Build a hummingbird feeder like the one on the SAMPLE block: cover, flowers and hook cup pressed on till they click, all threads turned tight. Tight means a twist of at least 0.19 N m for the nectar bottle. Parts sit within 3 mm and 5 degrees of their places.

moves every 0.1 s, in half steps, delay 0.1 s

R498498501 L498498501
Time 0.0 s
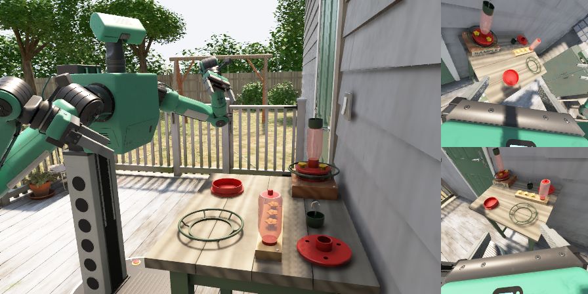C513 R438539423574558535542502409110e338575427 L508521559525562425424465445110e502553664

R498494501 L499494503
R499480503e500482500 L499482503e498484501
R499464503e500464500 L497464504e498466501
R496450502e501454497 L496450502e502454499
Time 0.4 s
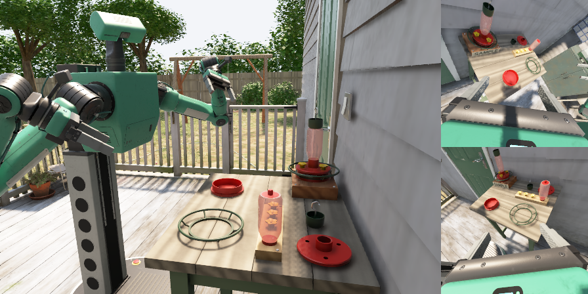C513 R438536423574558535542503409110e339573426 L508518559525562426424465445110e502552664

R496444502e503452492 L496444502e507450496
R498450501e502454495 L498450501e505454497
R499456503e500458500 L499458503e500460500
R499460503e501460502 L499462503e496462502
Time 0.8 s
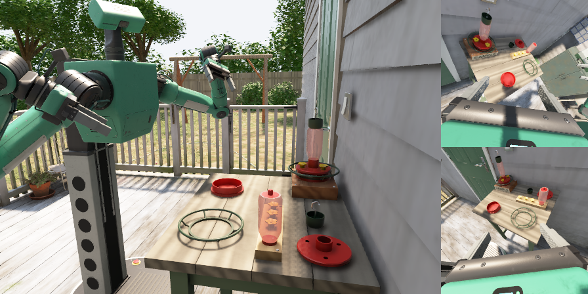C513 R438525423574558535542503409110e339563426 L508507559525562426424465445110e503541663

R497462504e499460503 L497462504e495462503
R496472502e496468509 L496474502e493472504
L498488501
hold
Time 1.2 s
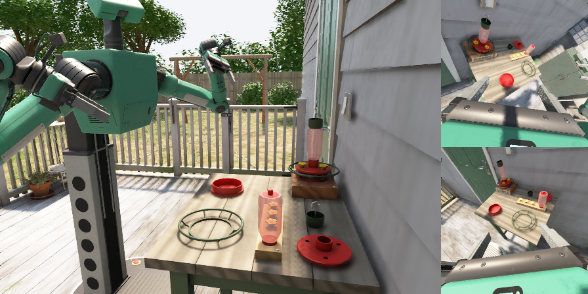C513 R438519423574558535542503409110e339555427 L507501559525562426424465445110e502534664

hold
hold
R499498503
B500498501
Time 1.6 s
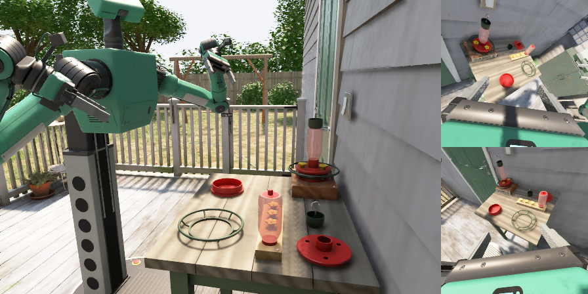C513 R438519423574558535542503409110e338555427 L508501559525562426424465445110e502533664

B500491504
B500478510
B500464516
B499452521
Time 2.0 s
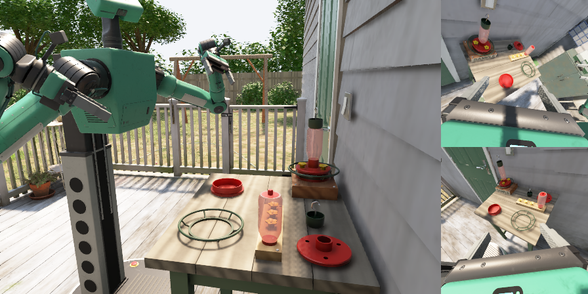C513 R440518418573558537544502410110e340555417 L506501556527562426426464443110e497533658

B499444524
B500440527
B501438528
B500441526
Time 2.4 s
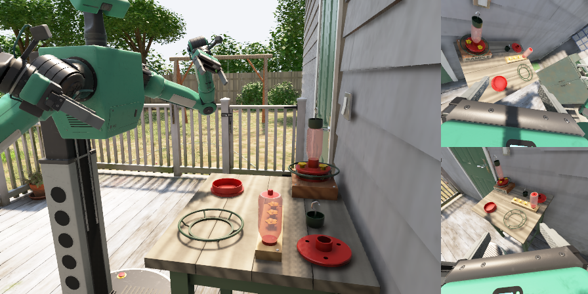C513 R444519396570558543551503414110e344555389 L498501538533562429430465438110e482533642

B500448523
B500457520
B500468514
B499482508
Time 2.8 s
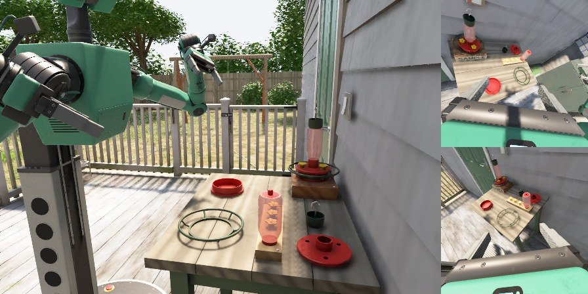C513 R448519380567557547556503417110e349555368 L494501525537562431434465434110e471533629

hold
hold
hold
hold
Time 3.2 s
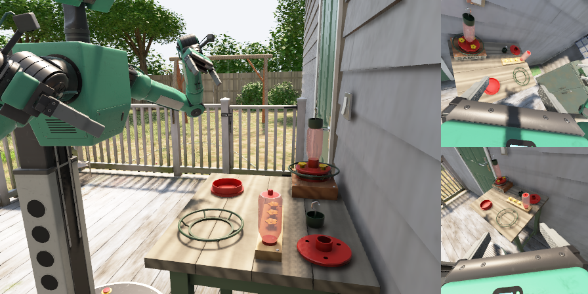C513 R449518381567558547557502418110e350555367 L494501527537562431434465433110e470533628

hold
hold
hold
hold
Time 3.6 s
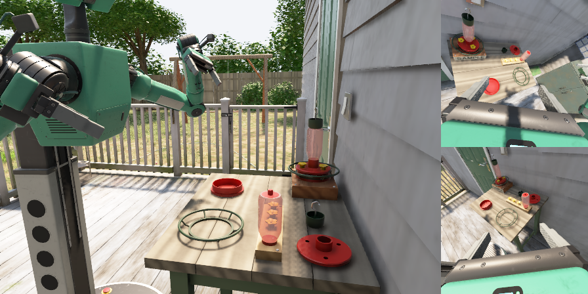C513 R449519379567558547556503418110e350555367 L494501525537562431434465433110e471533628

L504520482502504499494
L513544458504510496485
L517562440506512495500
L517568436508514494491
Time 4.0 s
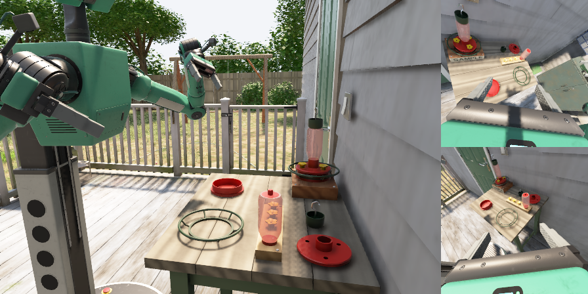C513 R448519380567558547556503417110e350555367 L496507519535563431431468436095e472536625

L516570434508514494500
L516570434508514494492
L518572433508514494500
L518572433510514493491
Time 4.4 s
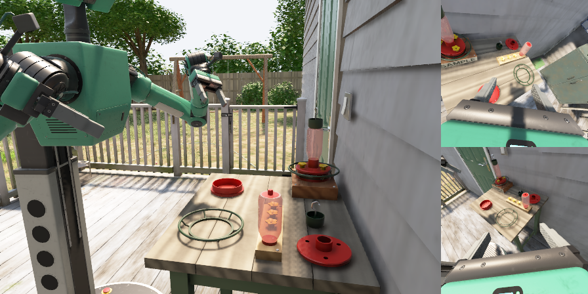C513 R449519380567558547556503417110e350555367 L500523504530566431423475442078e475545615

L518572433508514494500
L520572432508514494491
L519570435508514494500
L519572435508516494491
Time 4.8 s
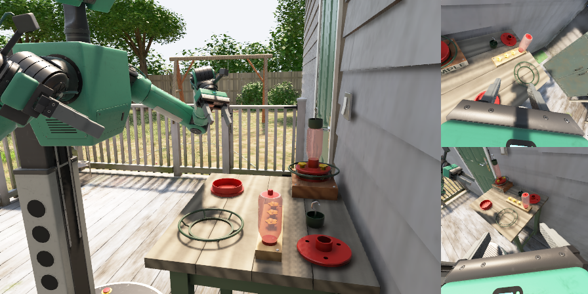C513 R449519379567558547556503417110e350555367 L505540487526570433415483450060e478553601

L519572435508514494500
L520570436508514494492
L521570434508514494500
L521570436508514494491
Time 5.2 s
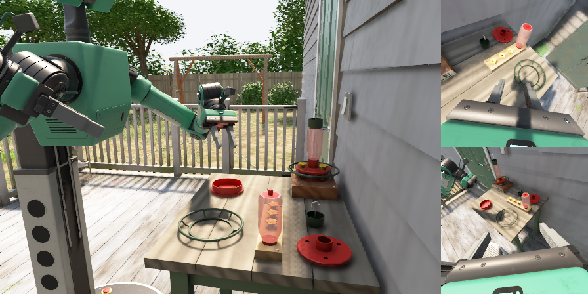C513 R449519379567558547556503417110e350555367 L510556472521573435409490459043e479557590

L521572434508514494500
L520568436508514494492
L520568436508514494500
L519564439505512493496
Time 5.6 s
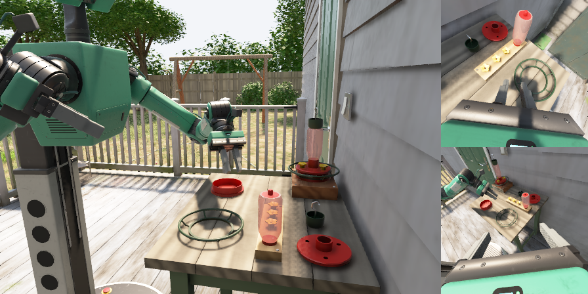C513 R449519379567558547556503417110e350555367 L513570459518576437406496468026e481559581

L514550453504510496500
L510534470503506496500
L504514487501504497500
hold
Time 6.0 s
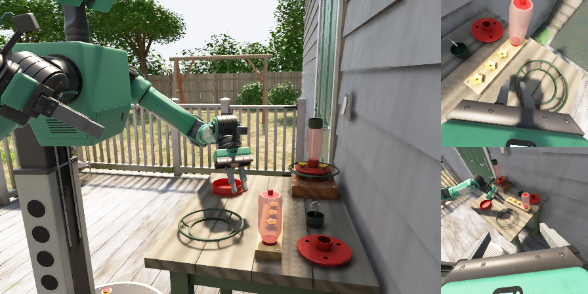C513 R449519379567558547556503417110e350555367 L517580449517577439403500474022e481560571

hold
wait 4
L497496504
hold
hold
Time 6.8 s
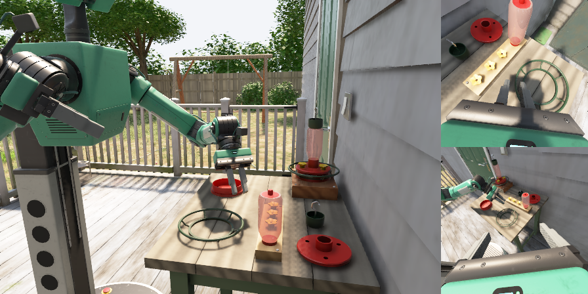C513 R449519379567558547556503417110e350555367 L516580449516577439403500474022e482560571

hold
L497518490
L496540479
L496554473500498500500
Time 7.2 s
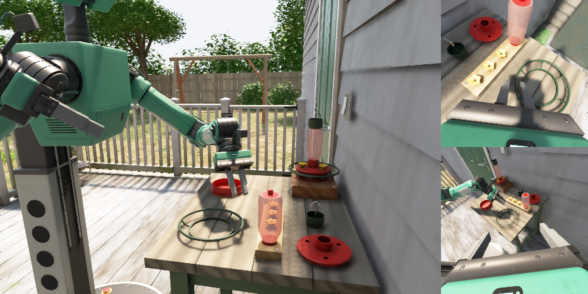C513 R449519380567558547556503417110e350555367 L516585447516577439403500474022e481561569

L496552475
L496546479500500500500
L498536487
L501532493
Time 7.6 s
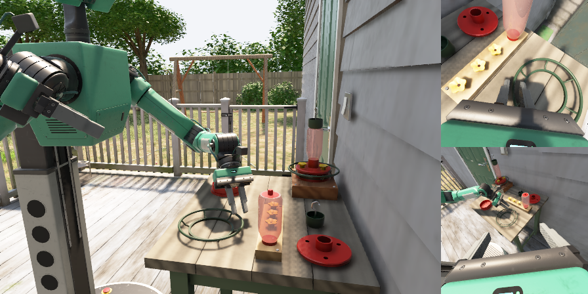C513 R449519379567558547556503417110e350555367 L516594442516578439403500474022e478564565

L500526496
L498514496
hold
hold
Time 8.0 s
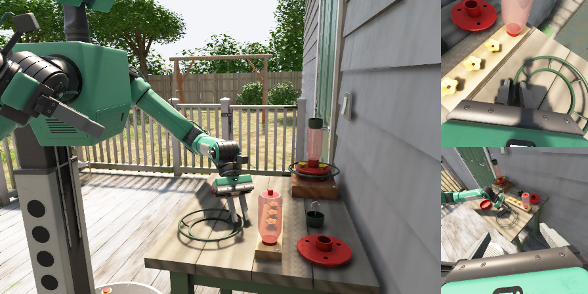C513 R449519379567558547556503417110e350555367 L516599441516577439403500474022e477566563

L499498503500500500493
hold
hold
L499496503500500500494
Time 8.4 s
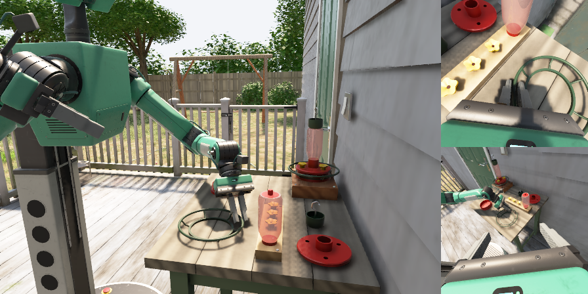C513 R449519379567558547556503417110e350555367 L516599441516578439403500474015e477566563

hold
L499498503500500500497
hold
L496498502499500498497
L496498502499500498497
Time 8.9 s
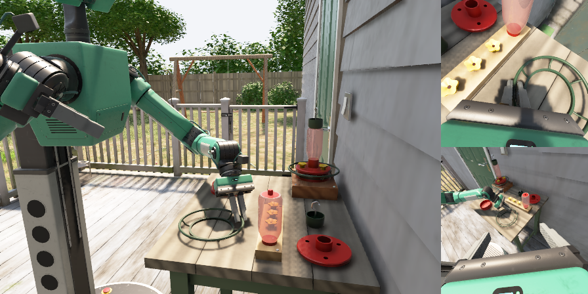C513 R449519379567558547556503417110e350555367 L516599441516578439403500474009e477565563

hold
L499498503500500500497
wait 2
L500466509
L504440522
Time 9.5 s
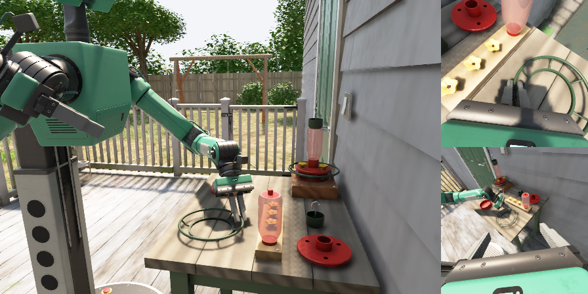C513 R449519379567558547556503417110e350555367 L516599441516578439403500474009e477566563

L510442555
L517460588
L521470604
L522474606
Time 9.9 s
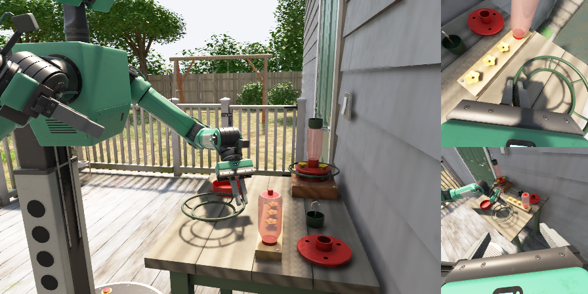C513 R449519379567558547556503418110e350555367 L519588455517577439404500474009e479561578

L521476604
L521480604
L521484604
L520488606
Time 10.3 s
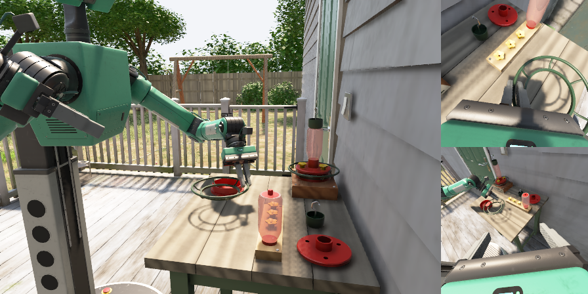C513 R449519380567558547556503418110e350555367 L524584474517577439403500474009e478558593

L521490608
L522494606
L521496604
L522498601
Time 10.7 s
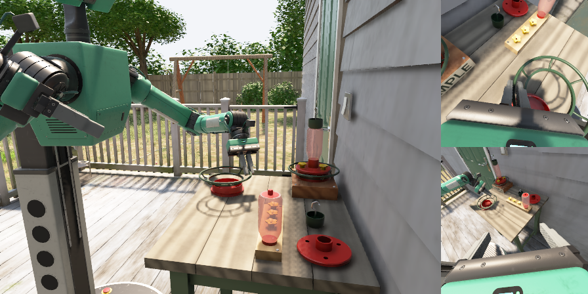C513 R449519380567558547556503418110e350555367 L529582500517577439403500474009e470552614

L515498580
L509498554
L504498527
L500498509
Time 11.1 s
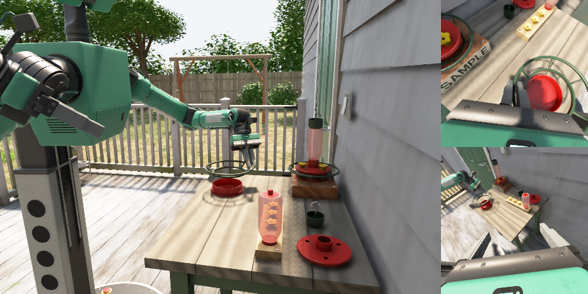C513 R448519380567558547556503417110e350555367 L532582514517577439403500474009e466550621

hold
hold
hold
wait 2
L482514487504500487500
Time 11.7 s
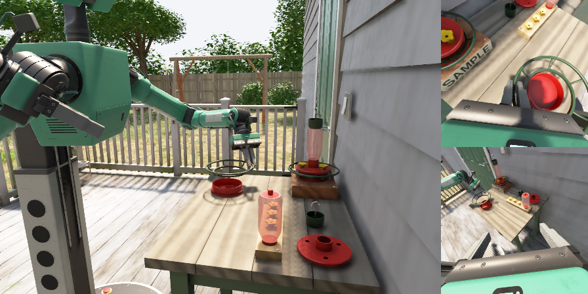C513 R449519380567558547556503418110e350555367 L532582515517578439403500474009e466549622

L469526473507500474500
L473528478505500479500
L489524492
L504518503
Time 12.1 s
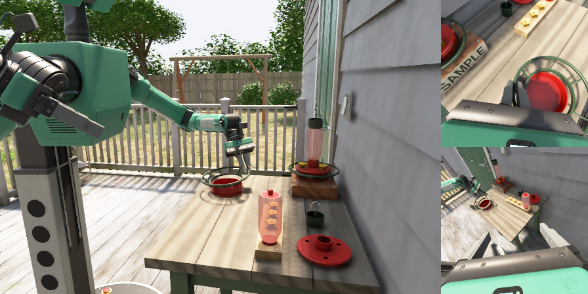C513 R448519380567558547556503418110e350555367 L528587511527577442404514474009e464552622

L510512506498500501500
L509518504496500509500
L504530503495500516500
L501532502496500518500
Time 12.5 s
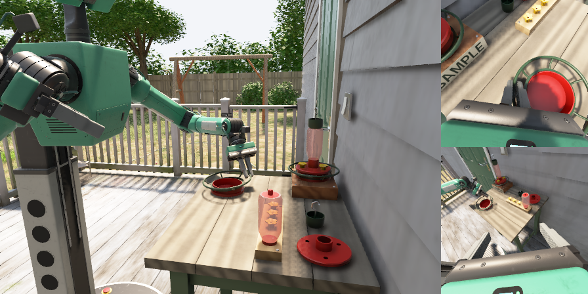C513 R449519380567558547556503417110e350555367 L530592511523577441404509474009e463553621

L498526501496500515500
L496514502497500508500
hold
hold
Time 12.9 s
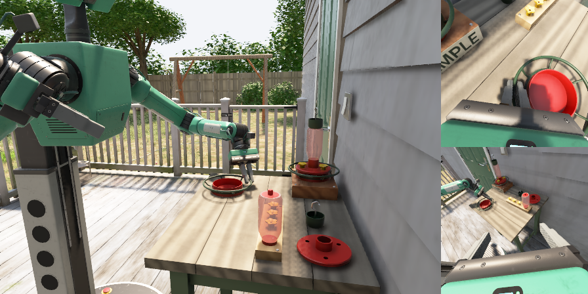C513 R449519380567558547556503417110e350555367 L530596511516577439403500474009e463555619

hold
hold
R520526504498496501496 L499498503500500500512
R542556508496494502492
R558574509496492502500
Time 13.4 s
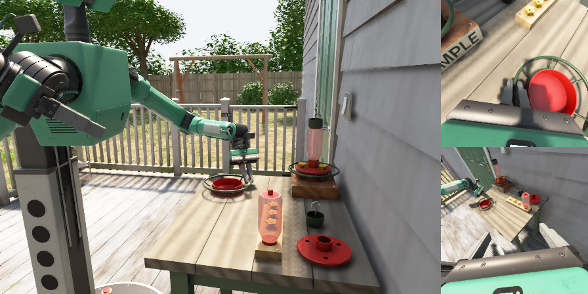C513 R452523380565558548558502419102e350556367 L530596511516577439403500474020e463555619

R565582510495490503495
R570584510496490504500
R574580510496490504495 L497496504
R581572509493490504500e543472461 L495476516
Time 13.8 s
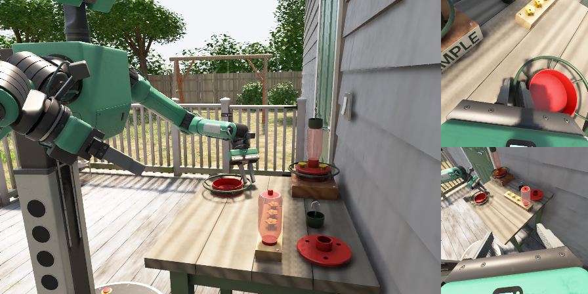C513 R464538381561561551563502422097e353555365 L530596511516577439403500474021e464555619

R587564508493490504495e556462452 L489454532
R593554507495488503500 L486438547
R599544506495488503495 L482432558500500500512
R598532504495490503500 L482438563
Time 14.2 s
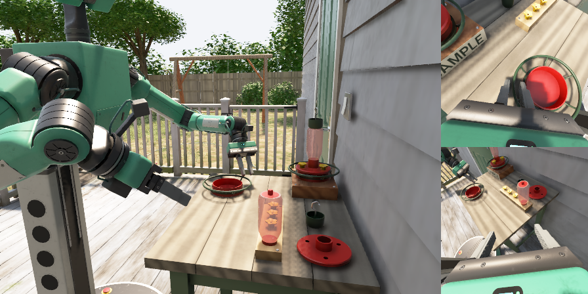C513 R483553383555565554569501428087e365548356 L528588517517578439403500474021e462551625

R596522504495492503495e593424449 L481450561500500500507
R587514499494494501500e589434462 L484466548
R576510496496494500500e584486489 L489478532
R571510498496494502495e589544518 L491484522
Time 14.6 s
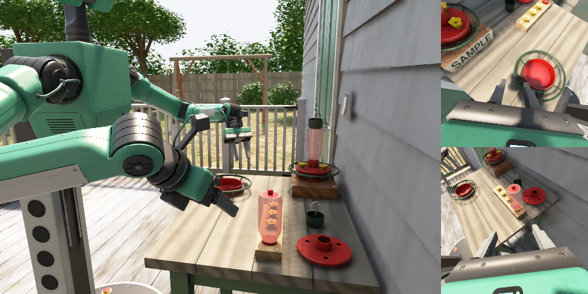C513 R506559383549568555575500434077e389535346 L525577530517578439404501474038e456542636

R581512502496494502500e606562534 L494490514
R600512504495492503495e623552541
R607516509495490503500
R606520514495490503495
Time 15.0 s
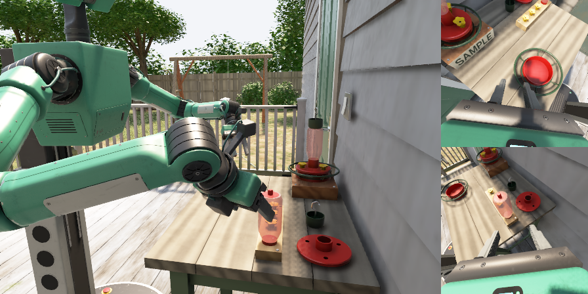C513 R522562383545570555578500437067e407545352 L524576532517578439403501474038e455541638

R598526527495490503500
R591530539495490503495
R584538552495490503500
R576542563495490503500
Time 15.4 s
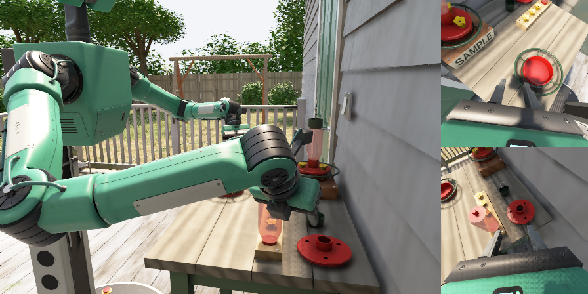C513 R544568388538573557583500444057e432548362 L524576532517578439403500474038e455541638

R558540558495492503500
R540530545496494502500 L498498501
R521516523
R506504508497500499497
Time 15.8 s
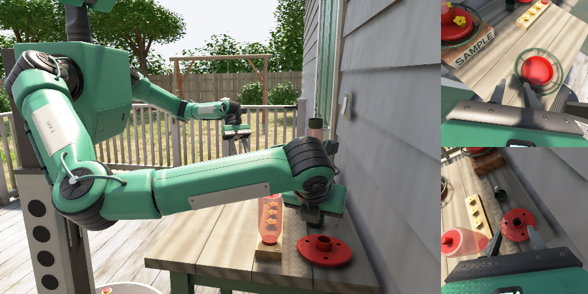C513 R558577400532576557587500450057e447548373 L524576533517578439403500474038e454541638

R498498501499500498497
hold
R497498499500500500497 L498498501
R497498499500500500497
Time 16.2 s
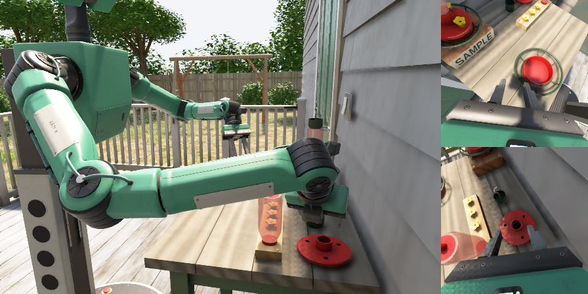C513 R559577401532576556587500450057e448548374 L524576533517578439403500474038e454541638

hold
R496498502
hold
hold
hold
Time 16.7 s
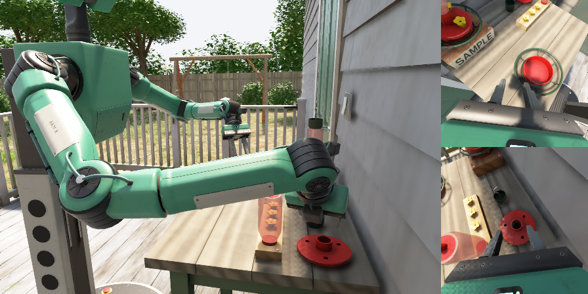C513 R559577401532576556587500450054e448548374 L524576533517578439403500474038e454541638

hold
hold
hold
R496496500
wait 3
R506518513
R515540526
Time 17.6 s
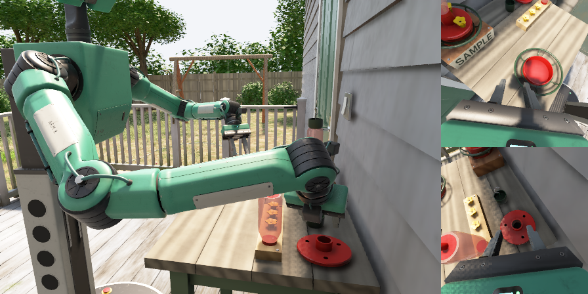C513 R559577401532576556587500450054e448548374 L524576533517578439403500474038e454541638

R519554533
R519554529500502500500 L500500500
R513546522
R506538517e514516529 L497498499
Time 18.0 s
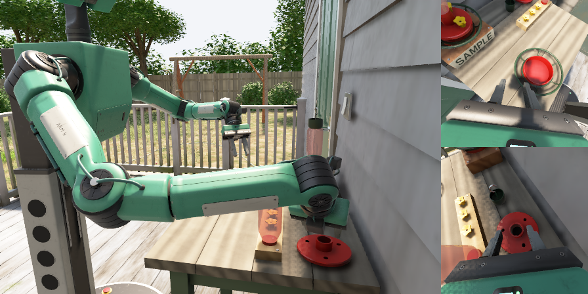C513 R563588407532576556587500450054e451551379 L524576533517578439403500474038e454541638

R503532510
R502528508
R502514504
hold
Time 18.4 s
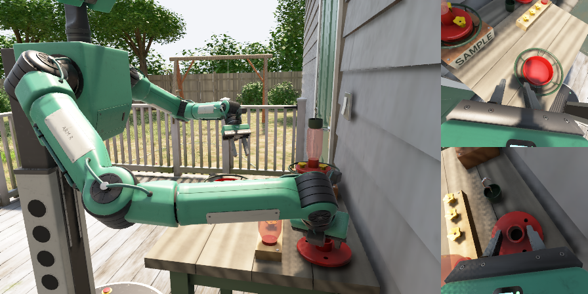C513 R564595409533576556587500450054e453554383 L524576533517577439403500474038e455541638

hold
R498496501500500500460
R497496499500500500460
R498498501500500500460
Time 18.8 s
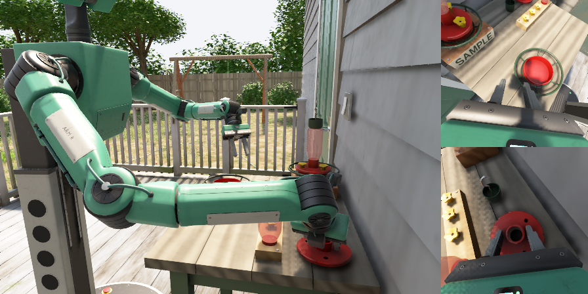C513 R564596410533576556586500450040e453554384 L524576533517577439403500474038e455541638

hold
hold
hold
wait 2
R496462502500498500500
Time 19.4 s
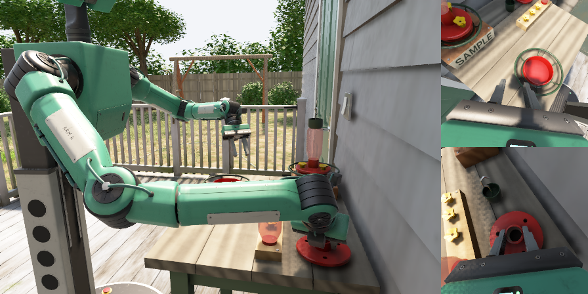C513 R564596410533576556586500450036e453554384 L524576533517577439403500474038e455541638

R494424505500496500500
R490398512500490500500
R486392521500484500500
R484386526500482500500
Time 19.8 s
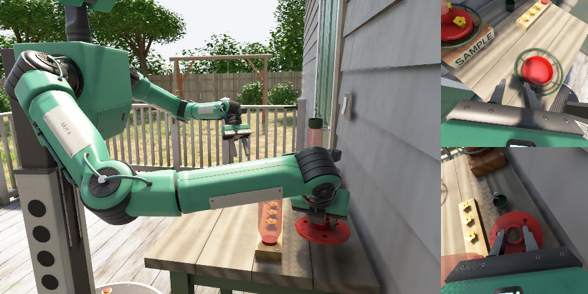C513 R563580412530576558589500454036e453550381 L524576532517577439403500474038e455541638

R484390526500482500500
R483386524500480500500e531460504
R482386527503480501500
R480390532503480501500
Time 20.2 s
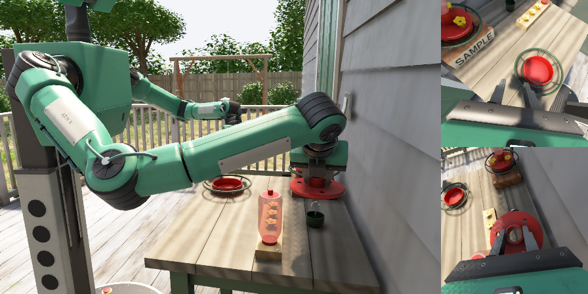C513 R560556417521576561595500467036e458542379 L524576533517578439403500474038e455541638

R478394536500480500500
R469402549500478500500
R462414566500476500500
R455438581500478500500
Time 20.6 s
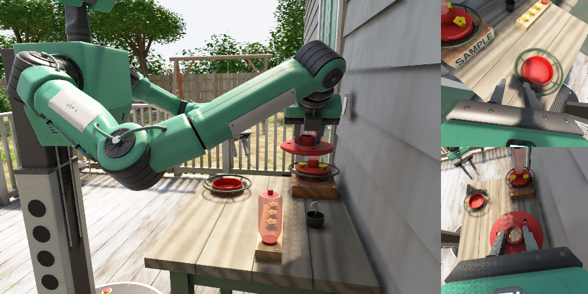C513 R554535426511576564598500482036e464533380 L524576533517577439403500474038e455541638

R450456592500478500500
R445478597502478499500e511498513
R444490602502480499500
R443496600501482502500
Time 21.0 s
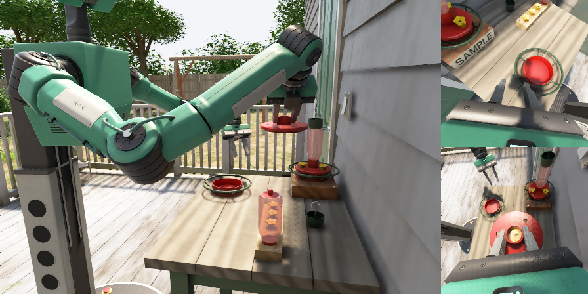C513 R544527446501577564600500499036e467531383 L524576533517577439403500474038e455541638

R443498600501480502500
R444502602502480499500
R446506598502480499500
R445520595500480500500
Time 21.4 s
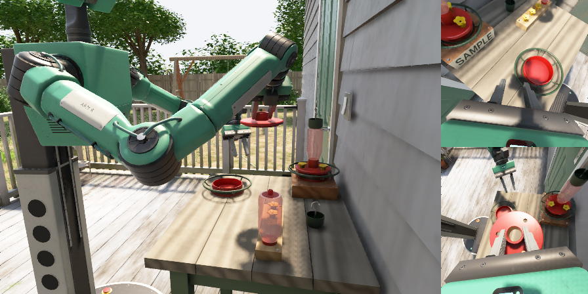C513 R532528468492576564599500513036e469534389 L524576533517577439403500474038e455541638

R446536589500478500500
R454558577500478500500
R461578564501478502500
R468594547503478501500e488552535
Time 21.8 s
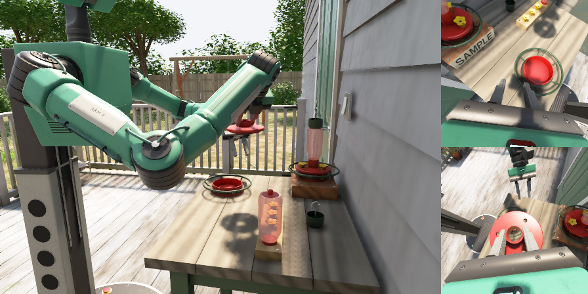C513 R522538487481577561596500529036e472540397 L524576533517577439403500474038e455541638

R475602535502480499500e483552529
R479606526500480500500e481546525
R480608523500480500500e483540524
R482606522500482500500e485538523
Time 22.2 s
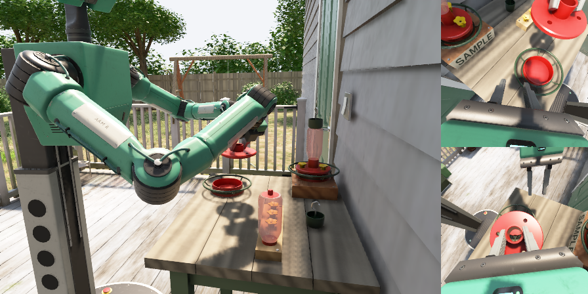C513 R517560494471576558590500543036e468550403 L524576533517577439403500474038e455541638

R482602522499484498500e486536525
R486580516499486498500
R487554511500490500500
R493528504
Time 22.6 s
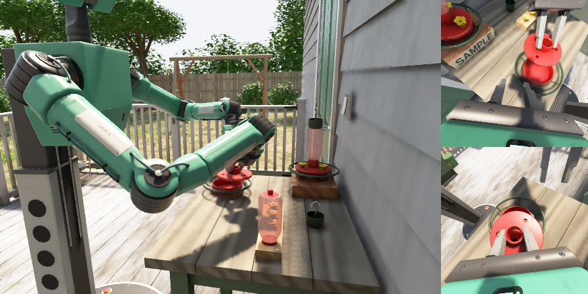C513 R514581499465576554584500554036e465559409 L524576533517577439403500474038e455541638

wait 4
R497498499
hold
hold
hold
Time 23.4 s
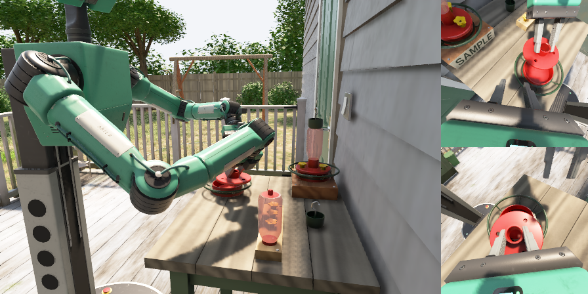C513 R514582499465576554584500554036e464559409 L524576533517577439403500474038e455541638

hold
hold
hold
R498498496
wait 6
R487504518500498500500
R477510538
R472512547
R475512544501498497500
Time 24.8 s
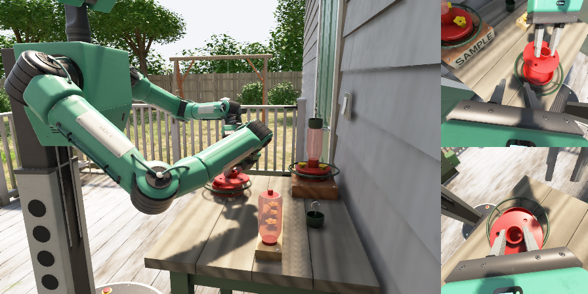C513 R511584505464576554583501555036e464561413 L524576533517577439403500474038e455541638

R482516527
R490520512
R496518502
R497516499
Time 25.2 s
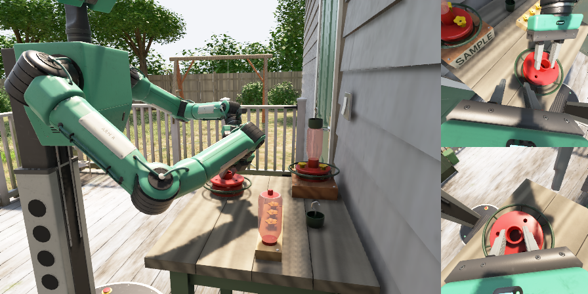C513 R508588510464577554583500556036e464562415 L524576533517577439403500474038e455541638

R497510499
R497502499500500500500
hold
hold
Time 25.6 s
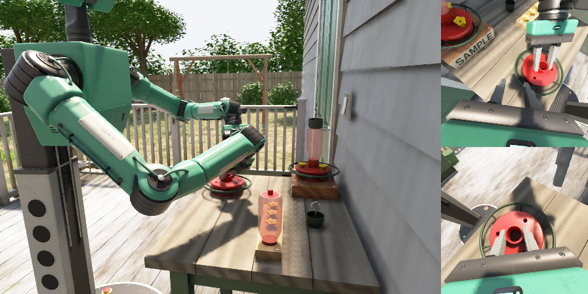C513 R508590510464576554583500556036e463563415 L524576533517577439403500474038e455541638

R497508499
R497514499
R497520499
R496524497
hold
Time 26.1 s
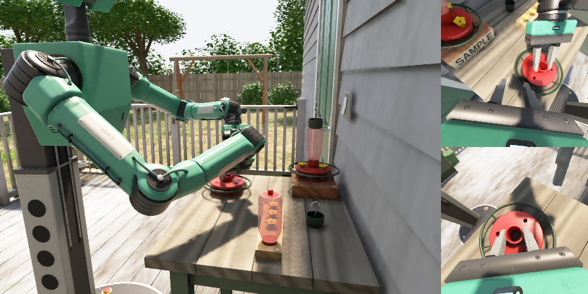C513 R508590510464576554583499556036e463563415 L524576533517577439403500474038e455541638

R497520499
R497512499
R497502499
R497494499
R497488499
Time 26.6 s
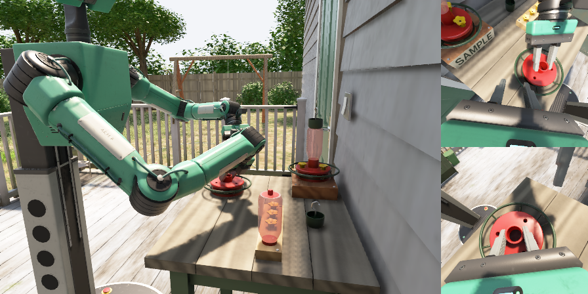C513 R508590510464576554583499556036e463563415 L524576533517577439403500474038e455541637

R496486497 L495496498500500500500
R496490497
hold
hold
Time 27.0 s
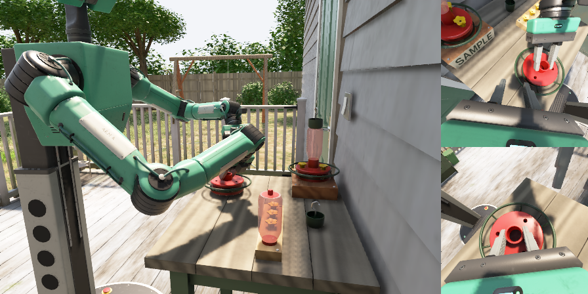C513 R508588510464576554583500556036e464562414 L524576533517577439403500474038e455541638

hold
R497504499
R497508499
hold
R499500498500500500516
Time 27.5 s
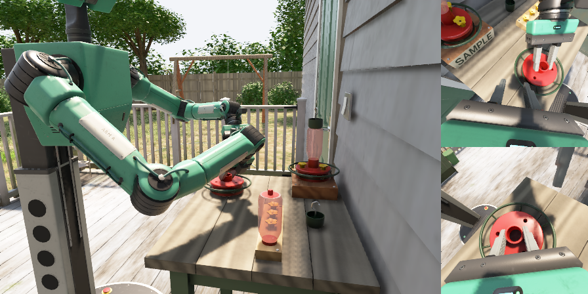C513 R508590510464576554583500556036e463563415 L524576533517577439403500474038e455541638

hold
hold
R496498497
R499494494
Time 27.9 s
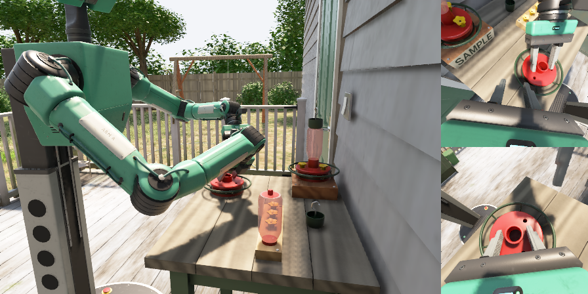C513 R508590510464576554583500556052e463562415 L524576533517577439403500474038e455541638

R508470480
R521446465e513480489
R525442456500504500500
R524454454500508500497
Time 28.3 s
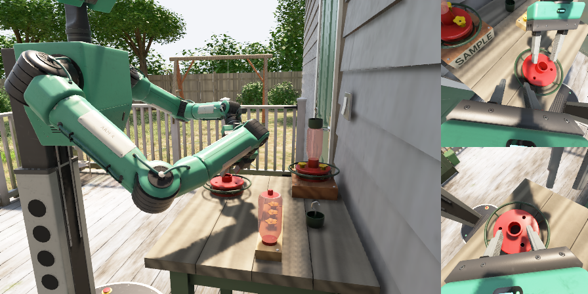C513 R512581504465576554584500555052e465559412 L524576533517577439403500474038e455541638

R522470455500520500500
R521486458500532500500
R521496456500538500500
R519498457500538500500
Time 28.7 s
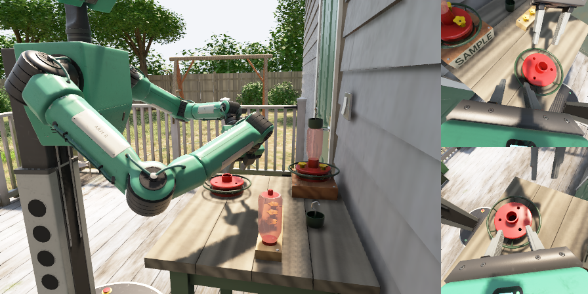C513 R516577496474576559592500540049e463558405 L524576533517577439403500474038e455541638

R521500456500540500500
R521502456500540500497
R521502453499538498500
R521502453499538498500
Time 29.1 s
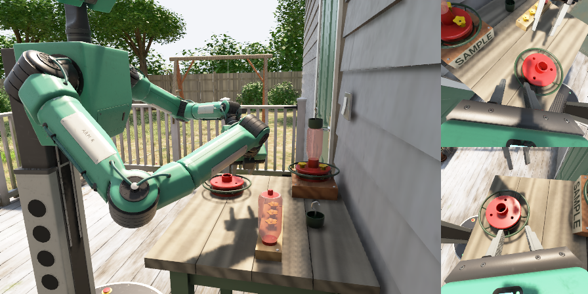C513 R522578486495577564600500508046e455561394 L524576533517577439403500474038e455541638

R521500453500540500500
R520500454500538500500e470512477
R521500453500538500500
R520502454500538500496
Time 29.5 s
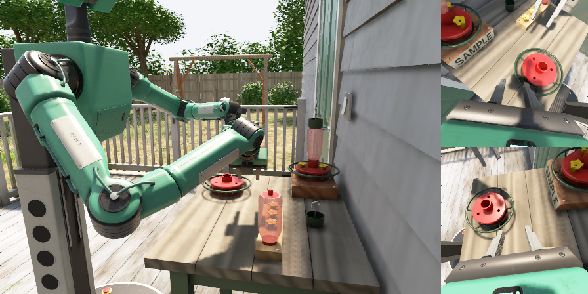C513 R526578477511577563598500483046e450562389 L524576533517577439403500474038e455541638

R521500452499538498500
R521502452499540498500
R521500452500540500500
R519502453498538501500
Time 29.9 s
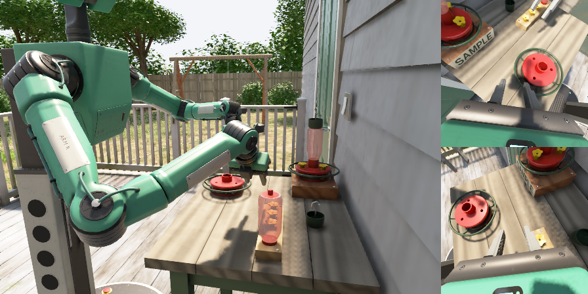C513 R532579466531577556587500451042e442563383 L524576533517577439403500474038e455541638

R519500453498538501500
R520500450499538498496
R519500453499536498500
R515500459500532500500
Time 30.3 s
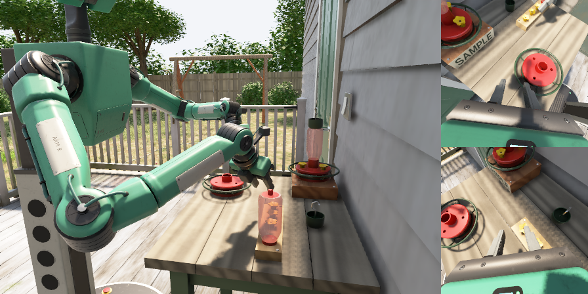C513 R536579457544577547573500432038e439564380 L524576533517577439403500474038e455541638

R508500476500520500500
hold
hold
hold
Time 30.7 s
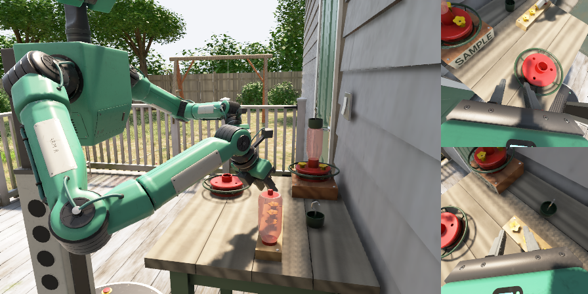C513 R538579452549577541564500423038e437564380 L524576533517577439403500474038e455541638

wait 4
R506518508
R515540517
R520550521
R518546518
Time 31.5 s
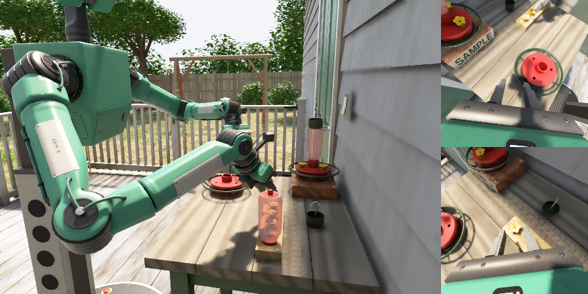C513 R539583454549577541564500423038e438566382 L524576533517577439403500474038e455541638

R513536512
R508528507
R502516504
hold
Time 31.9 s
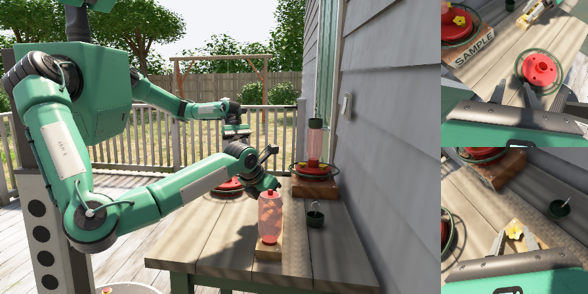C513 R543593457549577541564500423038e439569386 L524576533517577439403500474038e455541638

hold
R497498499500500500495
hold
R499498498500500500495
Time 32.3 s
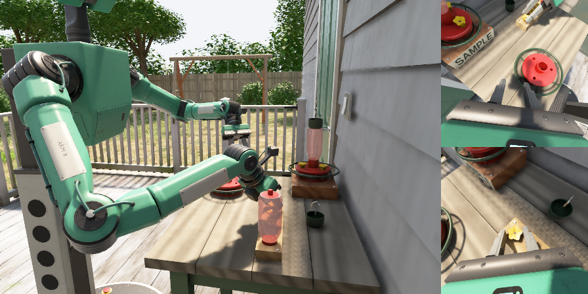C513 R543593457549577541564500423033e439569386 L524576533517577439403500474038e455541638

hold
R498498501500500500495
hold
hold
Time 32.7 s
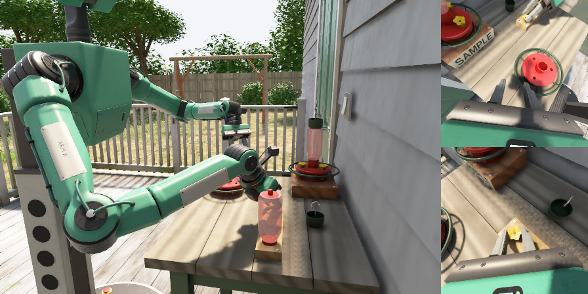C513 R543593457549577541564500423028e439569386 L524576533517577439403500474038e455541638

R497498499500500500495
R497498499500500500495
R499498498500500500505
R499498498500500500505
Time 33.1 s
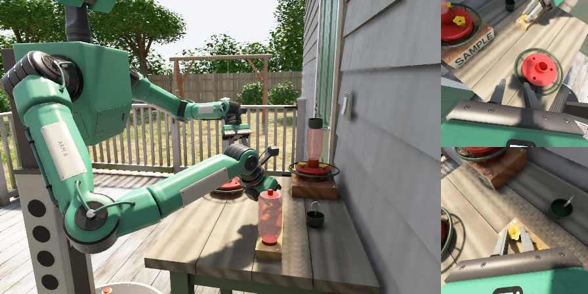C513 R543593458549577541564500423025e439569386 L524576533517577439403500474038e455541638

R497496499500500500505
R497484499
R496468502e506498504
R484456513499498498500
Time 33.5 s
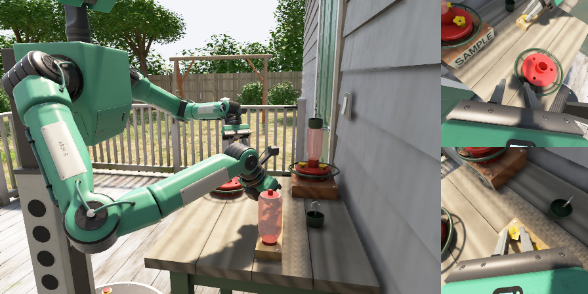C513 R543592457548577541564500423023e439568386 L524576533517577439403500474038e455541638

R467450528500496500500
R447452542500492500500
R430460557500490500500
R422468564502490499500
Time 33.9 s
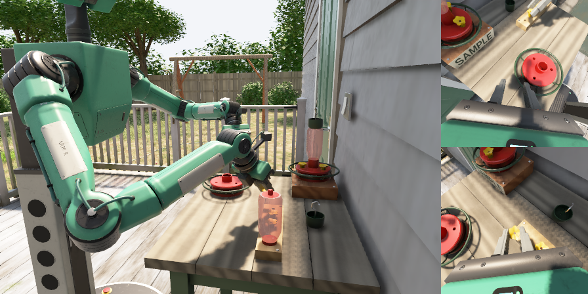C513 R535581464547577542567499426023e439568386 L524576533517577439403500474038e455541638

R420472567502488499500
R420482567500488500500
R420492567501488502500
R420504567501488502500
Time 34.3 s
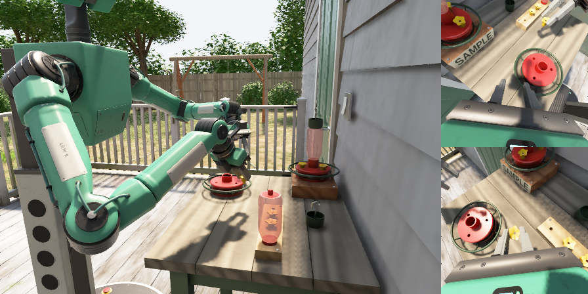C513 R520577477545577546572499431023e438570387 L524576533517577439403500474038e455541638

R420514567500488500500
R420520564500490500500
R426522562500490500500
R441518547500492500500
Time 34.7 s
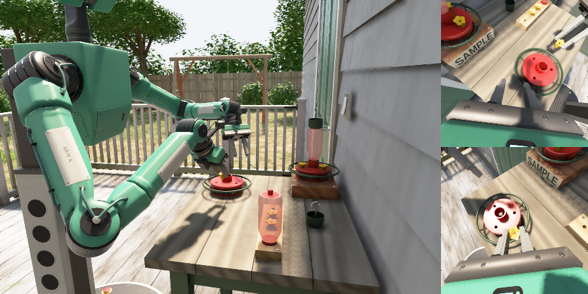C513 R501580493540577550578500438023e434577394 L524576533517577439403500474038e455541638

R460514531500494500500
R477506516 L499498498
hold
hold
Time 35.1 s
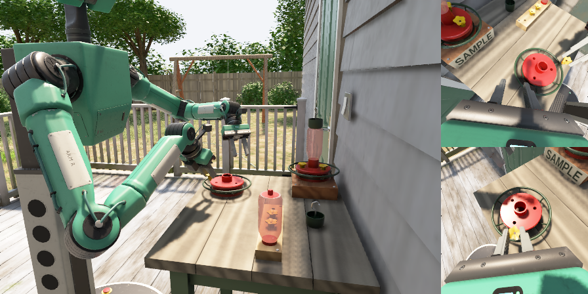C513 R494583499538577551580500441023e433579396 L524576533517577439403500474038e455541637

hold
hold
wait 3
R514504520
R528510538
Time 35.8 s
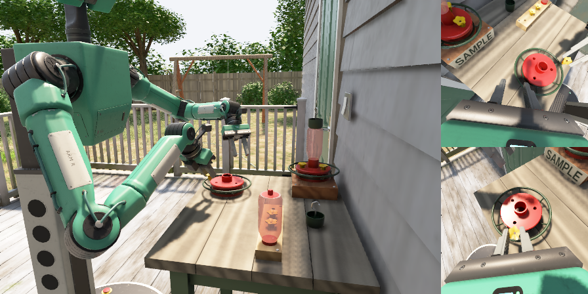C513 R494583499538577551580500441023e433579396 L524576533517577439403500474038e455541638

R524516535
R513518522
R504518509
R499518498
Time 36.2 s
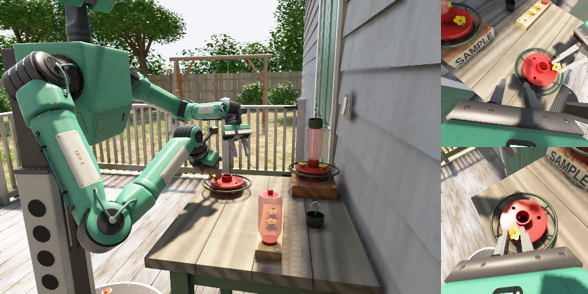C513 R499587506538577551580500441025e436580403 L524576533517577439403500474038e455541638

hold
R496506497500500500505
hold
R496504497499500503505
hold
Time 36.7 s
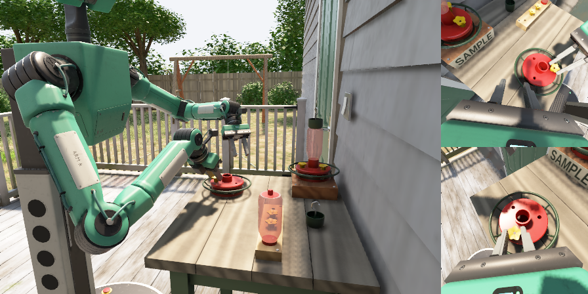C513 R499588506538577552580500441028e435580403 L524576533517577439403500474038e455541638

hold
R496504497498500501510
R496504497498500501508
R499496498500500500500
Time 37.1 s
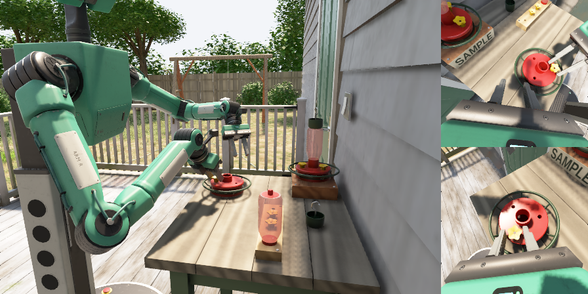C513 R499589506538577551581500441038e435580403 L524576533517577439403500474038e455541638

R499478498
R497464499
R499470503
R503486505e507500514
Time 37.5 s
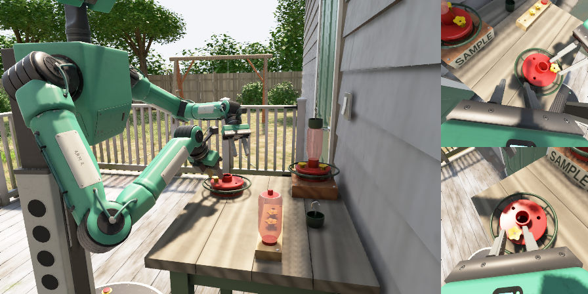C513 R499585506538577551581500441036e437580403 L524576533517577439403500474038e455541638

hold
hold
R497498499
R497498499500500500472
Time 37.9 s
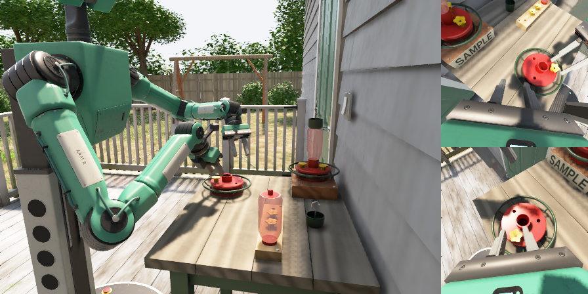C513 R500584507538577551581500441036e438580405 L524576533517577439403500474038e455541638

hold
hold
hold
R499504498
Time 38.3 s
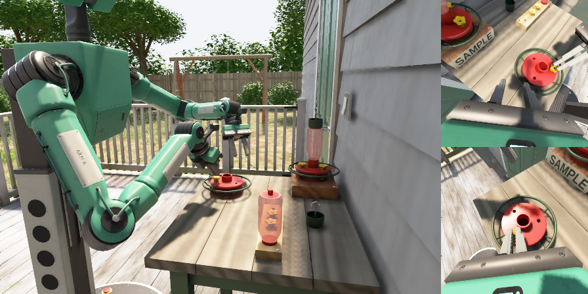C513 R500584507538577551581500441006e438580405 L524576533517577439403500474038e455541638

R499512498
R497516499
R497516499
R496520497
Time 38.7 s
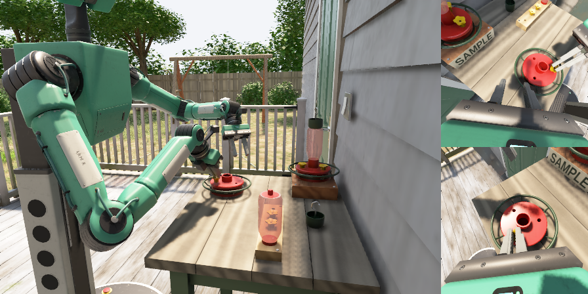C513 R500586507538577551581500441007e437580405 L524576533517577439403500474038e455541638

R498522496
R497522499
hold
hold
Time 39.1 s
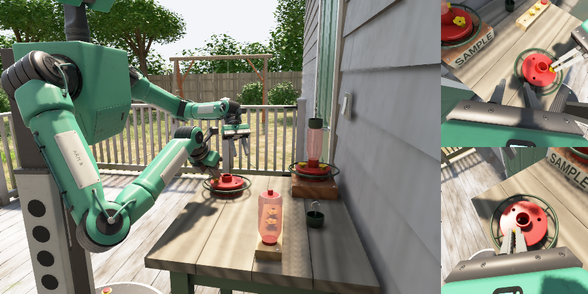C513 R500586507539576552581499441007e436580404 L524576533517577439403500474038e455541637

R496492496 L504500464
R490464489497500504510 L509502428500498500500
R480442470500498500500 L514502403500496500500
R464442446502496499518 L513500393
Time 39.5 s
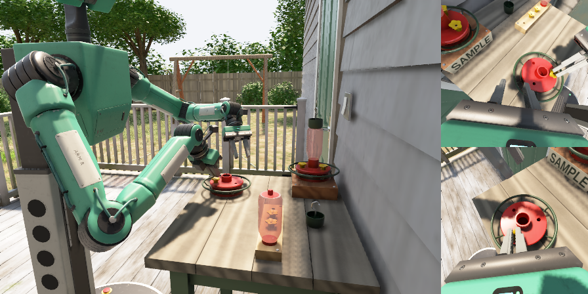C513 R499584506538577551580500441007e437580404 L525576525517577439404500473038e459544632

R450462427504494498500 L510502386499498498500
R445484418504492498509 L512502386499496498500
R446494415504490498500 L513504388500496500500
R450494422504490498504 L516504389500496500500
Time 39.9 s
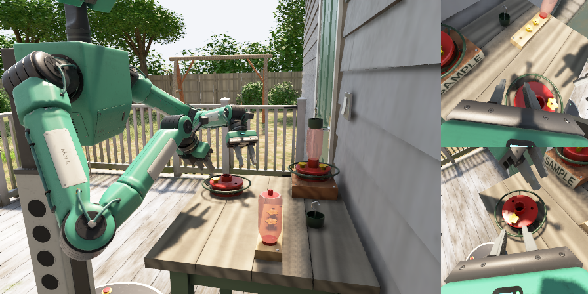C513 R489575490536576555583500445034e427574384 L529577499518577439404500471038e473552610

R459496440502492499500 L514504390499496498500
R470498459 L514502390499496498500
R486498480500498500500 L514504390
L515504392499496498500
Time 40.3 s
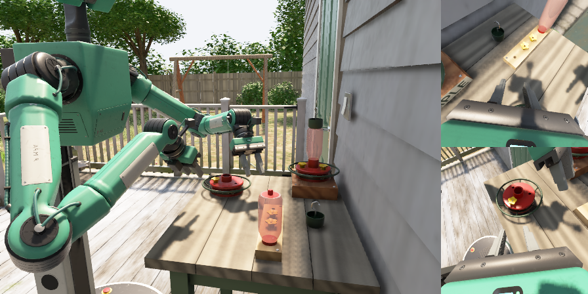C513 R482575478534574557586500449038e419569374 L532578478520577439405500469038e480554594

L516504394499496498500
L514502399
R496498502 L511500419499498498500
L506500445
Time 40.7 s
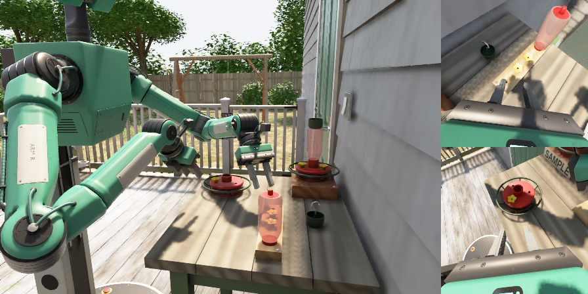C513 R481575478534575557586500449038e418569373 L536579452521577440406500467038e486554568

L503500474
L499498494498498501500
hold
hold
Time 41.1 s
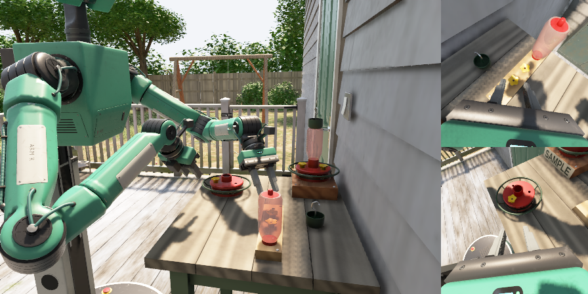C513 R481575478534575557586500449038e418569373 L536580446522577440406500466038e486553564

L499498503
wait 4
R499500503
R498500505 L500496504
hold
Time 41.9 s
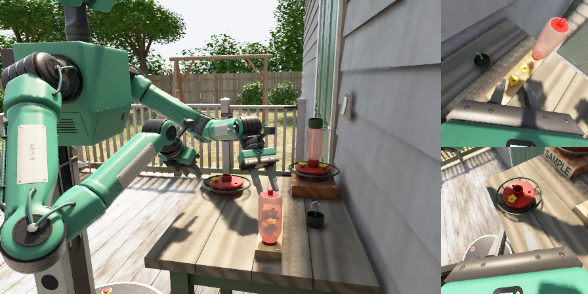C513 R481575478534575557586500449038e418569373 L536580447522577440406499465038e486553564

L497498504
L496498502
hold
L500508496
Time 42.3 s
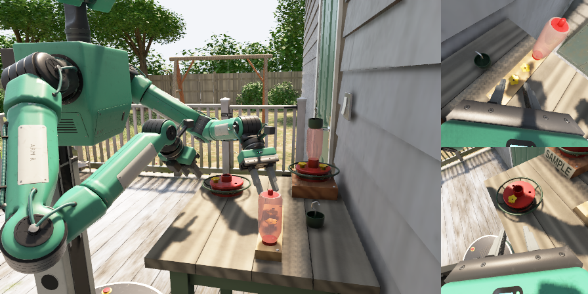C513 R481575478534575557586500449038e418569373 L536580447522577440406499465038e486553565

L504530487
L505544479
L504548478
L503542483501500497500
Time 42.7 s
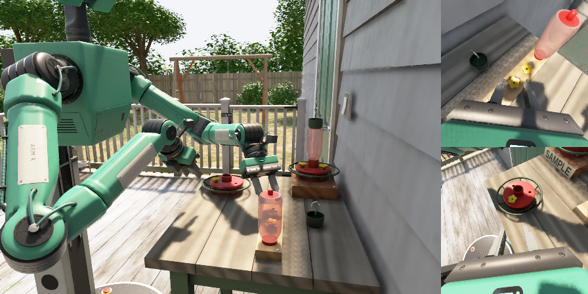C513 R481575478534575557586500449038e418569373 L538588443522577440406499466038e485555560

L501532488
L502520495
R499498503
hold
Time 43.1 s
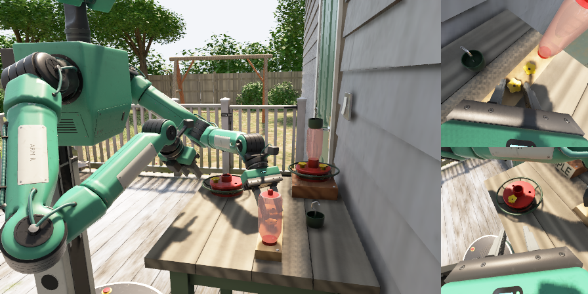C513 R481575478534575557586500449038e418569373 L538593440522577440406500466038e484557558

L497498504500500500495
hold
L498498501498500501495
L498496501498500501495
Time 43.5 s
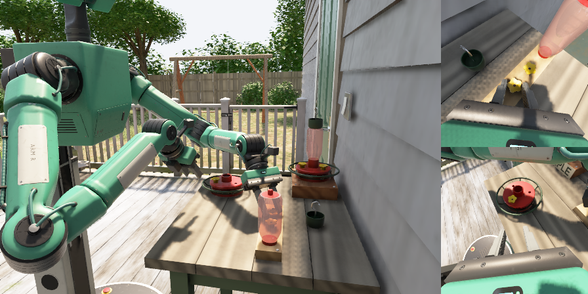C513 R481575478534575557586500449038e418569373 L538593441522577440406500466030e484557558

L498498501500500500495
hold
L497498504500500500495
hold
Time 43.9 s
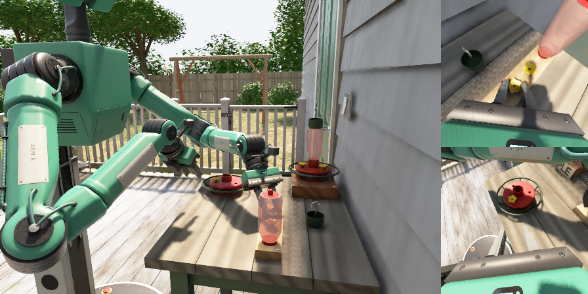C513 R481575478534575557586500449038e418569373 L538593440522577440406500466027e484557557

L499496503500500500495
L498496501500500500505
L498498501500500500505
L498498501499500498505
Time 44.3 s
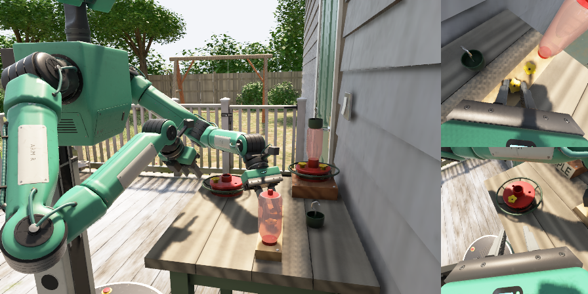C513 R481575478534575557586500449038e418569373 L538593440522577440406500466024e484557558

L496498502499500498505
L497490504500500500500
L499476503
L496460511
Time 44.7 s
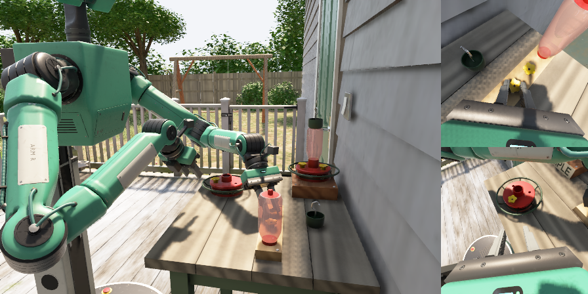C513 R481575478534575557586500449038e418569373 L538592441522577440406500465023e484557558

L487450527500498500500
L477448552500494500500
L468452574500490500500e493510571
L464458589498490501500
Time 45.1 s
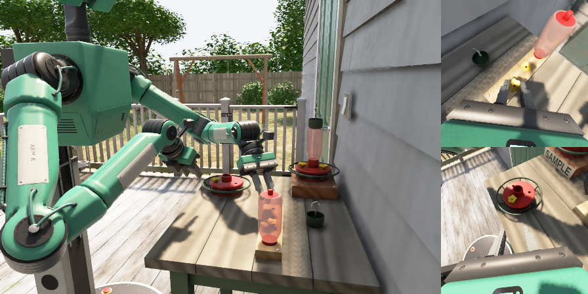C513 R481575478534574558586500449038e418569373 L534581451525577441408500461023e485556569

L462462590498490501500
L463466592500490500500
L460474594501490502500
L460482598501488502500
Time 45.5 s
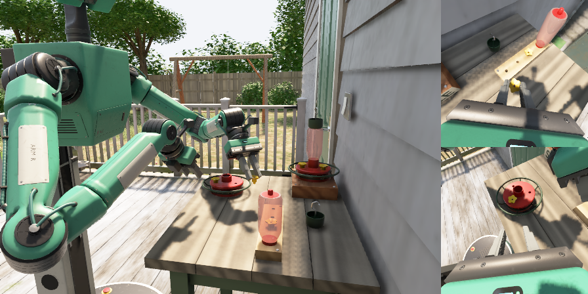C513 R481575478534574557586500449038e418569373 L527574470530576442411500454023e480557587

L458492599500488500500
L459504597500488500500
L459512597501490502500
L461518596501490502500
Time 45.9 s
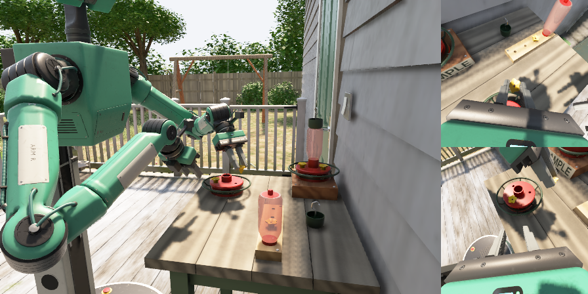C513 R481575478534575557586500449038e418569373 L520574488534576445415500447023e474558602

L462520595500490500500
L466518580500490500500
L474514560500492500500
L484508535
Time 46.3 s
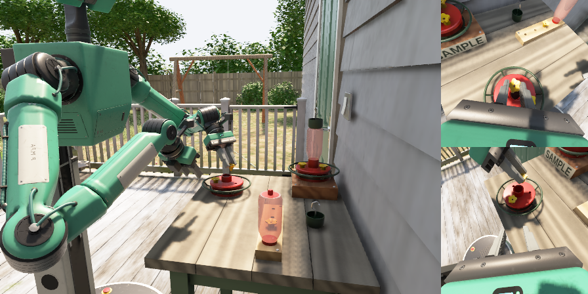C513 R481575478534575557586500449038e418569373 L512578507538576447419500441023e461557620

hold
hold
L499500498
hold
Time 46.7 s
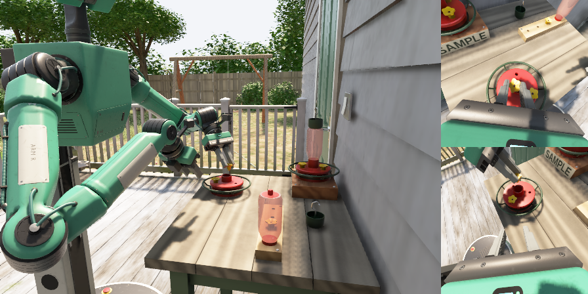C513 R482575478534575557586500449038e418569373 L511579510538576448420500441023e457556624

hold
hold
L497498499
hold
hold
L497498499
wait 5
L511502477502502499500
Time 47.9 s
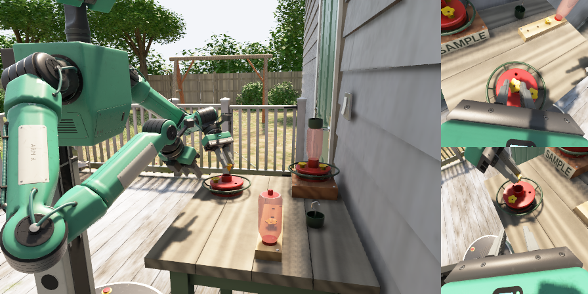C513 R481575478534575557586500449038e418569373 L511579510538576448420500441023e457556624

L522508455502504499500
L525520452
L521530462500502500500
L510532479
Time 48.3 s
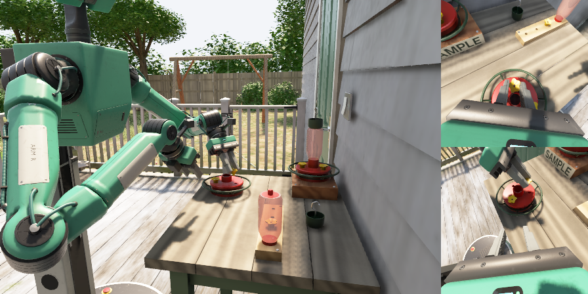C513 R482575478534575557586500449038e418569373 L516583501537577448418500442023e462560615

L501526493
L498522501
L498518501
L498512501
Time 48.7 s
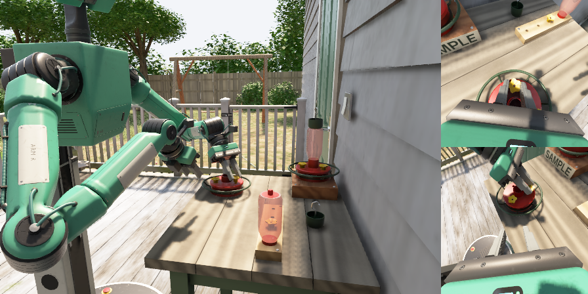C513 R481575478534575557586500449038e418569373 L517588500537576447418500443025e461562614

L498508501500500500505
hold
L498506501501500502505
hold
hold
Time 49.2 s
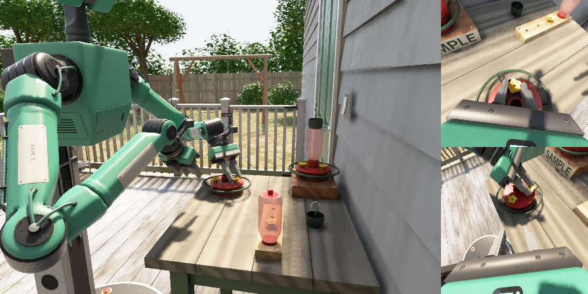C513 R481575478534575557586500449038e418569373 L517588500537576447418500443028e461562614

L498506501503500501510
L498506501503500501508
L500498500500500500500
hold
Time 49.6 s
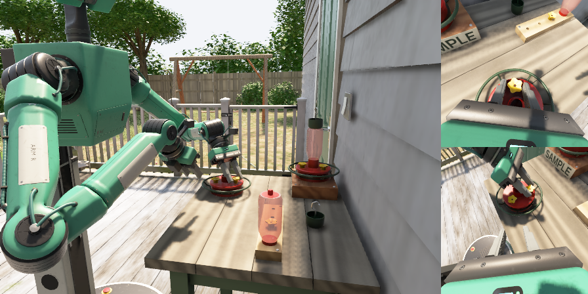C513 R482575478534575557586500449038e418569373 L517589500537577448418500443036e461563614

L498486501
L497468499
L499466498
L502478495
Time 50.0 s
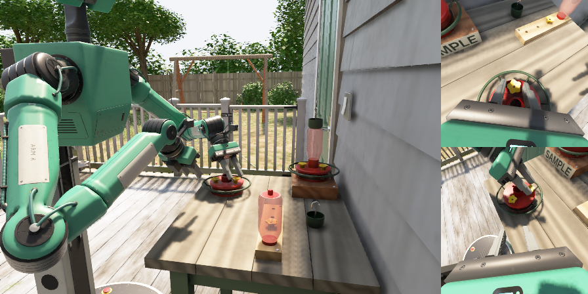C513 R481575478534575557586500449038e418569373 L517585500537577448418500443036e462561614

L502490495
L500496496
hold
L498500501500500500471
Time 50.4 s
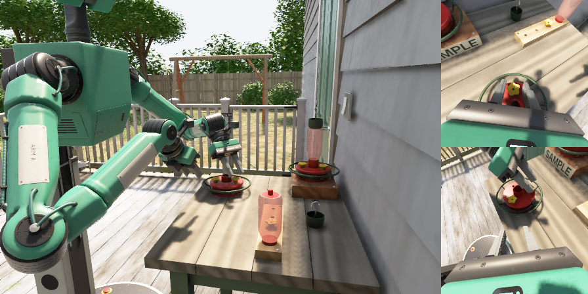C513 R481575478534575557586500449038e418569373 L517584498537577447418500443036e463561613

hold
hold
hold
L498502501
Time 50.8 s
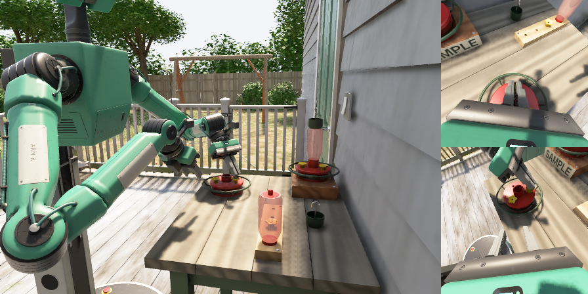C513 R481575478534575557586500449038e418569373 L517584499537577448418500443005e463561613

L498510501
L497518499
L497518499
L496522502
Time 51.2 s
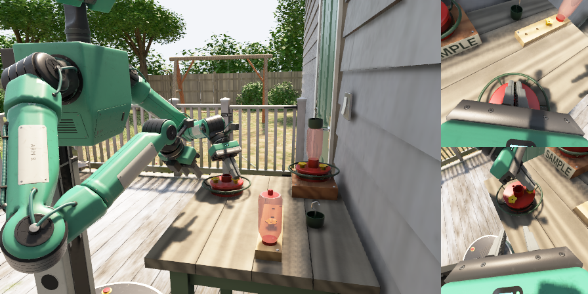C513 R481575478534575557586500449038e418569373 L517586498537576447418500443005e463562613

L498524501
L498522501
hold
hold
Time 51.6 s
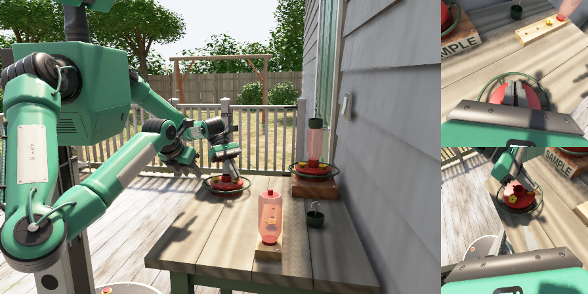C513 R481575478534575557586500449038e418569373 L517587499538576447418500443005e462562613

L496490504
L493460504504500503507e519480502
L499442480500504500500e534478483
L504450451500510500511
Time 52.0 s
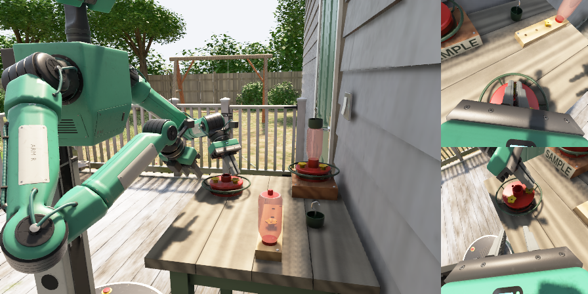C513 R482575478534575557586500449038e418569373 L517580498537576447418500443012e465560612

L514474421500512500500
L524492405500514500505
L527502397500516500500
L527504397500516500505
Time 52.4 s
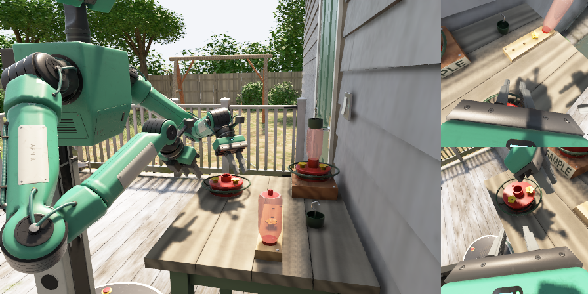C513 R481575478534575557586500449038e418569373 L521578481531577444413500451022e473560600

L525502398499514498500
L524502401499514498505
L526502400499516498500
L528502399500516500505
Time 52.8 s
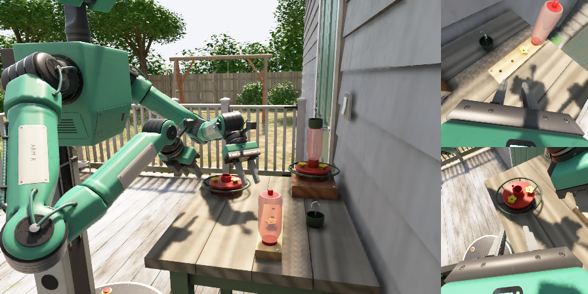C513 R481575478534575557586500449038e418569373 L528579456524577440407500463032e483557575

L527502402500514500500
L523502408497512499500
L520500428497510499500
L514498453499508498500
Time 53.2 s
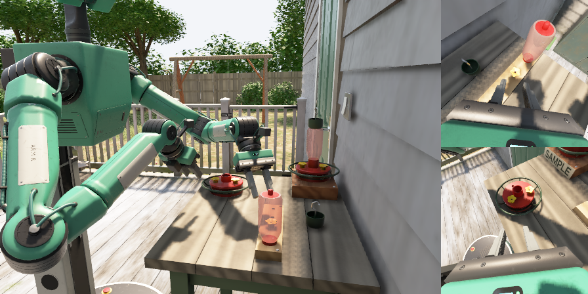C513 R481575478534575557586500449038e418569373 L532580438518576438404500471037e486554559

L506498477
hold
hold
hold
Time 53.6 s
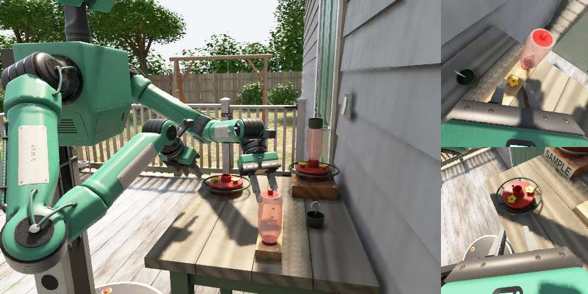C513 R481575478534575557586500449038e418569373 L534580433517576438403500474037e487552552

hold
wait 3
L500496504
hold
hold
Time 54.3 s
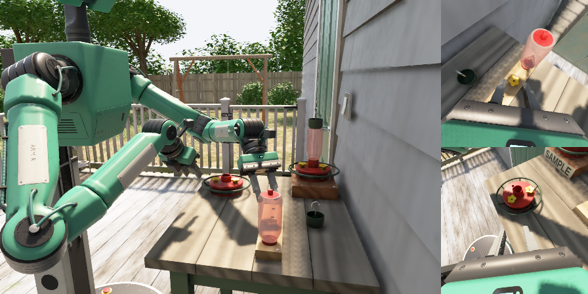C513 R481575478534575557586500449038e418569373 L534579433517576438403500474037e487552553

hold
L501520493
L502540481
L502548477
L504544480
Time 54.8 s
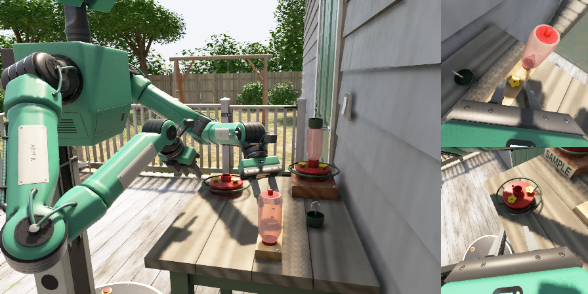C513 R481575478534575557586500449038e418569373 L535585430517576438403500474037e485553549

L503538487
L500528491
L498514496
hold
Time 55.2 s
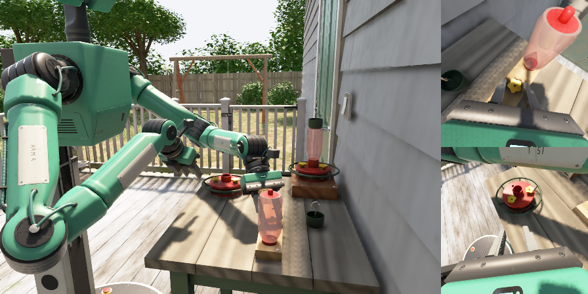C513 R481575478534575557586500449038e418569373 L535593427517576438403500474037e484555546

L499498503
L499498503500500500495
hold
hold
L498496501500500500495
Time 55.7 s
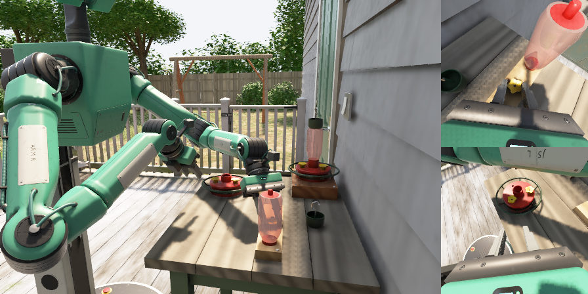C513 R481575478534575557586500449038e418569373 L535593427517576438403500474032e484554545

hold
L497498504500500500495
L497498504
hold
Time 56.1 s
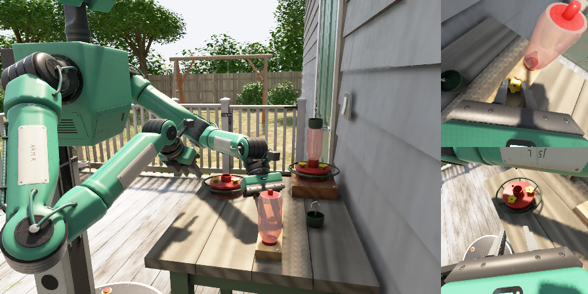C513 R481575478534575557586500449038e418569373 L535593427517577438403500474027e484554545

L498496501500500500495
L498496501500500500495
L498498501500500500505
L499498503500500500505
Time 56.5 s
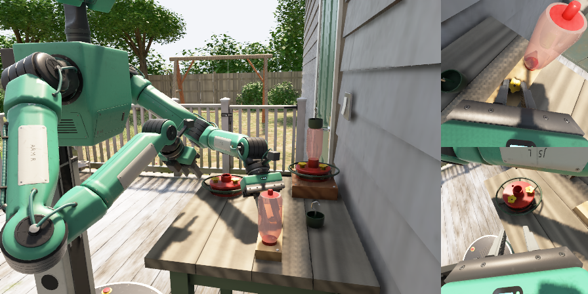C513 R481575478534575557586500449038e418569373 L535593427517577438403500474024e484554545

L497498504497500499505
hold
L499498503500500500505
hold
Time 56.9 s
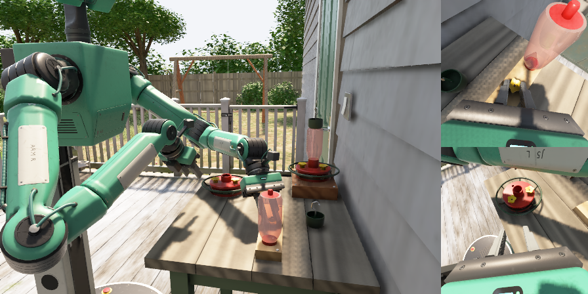C513 R481575478534575557586500449038e418569373 L535593427517576437403500474023e484555546

hold
L496482502
L497464504
L496446513
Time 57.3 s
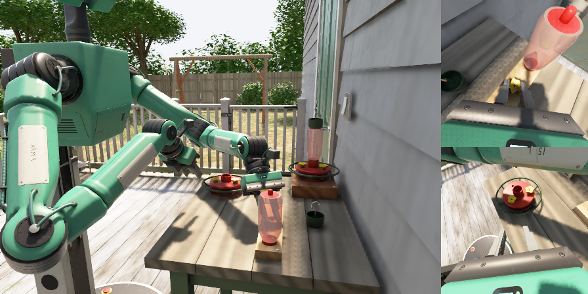C513 R481575478534575557586500449038e418569373 L535590427517576438403500474023e485553546

L491432527
L485422546
L479418562
L476426577
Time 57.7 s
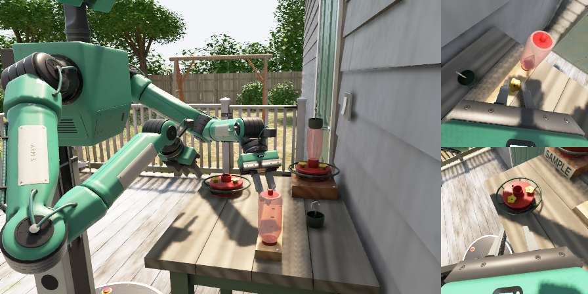C513 R481575478534574558586500449038e418569373 L533574436517576438404500474023e488550556

L472440588
L470462596e492508587
L469482603
L469494607
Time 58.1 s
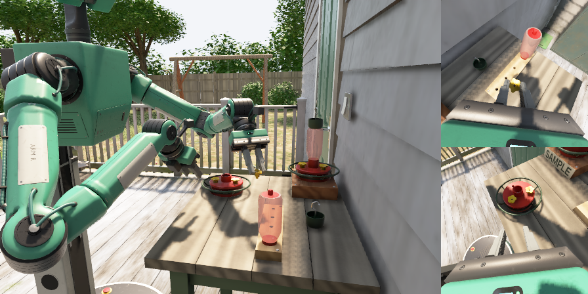C513 R481575478534574558586500449038e418569373 L528566453517576438404501474023e489550570

L469498607
L466500606
L466500606
L469500607
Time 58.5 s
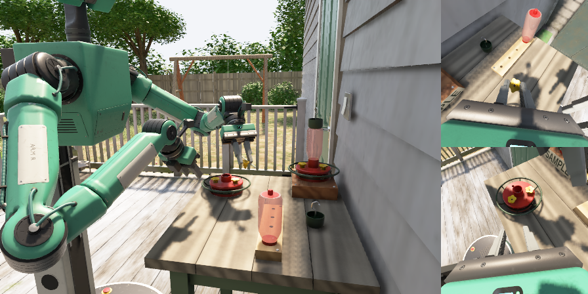C513 R481575478534575557586500449038e418569373 L522565476517576438404501474023e483552591

L470502605
L468506606
L467516604
L470526600
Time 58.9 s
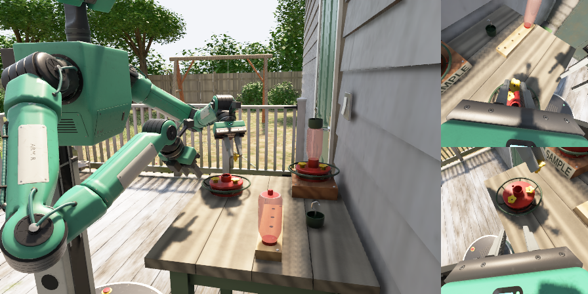C513 R481575478534575557586500449038e418569373 L516566498517576438404501474023e472550613

L471538595
L473552589
L476558577
L482552558
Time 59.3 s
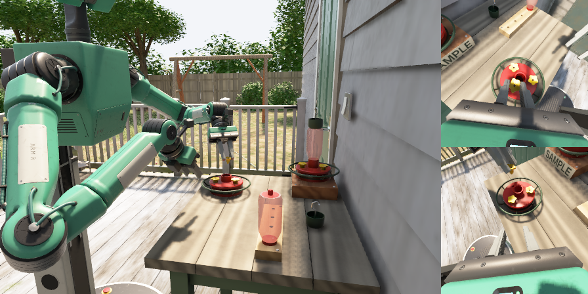C513 R481575478534575557586500449038e418569373 L509578520517576437403500474023e453547635

L487538538
L494520519
hold
hold
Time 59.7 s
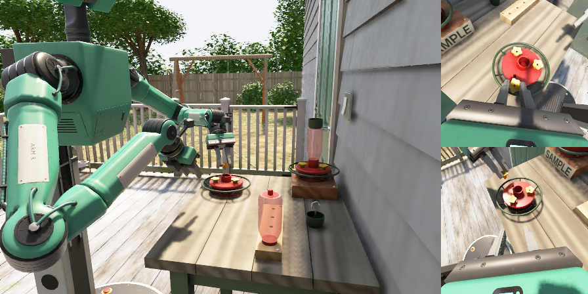C513 R481575478534575557586500449038e418569373 L508583525517576437403500474023e448546639

hold
hold
hold
L498500496
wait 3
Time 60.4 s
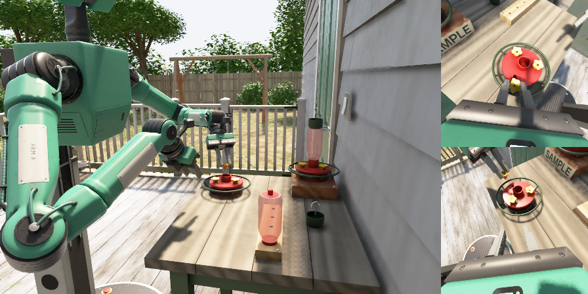C513 R481575478534575557586500449038e418569373 L508583525517576438403500474023e449546638

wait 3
L504504476
L509512455
L507516456
L503518474
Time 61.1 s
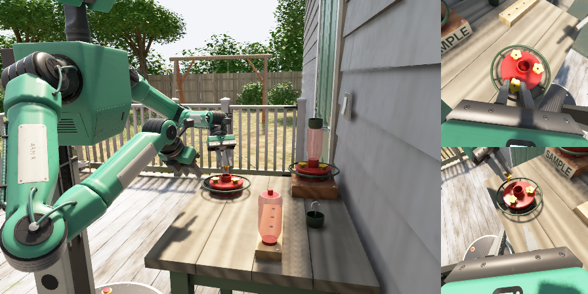C513 R481575478534575557586500449038e418569373 L509585520517576437403500474023e451549635

L501518488500500500500
L499518498500500500505
hold
L496506500500500500505
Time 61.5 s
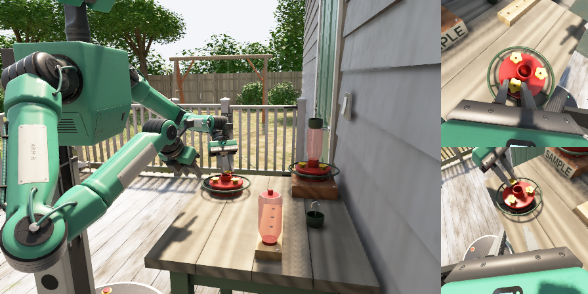C513 R481575478534575557586500449038e418569373 L510589517517576437403500474027e452552632

hold
hold
L497504499501500502505
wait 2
L496504500503502501510
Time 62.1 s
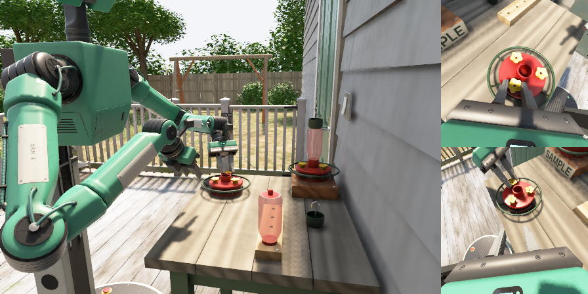C513 R481575478534575557586500449038e418569373 L510589517517576437404500474028e452552631

L496504500502502499508
L500498500500500500500
L498498501
L498486501
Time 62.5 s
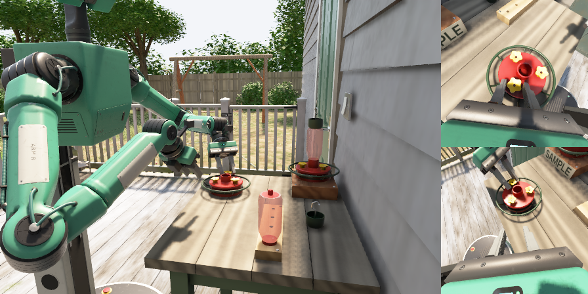C513 R482575478534575557586500449038e418569373 L510590517516576438403500474036e452552631

L497470499
L498466496
L500478491
L502490490
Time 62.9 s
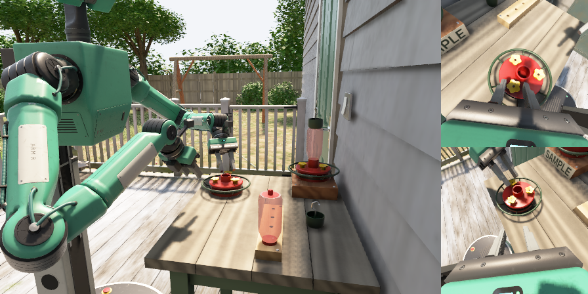C513 R481575478534575557586500449038e418569373 L510585517516576438403500474036e454551632

hold
hold
L496498502500500500471
hold
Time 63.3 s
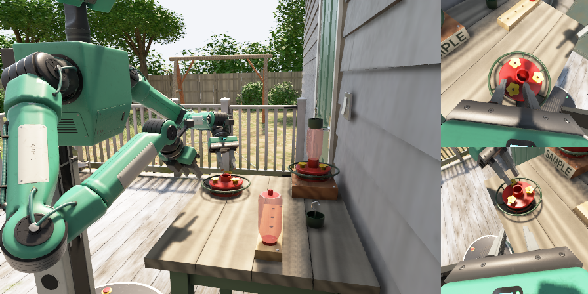C513 R481575478534575557586500449038e418569373 L510584515516576438403500474035e455551631

hold
hold
L499500498
L499508498
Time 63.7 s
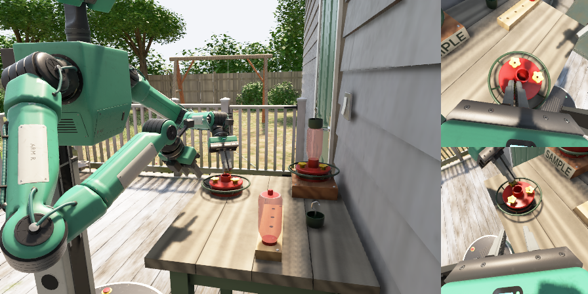C513 R481575478534575557586500449038e418569373 L510584516516576438403499474005e455551631

L497516499
L498518501
L499520503
L499524503
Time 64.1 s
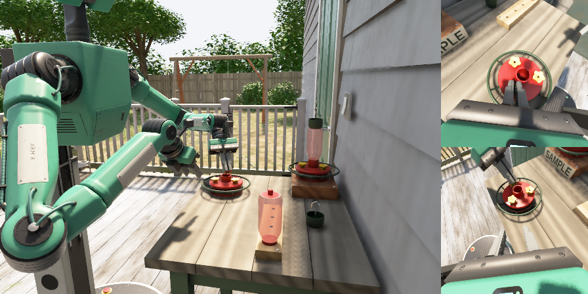C513 R481575478534575557586500449038e418569373 L510586515516576437403500474005e454552630

L499522503
hold
L500522500
hold
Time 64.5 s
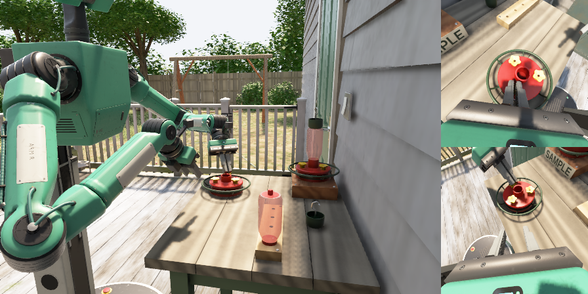C513 R481575478534575557586500449038e418569373 L510587515517575436403500474005e453552631

hold
R514482479495500503503 L498490505503500501504
R532464457487500506508 L496462511503500501520
R543450443483500511500 L499448512500502500500
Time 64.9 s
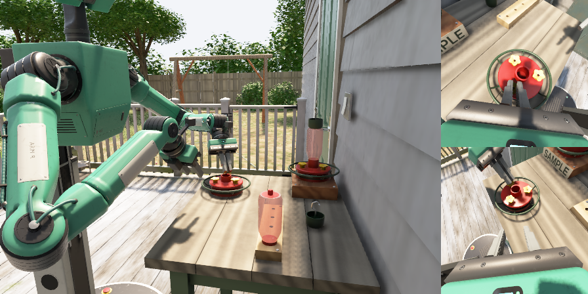C513 R484573475533577555586500449046e419568373 L510585516516576437403500474018e453552631

R544442436481500512504 L496456513497506499505
R546440430481500512500 L495474512490514498500
R546442430479500513505 L498490505482524500505
R552448429479502513500 L502500504478530500500
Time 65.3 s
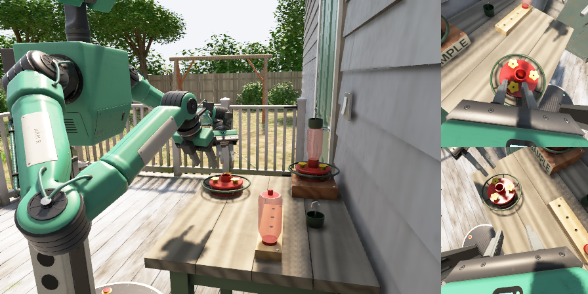C513 R495560459525587542586500449055e434553368 L510578519510571430401498485035e453548634

R555454426479502513504 L503504505478532500506
R555464421478500513500 L501504506477530498500
R555472419478500513505e538444490 L500504504477530498505
R557484418478500513500e530428480 L500506504478530500500
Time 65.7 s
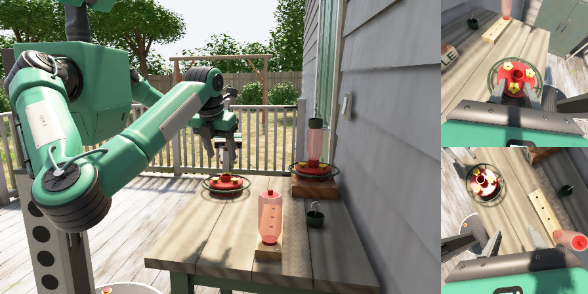C513 R506552445517594530586501449064e442545367 L511579520495560420400498505046e451550634

R558494415477500512505e525432483 L500504504479528499500
R560506414479500511500e522436487 L499502503487518500500
R557514418479502513504e522450496
R555516419479502511500e525450501
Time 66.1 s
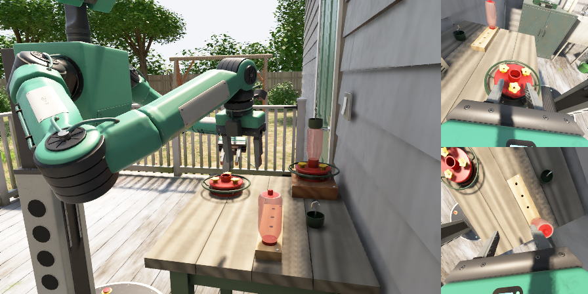C513 R521553425506599512585501448073e448528363 L511580520481550415402500521046e452554630

R554518424480500510500e526462507
R541516439486500507500e523478511
R528510462489500505500
R513504480
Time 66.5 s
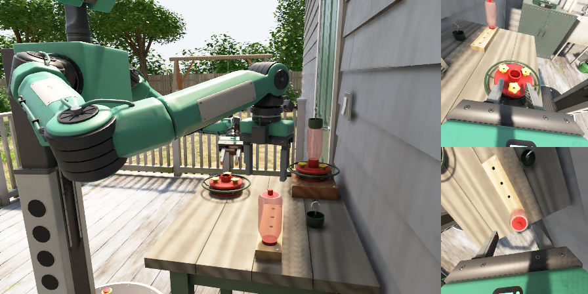C513 R530556412500600502585501448073e452522364 L511580520481550415402499521046e452554631

hold
hold
R498498501
hold
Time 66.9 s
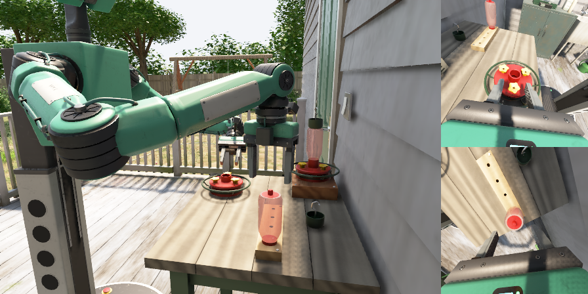C513 R531556411500600500585500448073e453522364 L511580520481550415402500521046e452554631

hold
hold
R500528504 L492518479
R502560508 L487536460
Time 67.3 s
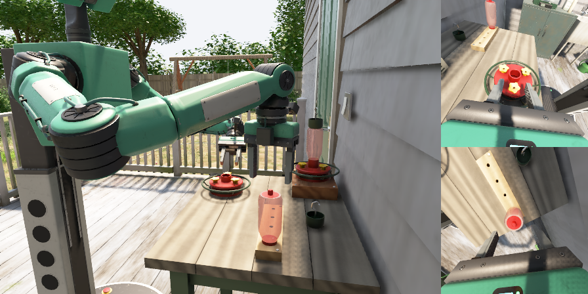C513 R531557411500600500585500448073e453522364 L511580520482550415402500521046e452554631

R501576506 L487536455499498498500
R500572500 L490524462
R497560499 L491518469
R496548502 L490518471
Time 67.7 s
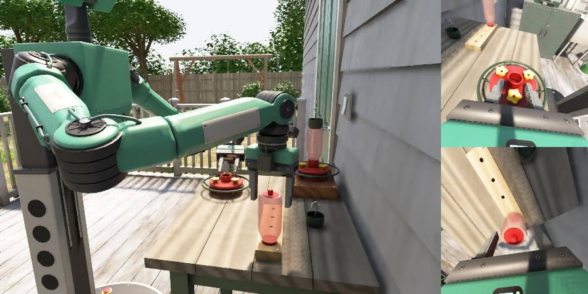C513 R532574411500600500585500448073e451528365 L508588510482550415402500520046e453560625

R496528502 L492516479
L495514489
L498510496
hold
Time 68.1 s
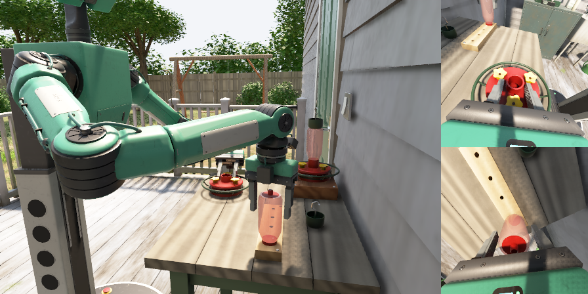C513 R532577412500600500585500448073e451530366 L508590507483549415402501520046e453561623

R500498500500500500486 L498506501503500501460
L498506501503500501460
L496506502502500499460
L496506502502500499490
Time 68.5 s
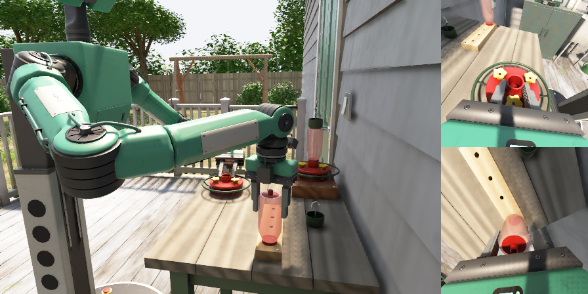C513 R532578411500600500585500448059e451530366 L508590507483549415402500520037e453561623

L496506502503500501490
L496506502502500499490
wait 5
R498498501499500498493
hold
R498498501500500500500
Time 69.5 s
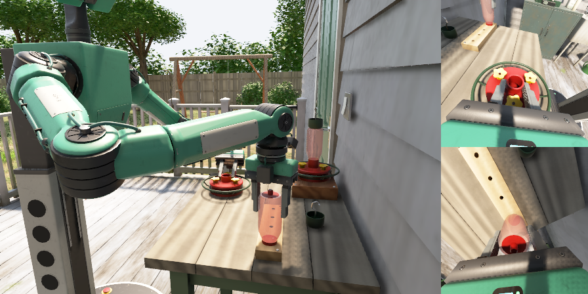C513 R532577411500600500585500448054e451530366 L508590507483549415402500520037e453561623

R498498501500500500493
hold
hold
R498498501500500500504
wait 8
R498476501
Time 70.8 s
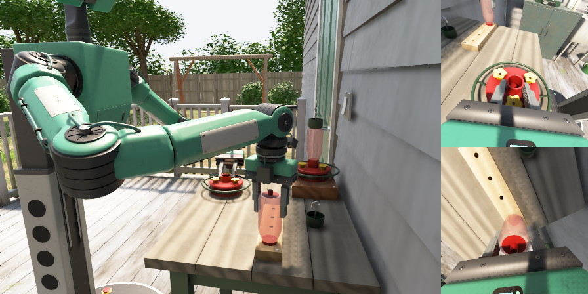C513 R532577411500600500585500448054e451530366 L508590507483549415402500520037e453561623

R498454501500498500500
R497446508500486500500
R494450519501474502500
R490464538500466500500
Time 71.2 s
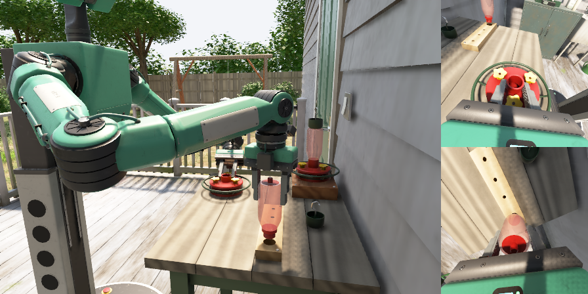C513 R532569413500600500589500454054e452527365 L508590507483549415402500520037e453561623

R486478556500464500500
R482486567500462500500
R481488570500462500500
R481490570500464500500
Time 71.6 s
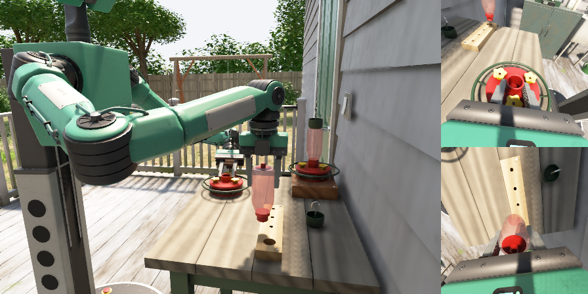C513 R528564426500600500599500483054e457525369 L508590507483549415402500520037e453561623

R481490570501464502500
R480490572501464502500
R482490572500464500500e530490528
R483488569500464500500e530478525
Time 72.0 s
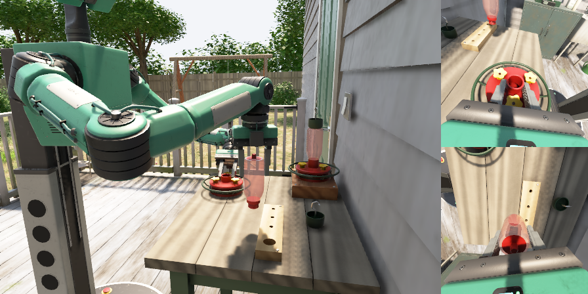C513 R525563440500600500600500507054e461526373 L508590507483549415402500520037e453561623

R481488570502464499500e530482530
R481490570502464499500
R479490571500462500500
R481490570500464500500
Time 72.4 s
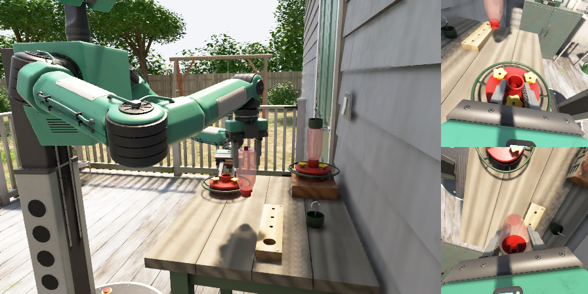C513 R521561456500600500593500537054e469522381 L508590507483549415402500520037e453561623

R481490570500464500500
R481490570500464500500e533474539
R483490569500464500500e533466539
R481488570500464500500
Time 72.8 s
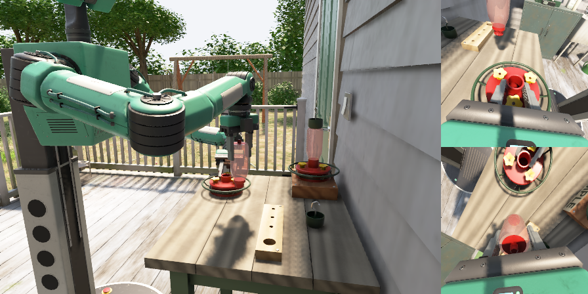C513 R517559472500600499579500561054e475518390 L508590507483549415402500520037e453561623

R481490570503464501500
R481490570503464501500
R482490567500464500500
R482492567500464500500
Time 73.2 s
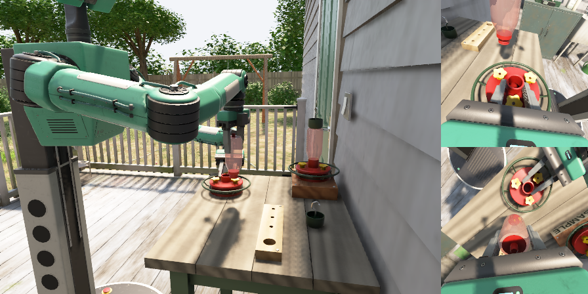C513 R514557485500600500563500578054e480517398 L508590507483549415402500520037e453561623

R481496570500464500500
R481502570500464500500
R481506565502464499500
R483510555502468499500
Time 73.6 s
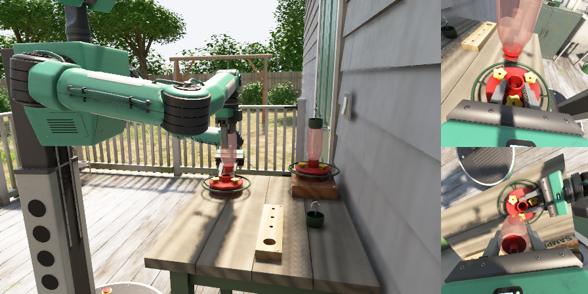C513 R510557500500600500540500592054e485516410 L508590507483549415402500520037e453562623

R487508542500476500500
R492504524500488500500
hold
hold
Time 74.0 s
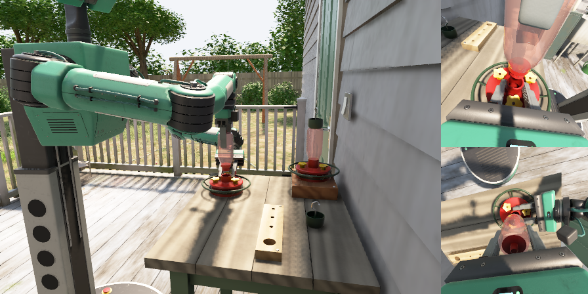C513 R508559508500600500526500597054e487516418 L508590507483549415402500520037e453561623

hold
hold
R499498498500498500500
hold
hold
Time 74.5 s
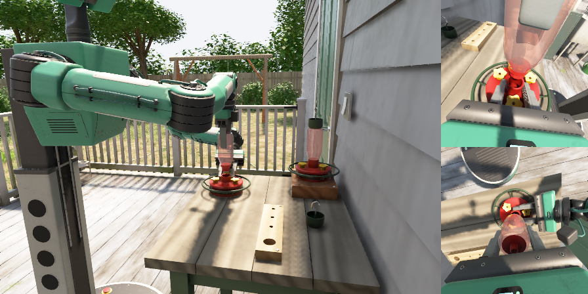C513 R508559508500600500525500597054e487516418 L508590507483549415402500520037e453561623

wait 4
R496500497
hold
R498498496
hold
hold
hold
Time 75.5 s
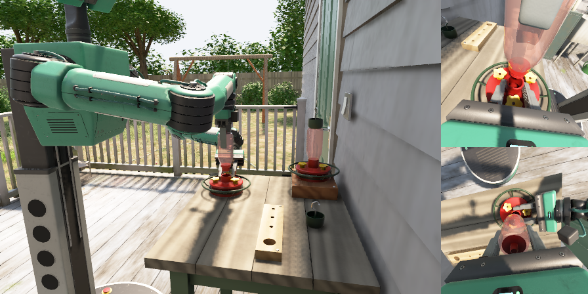C513 R508559507500600500525500597054e487516418 L508590507483549415402500520037e453561623

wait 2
R497510504
R497522508
R497522508
R497516504
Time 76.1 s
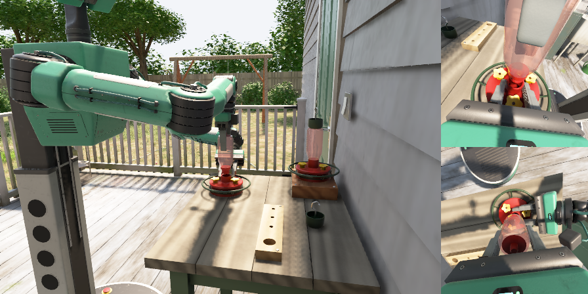C513 R508562508500600500525500597054e486517419 L508590507483549415402500520037e453562623

R497512499
R497512499
R499508498
hold
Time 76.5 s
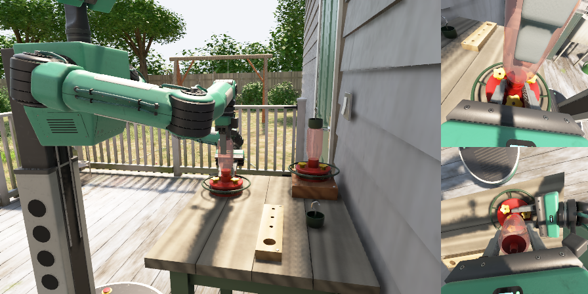C513 R508565509500600500525500597054e486519419 L508590507483549415402500520037e453561623

R497502499
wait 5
R497502499500544500500
R497502499500588500500
R497502499500604500500e495524503
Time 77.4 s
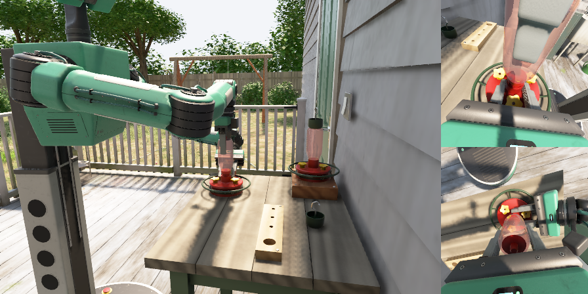C513 R508565509500600500546500589054e486520419 L508590507483549415402500520037e453562623

R497502499500606500500
R497502499499608498500
R497502499500606500500e501500502
R500502500500606500500
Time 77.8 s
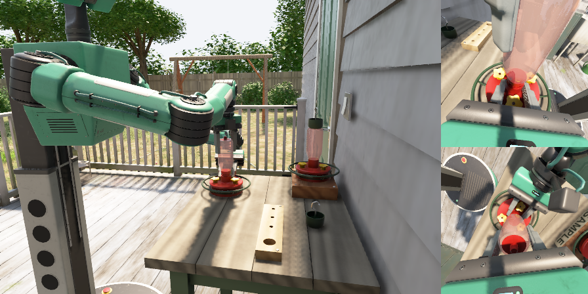C513 R508565509500600500592500540054e485523420 L508590507483549415402500520037e453561623

R500502500500606500500
R500502500499606498500
R500502500499608498500e501496502
R500502500499608498500e504484498
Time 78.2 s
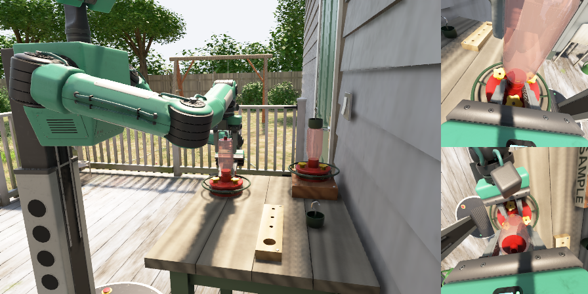C513 R508565509500600500593500464054e485525420 L508590507483549415402500520037e453562623

R500502500499608498500
R500502500499608498500
R502502499499606498500e501500502
R502502499499606498500e503486496
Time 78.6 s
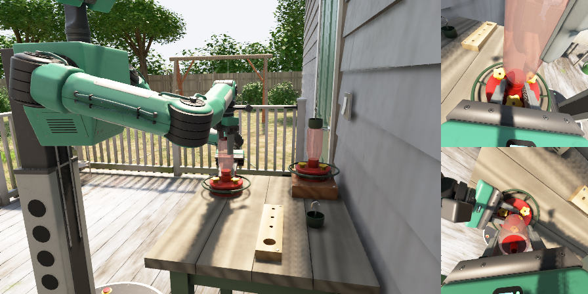C513 R508565509500600500531500405054e485524420 L508590507483549415402500520037e453562623

R502502499499608498500
R502502499499608498500
R502500499499608498500e497512504
R502500499499606498500e503492501
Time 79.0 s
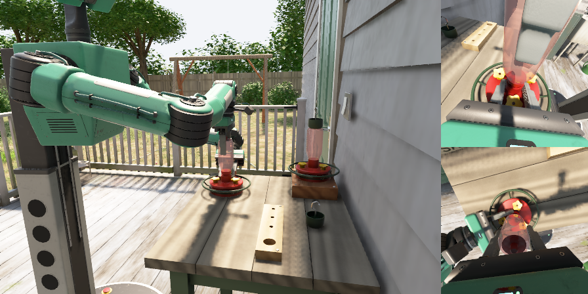C513 R508565509500600500455500411054e485525420 L508590507483549415402500520037e453561623

R503500496500606500500
R503500496500608500500
R503500496499600498500
R503500496500564500500
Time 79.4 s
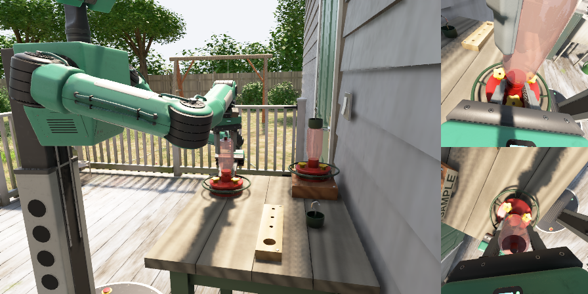C513 R508566509500600500405500468054e485526420 L508590507483549415402500520037e453561623

hold
hold
hold
R503500496500502500512
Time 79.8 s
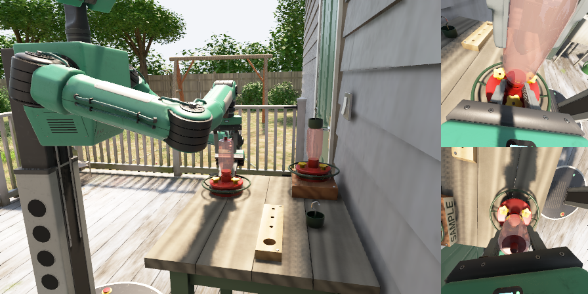C513 R508566509500600500401500486054e485527420 L508590507483549415402500520037e453561623

hold
R499500498500500500500
hold
R496498497500476500500
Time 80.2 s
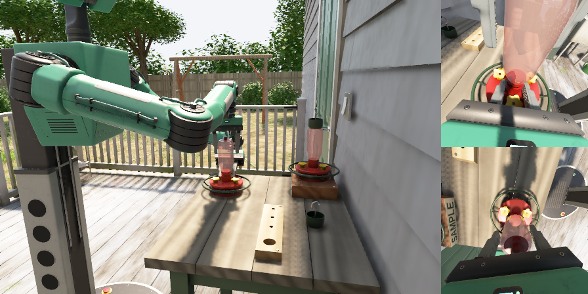C513 R509566509500600500401500487066e485527420 L508590507483549415402500520037e453561623

R498498496500436500500
R499498498500408500500
R497498499500398500500
R497498499500396500500
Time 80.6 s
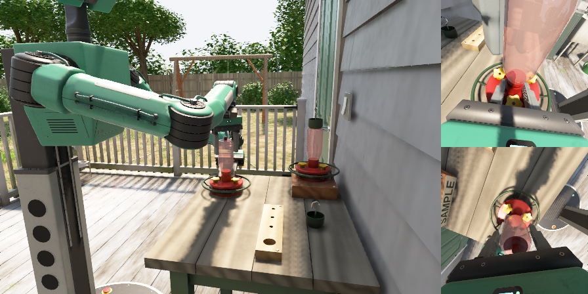C513 R508566509500600500419500441066e485523420 L508590507483549415402501520037e453561623

R499498498500394500500
R499498498500396500500
R497498499500398500500
R497498499501396502500
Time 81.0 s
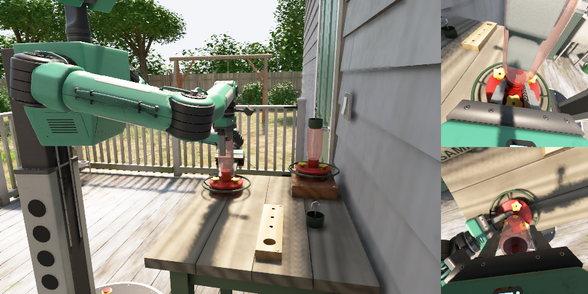C513 R508566509500600500474500403066e486520419 L508590507483549415402501520037e453561623

R497498499501396502500
R499498498502396499500
R496498497500396500500
R496498497500396500500
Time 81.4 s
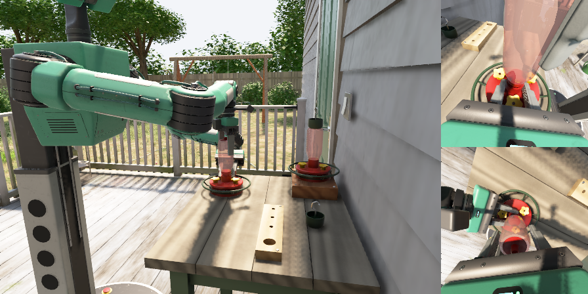C513 R508566509500600500549500413066e487516419 L508590507483549415402501520037e453561623

R497498499500396500500
R499498498500396500500
R497500499501396502500
R497498499501398502500
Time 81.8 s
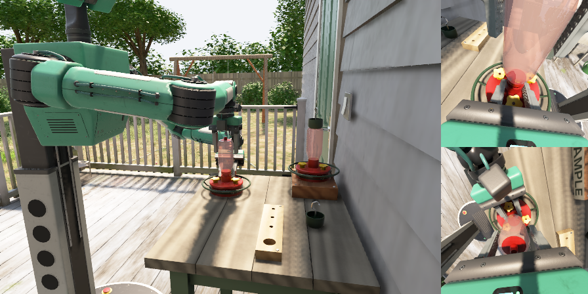C513 R508566509500600500598500482066e487512418 L508590507483549415402501520037e453561623

R499498498500398500500
R499498498500396500500
R497498499500394500500
R497498499500396500500
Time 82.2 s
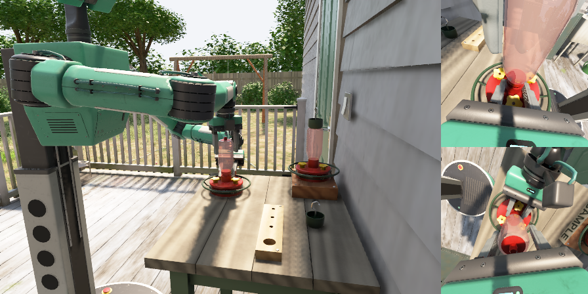C513 R508566509500600500588500547066e488510418 L508590507483549415402501520037e453561623

R497498499500398500500
R499498498501396502500
R499498498501396502500
R499500498500396500500
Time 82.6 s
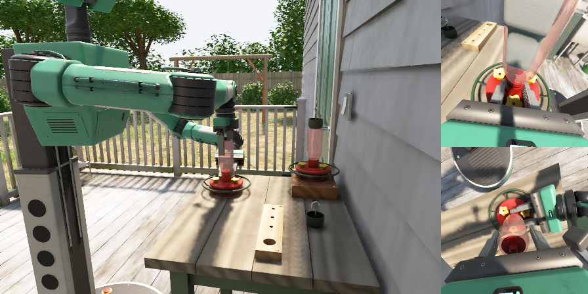C513 R508566509500600500531500595066e488508418 L508590507483549415402501520037e453561623

R497500499500398500500
R497498499500396500500
R496498497500396500500
R496498497500418500500
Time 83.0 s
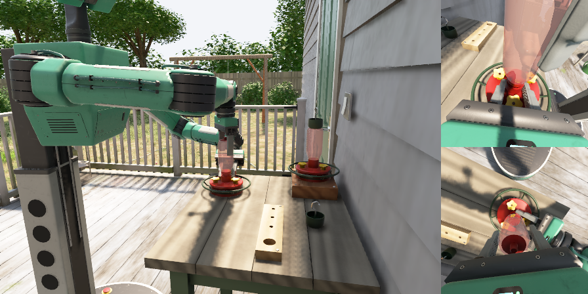C513 R508566509500600500456500590066e488507418 L508590507483549415402501520037e453561623

R499498498500460500500
hold
hold
R497498499500502500483
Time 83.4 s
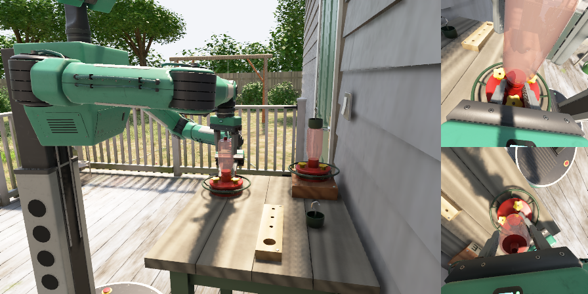C513 R508566509500600500426500567066e488506418 L508590507483549415402501520037e453561623

hold
hold
hold
R498500496500522500500
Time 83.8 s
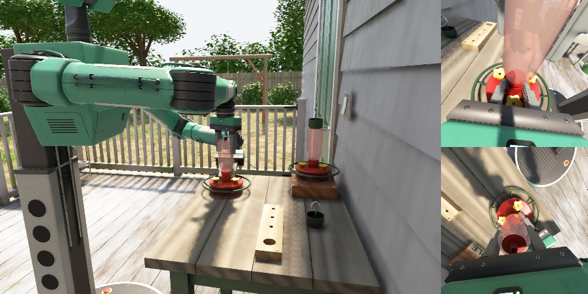C513 R508566509500600500426500568054e488506419 L508590507483549415402501520037e453561623

R498500496500564500493
R498500496500594500504
R499500498499604498500
R497500499499604498500
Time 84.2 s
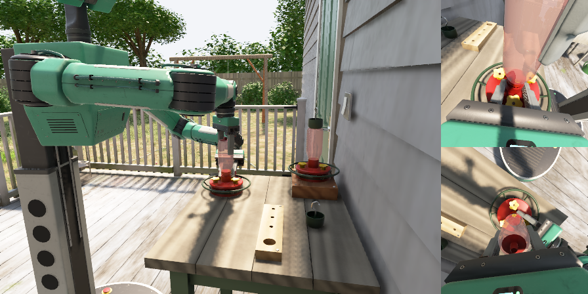C513 R508566509500600500468500595054e488507418 L508590507483549415402501520037e453561623

R497500499500604500500
R497500499500604500500
R497500499500604500500
R497500499499604498500
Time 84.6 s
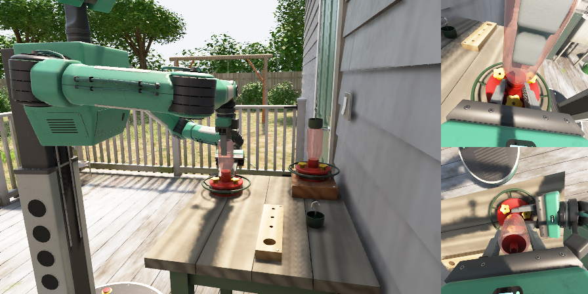C513 R508566509500600500534500594054e488508418 L508590507483549415402501520037e453561623

R497500499499604498500
R498500501500606500500 L497506499503500501500
R498500501500606500500
R498500501499606498500
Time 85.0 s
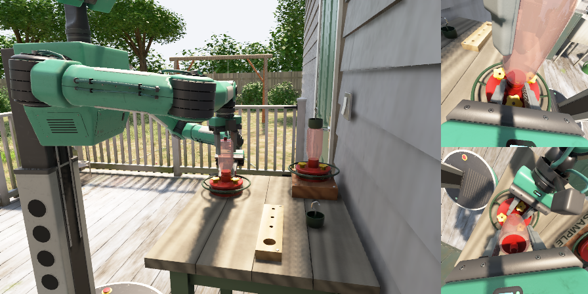C513 R508566509500600500590500543054e488510418 L508590508483549415402500520037e453561623

R498500501501604497500
R499500503501604497500e497522504
R499500503501604497500
R501500502501606497500
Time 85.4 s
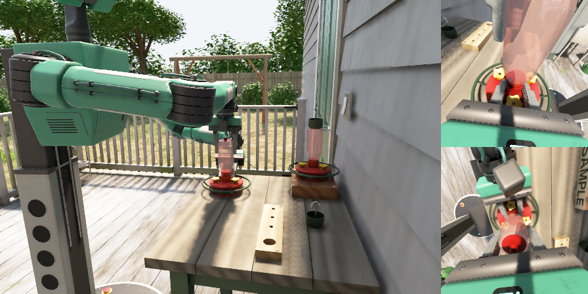C513 R508566509500600500595500468054e487513418 L508590508483549415402500520037e453561623

R501500502501604497500 L496508497
R500500500499606498500
R500500500499606498500
R500500500499602498500
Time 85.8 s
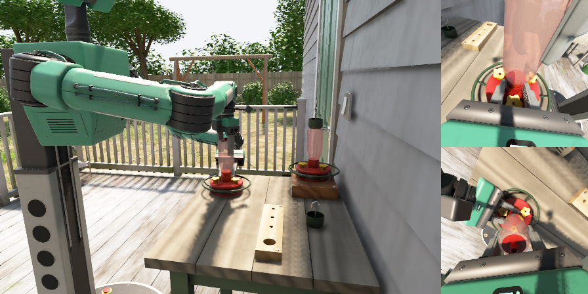C513 R508566509499600500544500410054e487517419 L508590508483549415402500520037e453561623

R502500499499604498500
R502500499499604498500
R502500499499606498500
R502500499499606498500
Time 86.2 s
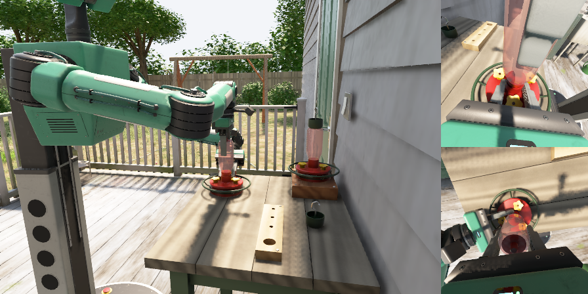C513 R508566509500600500469500405054e486520419 L508590508483549415402500520037e453561623

R501500497500604500500
R501500497500604500500
R501500497500606500500
R501500497500582500500
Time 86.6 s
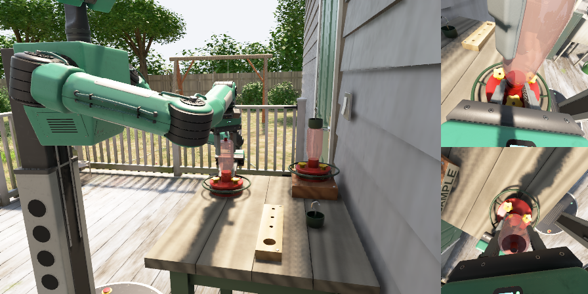C513 R508566509500600500411500454054e485524420 L508590508483549415402500520037e453561623

R500500496500540500500
hold
hold
R498500496500500500512
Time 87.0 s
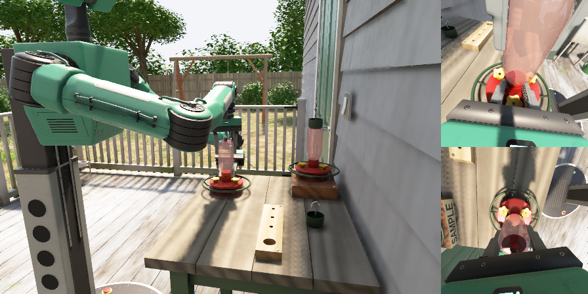C513 R508567509500600500401500489054e485526420 L508590507483550415402500520037e453561623

hold
hold
R499498498
R499498498500492500500
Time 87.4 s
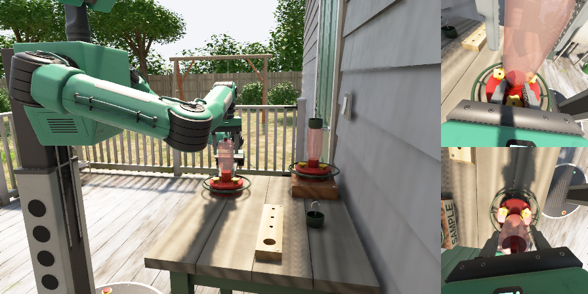C513 R508567509500600500401500490066e484527420 L508590507483549415402500520037e453561623

R499498498500456500500
R497498499500418500500
R499498498500400500500
R499500498500396500500
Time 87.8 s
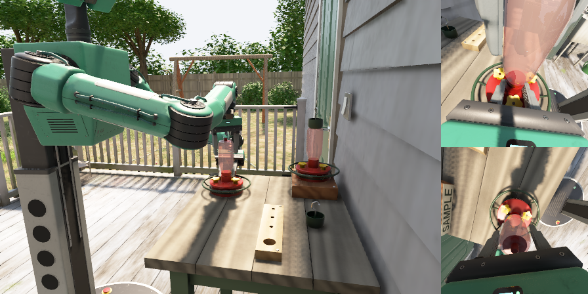C513 R508567509500600500413500451066e485523420 L508590507483549415402500520037e453561623

R499498498500396500500
R497498499500396500500
R497498499500398500500
R499498498501396502500
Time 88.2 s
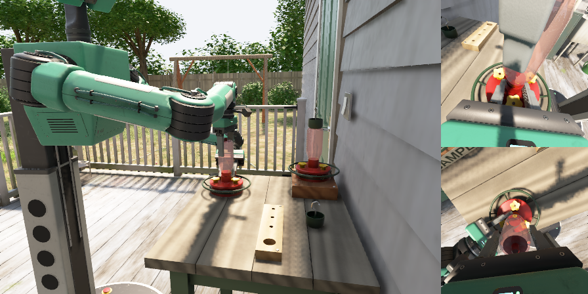C513 R508567509500600500463500407066e486520419 L508590507483549415402500520037e453561623

R499498498501396502500
R499498498500396500500
R497500499500398500500
R497498499500398500500
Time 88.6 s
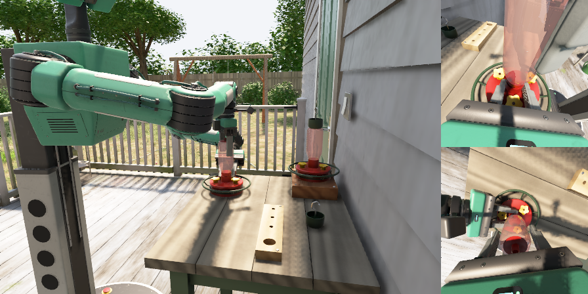C513 R508567509500600500539500408066e487516419 L508590507483549415402500520037e453561623

R499498498500396500500
R499498498500396500500
R499498498501396502500
R497498499501396502500
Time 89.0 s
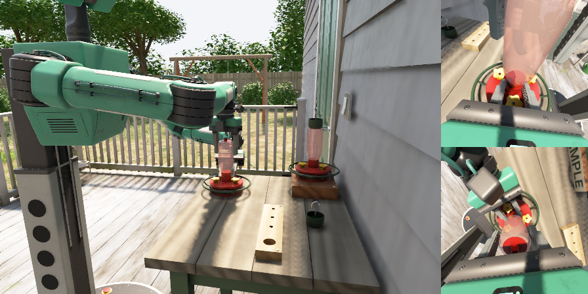C513 R508567509500600499595500469066e487512419 L508590507483549415402500520037e453561623

R498500496500396500500
R499498498500396500500
R499498498501396502500
R497498499501396502500
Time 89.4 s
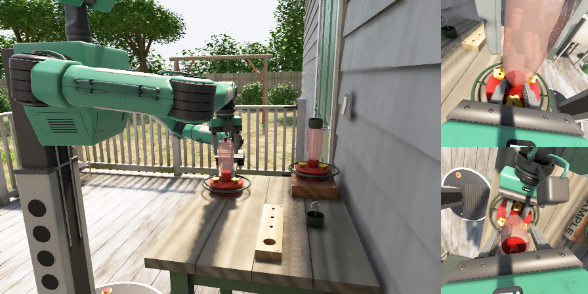C513 R508567509500600499594500535066e488510419 L508590507483549415402500520037e453561623

R497500499500396500500
R499498498500396500500
R499498498500396500500
R499498498500396500500
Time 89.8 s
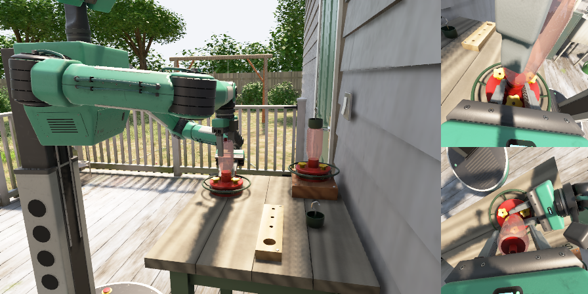C513 R508567509500600500533500594066e488508419 L508590507483549415402500520037e453561623

R497500499500396500500
R497498499501396502500
R496498497501398502500
R498498496500402500500
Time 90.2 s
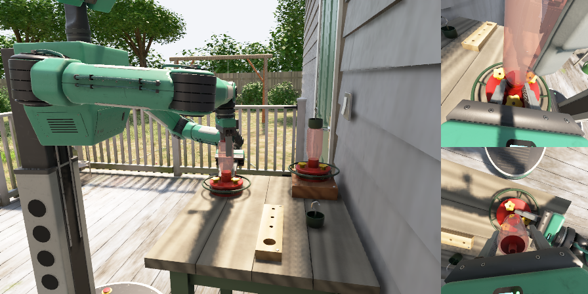C513 R508567510500600500467500594066e488507419 L508590507483549415402500520037e453561623

R499498498499438498500
R500498500500478500500
hold
R499500498500500500483
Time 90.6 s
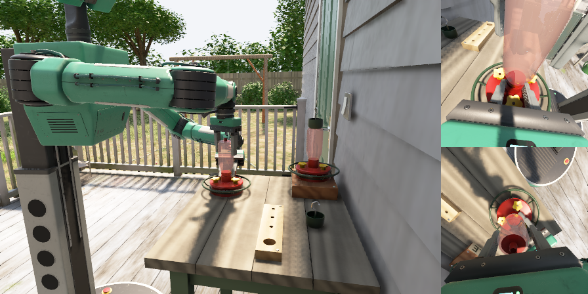C513 R508567509500600500428500569066e488506419 L508590507483549415402500520037e453561623

hold
R496498497
hold
R497498499500508500500
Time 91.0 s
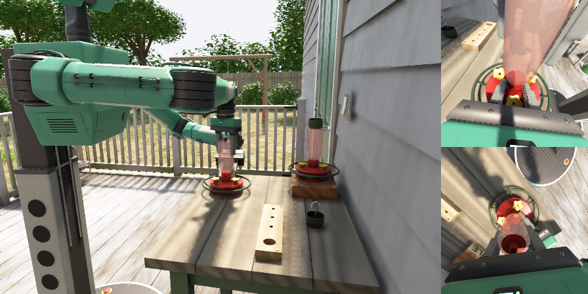C513 R508567509500600500427500569053e488506419 L508590507483549415402501520037e453561623

R497498499500548500494
R496498497500588500500
R496498497502608499500
R497498499502614499500
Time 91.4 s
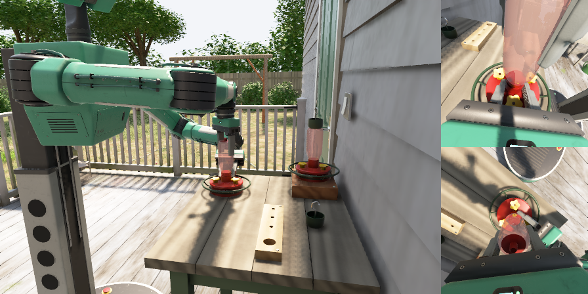C513 R508567509500600500463500593053e488507419 L508590507483549415402501520037e453561623

R496498500502612499500
R496498500502612499500
R495498503502612499500
R495500503502612499500
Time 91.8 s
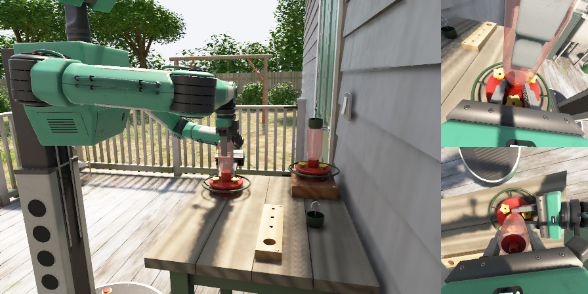C513 R508567509500600499534501594053e488508419 L508590507483549415402501520037e453561623

R496500504502612499500e497522499
R497500504504614498500
R497500504504614498500
R498500505504612498500
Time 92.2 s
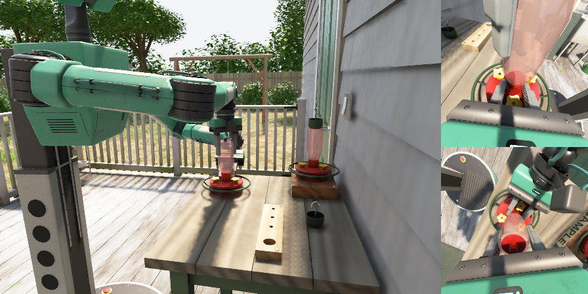C513 R508567509500600499593501538053e488511419 L508590508483549415402501520037e453561623

R498500505503612496500
R500500504501612497500 L496508497
R499500503501614497500
R499500503501614497500
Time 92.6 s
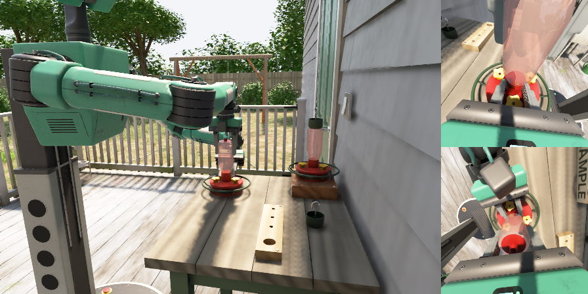C513 R508567509499600499591501458053e487514419 L508590508483549414402500520037e453561623

R501500502501612497500
R501500502499612498500
R501500502499614498500
R501500502499614498500
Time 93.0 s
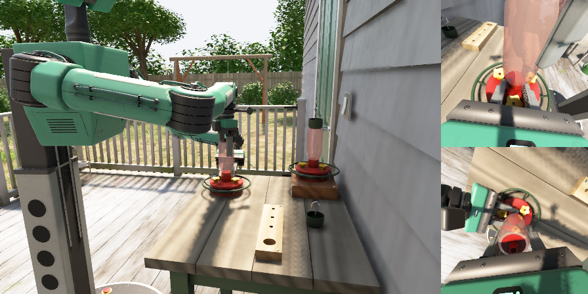C513 R508567509499600500531500405053e487517419 L508590508483549415402500520037e453561623

R502500499499612498500
R502500499499614498500
R502500499499614498500
R501500497500614500500
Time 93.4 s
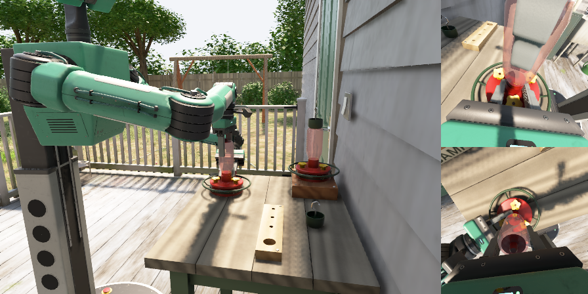C513 R508567509500600500441500420053e486522420 L508590508483549415402500520037e453561623

R501500497500612500500
R501500497500606500500
R501500497498568501500
hold
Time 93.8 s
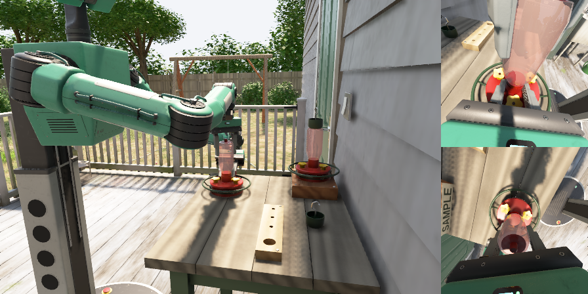C513 R508568510501600500403501477053e485525420 L508590508483550415402500520037e453561623

hold
hold
R498498496501502502513
hold
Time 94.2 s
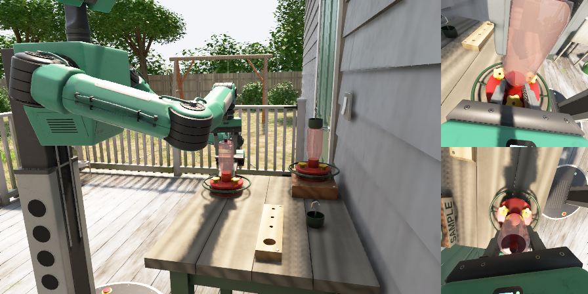C513 R508568510501600500401501487053e485526421 L508590508483550415402500520037e453561623

hold
hold
R499500498500476500500
R499500498500436500500
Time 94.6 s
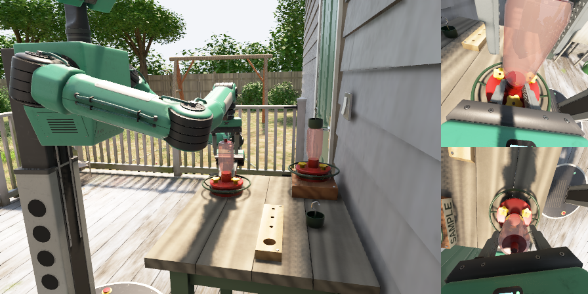C513 R508567509500600500401500488066e485526420 L508590508483550415402500520037e453561623

R499498498500406500500
R499498498500398500500
R499498498500396500500
R498498496500396500500
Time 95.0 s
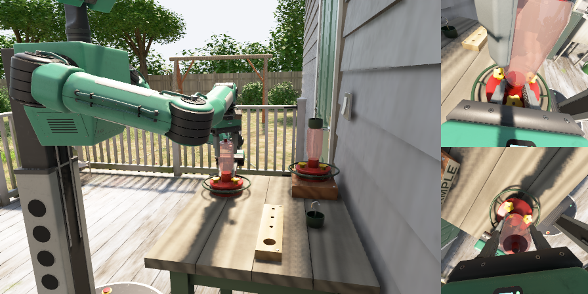C513 R508568510500600500424500435066e486523420 L508590507483550415402500520037e453561623

R499498498500396500500
R497498499500396500500
R497498499500396500500
R499498498500396500500
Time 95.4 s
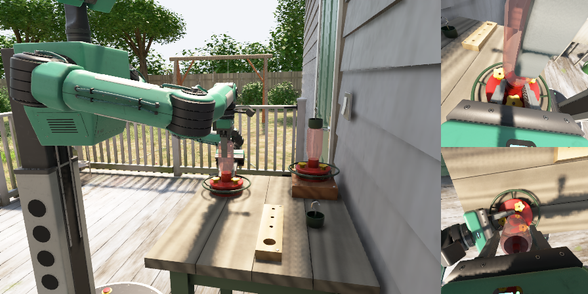C513 R508568510500600500492500400066e486518420 L508590507483550415402500520037e453561623

R499498498500396500500
R497498499501398502500
R497500499501396502500
R499498498500396500500
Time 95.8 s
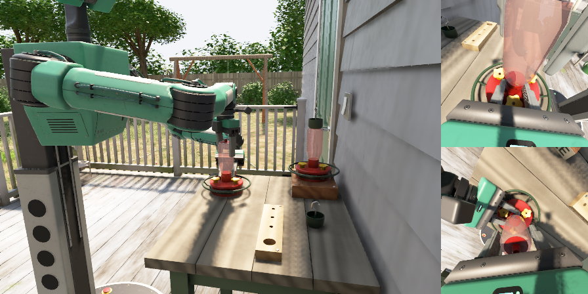C513 R508568510500600500570500429066e487514419 L508590507483550415402500520037e453561623

R499498498500396500500
R497498499501396502500
R497500499501394502500
R499498498502398499500
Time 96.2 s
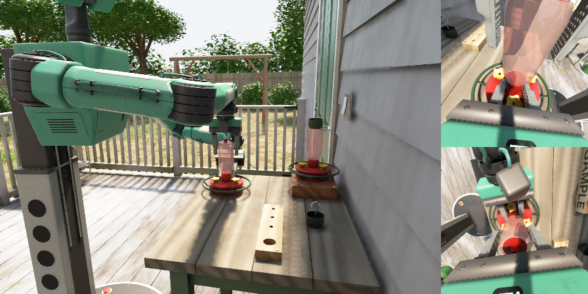C513 R508568510500600500600500499066e488512419 L508590507483550415402500520037e453561623

R499498498502396499500
R498498496500396500500
R497500499498396501500
R497498499500394500500
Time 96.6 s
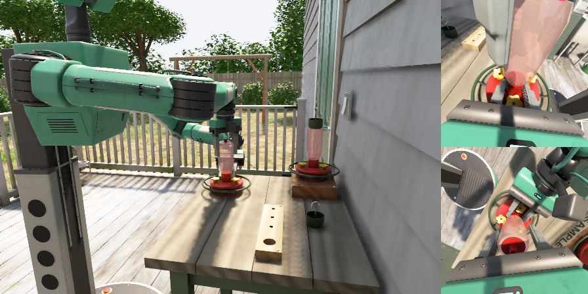C513 R508568510500600500579500561066e488510419 L508590507483550415402500520037e453561623

R499498498500396500500
R498498496500396500500
R497498499500396500500
R497498499500396500500
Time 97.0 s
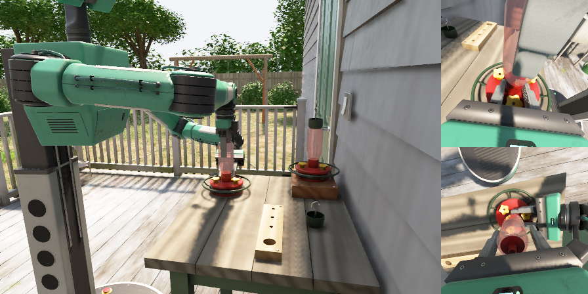C513 R508568510500600500513500599066e488508419 L508590507483550415402500520037e453561623

R499498498498396501500
R499498498498398501500
R499498498501420502500
R499500498500460500500
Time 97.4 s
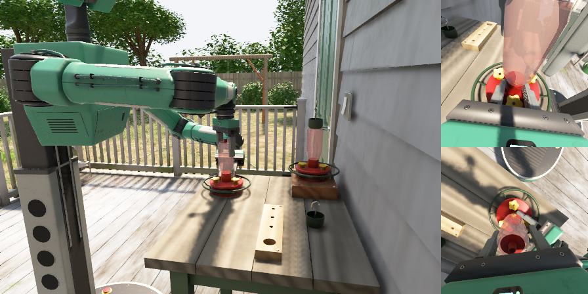C513 R508567510500600500434500575066e488506419 L508590507483549415402500520037e453561623

hold
R497498499
R497498499500500500483
hold
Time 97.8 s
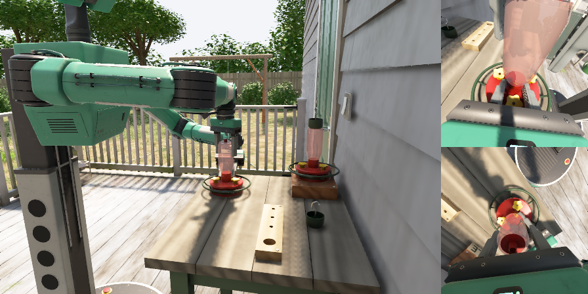C513 R508568510500600500427500568066e488506419 L508590507483549415402500520037e453561623

hold
hold
R496500500500524500500
R496500500500564500493
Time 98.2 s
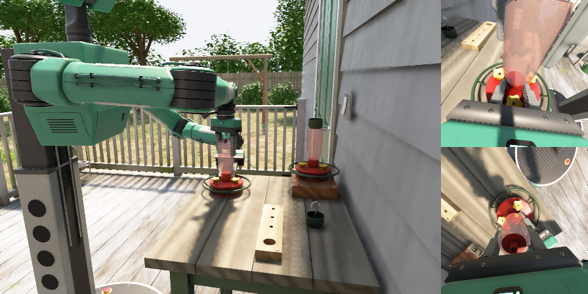C513 R508568510500600500428500570055e488506419 L508590507483549415402501520037e453561623

R496500500502592499504
R496500500502602499500
R496500502502604499500
R495500503502604499500
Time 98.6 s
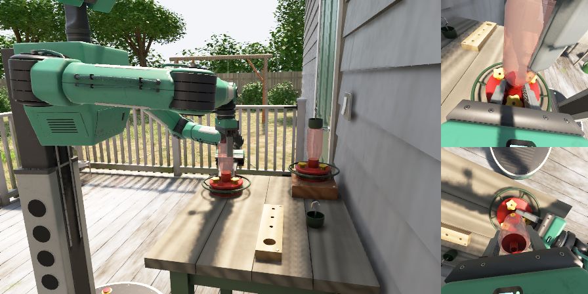C513 R509568509500600499486501599055e488507419 L508590508483549415402501521037e453561623

R495500503502604499500e498520501
R496500504502604499500
R496500504502604499500
R496500504502602499500
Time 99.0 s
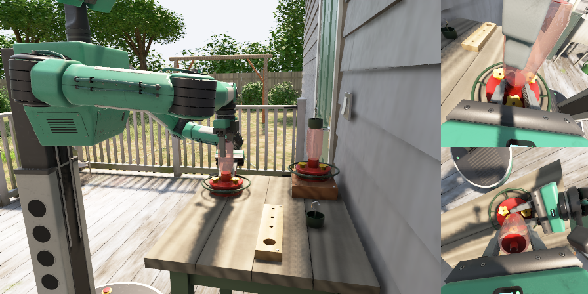C513 R508568509500600499551501586055e488509419 L508590508483549415402501520037e453561623

R496502506504602498500
R496502506504604498500
R498502505504604498500
R498502505502604499500
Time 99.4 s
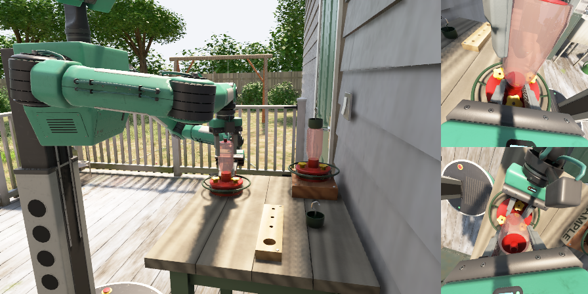C513 R508568509500600499596501528055e487511419 L508590508483549415402501520037e453561623

R499502507502604499500
R499502507501604497500
R500502504501604497500
R500502504504604498500
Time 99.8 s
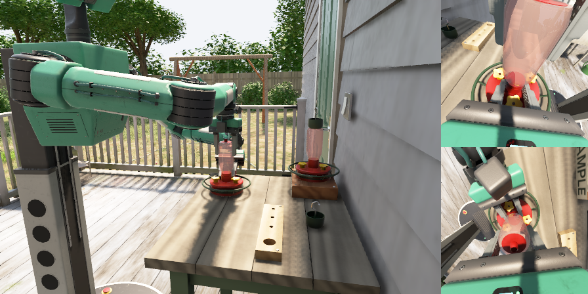C513 R508568509500600499584500446055e487515419 L508590508483549415402500520037e453561623

R502502504504604498500
R502502504502604499500
R502502504502582499500
R504502503502544499500
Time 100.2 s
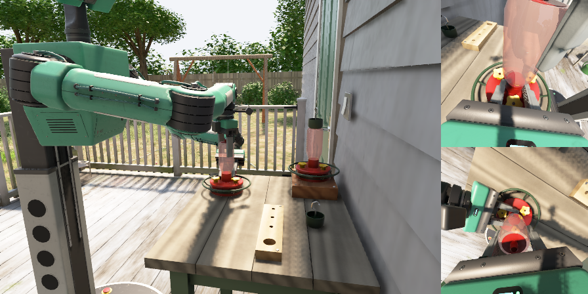C513 R508568509499600499534500406055e487517419 L508590508482550415402500520037e453561623

hold
hold
hold
R500500500500504500520
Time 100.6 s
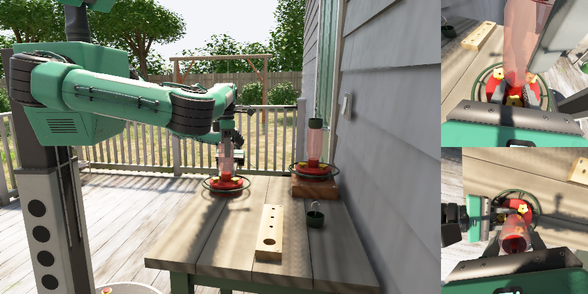C513 R508568509500600500517500401055e487518419 L508590508482550415402500521037e454561623

hold
hold
hold
R499480498503498496500
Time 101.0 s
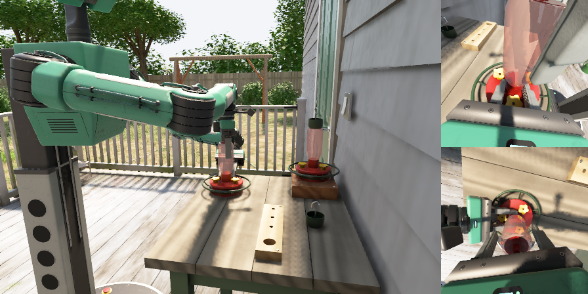C513 R508568510500600499516500401075e487518420 L508590508482550415402500520037e453561623

R500448500505492493500
R506422495507486487500
R513410485510480484497
R528426462512478483500
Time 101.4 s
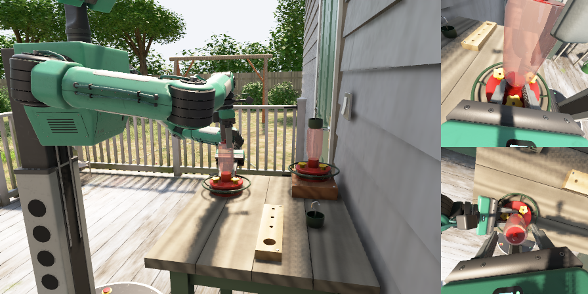C513 R509556509506600504523502403075e487513418 L508590508482550415402500520037e453561623

R546462432512480483500
R561492411510480484500
R563500408510480484500
R563502408510480484500
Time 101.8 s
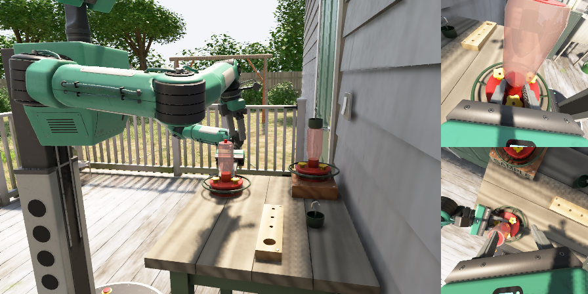C513 R520549495517598514539506408072e483509402 L508590508482550415402500520037e453561623

R563506411510480484500
R563512411510480484497
R560520414510480484500
R560530414510480484500
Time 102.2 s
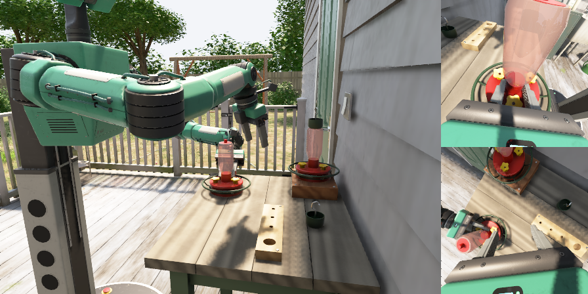C513 R536552474527593525555507417069e471513382 L508590508483550415402500520037e453561623

R556538416510480484500
R555544421510480484500
R552552425510480484500
R550556426510480484500
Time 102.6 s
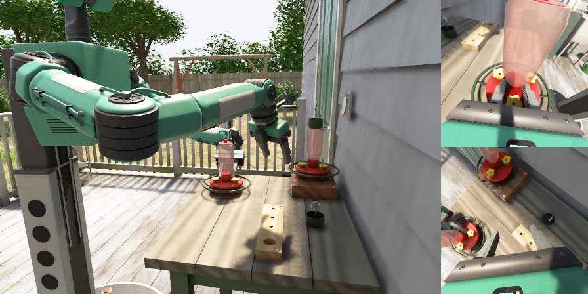C513 R548561457532587537567506426069e462520373 L508590508483550415402500520037e453561623

R548556427510480484497
R549556428510480484500
R547556429509480482500
R541548439508484485500
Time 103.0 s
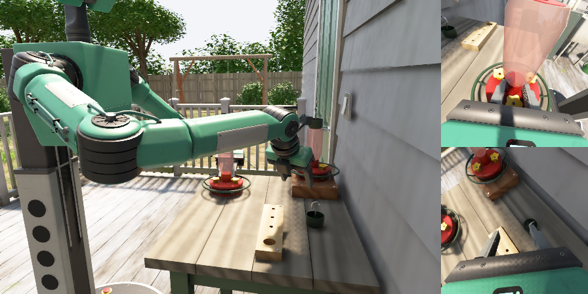C513 R558572443535581547577503436066e458526371 L508590508483550415402500520037e453561623

R530536453505488488500
R518520473504492494500
R506508490503496496500
hold
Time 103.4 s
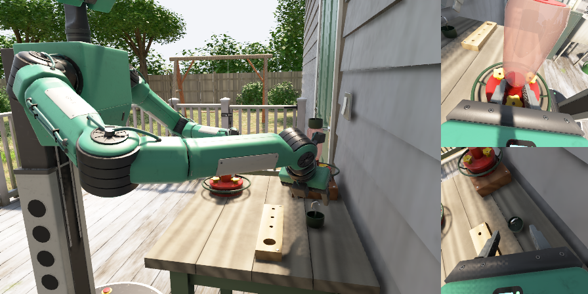C513 R564579434537576553582500443066e456532372 L508590507483550415402500520037e453561623

R498498501
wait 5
R498498501
R499498503
hold
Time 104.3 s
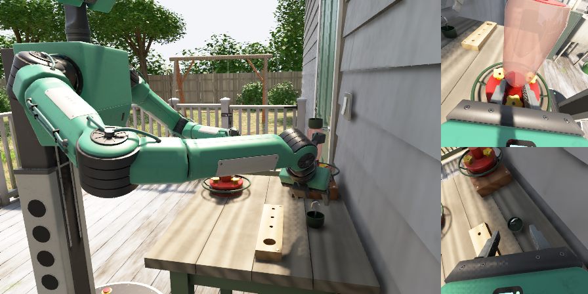C513 R564579434537576553582500443066e456532372 L508590507483550415402500520037e453561623

hold
hold
R507520514
R516544528
R519556533
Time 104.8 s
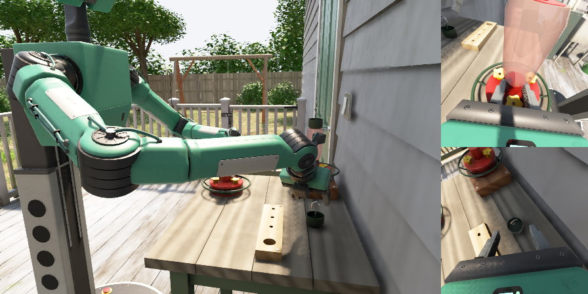C513 R565582437537576554582500443066e459535375 L508590507483550415402500520037e453561623

R518552527
R513546521
R507542514
R505536511
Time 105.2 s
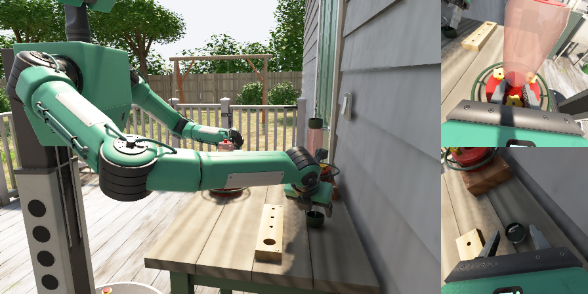C513 R569592442537576554582500443066e461538381 L508590507483550415402500520037e453561623

R504530507
R502516504
hold
R498498501
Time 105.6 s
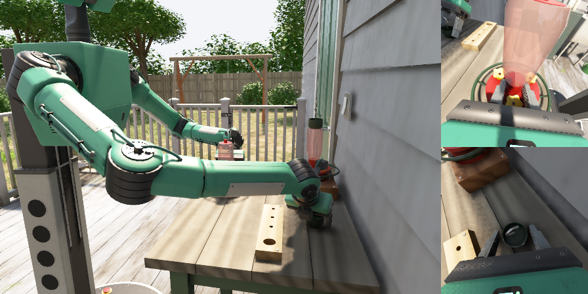C513 R570599443537576553582500443066e462541384 L508590507483550415402500520037e453561623

R498498501500500500460
R498498501500500500460
R498498501500500500460
R497498499500500500490
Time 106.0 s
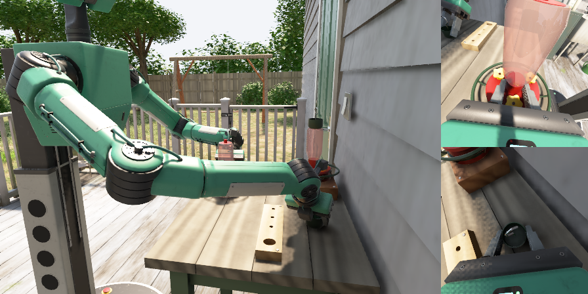C513 R570599443537576553582500443048e462541384 L508590507483550415402500520037e453561623

R497498499500500500490
R497498499500500500490
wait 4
R493464504
R484432508
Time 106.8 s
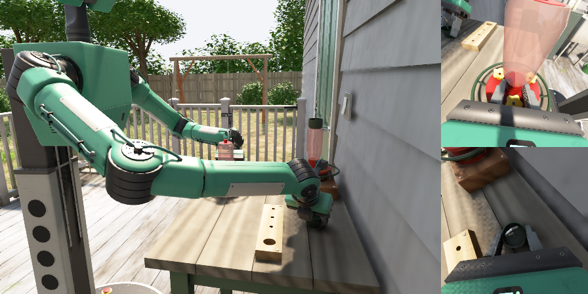C513 R570598443537576553582500443047e462540383 L508590507483550415402500520037e453561623

R458420519
R432426534500498500500
R420428538500496500500
R420428540
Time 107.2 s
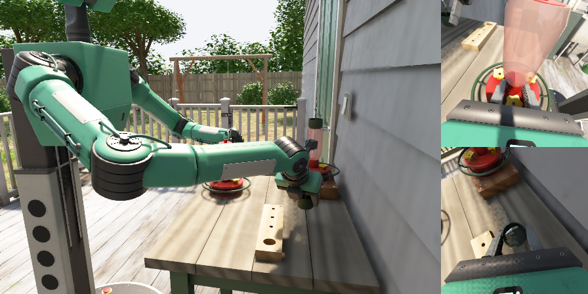C513 R562584447537576553582500443047e458535375 L508590507483550415402500520037e453561623

R420430540500496500500
R418430541
R420430540501496502500
R419428543
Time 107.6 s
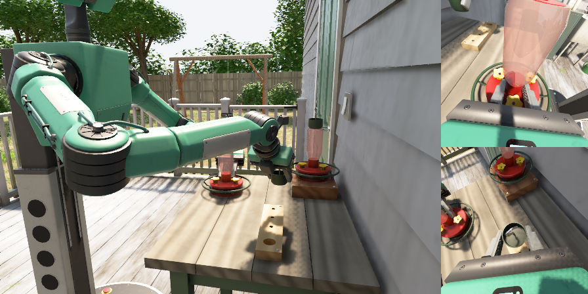C513 R542567457536576554583499445047e452528365 L508590507483550415402500520037e453561623

R420432547500496500500e495470485
R420438554
R421448562500496500500
R425456573
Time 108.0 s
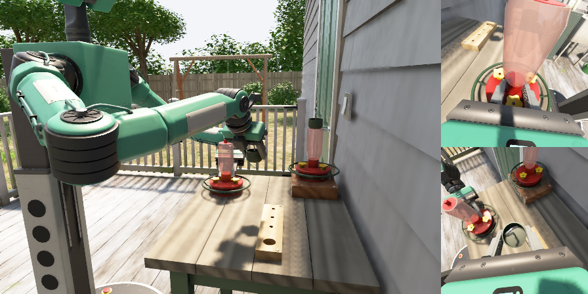C513 R527555466535576554584499446047e451523363 L508590507483550415402500520037e453561623

R432468583501496502500
R434478591
R440488595500496500500
R448494593
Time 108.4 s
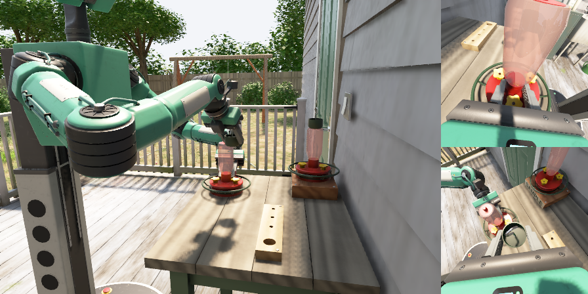C513 R512548483533577555586500448047e457523369 L508590507483550415402500520037e453561623

R459498574502498499500e542504548
R471498553e530502537
R484498526
hold
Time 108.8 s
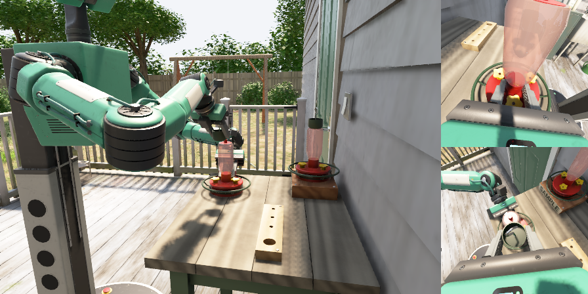C513 R503547500533576556586500450047e467524380 L508590507483549415402500520037e453561623

hold
hold
hold
hold
R499500498
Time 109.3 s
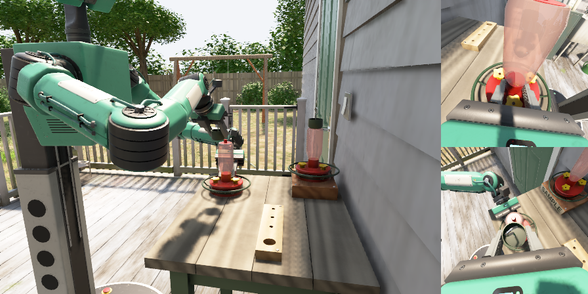C513 R502548500533576556587500450047e467524380 L508590507483549415402500520037e453561623

hold
hold
R499498498
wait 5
R510500520
R521502541
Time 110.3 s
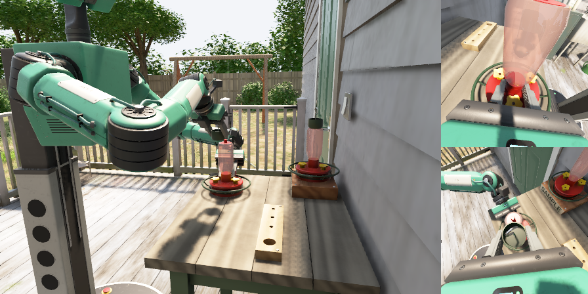C513 R503548501533576556587500450047e468525381 L508590507483550415402500520037e453561623

R525504550
R522504545
R514508529500500500500
R506514513
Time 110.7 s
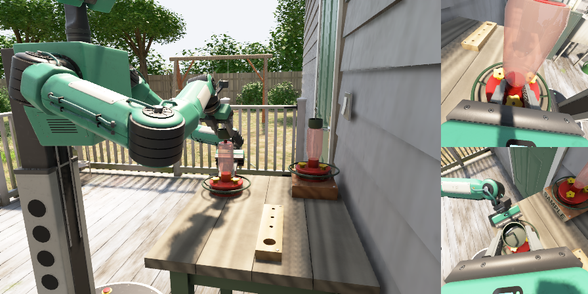C513 R508549510532576556587500450048e473526389 L508590507483549415402500520037e453561623

R502518504
R499516498
R499510498
hold
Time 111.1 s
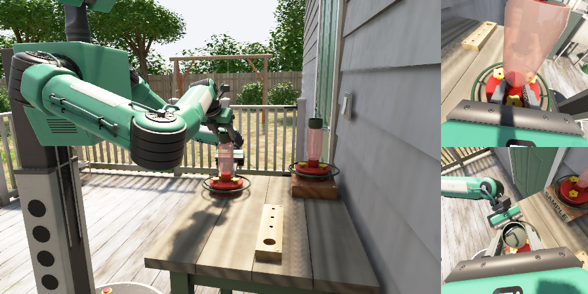C513 R509552511532576556587500450049e473528391 L508590507483550415402500520037e453561623

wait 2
R497506499
R497514499
R497520499
R500526500
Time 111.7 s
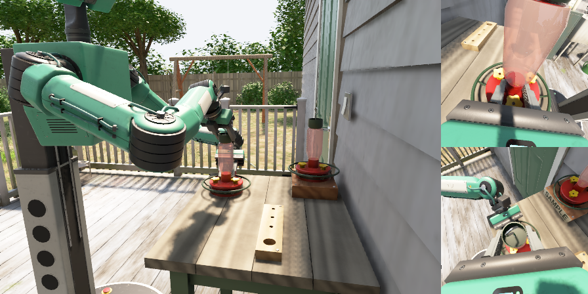C513 R509553511533575557587500450049e472529390 L508590507483550415402500520037e453561622

R500528500
hold
hold
R500514500
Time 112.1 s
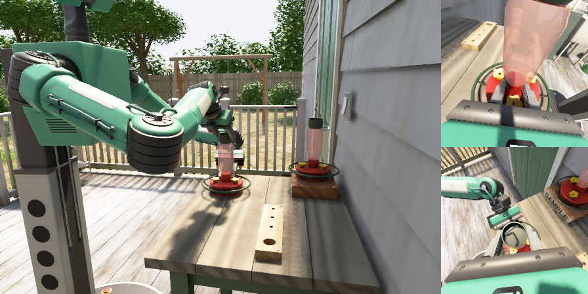C513 R509553511533575558587500450049e472529390 L508590507483550415402500520037e453561622

R500504500
R498496501
R497492499
hold
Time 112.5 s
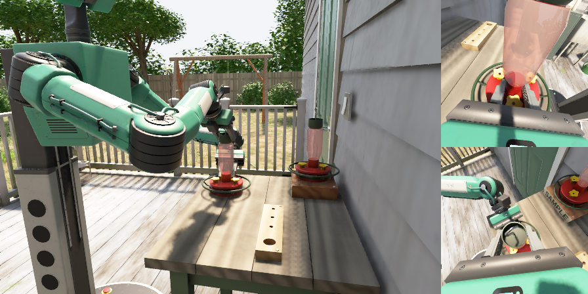C513 R509553511532576556587500450049e473529390 L508590507483549415402500520037e453562623

R497492499
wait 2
R497494499 L496504500
R497498499500500500519 L496500500502500499510
L497500499502500499509
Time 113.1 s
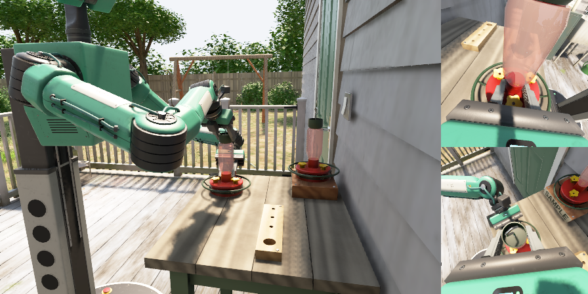C513 R509553511532576556587500450049e473528391 L508590507482549415402500520037e453561623

hold
hold
R496498496 L499498503
R487474479 L502484521
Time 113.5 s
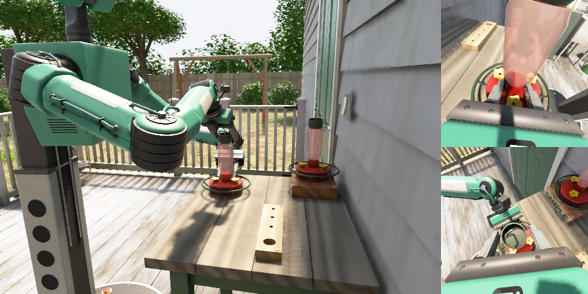C513 R509553511532576556587500450068e473528391 L508590507483550415402500520046e453561623

R477446462e490466467 L504470540
R468424449e485450452 L508456556
R465418444 L511448562
R470432454 L512446564
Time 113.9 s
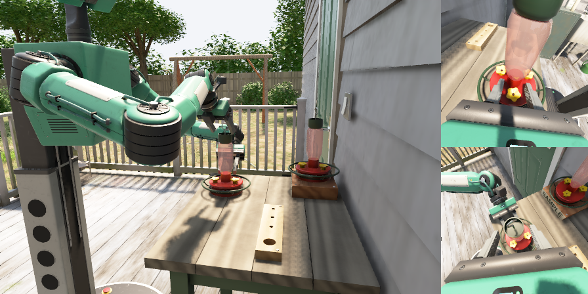C513 R504541502533576556586500450068e470519382 L510583517483550415402500520046e451555630

R479452468 L512450559
R489476483 L509462545
L505476529
L500488513
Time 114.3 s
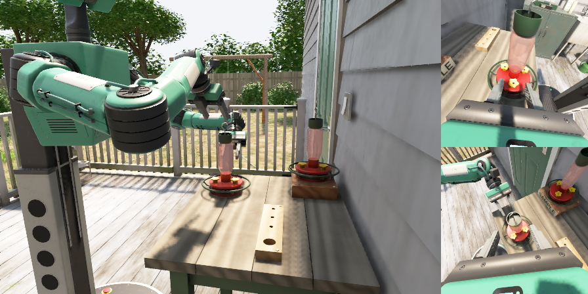C513 R501532497533576556587500450068e468516378 L512575528483550415402500520046e450551635

hold
L496498497
hold
hold
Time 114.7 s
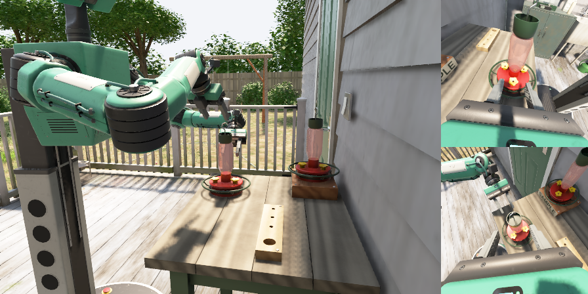C513 R501532497532576556587500450068e468516378 L512574529483550415402500520046e449550636

hold
hold
hold
hold
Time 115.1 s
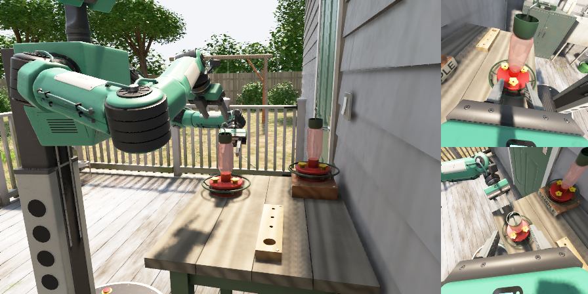C513 R501532497532576556587500450068e468516378 L512574529483550415402500520046e449550636

hold
hold
hold
hold
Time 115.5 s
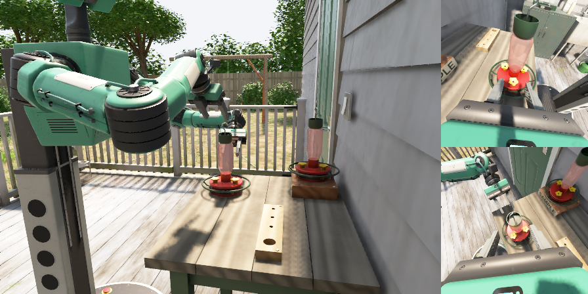C513 R501532497532576556587500450068e468516378 L512574529483550415402500520046e449550636

done
